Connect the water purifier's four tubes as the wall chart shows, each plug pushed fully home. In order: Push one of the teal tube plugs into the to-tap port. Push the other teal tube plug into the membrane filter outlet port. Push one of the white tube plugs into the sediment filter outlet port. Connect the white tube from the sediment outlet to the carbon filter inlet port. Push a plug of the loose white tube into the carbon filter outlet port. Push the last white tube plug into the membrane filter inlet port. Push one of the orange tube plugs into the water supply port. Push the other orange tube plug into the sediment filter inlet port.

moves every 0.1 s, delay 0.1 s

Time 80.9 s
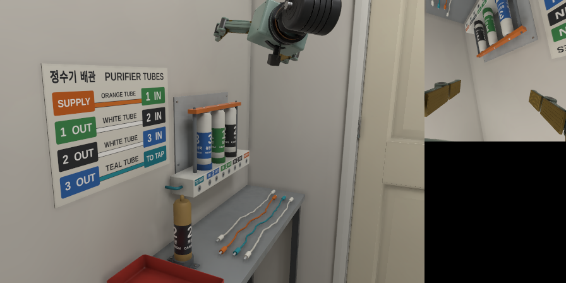C511 R524480501473513595408468478176e576357396

hold
R504504504498502500500
R510510510495504501500
R518519517492507502500
R526526522489510503500
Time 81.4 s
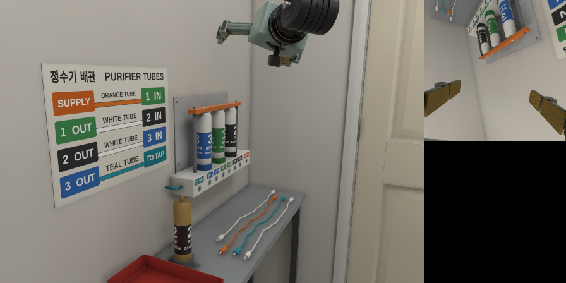C511 R527483504477517596407466484176e576357397

R528530522486512504500
R529531519485512505500
R527531515485512505500
R526532513484512505500
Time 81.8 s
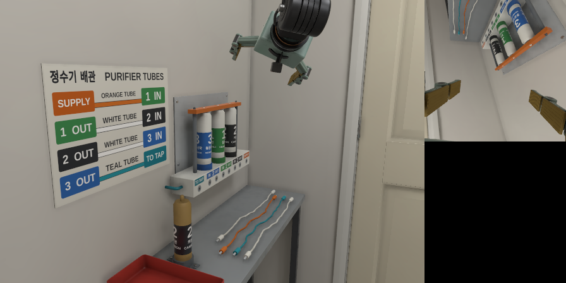C511 R539497513491534594409458506176e578359402

R523532510484511506500
R522532507485511507500
R520532504485510508500
R518532502485510508500
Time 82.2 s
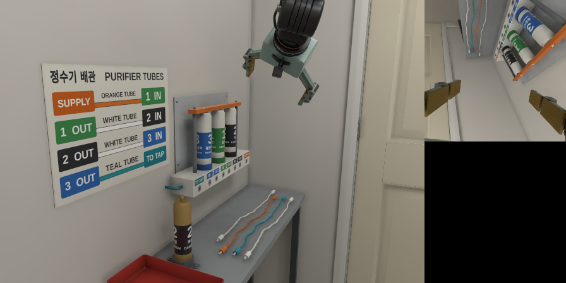C511 R549511517502553585417453530176e581360407

R517531501485510508500
R514531500485510509500
R512530499486509510500
R510529498486509510500
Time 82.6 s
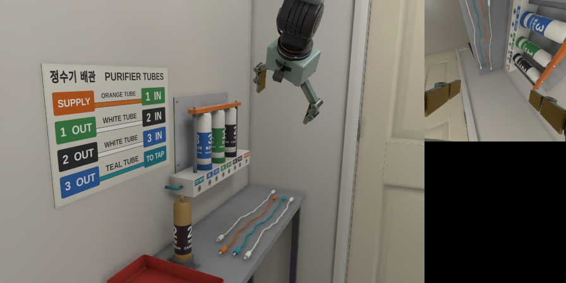C511 R556525518505569572430451552176e584361413

R508529497487509510500
R507528496487509511500
R505526496487509512500
R504525496488508512500
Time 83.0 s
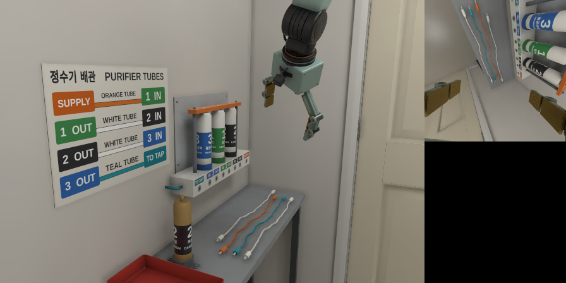C511 R559538517503582557447453570176e586364420

R502524496489508512500
R501523498489509513500
R500521498489509513500
R500521498490509513500
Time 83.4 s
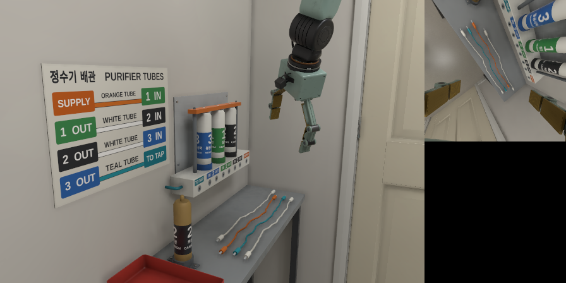C511 R560548515494590543467457584176e590367428

R499519500490509514500
R498517501491509514500
R499516502491509514500
R499515504492509514500
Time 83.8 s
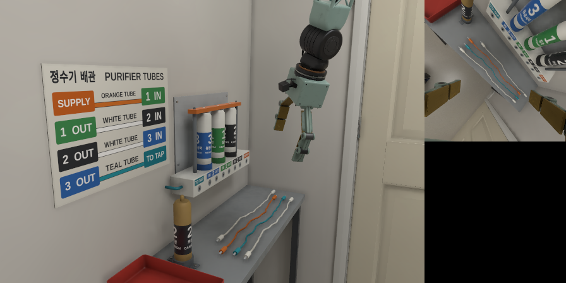C511 R559556515482593532488466593176e595372438

R500513506493509515500
R500513507493510515500
R501512509493510515500
R502511510494510515500
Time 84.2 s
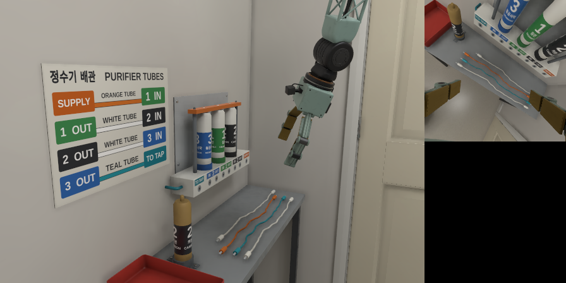C511 R558562518467591526509476597176e601378447

R504510512495511515500
R506510512495511514500
R509511514496511514500
R511510515496512514500
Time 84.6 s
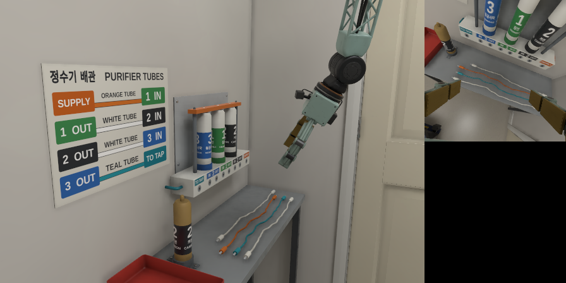C511 R560567523453585525530488595176e608385457

R511508515497511513500
R511507512498509511500
R507505507499505507500
R503503503500502503500
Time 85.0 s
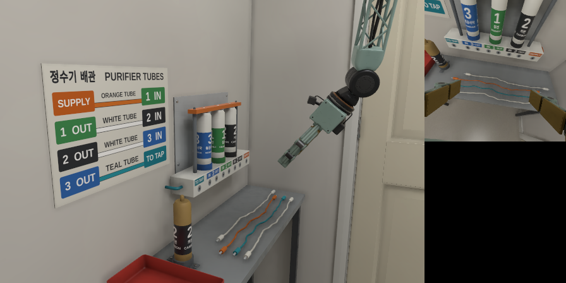C511 R565570529444577529545500589176e617392467

hold
hold
R500500499500499500460
R496505496500496500460
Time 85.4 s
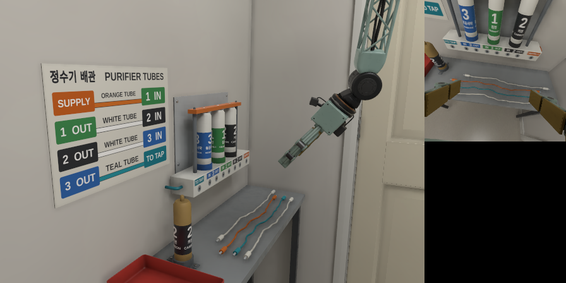C511 R565571530443577529546500589176e618394468

R491510493500491500460
R486516490500486500460
R484519487500483500460
R482521486500482500460
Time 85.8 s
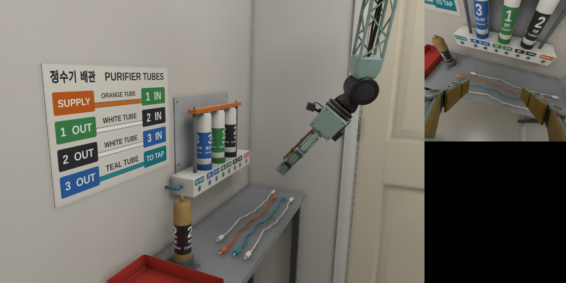C511 R560576526439577520531500595133e617398471

R482521485499482500460
R482521486499482500460
R482521486500482500460
R482521486500481500460
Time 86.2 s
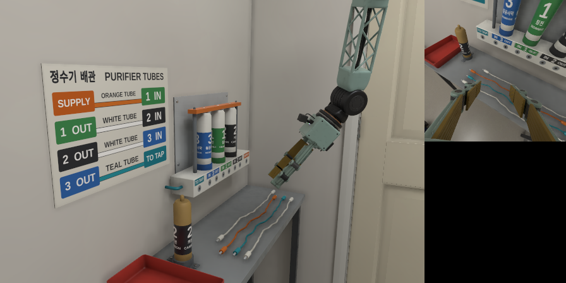C511 R552585520437577502503500600075e613407478

R482520486500482500464
R482520486500482500500
R481520486500482500500
R482521486500482499500
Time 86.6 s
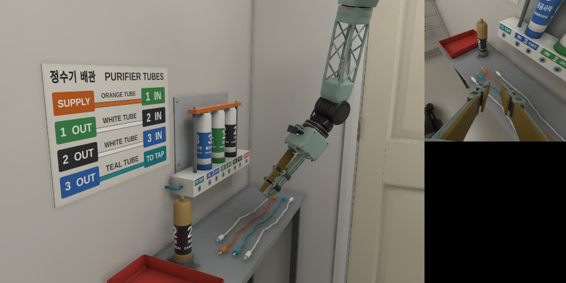C511 R544594513439578484475500597032e606418483

R482521486500482499500
R482521486500482499500
R482521486500482500500
R481520486501482500500
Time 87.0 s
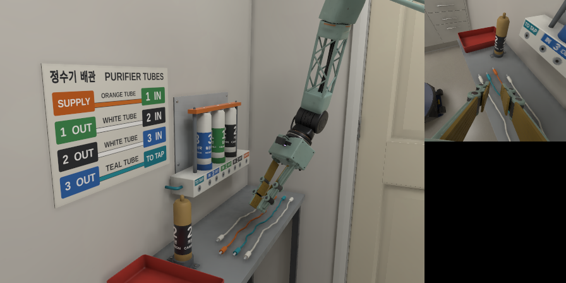C511 R537604507447578468448500586032e596429487

R482520486501482500500
R482520486501482500500
R482521486501482500500
R482520486500483500500
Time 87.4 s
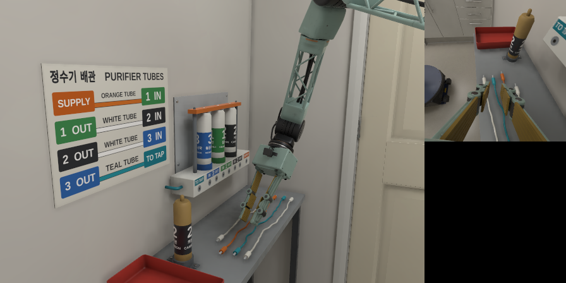C511 R529613501458579455426500567032e584440488

R483519487500484500500
R487515490501488500500
R491510493501492500500
R496505496501496500500
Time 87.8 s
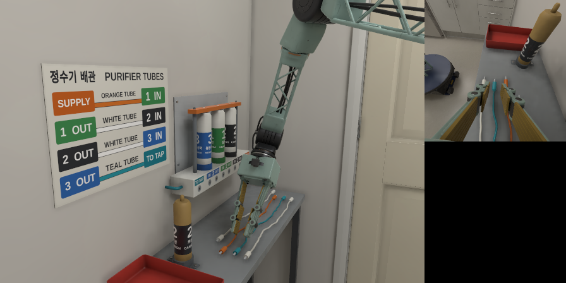C511 R522620496469579446413500550032e572450488

hold
R500499500500500500500
hold
hold
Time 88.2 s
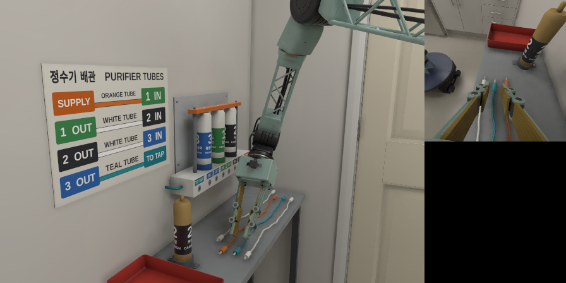C511 R522621495471579446412500547032e570451487

R498510496500499500489
R497519492
R496522492500499500500
R498516496
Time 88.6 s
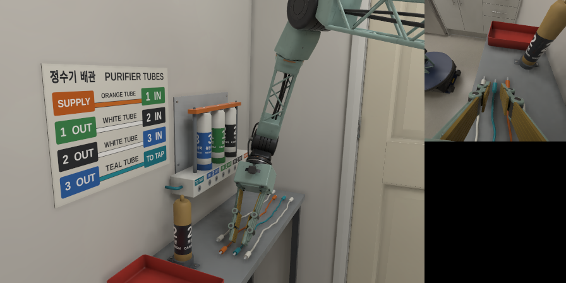C511 R521626493472579445411500546023e569455488

R500508499
hold
R500500500
R500501500500500500479
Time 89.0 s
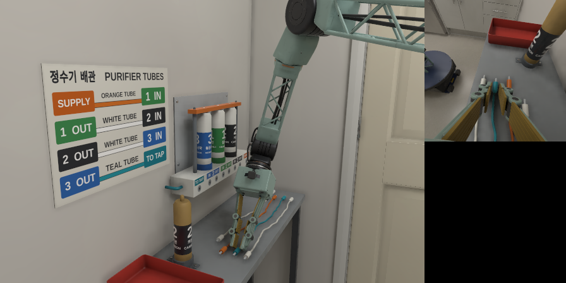C511 R520629492472579445411500546021e568458488

hold
R500500500
hold
hold
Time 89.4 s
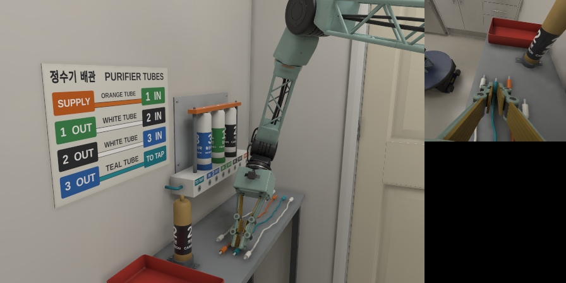C511 R520629492472579445411500546013e568458488

hold
R502491502
R503481504500502500500
R503476505500508500500
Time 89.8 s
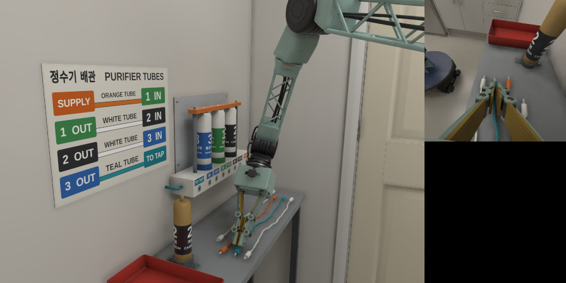C511 R521626493472579445411500546005e568457488

R501478505500514500500
R500477503500517500500
R500475502500518501500
R499475501499519501500
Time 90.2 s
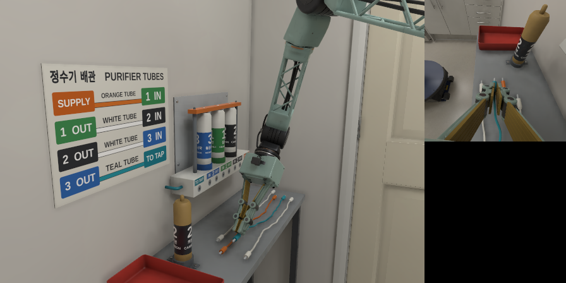C511 R521616495461579454424500564005e574445487

R498475500499519500500
R497475499499518500500
R497475498500518500500
R495475498499518501500
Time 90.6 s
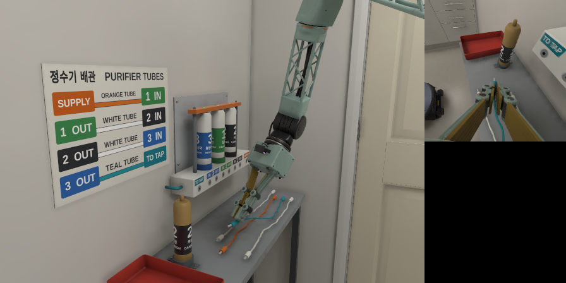C511 R520605494448579467446500584005e580431483

R494476497499517501500
R494478498499517501500
R493479497499518501500
R493481498500518500500
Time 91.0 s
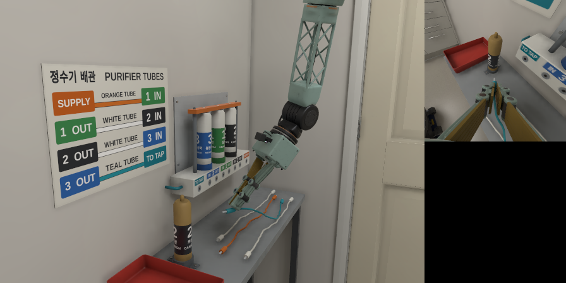C511 R518595493440578482471500596005e582418476

R492483498500518500500
R491485498500518500500
R491487499500518500500
R491489500500519500500
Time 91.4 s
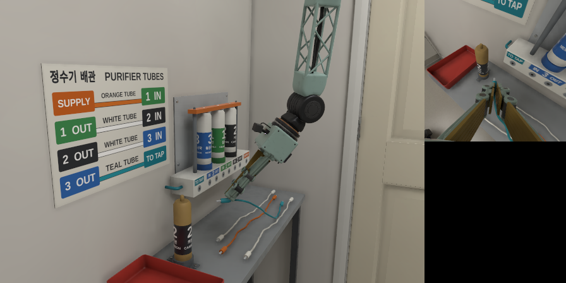C511 R514588493438578499499500600005e579408468

R490491501500519500500
R489493502501519500500
R488496503501518499500
R488498504501518499500
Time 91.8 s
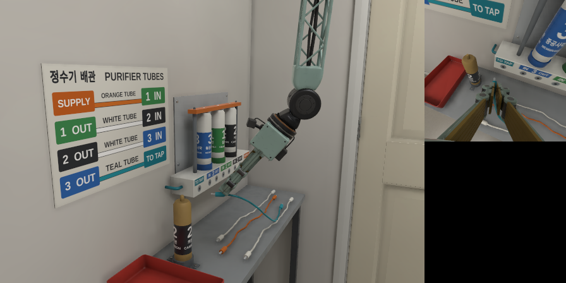C511 R510584493440578516527501596005e573403461

R488498505501517500500
R485499507501511500500
R483500509
R488500507
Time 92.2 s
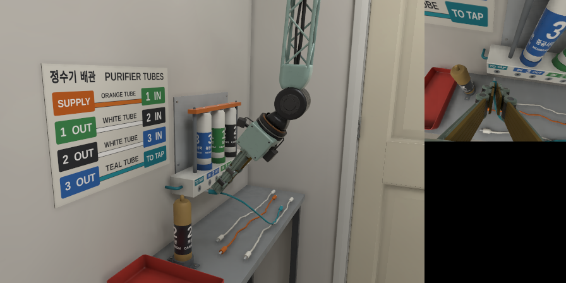C511 R504584496444578528546501589005e564402454

hold
hold
hold
hold
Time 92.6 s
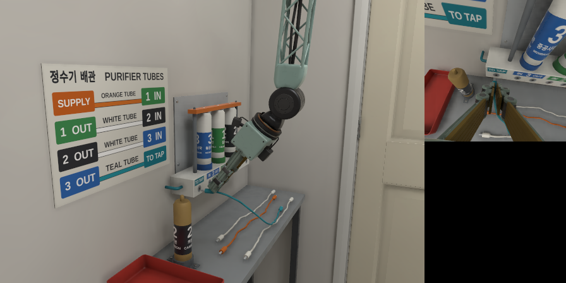C511 R502584497444578528546500589005e562402453

R498499500501503501500
R497499501501507501500
R497499501501508501500
R498500501501506501500
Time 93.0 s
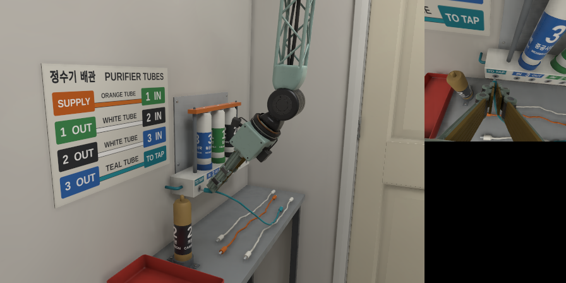C511 R501583497445577532551501586005e561402453

R498500500
R499500499501501500500
hold
hold
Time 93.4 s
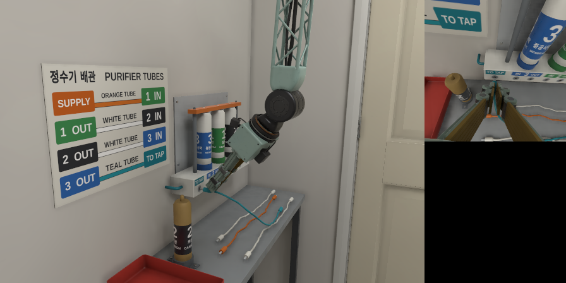C511 R500583497446576535554500584005e558402451

R499500501
R499500502
R497500502
R496500502
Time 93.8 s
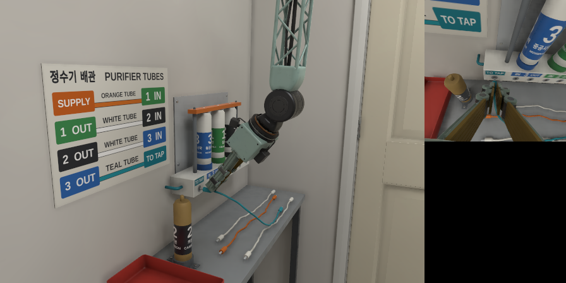C511 R500583498446576535554500584005e558402451

R494500503
R494499504
R495499503
hold
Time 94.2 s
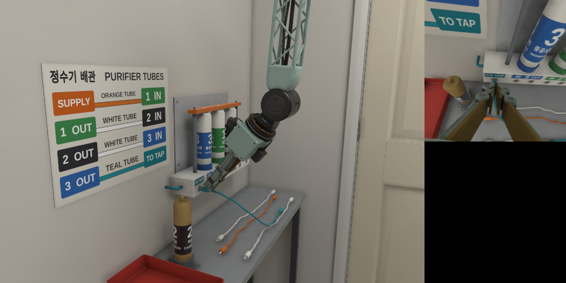C511 R498583498446577535554500584005e557403451

hold
hold
R498500501500501501520
hold
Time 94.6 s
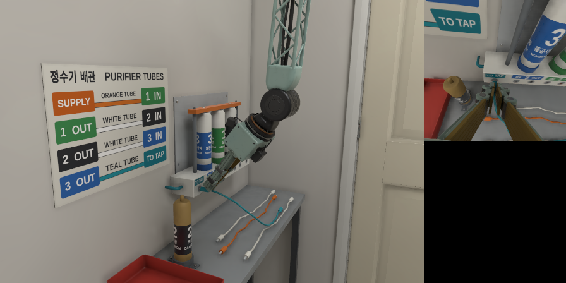C511 R498583498446576535555500584005e557403450

R498500501500500500500
hold
R500500500500499500500
R499503501500497500500
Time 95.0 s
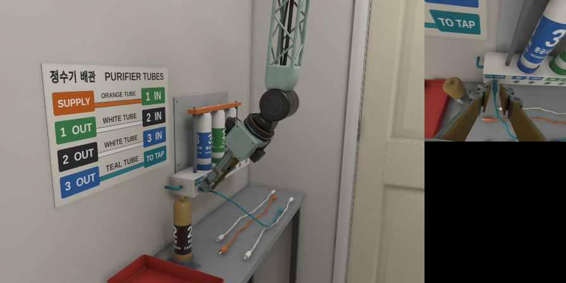C511 R497583499446576535555500584026e557403450

R498506501500495499500
R498507501499494498500
R499505500499494498500
R499502501
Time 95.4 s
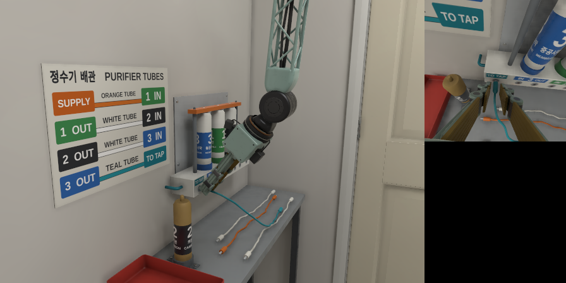C511 R497585499445578531548499588026e558404452

R500501500
R500500499500499500500
R500500500500499500474
hold
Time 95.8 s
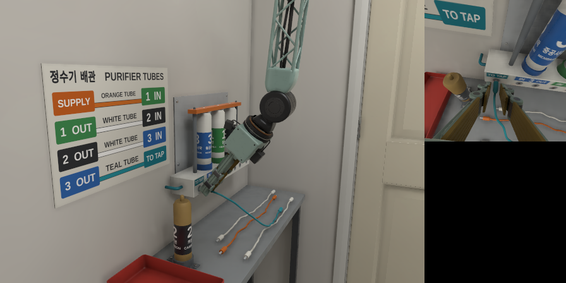C511 R496586499445578529546499589026e558405453

hold
hold
hold
hold
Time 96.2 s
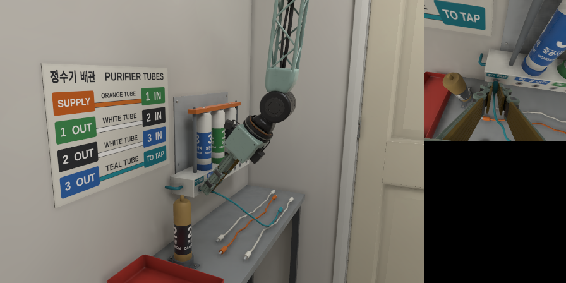C511 R496586499445578529546499589014e558405453

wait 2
R499500500499501499500
R497499501499501498500
R495500502499500498500
R493500503
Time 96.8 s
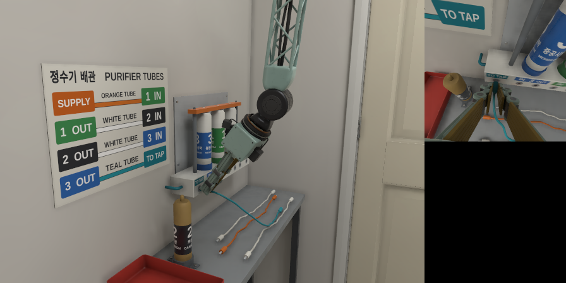C511 R496586499447580529547499588014e558404452

R492500504
R491500505
hold
hold
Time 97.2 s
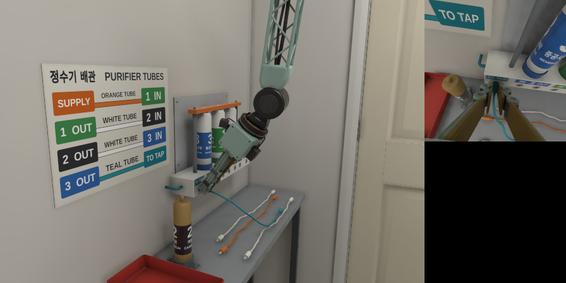C511 R495586500448581528547500588014e557404451

hold
R498500502
R500500500501500502516
R500500500
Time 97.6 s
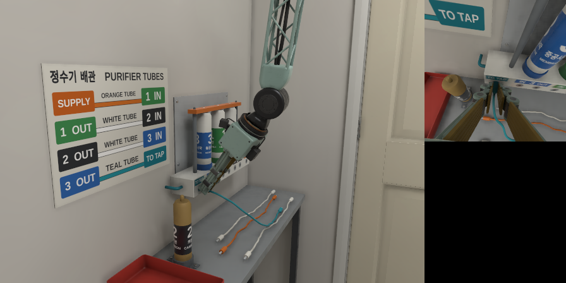C511 R495586500447580528546499589014e557404451

R500500500
hold
hold
hold
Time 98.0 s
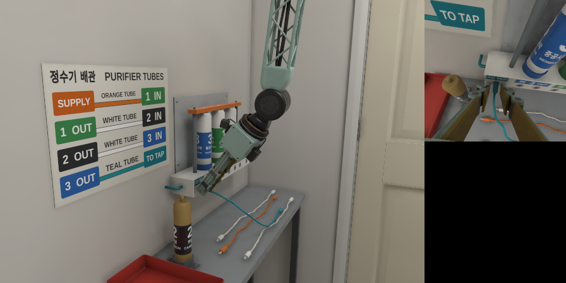C511 R495586500447579529547499588030e557404452

hold
hold
R508492496
R518485491500501500494
R528482491500506500500
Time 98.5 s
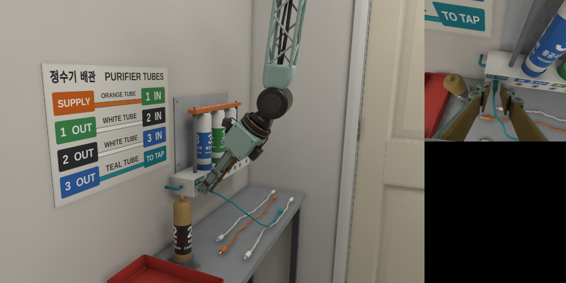C511 R497583499447579529547499588030e558403452

R533486495500512500500
R537495505500515500500
R538502517500517500500
R537511527500518500500
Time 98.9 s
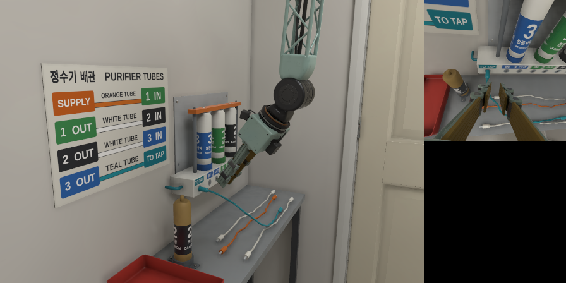C511 R512579499452579538562500579024e564396449

R534515531501518500500
R532517534502519500500
R529519535502519499500
R527521535502519499500
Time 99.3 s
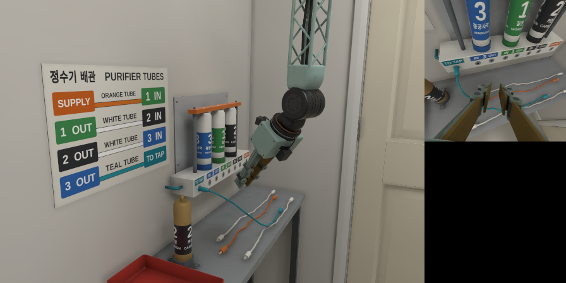C511 R527585513462578550580501560024e567401456

R526521536502520499500
R526522537502520499500
R525522537502519498500
R524522537502519498500
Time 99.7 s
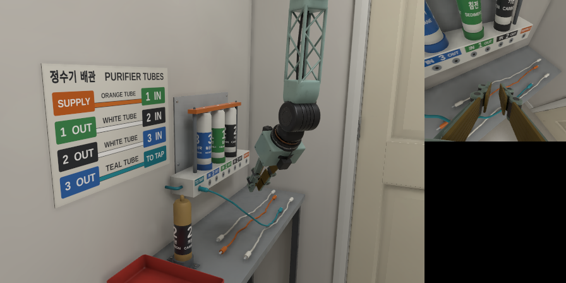C511 R538594529476577559593501536024e567411464

R524523536502520499500
R524523537502520499500
R524523538502519498500
R524522536502519498500
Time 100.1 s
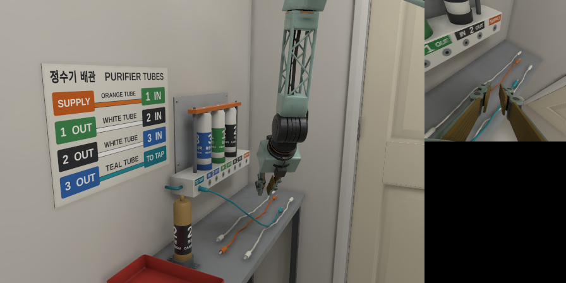C511 R548604545493577563600501509024e565422471

R523522536502519499500
R523523536502519499500
R523523536501519498500
R521521535501518498500
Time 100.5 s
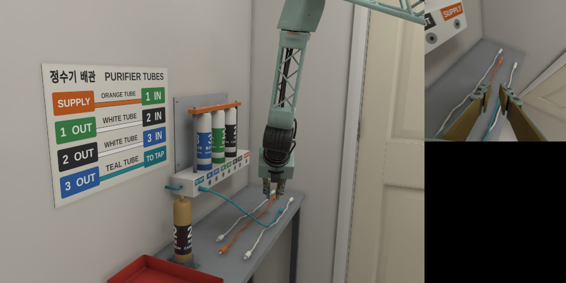C511 R559614561511577563598500482024e565434478

R520519533502517499500
R516516526502513499500
R511511518502509499500
R505505508
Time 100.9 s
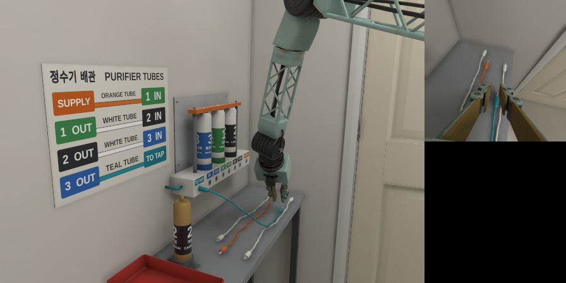C511 R567622574526576559592499461024e565447483

R501502502501501500500
hold
hold
R500507505
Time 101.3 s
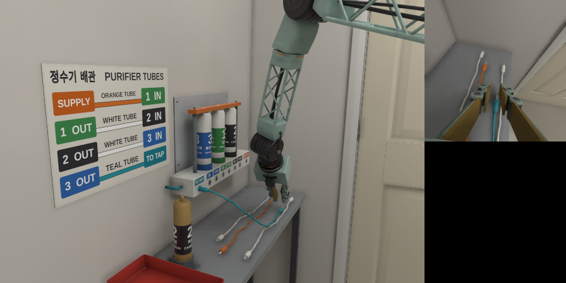C511 R567622575527576559591500459024e565450484

R501513510501500500500
R502515510
R501512506
R501509503501499500500
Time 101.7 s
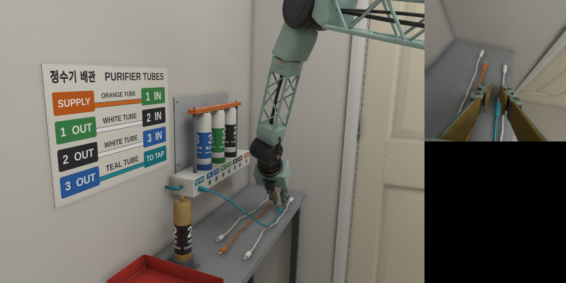C511 R568628579528575560591500458024e565455486

R501507501
R502503499
R504501498
R505500496
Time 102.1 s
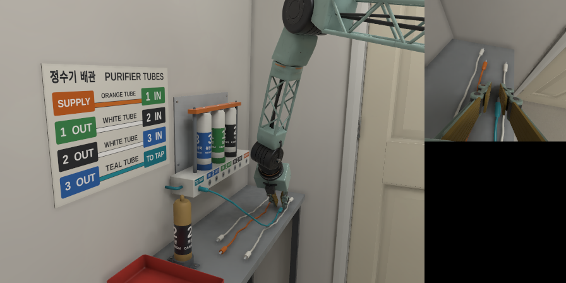C511 R569630579527575560591500459024e565458487

R503500493
R498500488
R493500482
R491500479
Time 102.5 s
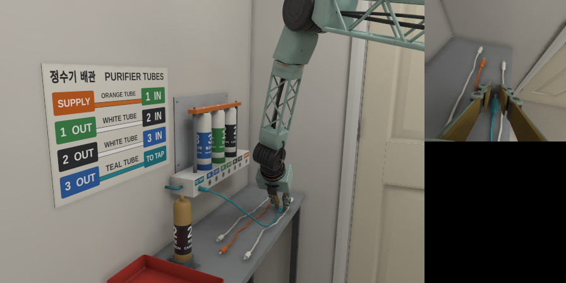C511 R569630575527575561591500459024e565456487

R490500480
R493501484
R495501489
R498501494
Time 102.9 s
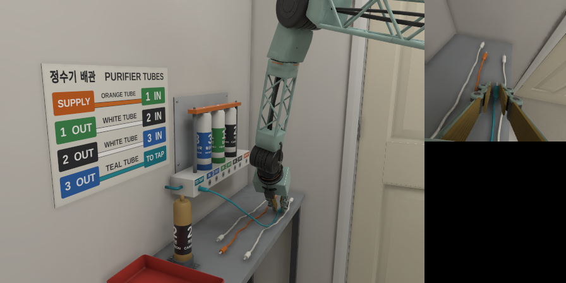C511 R565630567527575561591500459024e560455484

hold
hold
R500501500499500500490
R500501500500500500490
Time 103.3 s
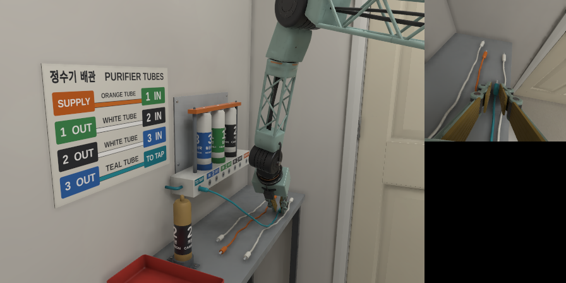C511 R565630566527575561591500459024e559454483

R500501500500500500490
R500500500500500500485
hold
hold
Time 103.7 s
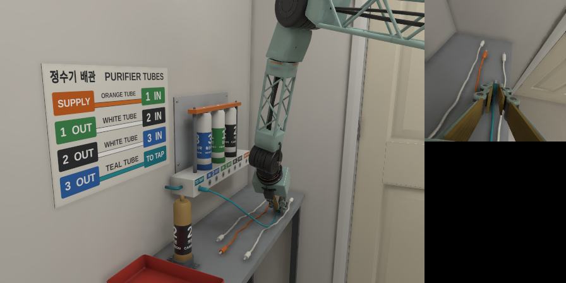C511 R565630566527575560591500459014e560454483

hold
hold
R499490497
R497479494500499500500
R495474490500493500500
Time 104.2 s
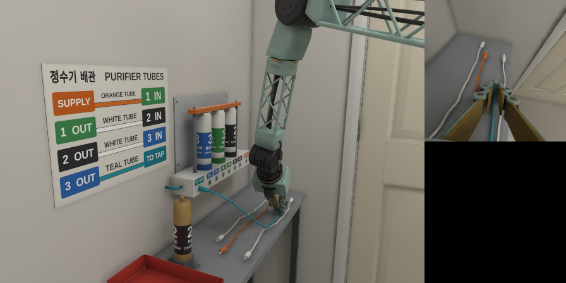C511 R565627565527575561591500460014e559453483

R494475488499487500500
R492476483499484500500
R489476480499482500500
R486477478500482500500
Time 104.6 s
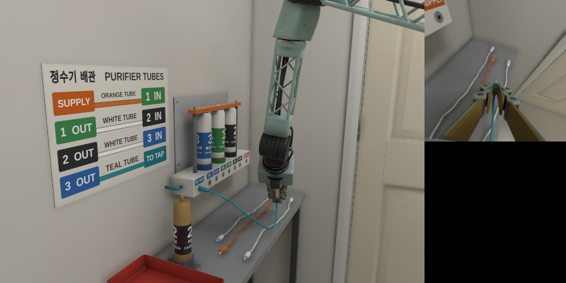C511 R561616558515575565598500478014e562440479

R485478476499482501500
R483479475499481501500
R483480475499481501500
R483482475499481501500
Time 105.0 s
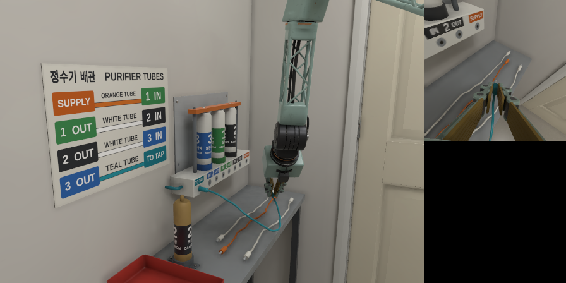C511 R555606548497574567600499506014e566428475

R482482475499481501500
R481482476499481501500
R481483475499481501500
R480484477499481501500
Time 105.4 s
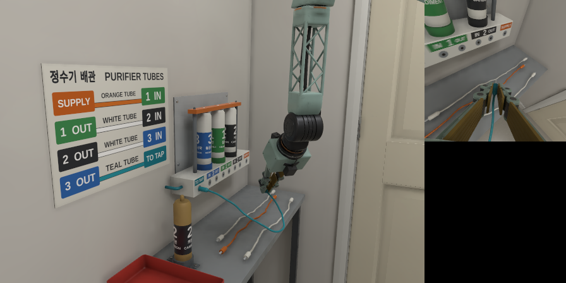C511 R547598537480574564595498532014e570419471

R479484478499480501500
R478484479498480501500
R477484480498480502500
R476486482498480502500
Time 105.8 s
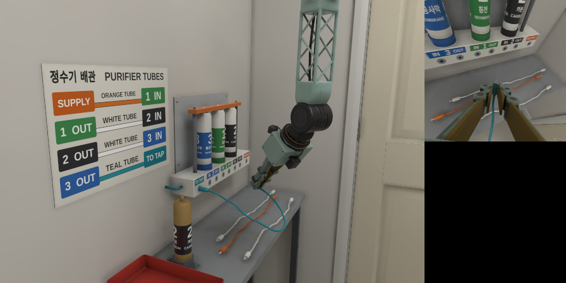C511 R537591527464575556582498557014e574411468

R475487485499480502500
R474489489499480502500
R474492494499480502500
R476494500499481501500
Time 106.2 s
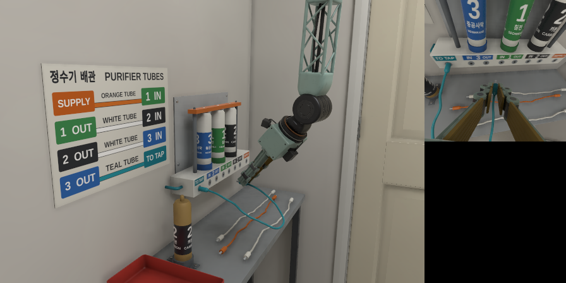C511 R526586521450575543564498577014e577406466

R478496505499483501500
R480498509499490501500
R482500511499496501500
R488500507
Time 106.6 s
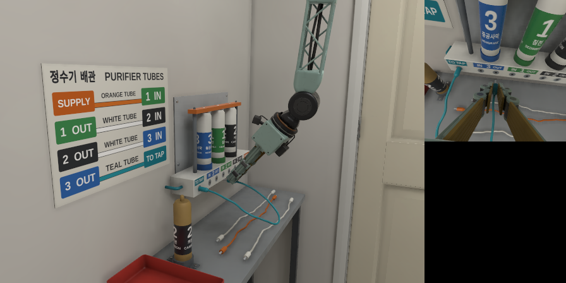C511 R517584523442575531548500588014e579407467

hold
hold
R500500500
hold
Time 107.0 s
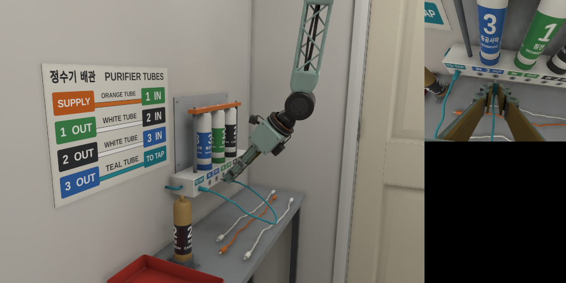C511 R515584524442575531547500588014e578407467

hold
hold
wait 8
R497500500
R493500501
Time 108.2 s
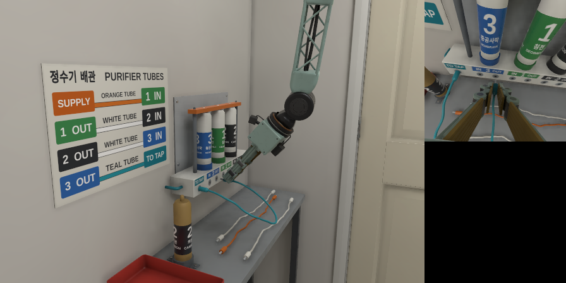C511 R515584524442575531547500588014e578408467

R491500503500499500500
R492500504
R493500505
R491499505
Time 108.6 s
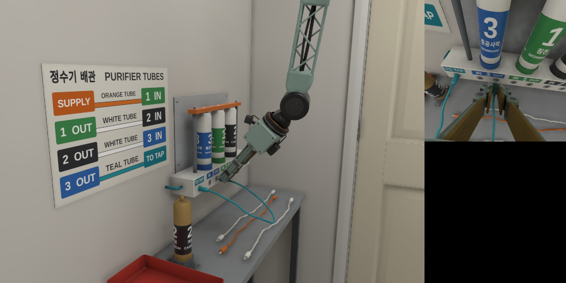C511 R511584525442575531546500589014e576408467

R490499505
R489500506
R491499504
hold
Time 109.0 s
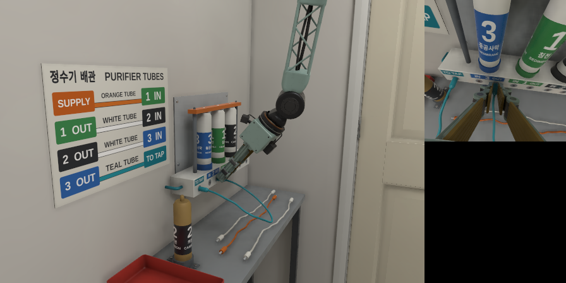C511 R508584527442576530547500589014e575409466

hold
R496499502501500502500
hold
R497499501
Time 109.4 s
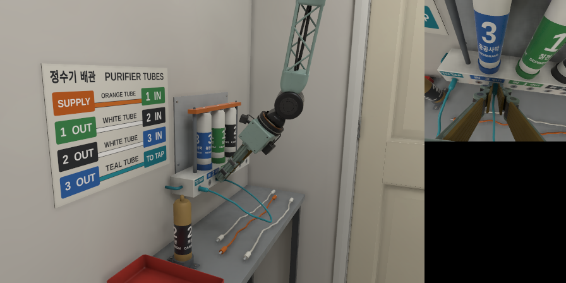C511 R508584527442576531547500588014e574409466

R500499500501500501516
R501500500
R501500499500500501500
hold
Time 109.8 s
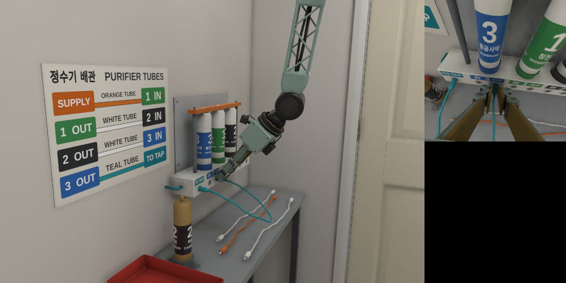C511 R508584527442575531547499588019e574409466

R500499500
hold
R500500500
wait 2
R501499499
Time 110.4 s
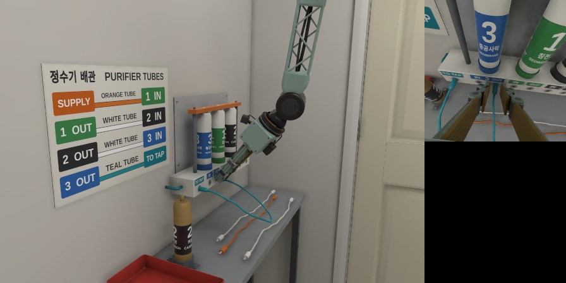C511 R508584527441575531547500588030e575409467

R508492495
R518484491500499500509
R528479489500493501500
R534480492500487501500
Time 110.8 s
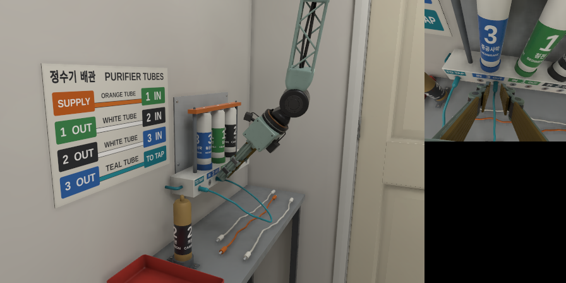C511 R512581525441575531547499588030e578405465

R532489504500484502500
R526498516499483503500
R521510524499482502500
R517519526499482502500
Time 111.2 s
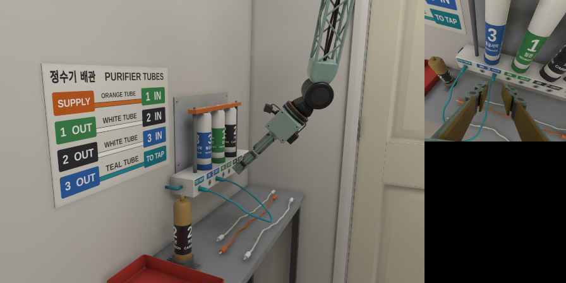C511 R525575526435573520528499596039e593403470

R510527521499482502500
R503532514499482501500
R497533507500482501500
R493535503501482501500
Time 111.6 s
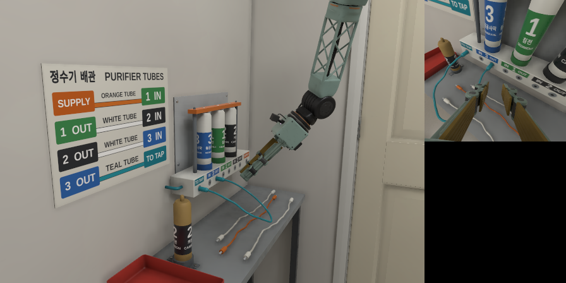C511 R530586535431572499499501600039e601420483

R491536498501483501500
R488534494501483501500
R486533490501483501500
R485532487501483501500
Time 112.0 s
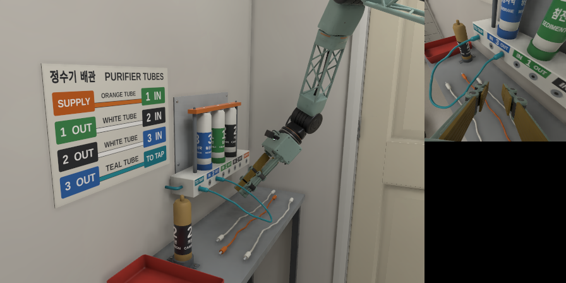C511 R526601534433571479471501596039e597440493

R485529484501483501500
R484527481500483501500
R482525477500484500500
R483522475500484500500
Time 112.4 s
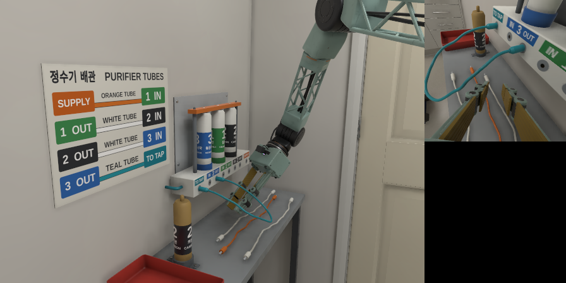C511 R519614527441571461446500584039e589457496

R486517478500486500500
R489512484500490500500
R494506490501495501500
R498502496
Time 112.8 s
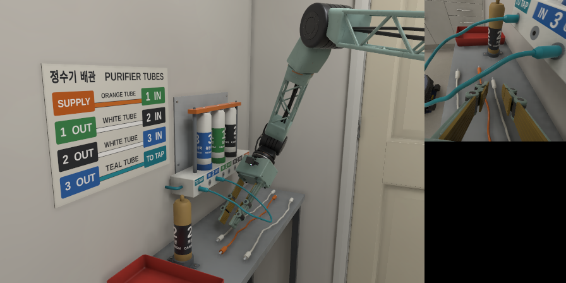C511 R513622518450571450429501571039e579467496

R501500500500500500500
hold
hold
R495504495
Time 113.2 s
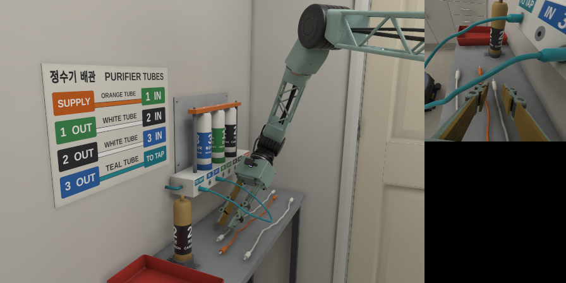C511 R512623517451571449428500570039e578467495

R490509490
R489512488500499500500
R491511490
R494511495
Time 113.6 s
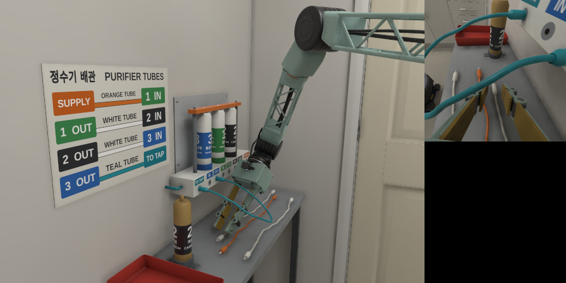C511 R509626513451571449428500569039e575469495

R497510498
R500506499
R500502499
hold
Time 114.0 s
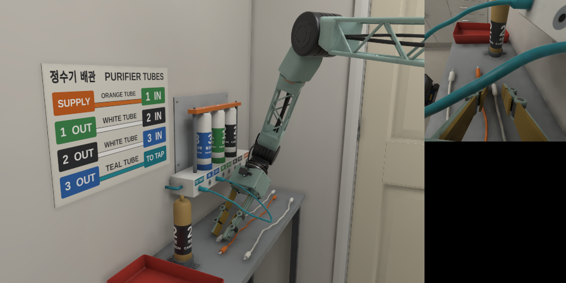C511 R508630512451571449428500569039e574472495

R500500500500500500461
hold
hold
hold
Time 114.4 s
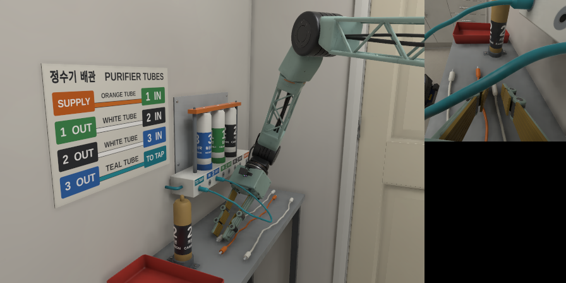C511 R508630512451571449428500569030e574472494

hold
hold
hold
hold
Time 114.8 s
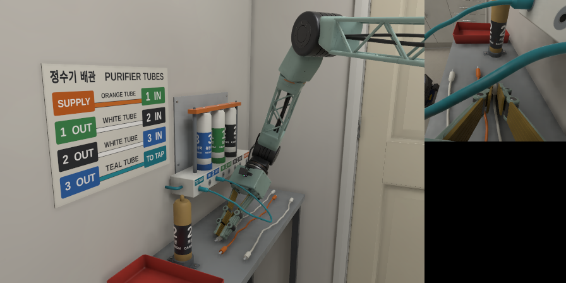C511 R508630512451571449428500569014e574472494

R503490503
R506480507500502500500
R512476515500507500500
R516479522500513500500
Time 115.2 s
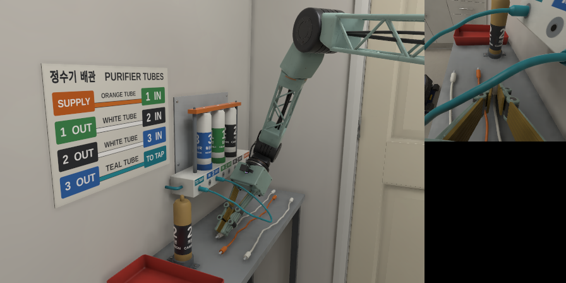C511 R509626513450571450429500570014e575468494

R519479525499517500500
R520478523500518500500
R520476520500518500500
R521475517500517500500
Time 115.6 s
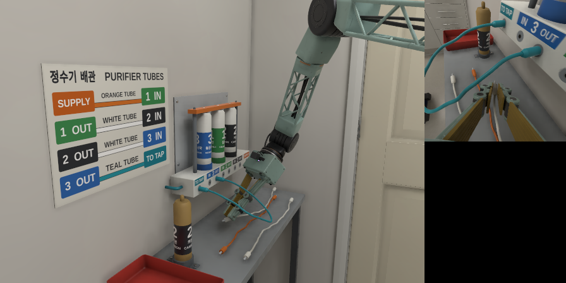C511 R517616523440571463447500585014e587456495

R521474516500517499500
R520473515500517499500
R518473513500517499500
R517475513499517499500
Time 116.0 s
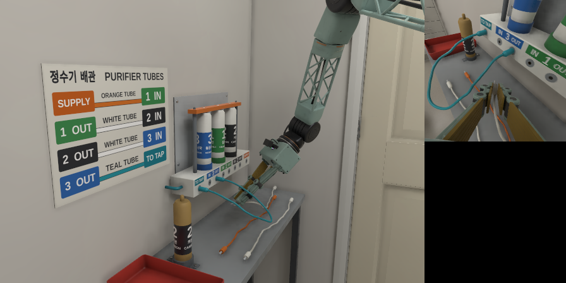C511 R526605530432571481473500596014e597441493

R515476513499517500500
R513477513500517500500
R510478512500518500500
R507480511500518499500
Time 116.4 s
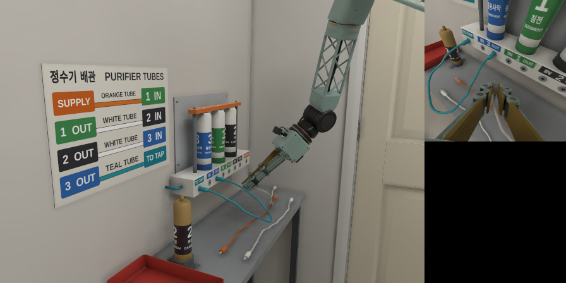C511 R532594536429570499499500600014e603427488

R504484510500518499500
R501486509500518499500
R498490509501518499500
R496492508501518499500
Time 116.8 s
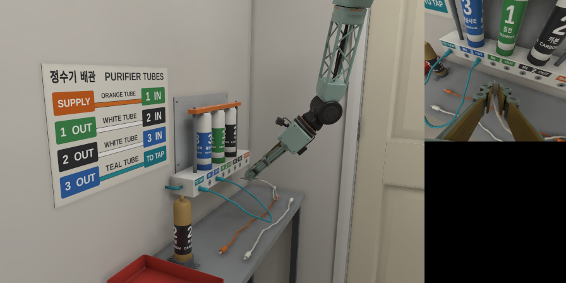C511 R535586541432571518527501596014e603417482

R493495506501518499500
R491497506501516499500
R486499507501510499500
R483500509
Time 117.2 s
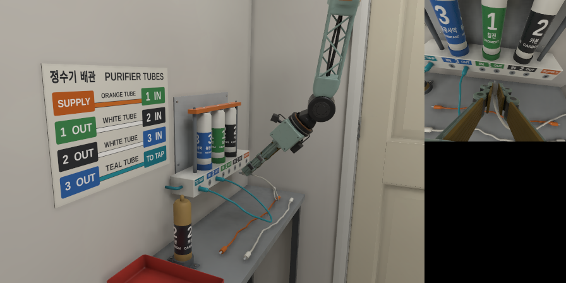C511 R532584544439571535550501586014e595412477

R487500506500501500500
hold
hold
hold
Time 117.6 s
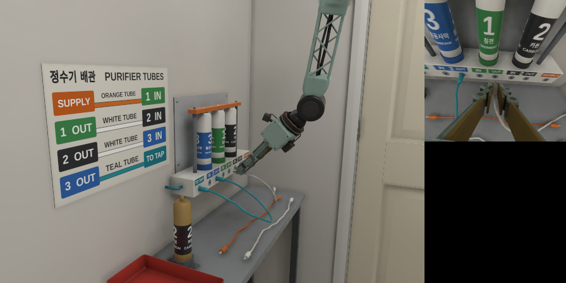C511 R527584546441571538554500584014e591413476

hold
hold
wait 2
R496501502
R493501504
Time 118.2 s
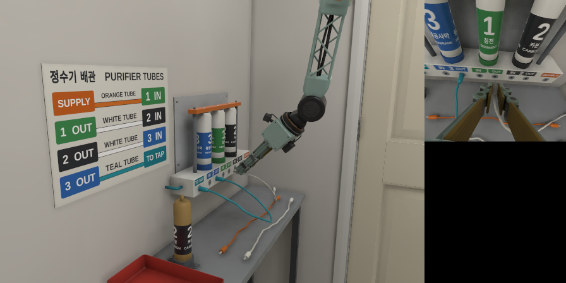C511 R527584546440571538553500585014e591413476

R491501505
R491500505
R492499505
R493499503
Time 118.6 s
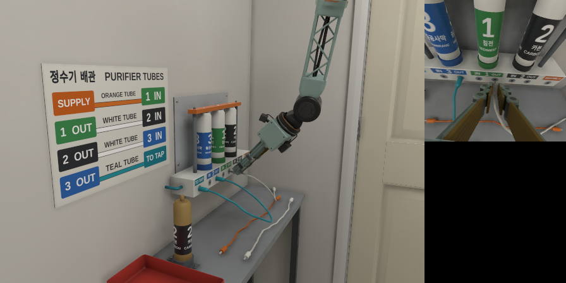C511 R524584548440571537553500585014e589414476

R494499503501497501500
R494500504501495501500
R493500505500496501500
R491499505500497501500
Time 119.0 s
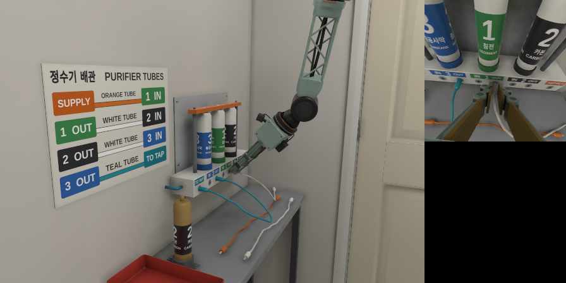C511 R522584549439571535550500587014e588415477

hold
R494500504
R496500502
hold
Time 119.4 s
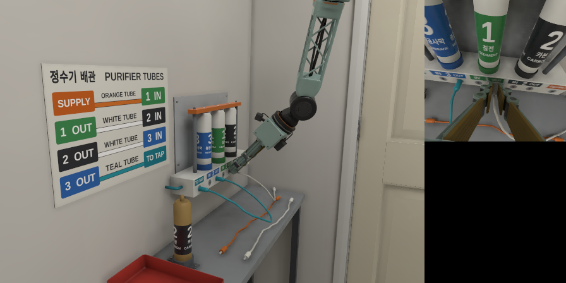C511 R520584550439572533548500588014e588416477

hold
R498500501501500501500
R501500500501500501516
hold
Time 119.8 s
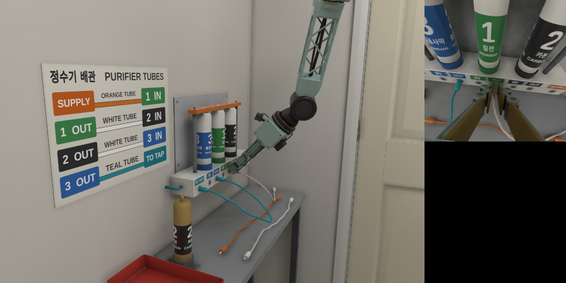C511 R520584550438571534548500588014e588416477

hold
hold
hold
hold
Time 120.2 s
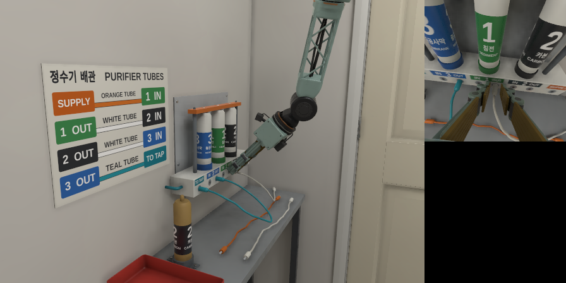C511 R520584550438571533548500588030e589416477

hold
hold
R509492495
R518484491500501500503
R529481492500506500500
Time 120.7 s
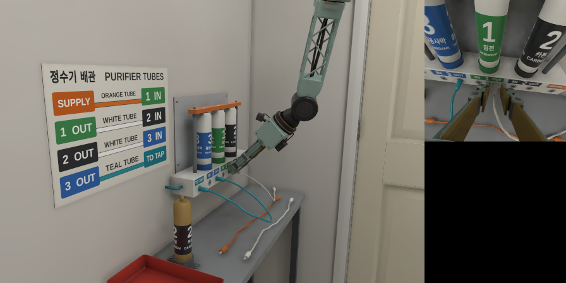C511 R522583549438571533548500588030e590415477

R535488498500512500500
R538499512500515500500
R536510527500517499500
R532520537499518499500
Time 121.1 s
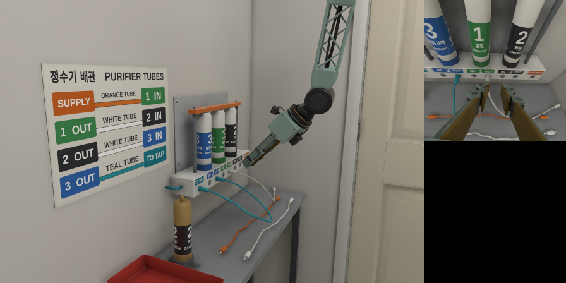C511 R536577549443570543560500580033e596407474

R528523540499519499500
R524524543500519499500
R521526543501519498500
R519526543501520498500
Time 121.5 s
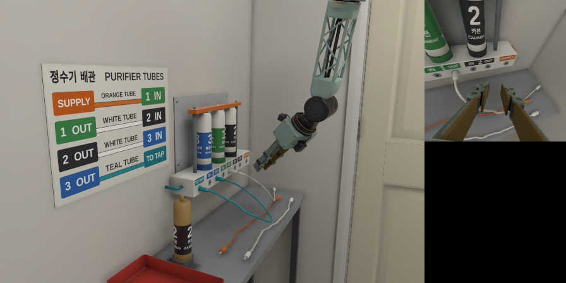C511 R549587567456571554579502562033e597416480

R517526543501520498500
R517527543501519498500
R517527542502519498500
R516525541502519498500
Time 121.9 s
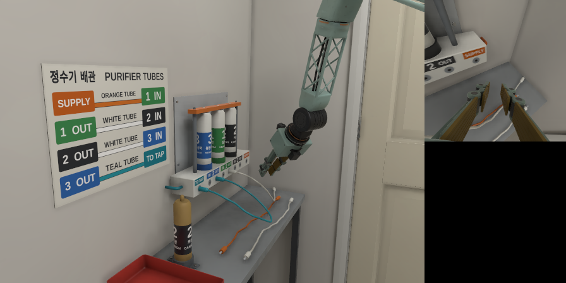C511 R557598586472572563592502539033e594429487

R515525541502519498500
R515524538501517498500
R513522534501516499500
R512519531502515499500
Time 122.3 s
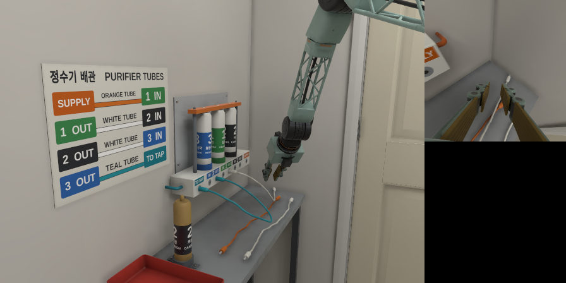C511 R563609604489573568599501515033e590444492

R511519530502513498500
R510519528502513498500
R509517525502512499500
R507514521502510499500
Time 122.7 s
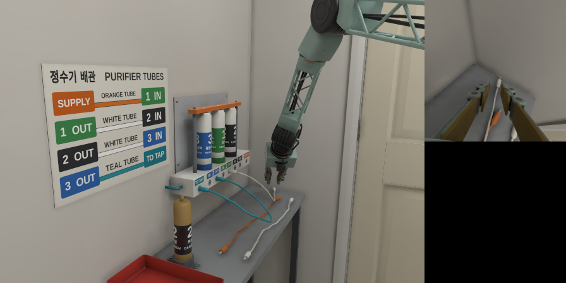C511 R569618617503573568600500495033e586458496

R505509515501506499500
R502504507501503500500
hold
hold
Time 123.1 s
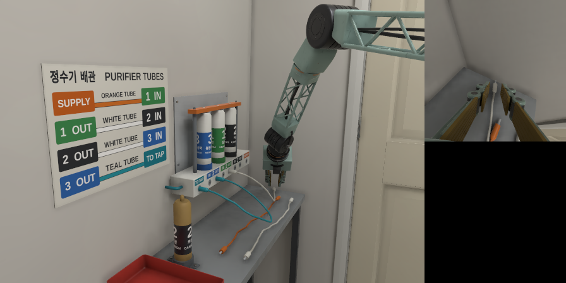C511 R571622623510573568599500485033e585467498

hold
R500507505501500499500
R501513509
R501516510
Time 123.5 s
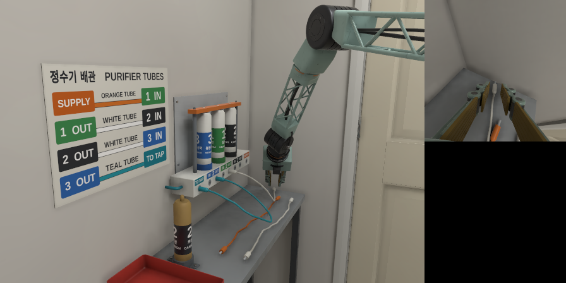C511 R571622624510572569599500485033e585468498

R501512508
R500510506501499500500
R500511503
R500506502
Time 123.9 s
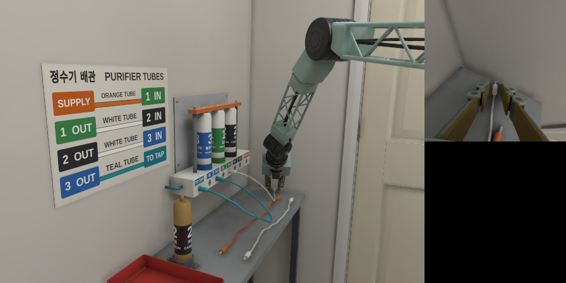C511 R571629628511572569599499485033e585476499

hold
hold
R500501500500500500467
hold
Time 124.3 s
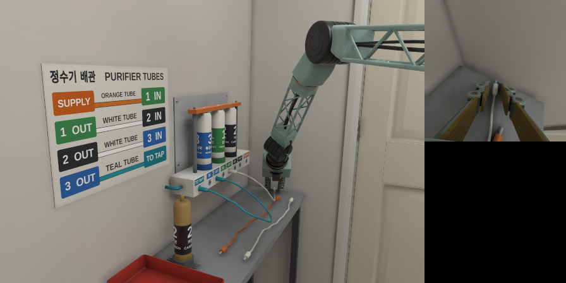C511 R571630628510571569599500486033e585477500

hold
R500501500
hold
hold
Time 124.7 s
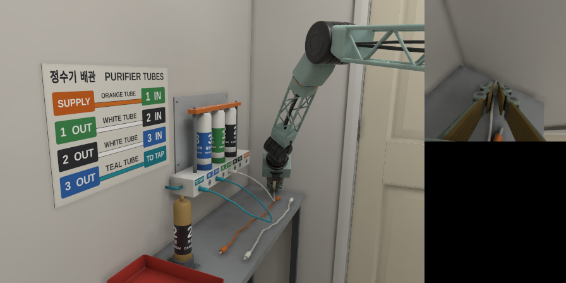C511 R571630628510571569599500486014e585477500

hold
hold
R499490496
R498480492500499500500
R497477485499495500500
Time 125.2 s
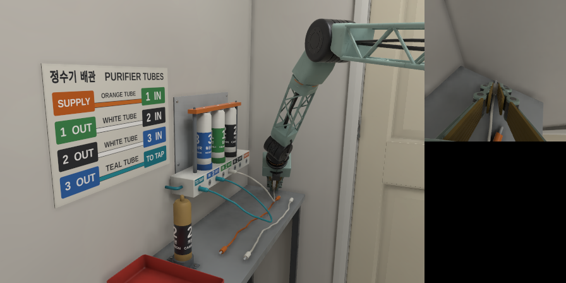C511 R571627627510571570599500486014e585476499

R497483480499491500500
R496486478499489500500
R495486476499489500500
R495486475498489500500
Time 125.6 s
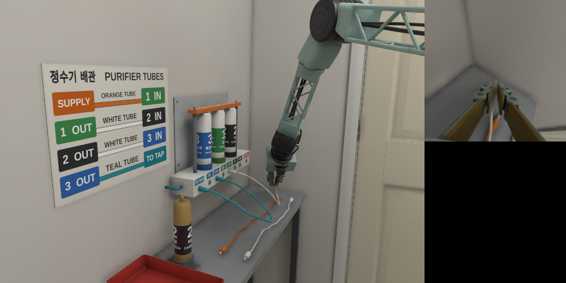C511 R569619618501570571600499499014e587462497

R494484474498488500500
R494484473498487500500
R493483471499486501500
R492482468499485501500
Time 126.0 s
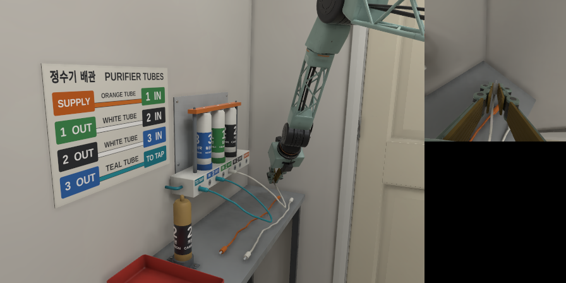C511 R566612606489571570599498517014e590450494

R491480463498483501500
R489479459498481501500
R488478457498480501500
R487478458498480501500
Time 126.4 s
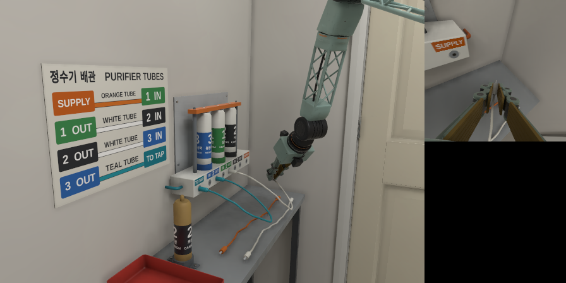C511 R562603590473571565591498540014e596436491

R486480458498480501500
R485480458498479502500
R482480459498479502500
R480480461498479502500
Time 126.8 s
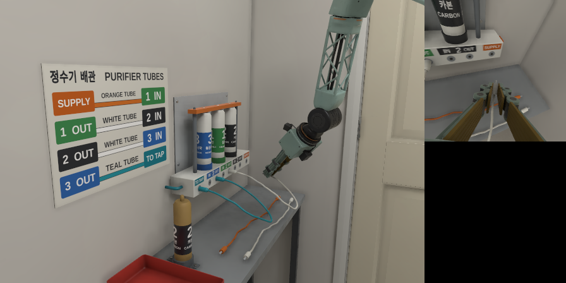C511 R556594571457571555577497564014e601424486

R476480465498479501500
R472482472498479501500
R467487484498480502500
R467492497499483502500
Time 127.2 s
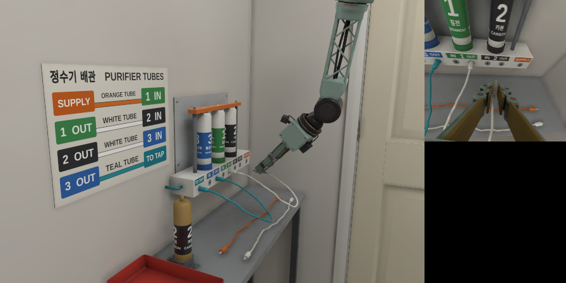C511 R545586557443572540556498583014e603415481

R472496507499490502500
R479498509500496501500
R489500507
hold
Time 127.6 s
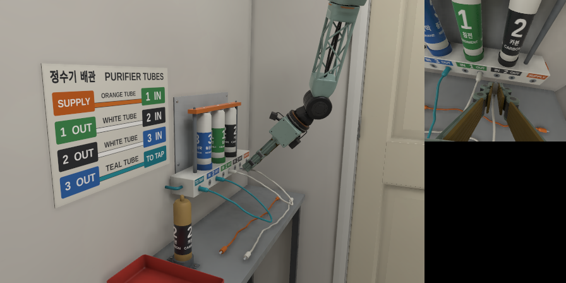C511 R534584559438572531544500590014e600417482

hold
R500499500
hold
hold
hold
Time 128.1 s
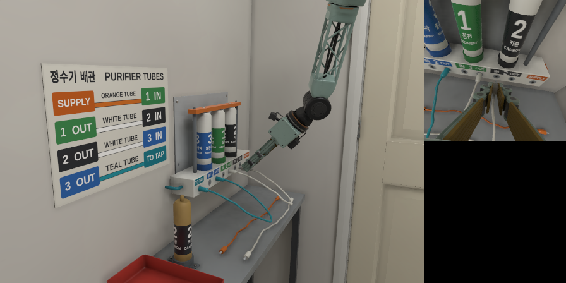C511 R533584559437571532545499589014e599418482

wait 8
R497500502
R493500503499499500500
R492501504
R492500504
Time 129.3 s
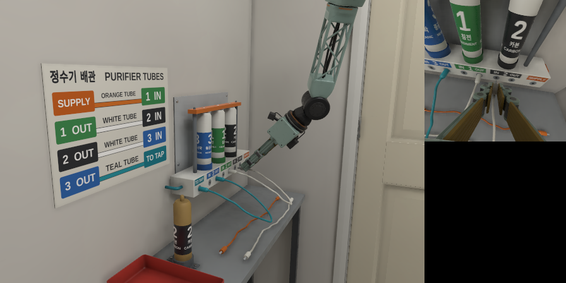C511 R532584560437571531544500590014e599418482

R491500504
R491500505
R490499505
R489499505
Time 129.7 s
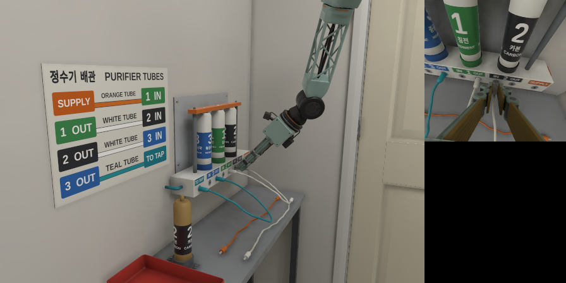C511 R529584561438572531544500590014e597419482

R491499504
R493500504
hold
hold
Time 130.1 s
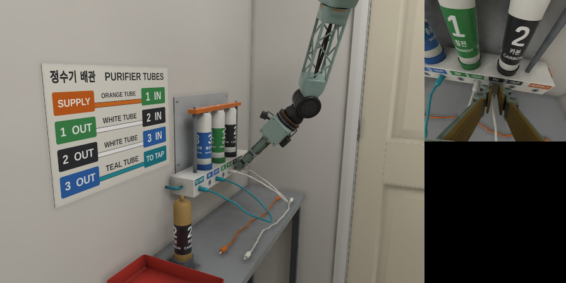C511 R527584562438573530544500590014e595420482

R496500502501500501500
hold
hold
hold
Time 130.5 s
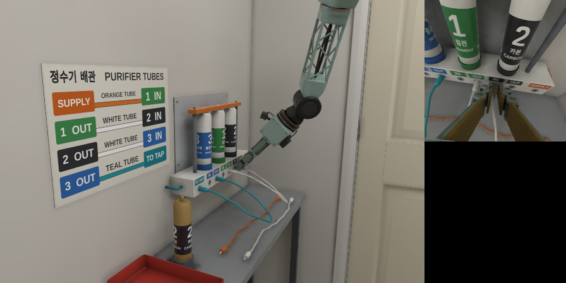C511 R527584562438572532545499589014e595420482

R498500501
R501500499502500502516
hold
R500500499499499500500
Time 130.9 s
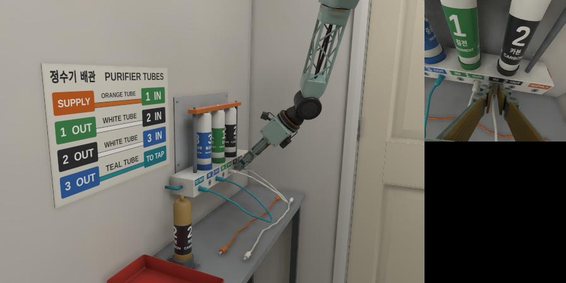C511 R527584562438571532545499589014e595420482

hold
hold
hold
hold
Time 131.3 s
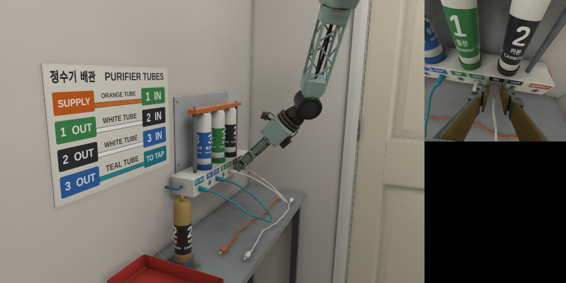C511 R527584562437571531544499590030e595420482

hold
R509492496
R518484491500501500503
R527480489500506500500
R531483490499511500500
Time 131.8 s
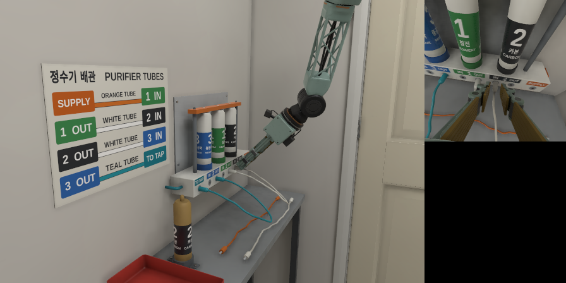C511 R531581560437571532545499589030e598416480

R533489496499515500500
R533495502499517499500
R531502508499518499500
R531505512499518499500
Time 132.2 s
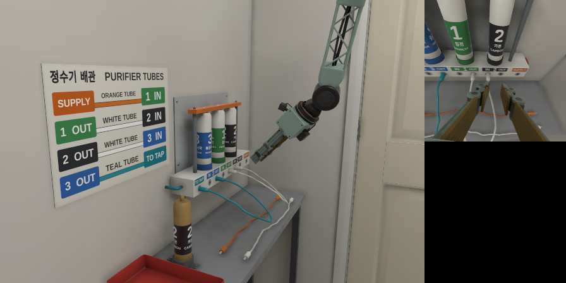C511 R545575559445571544562500578033e603407476

R530509515499518498500
R528512517499519498500
R526515518499519498500
R525517519500519498500
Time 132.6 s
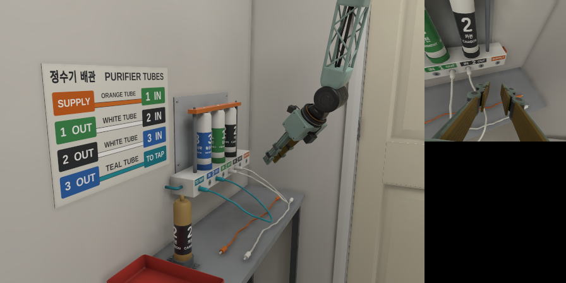C511 R558579565458572555581501559033e603408476

R524519520500519498500
R523521520501520498500
R522523519501520498500
R520524519501520498500
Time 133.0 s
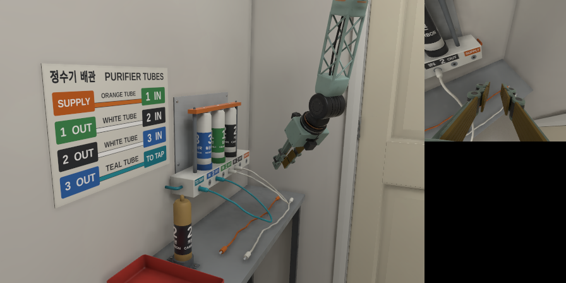C511 R569587573475573563593502536033e600414480

R520525519501520499500
R518527519501519499500
R515528517500519498500
R512528515500520498500
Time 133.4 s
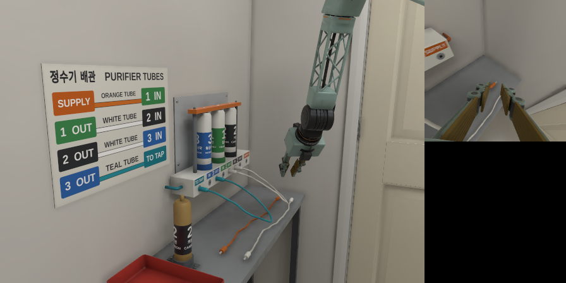C511 R578598581492574567600502509033e595425485

R509530512501520498500
R507531510501519498500
R502531508501518498500
R500529506501517498500
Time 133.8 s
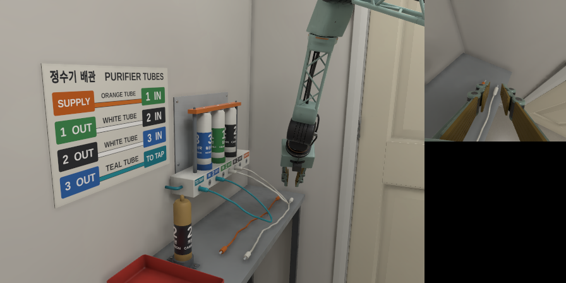C511 R582611587511574566598501482033e587439489

R498524503501514499500
R497516501501510499500
R498508501
hold
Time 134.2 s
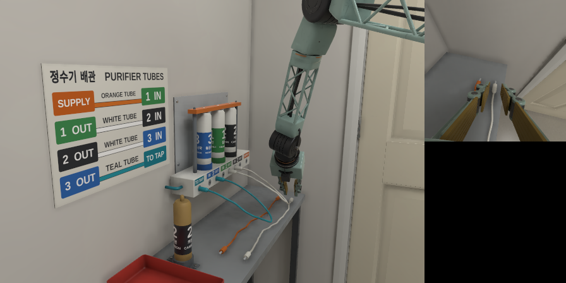C511 R582621589525574563593501462033e579451491

R500500500500501500500
hold
hold
R501506504500500500488
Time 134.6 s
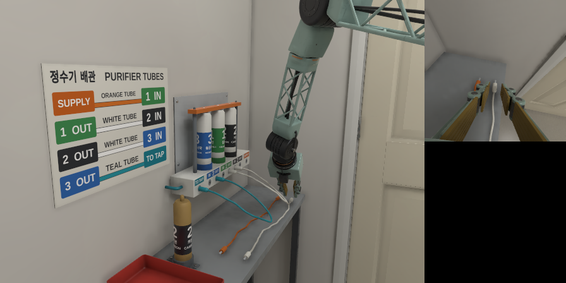C511 R582622589526574562592500461033e578452491

R503512508500500499500
R503516509
R502513507
R501511504
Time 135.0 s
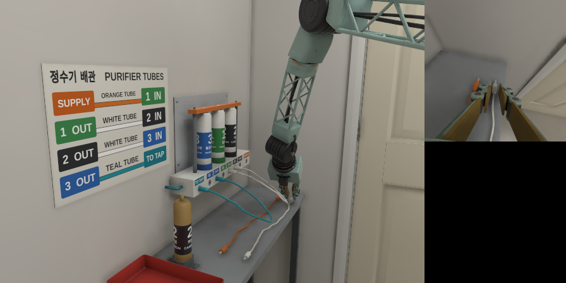C511 R583626592527574562592499460021e578457492

R501510502
R500506501
hold
hold
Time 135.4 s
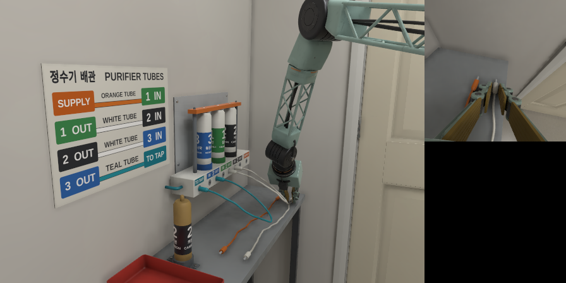C511 R583630593527574562592499460021e578461494

R500500500500500500479
hold
hold
hold
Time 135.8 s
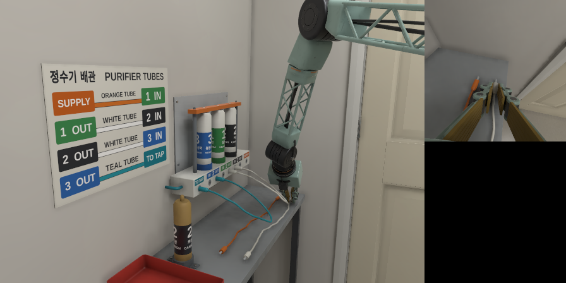C511 R583630593527574562592499461014e578461494

hold
hold
R499490497500499500500
R498480494500498500500
R498478494500493500500
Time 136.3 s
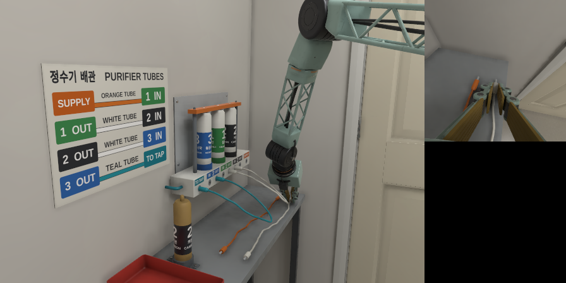C511 R583629593527573563592500461013e578460493

R500484496499487500500
R501484498499483500500
R500480498500482501500
R499479498500482501500
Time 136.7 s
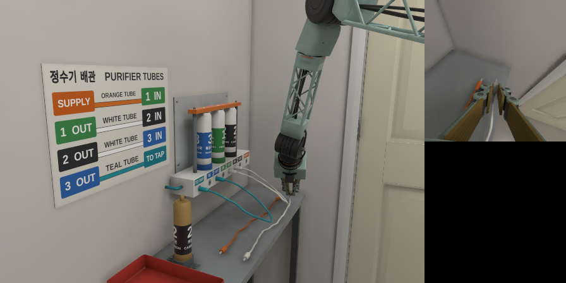C511 R582620591517573566597499477013e583449492

R499479497499481501500
R497479495499481501500
R495478493499481502500
R491479490499481502500
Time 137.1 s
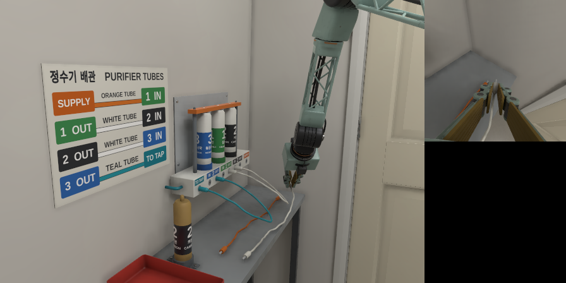C511 R581610589499573569600498504013e594438491

R489479487499480501500
R487479485499480501500
R485479484499480502500
R484481484499480502500
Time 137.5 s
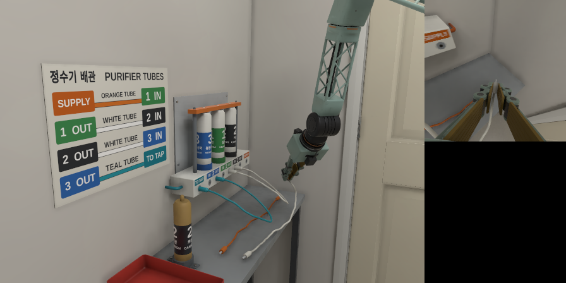C511 R576601583480573565595498531013e602428488

R482482485499480502500
R480483485499480501500
R479484485499480501500
R476486485498481502500
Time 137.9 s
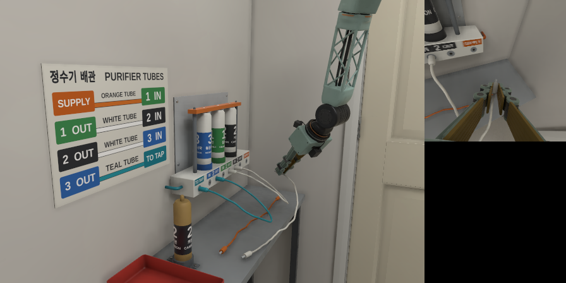C511 R568593576463573557583498556013e608421485

R473487486499480502500
R470488486499480501500
R468489487499481501500
R466492493499481501500
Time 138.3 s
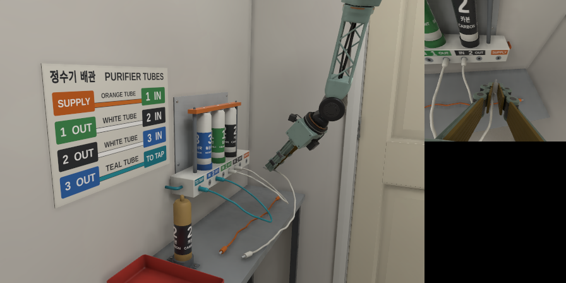C511 R557587569449574545564498576013e609417484

R466495500499483501500
R472498506499489502500
R479499509500496502500
R489499507
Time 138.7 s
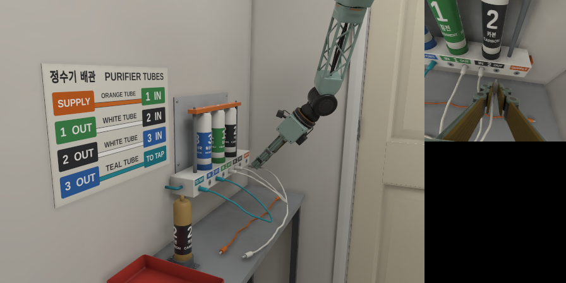C511 R543584568441574531546500589013e605419484

hold
hold
hold
hold
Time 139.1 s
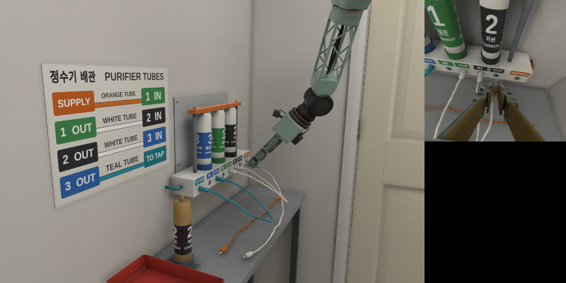C511 R540584570439573531545500589013e604421485

hold
R499500500
hold
hold
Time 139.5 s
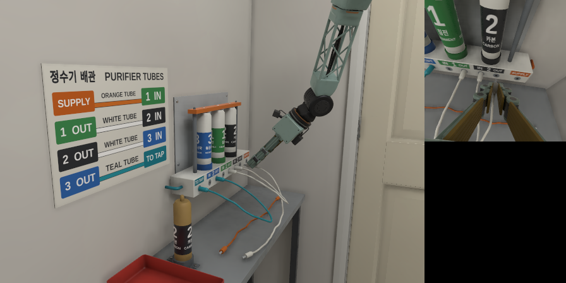C511 R540584570439573531545500589013e604421485

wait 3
R497500502
R494500503500500499500
R492501503
R492500504
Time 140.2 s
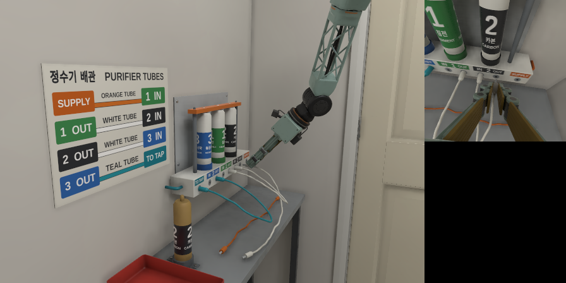C511 R539584571440574531545500589013e603421485

R492500505
R491500505
R490500505
R489500506
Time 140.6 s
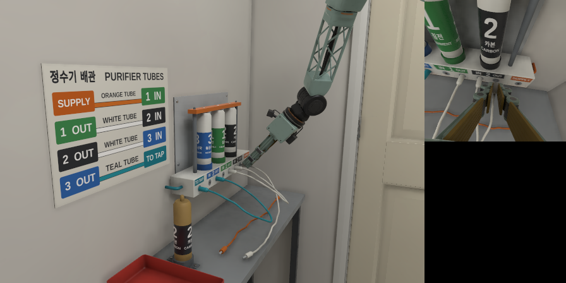C511 R535584572440574530545500589013e601422485

R492499505
hold
hold
hold
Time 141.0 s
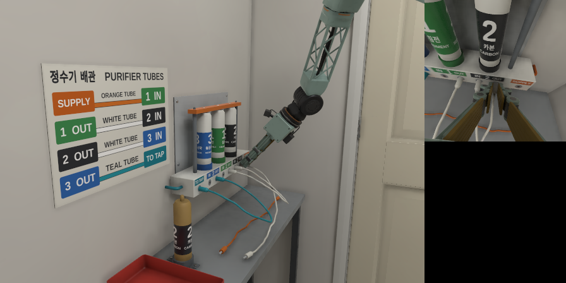C511 R533584573441575530545500589013e599423485

R499499501
R501499500500500501516
hold
hold
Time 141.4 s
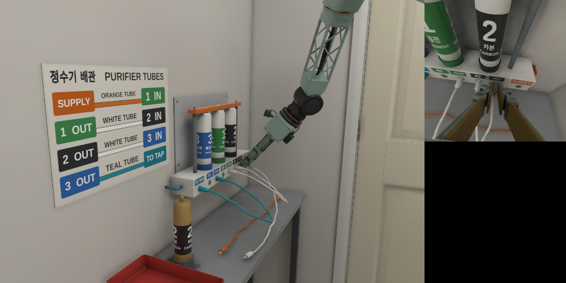C511 R533584573440574530545500589013e599423485

hold
hold
hold
hold
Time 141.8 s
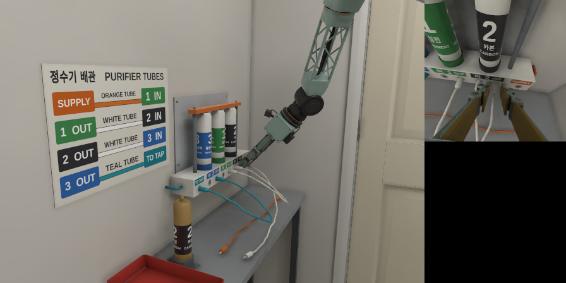C511 R533584573440574531546500589030e600423485

hold
R509492495
R518485489500500500503
R528484478500499500500
R532491469499498499500
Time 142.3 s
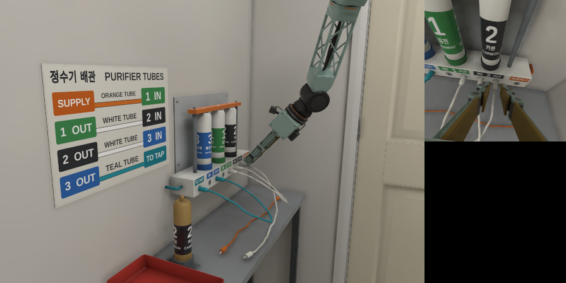C511 R539580570440574532546499589032e602419483

R532499461
R528505457499498500500
R525513455498497499500
R524515454498497499500
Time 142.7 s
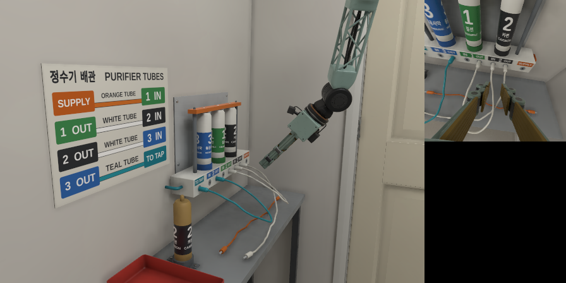C511 R552580553440574531544498590033e611410479

R522516453498497499500
R521518453498497499500
R518521453498496499500
R516523453498496500500
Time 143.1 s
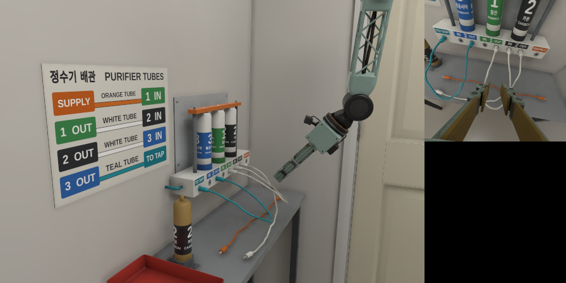C511 R562587533440575529542498591033e616409479

R514525454497495500500
R511527453497495499500
R508529454498495499500
R506529455498496499500
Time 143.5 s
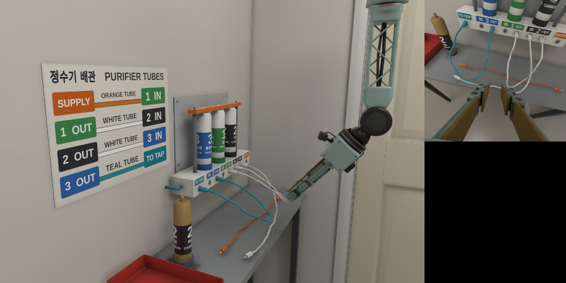C511 R568598513439575525537499593033e620415484

R504530455498497499500
R500531456
R496531456
R492529457498500499500
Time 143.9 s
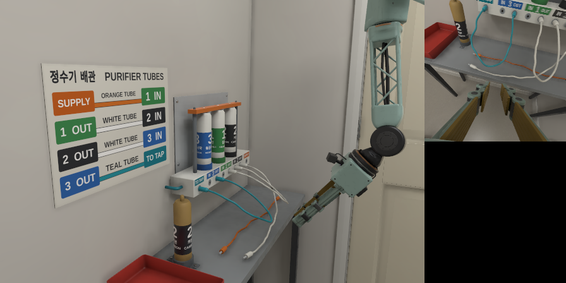C511 R569611493439576523534499594033e619428491

R485526463498497498500
R478522472499492498500
R477513487499486498500
R480505500499483499500
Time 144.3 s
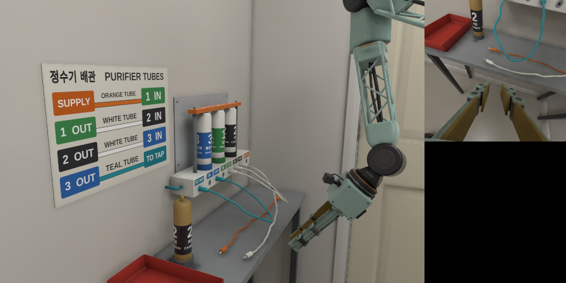C511 R562621479439577518527499596033e609442496

R483500506498481499500
R485499508499481499500
R485498509499481500500
R485499509499482500500
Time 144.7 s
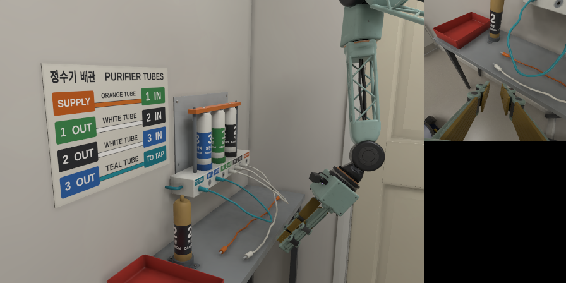C511 R554622481438578500499499600033e604439494

R485499508500482499500
R484499507500482499500
R484499507500482500500
R484500506500482500500
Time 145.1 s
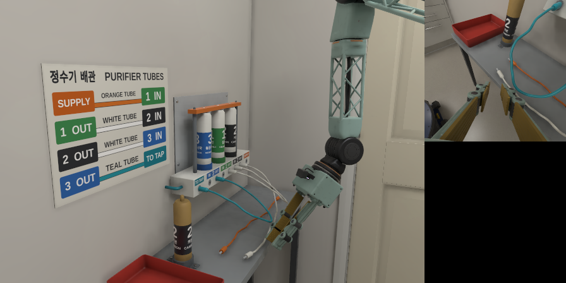C511 R547622484441579482472500596033e600437492

R483500505500482500500
R483500505501482500500
R483500504501482500500
R483500503500483500500
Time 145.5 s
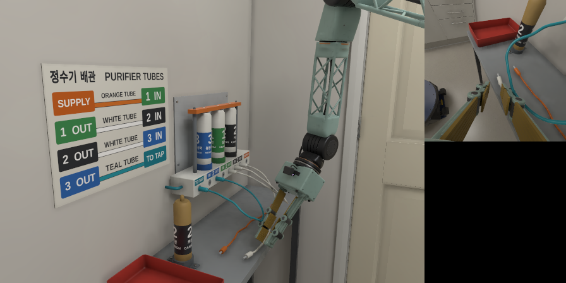C511 R540622486448579467446500584033e592439491

R483500503500484500500
R485500503500485500500
R488500502501488500500
R491501502501491500500
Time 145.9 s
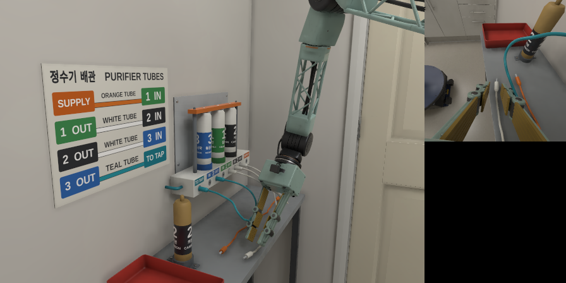C511 R533622487458579455427500568033e583443489

hold
R499500500
hold
hold
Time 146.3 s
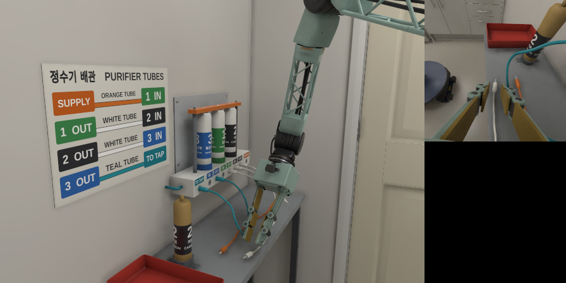C511 R531622488461579453423500564033e579444489

R497506497
R495512493499500501500
R495515493
R496513496
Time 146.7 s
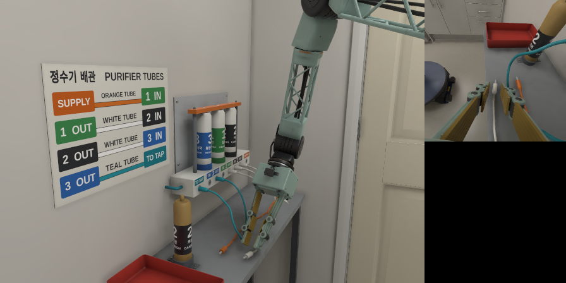C511 R530625486461579452423500564033e578447489

R497511497
R499510498
R500506499
hold
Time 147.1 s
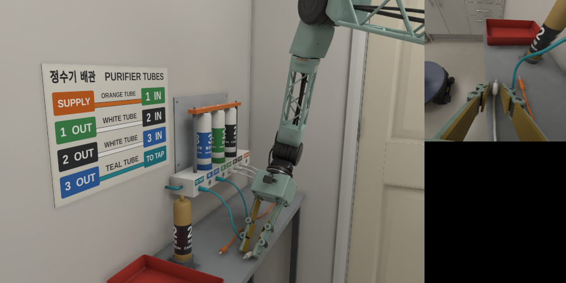C511 R529630485460578452423500564033e576451490

hold
R500501501500501500490
R500501501500501500490
R500501500500500500490
R500501500500500500490
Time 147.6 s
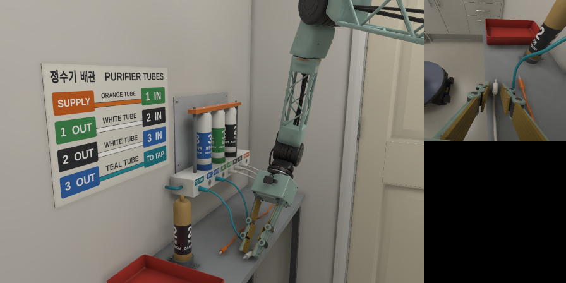C511 R529630485460578453424500565031e577452490

R500500500500500500478
hold
hold
hold
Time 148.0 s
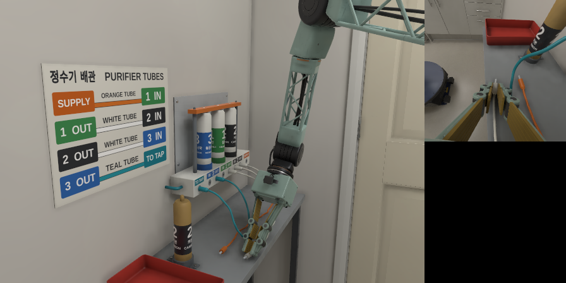C511 R529630485460578452424500564014e577452490

hold
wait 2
R502489503
R507479503500502500500
R521476496501508499500
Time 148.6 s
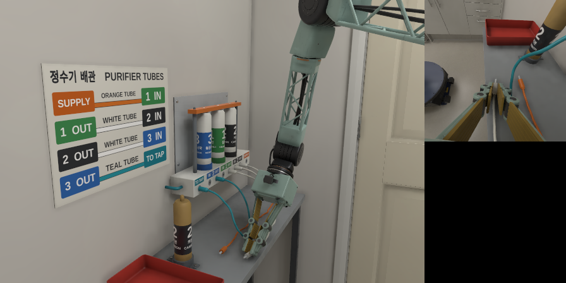C511 R529629485460578453424500565013e577450490

R534480488500513500500
R541481484499516500500
R541481483499517500500
R536482485499517499500
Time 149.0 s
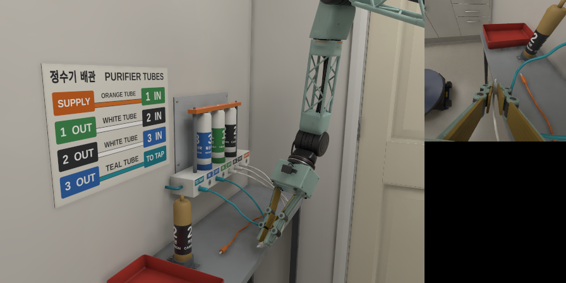C511 R543619482452579462437499578013e591437489

R531483491498517499500
R524484497498517499500
R519484501498517500500
R514484505499517500500
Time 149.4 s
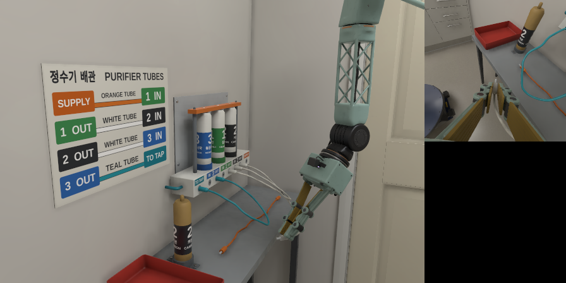C511 R557611477443579477461499592013e606426488

R511484508500517499500
R508484510500518499500
R506484510500518499500
R503485510500518500500
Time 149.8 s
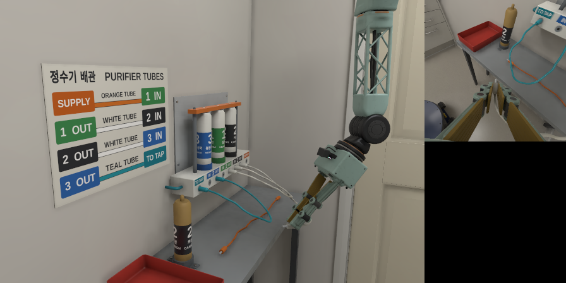C511 R562604481440580492488500599013e613419485

R500485508500518500500
R497485507500519499500
R494485506501519499500
R492485506501518499500
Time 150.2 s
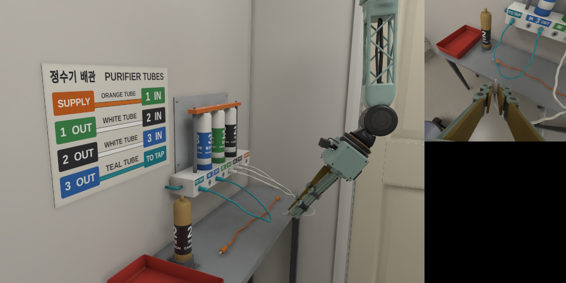C511 R562597484440580509516501599013e612412481

R489485507501518500500
R483484508500515500500
R476484512500512499500
R466483517500507499500
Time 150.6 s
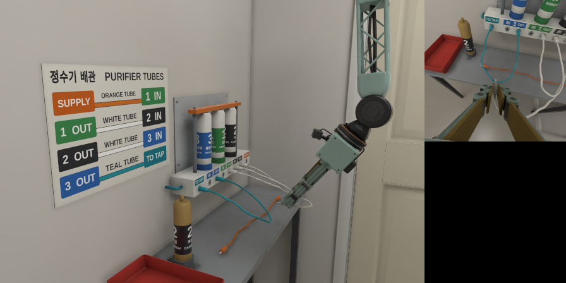C511 R557590488445580524541500591013e602405474

R458483522
R453487525
R452492525
R452498525
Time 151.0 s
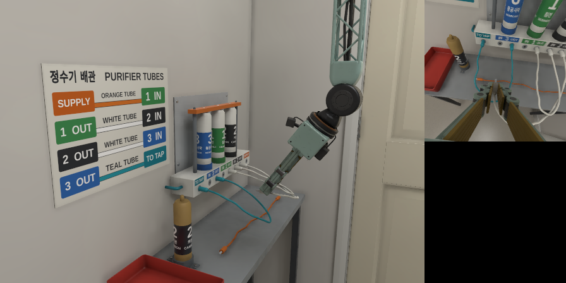C511 R540584496448581527546501589013e588398464

R454502524
R457503523
R462502521
R470501516
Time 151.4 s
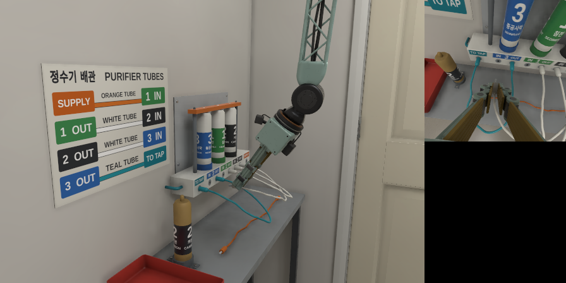C511 R519584507448581527546501589013e576400460

R478500511
R488500506
hold
hold
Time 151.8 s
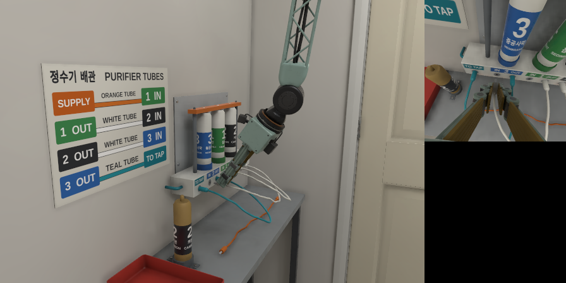C511 R509584512448581527546500589013e570403459

hold
hold
hold
R497500502
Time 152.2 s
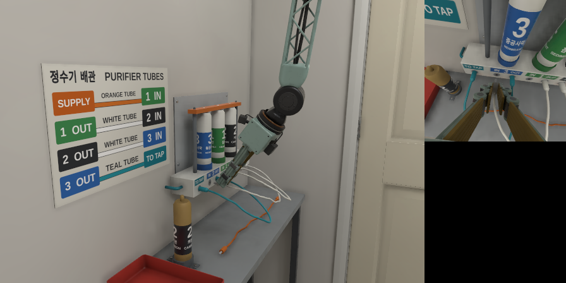C511 R509584512447580528546500589013e570403460

R494500504500501499500
R492500504
R491500504500500499500
R491500505
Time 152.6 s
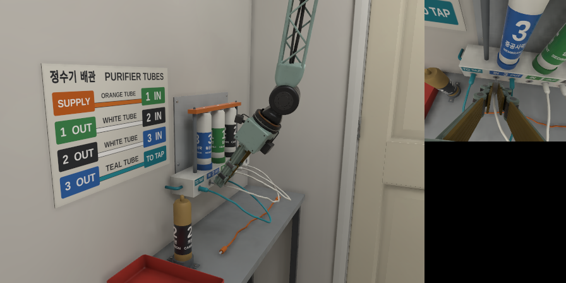C511 R507584514448581528547500588013e569403459

R491500505
R490500505
R489500506
R491499505
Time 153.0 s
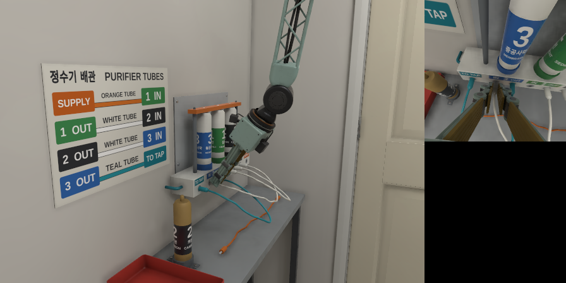C511 R504585515449582527547500588014e567404458

hold
hold
hold
hold
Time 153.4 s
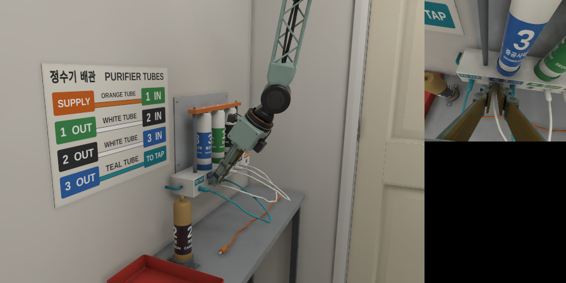C511 R502584516449582528547499588014e566404458

R499500501
R501500500501500502516
hold
hold
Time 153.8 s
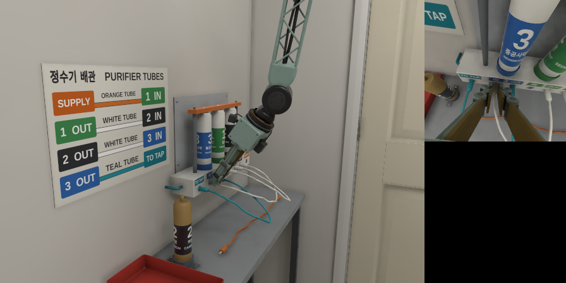C511 R502584516448581528547500588013e567404458

R501500500500500500500
R501500500
hold
hold
hold
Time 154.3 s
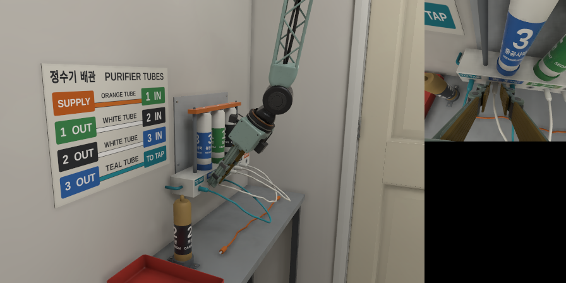C511 R503584516448581528547500588030e567404459

R509492495
R519484491500501500512
R532479494501505501500
R540481501501509502500
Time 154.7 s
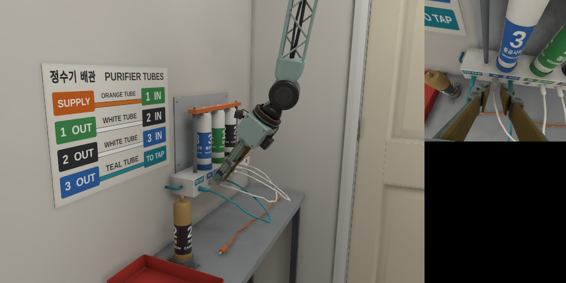C511 R509579514448580529549499587030e570401457

R543488514501512502500
R542494528501514502500
R540500537501515502500
R539500539501516501500
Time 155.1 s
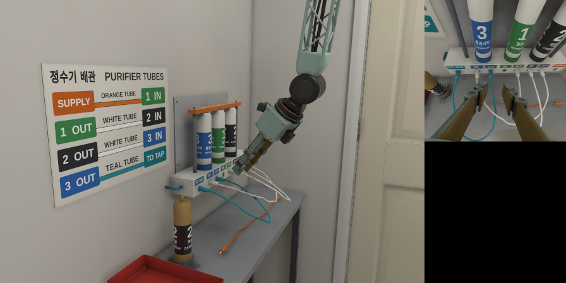C511 R527575522452578540564500577042e580395458

R536501540502516500500
R535504542502516500500
R534506543502516500500
R533506544503516500500
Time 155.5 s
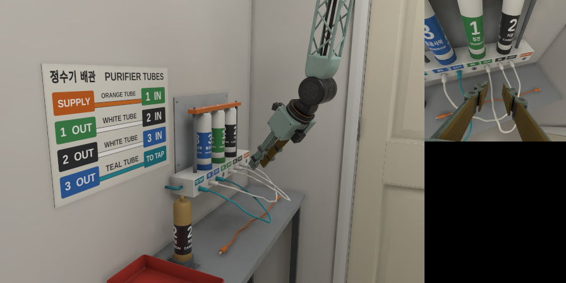C511 R543576539460577550580501561042e588398463

R532509543503516499500
R532511544502516499500
R530513544502517499500
R528517543503517499500
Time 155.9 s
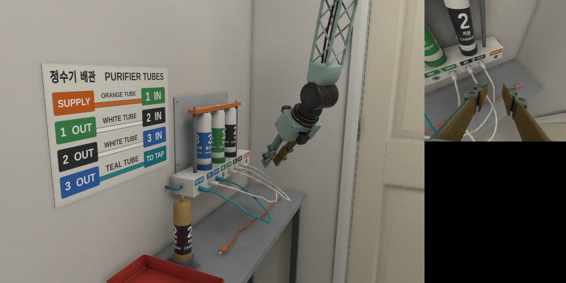C511 R557580559472575559591502542042e593404470

R525522542503516499500
R524526541503516499500
R520530539503516499500
R515536536503516499500
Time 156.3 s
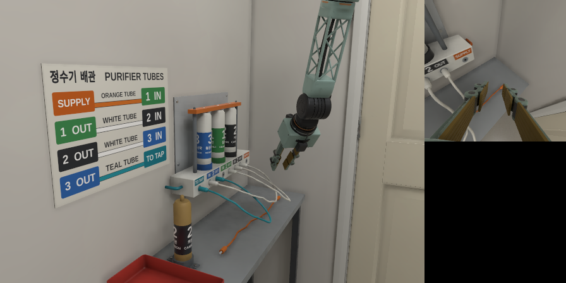C511 R568590577486574565598501520042e594415479

R510541533503516499500
R505544529504515498500
R500546523504515498500
R496545518503514499500
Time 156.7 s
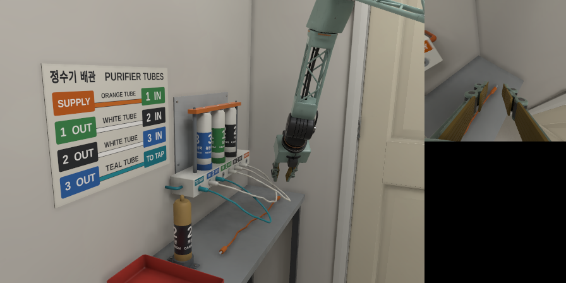C511 R572607591500573568600501499042e588435488

R494537512503511499500
R494526506503508499500
R496513502502505499500
hold
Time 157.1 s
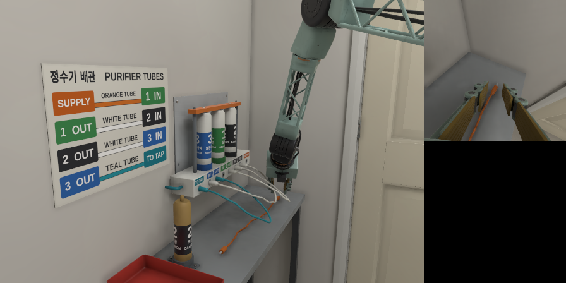C511 R570621596511571569599500484042e579453492

hold
R498501500
hold
hold
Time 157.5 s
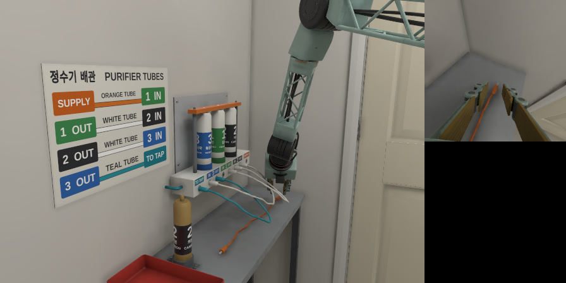C511 R570622596512571569599500483042e578454492

hold
hold
hold
hold
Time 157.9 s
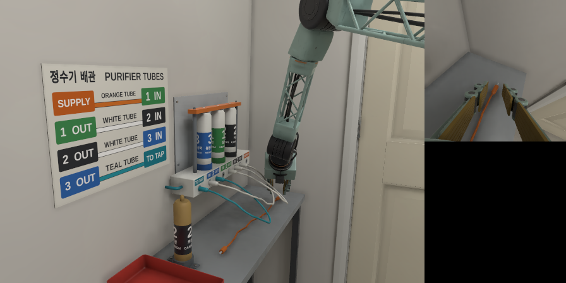C511 R570622596512571569599500483042e578454492

R501501501
R501506505
R500512509
R500514509
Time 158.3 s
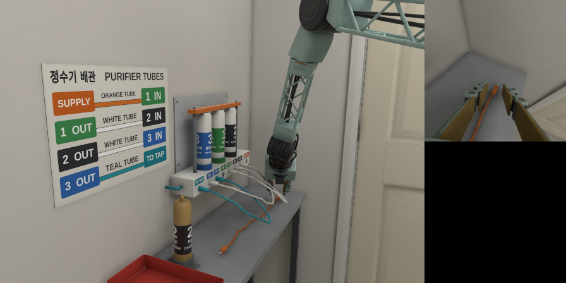C511 R570624597512571569599500483042e578456492

R501513507501499500500
R501512504
R500511502
R499505501
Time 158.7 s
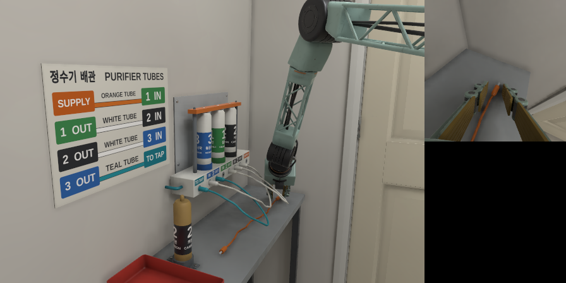C511 R570629600512571570599500484042e578462494

hold
hold
R500501500500500500490
R500501500500500500490
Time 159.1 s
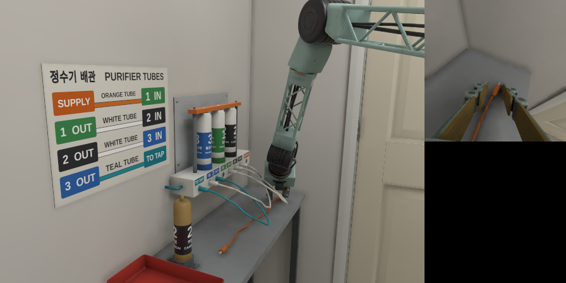C511 R570630600511571570599500484042e578463494

R500501500500500500490
hold
R501501500500500500467
hold
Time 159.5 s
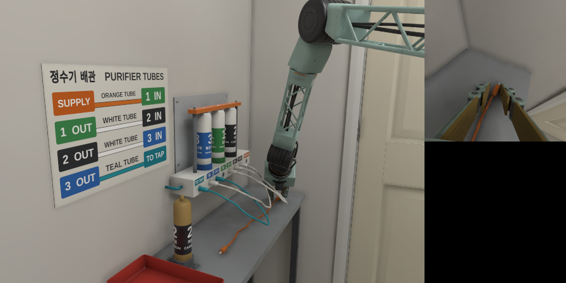C511 R570630600511571570599500484032e578463494

hold
hold
hold
hold
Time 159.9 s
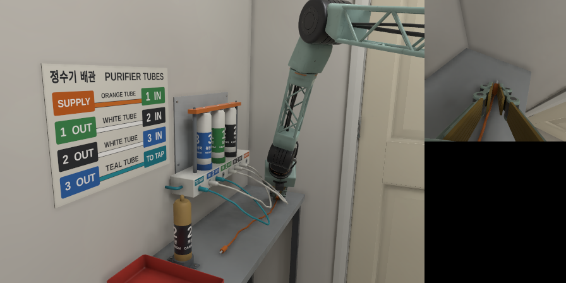C511 R570630600511571570599500484014e578463494

hold
hold
R499490497
R499480494500499500500
R501475493500493499500
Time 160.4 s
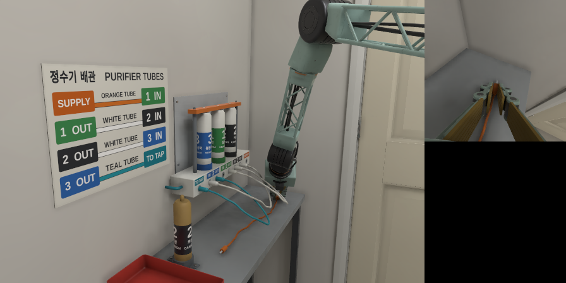C511 R570629600511570570599500484014e578462494

R502478495499487499500
R503478495499483501500
R504475495499482501500
R504474495499481501500
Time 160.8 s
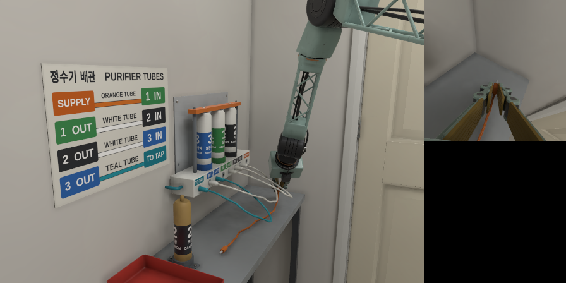C511 R570618597501570571600499500014e585450493

R503475495499481501500
R503474495499481502500
R501475495499481502500
R499476493498481502500
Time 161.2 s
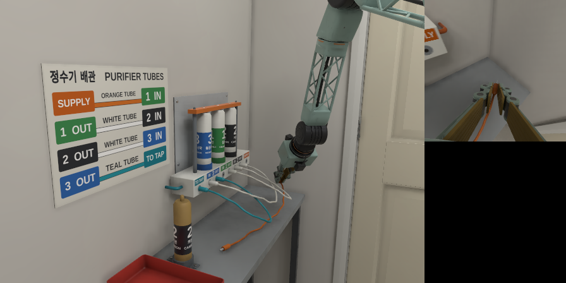C511 R572607595482570569596498527014e598439492

R497475491499481501500
R493476487499481501500
R489476485499480502500
R486479484499480502500
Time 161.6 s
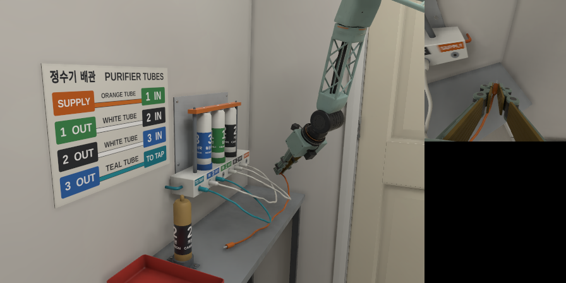C511 R570596590465570562586498551014e608429490

R484481485499480501500
R482485488498480501500
R481488491498480501500
R481490495499480501500
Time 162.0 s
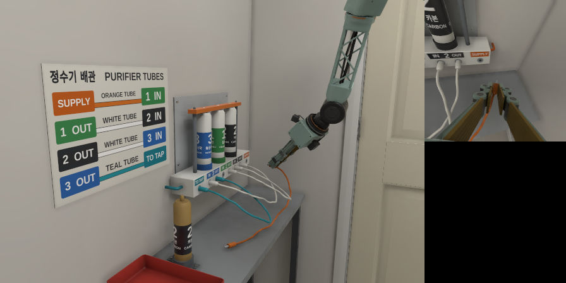C511 R563588584450571549569498573014e613423488

R481492498499481502500
R483495502499482502500
R484497505500483501500
R483499508500488501500
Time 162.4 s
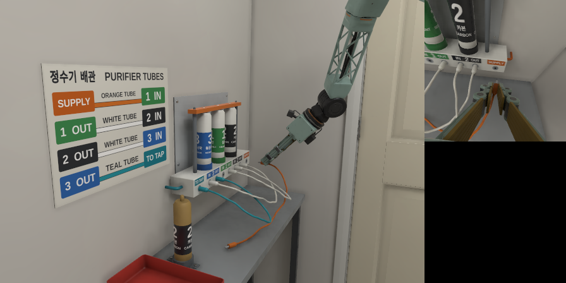C511 R554584583438571532546500589014e616426490

R482500511
R488500508
hold
hold
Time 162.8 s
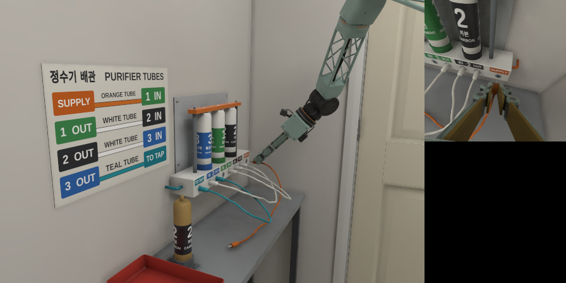C511 R547584586435572524536501593014e614432492

R500499500
hold
R499500500
R497501501
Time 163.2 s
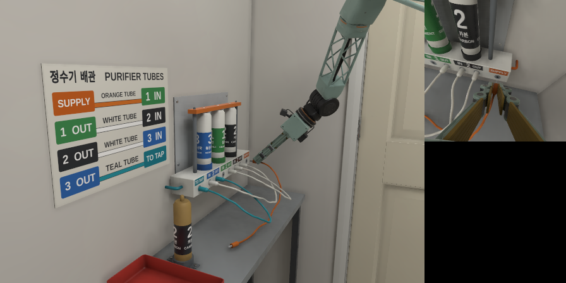C511 R547584586434571526536500593014e614431492

R494501502500501500500
R492501503
R492500504
R493500504
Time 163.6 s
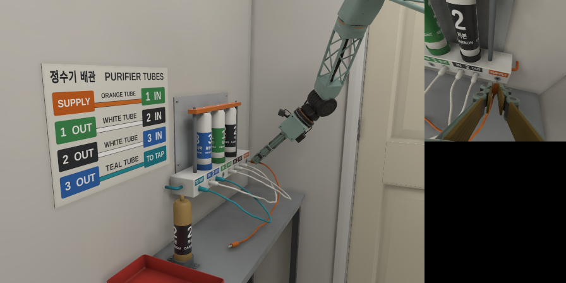C511 R545584587434571526537500593014e612432492

R493499503
R494499503501503500500
R494499502501506500500
R493500503500506500500
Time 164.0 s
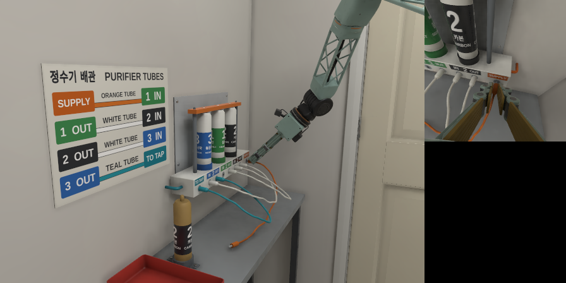C511 R543584588435571527539500592014e610432492

R491499505500504500500
R492500505
R493500503
hold
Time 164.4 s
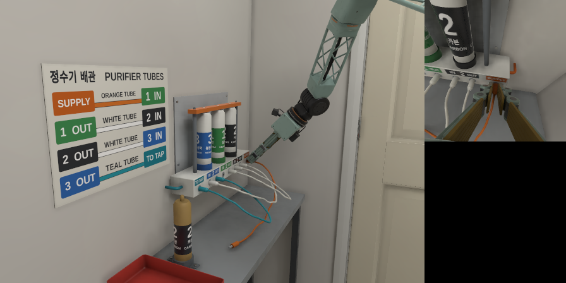C511 R541584589438572531544500590014e607431491

hold
hold
R498500500
R500500499501500502516
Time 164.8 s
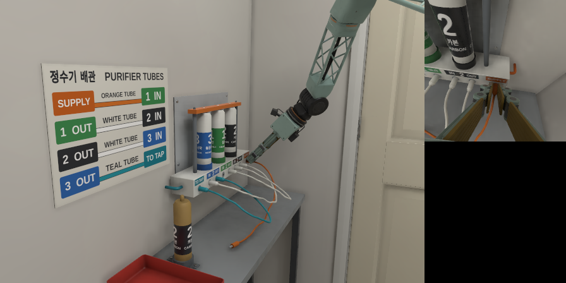C511 R541584589438572531544500590014e607431491

hold
R500499499
hold
hold
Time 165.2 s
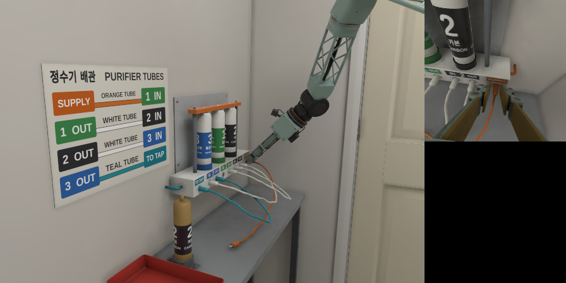C511 R540584589437571532545500589030e607431491

hold
hold
R508493496
R518485490500500500517
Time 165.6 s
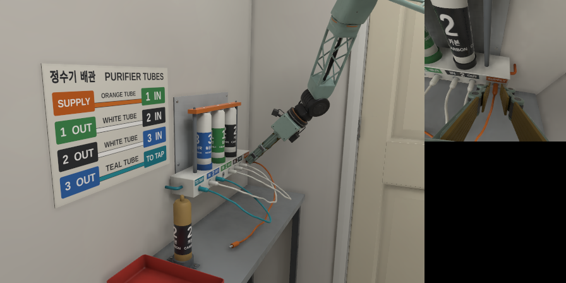C511 R541584589437571531544500590030e607431491

R528484480500499500500
R533491471
R534500464499498500500
R532506460499496500500
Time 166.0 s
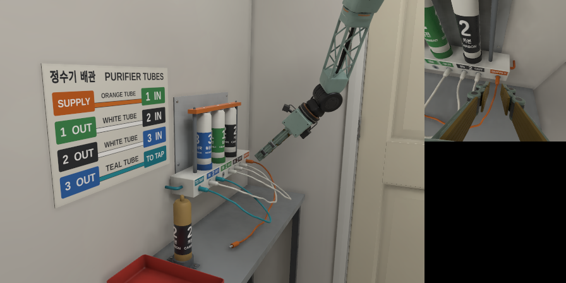C511 R552579581437571532545499590039e615422487

R530513458498496500500
R528515458498496500500
R527516457498496500500
R526519457498496500500
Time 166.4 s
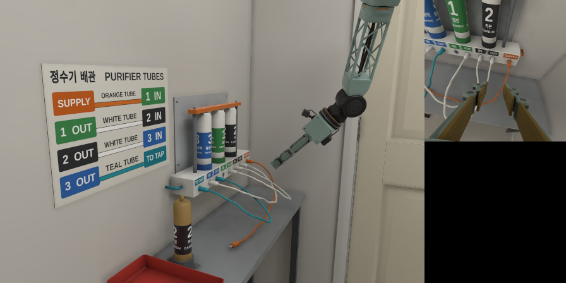C511 R565583563436570530541499591047e624417486

R524521457
R522522456
R521523456
R519525456
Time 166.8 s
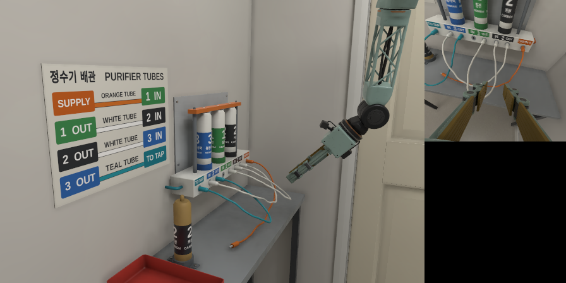C511 R576591545435570529539499592047e632418487

R515526456
R511528455
R507528455499500500500
R503528455
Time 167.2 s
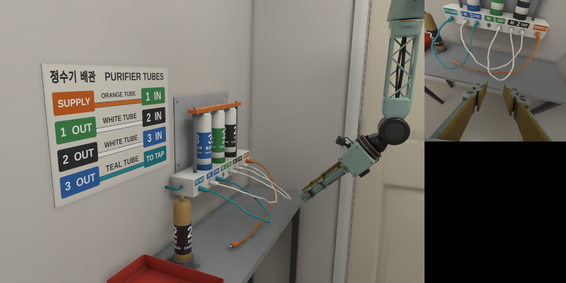C511 R584602526435570528539499592047e638425490

R495526455
R488525456
R480523458498497499500
R473521461499495499500
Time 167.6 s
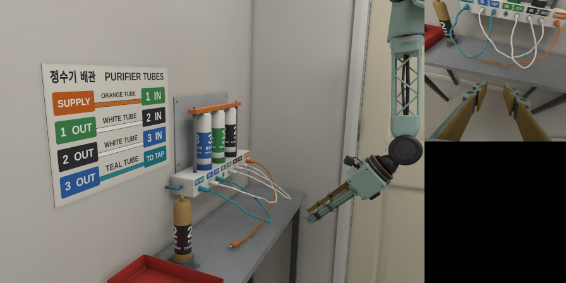C511 R582613506435570529540499592047e637437496

R464517467499491500500
R457513475499488500500
R453508486499485500500
R451504495499483500500
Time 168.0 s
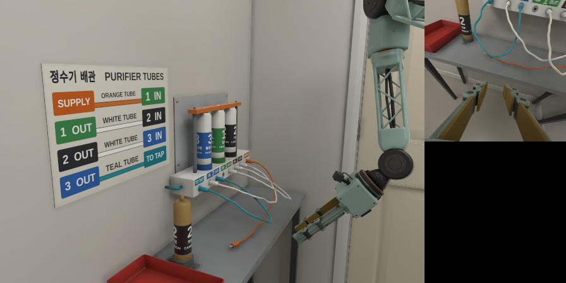C511 R567621491433571521529499596047e622446499

R453500504499482500500
R455498510499482500500
R458496514499482500500
R459496516500482501500
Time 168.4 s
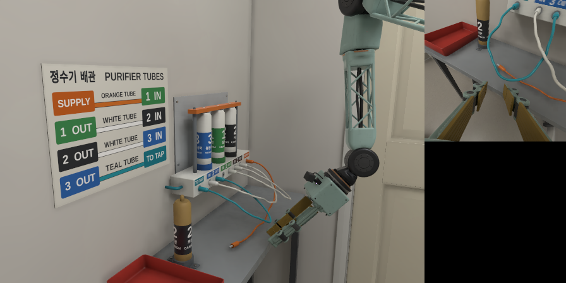C511 R546622491430571502503500600047e604444496

R460497517500482501500
R463499516501484500500
R470500513501488500500
R478501508501492501500
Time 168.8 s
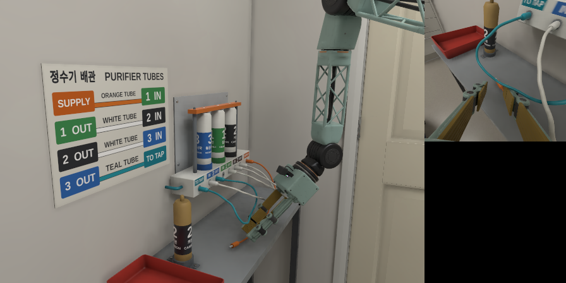C511 R529621498432571483476501597047e592445493

R489501505
R497500502501500501500
R500499500
hold
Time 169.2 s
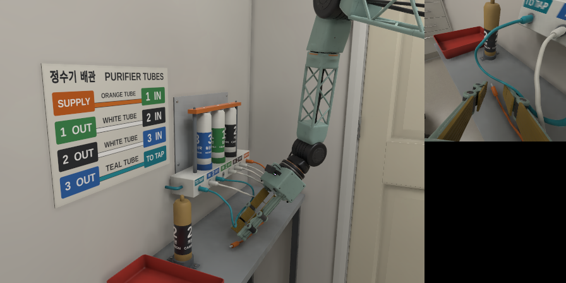C511 R523622500434571477468500595047e588447493

hold
R495509499500501501500
R491518498500502501500
R492521498
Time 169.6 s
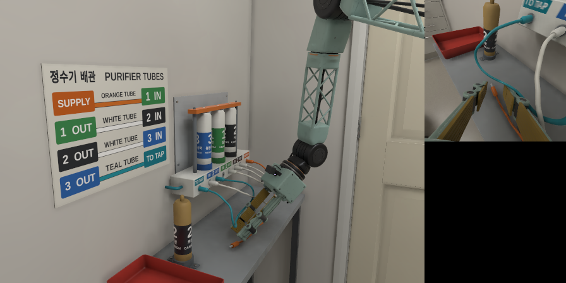C511 R522623500433571478469500595047e587448493

R496515498
R499508500
hold
hold
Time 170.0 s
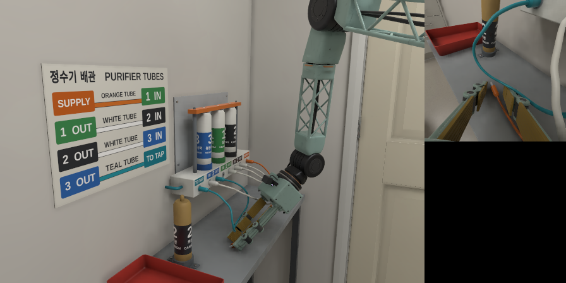C511 R520630499432570479470500595047e585455494

R500500500500500499460
R500500500500500500490
R500501500500500500460
R500501500500500500462
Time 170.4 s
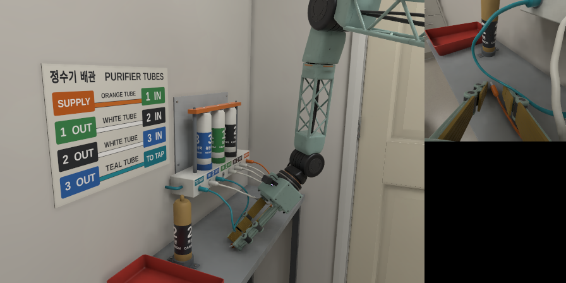C511 R520630499432571479470500596038e585455494

hold
R500500500
hold
hold
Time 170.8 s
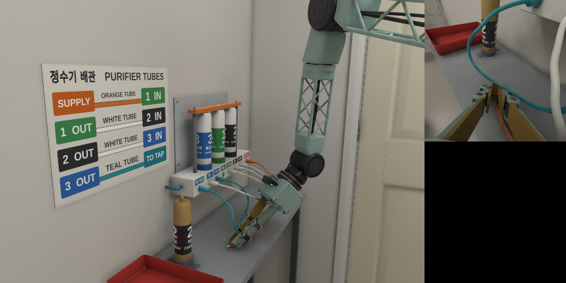C511 R520630499432570479470500596015e585455494

hold
hold
hold
hold
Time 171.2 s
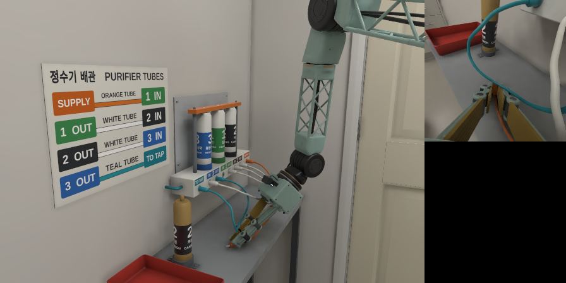C511 R520630499432570479470500596014e585455494

hold
hold
R500498500
R503490501
R510481500500502500500
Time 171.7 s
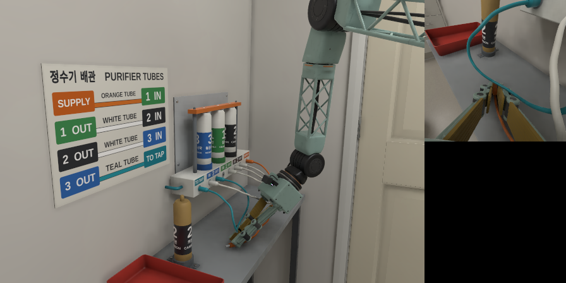C511 R520629499432570479470500596014e585455494

R524481495500507500500
R536486490500512500500
R544491485500514500500
R548493483499515500500
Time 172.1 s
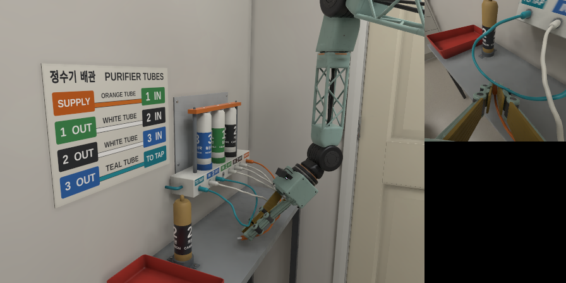C511 R532622497430571490484499599014e592446494

R549494484498515500500
R548494488499515500500
R546490500499516500500
R541483512499517500500
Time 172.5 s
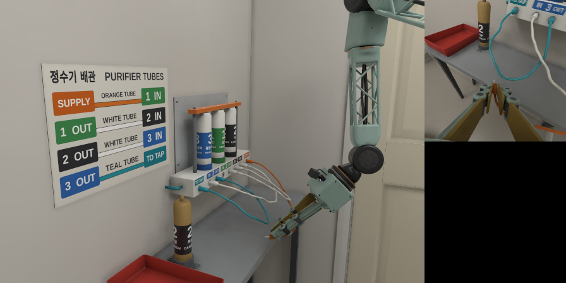C511 R554619491429570507509499600014e609442496

R531473522499516500500
R521465528499517499500
R512461532500518499500
R504459532500518499500
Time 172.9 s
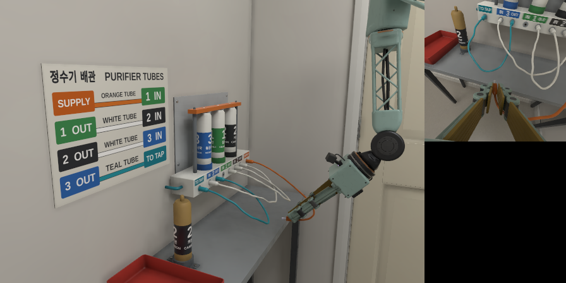C511 R566606501433571524535500594014e622431493

R495459530501518500500
R486461528501517500500
R471468527
R459477525501504499500
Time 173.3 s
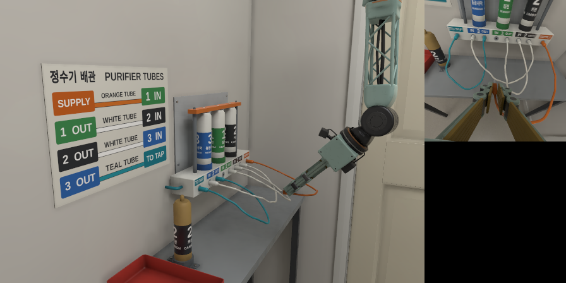C511 R563589513441571539556501583014e615413482

R454484526
R453488525
R452494525
R452499524502500501500
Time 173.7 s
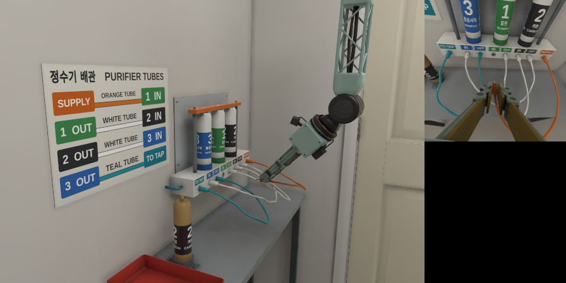C511 R544583524443572539557500582014e599406474

R456501523
R462502520
R469501516
R478500512
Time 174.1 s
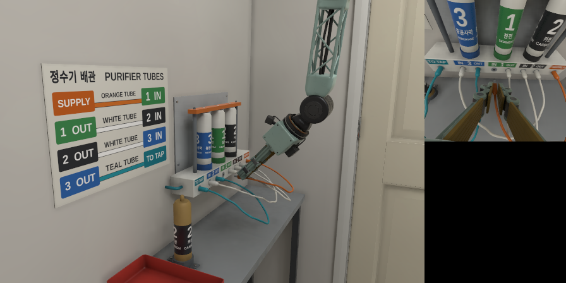C511 R526584533442571540557500582014e587409472

R488499506
R495499502
hold
hold
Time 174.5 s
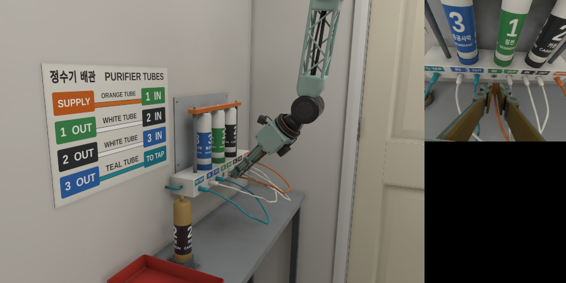C511 R522584535442571541557500582014e583410471

R496500502
R493500504500499501500
R491501505
R491500505
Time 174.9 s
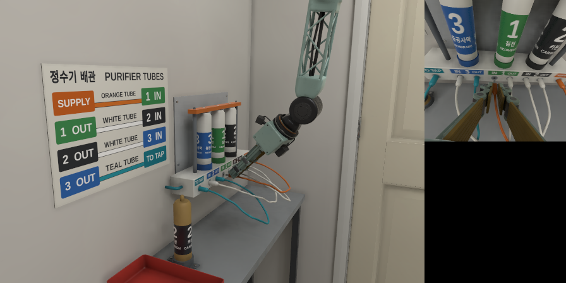C511 R520584536441570540557500582014e582411472

R492500504
R494500503
R495500503501496501500
R494500504501493501500
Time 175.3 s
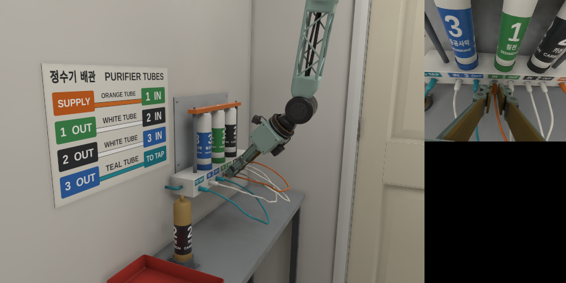C511 R517584538441571540556500583014e581412471

R492500505500493501500
R491499505500495501500
R492499505501498501500
hold
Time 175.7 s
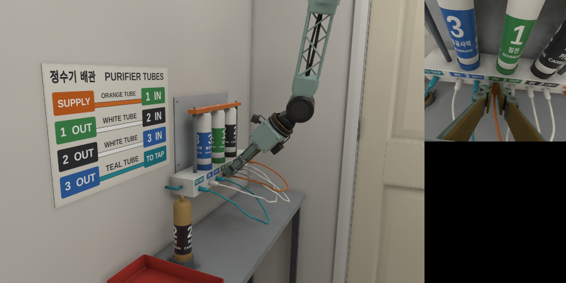C511 R515584539438571534548500588014e583413473

hold
hold
hold
R498499501
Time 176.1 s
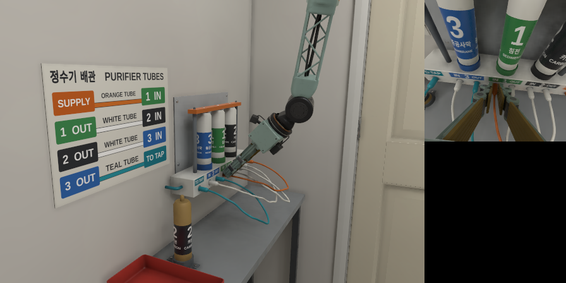C511 R515584539438571534548500588014e582413473

R500500500501500501516
R500499500
R500499500
hold
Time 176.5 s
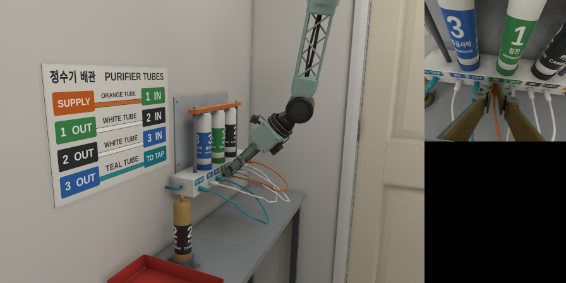C511 R515584539438570534548500588019e582413473

hold
hold
hold
hold
R508493496
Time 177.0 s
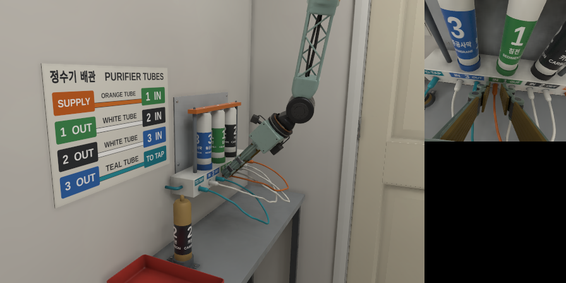C511 R515584539438570534548500588030e583413473

R515485492500500500540
R521474489
R523468488498499498500
R524463487497498496500
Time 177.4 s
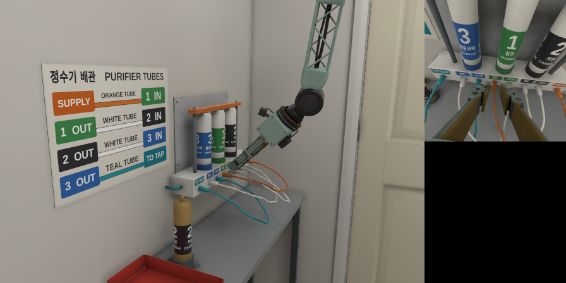C511 R522576535438570535549500587035e587407470

R523461487497498496500
R522464488497498496500
R520467489497498496500
R515474492497499497500
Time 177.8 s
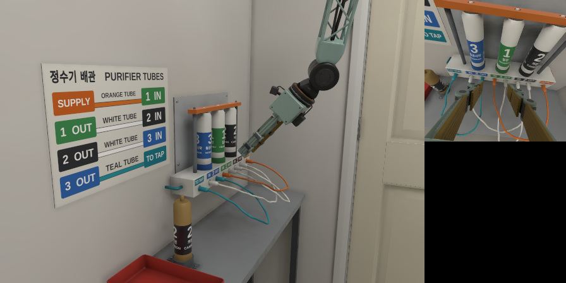C511 R532559530441574532547500588070e596390459

R510483495498499498500
R505493498
R501498499
hold
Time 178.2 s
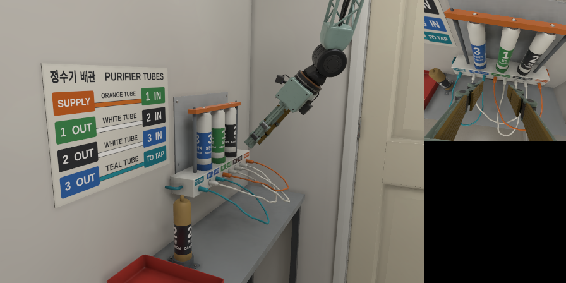C511 R536553528443576530546500589070e601383453

hold
hold
hold
hold
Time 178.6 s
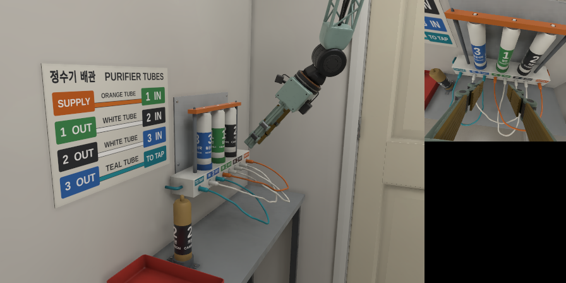C511 R536553528443576529546500589070e601383453

hold
hold
hold
hold
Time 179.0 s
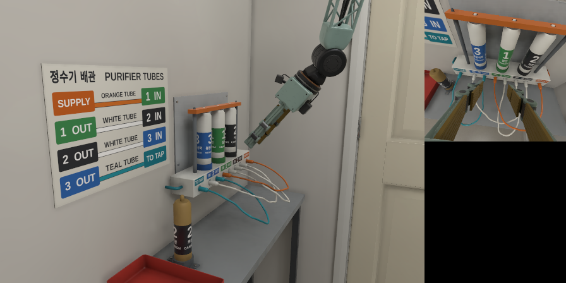C511 R536553528442576529546500589070e601383453

hold
hold
hold
hold
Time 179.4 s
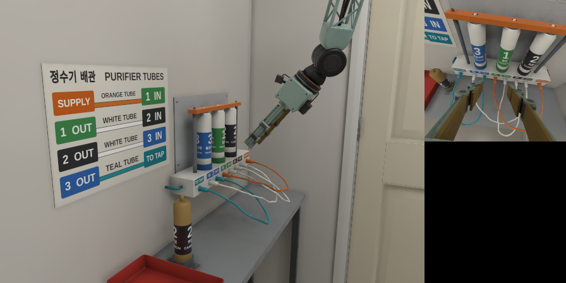C511 R536553528442576529546500589070e601383453

done
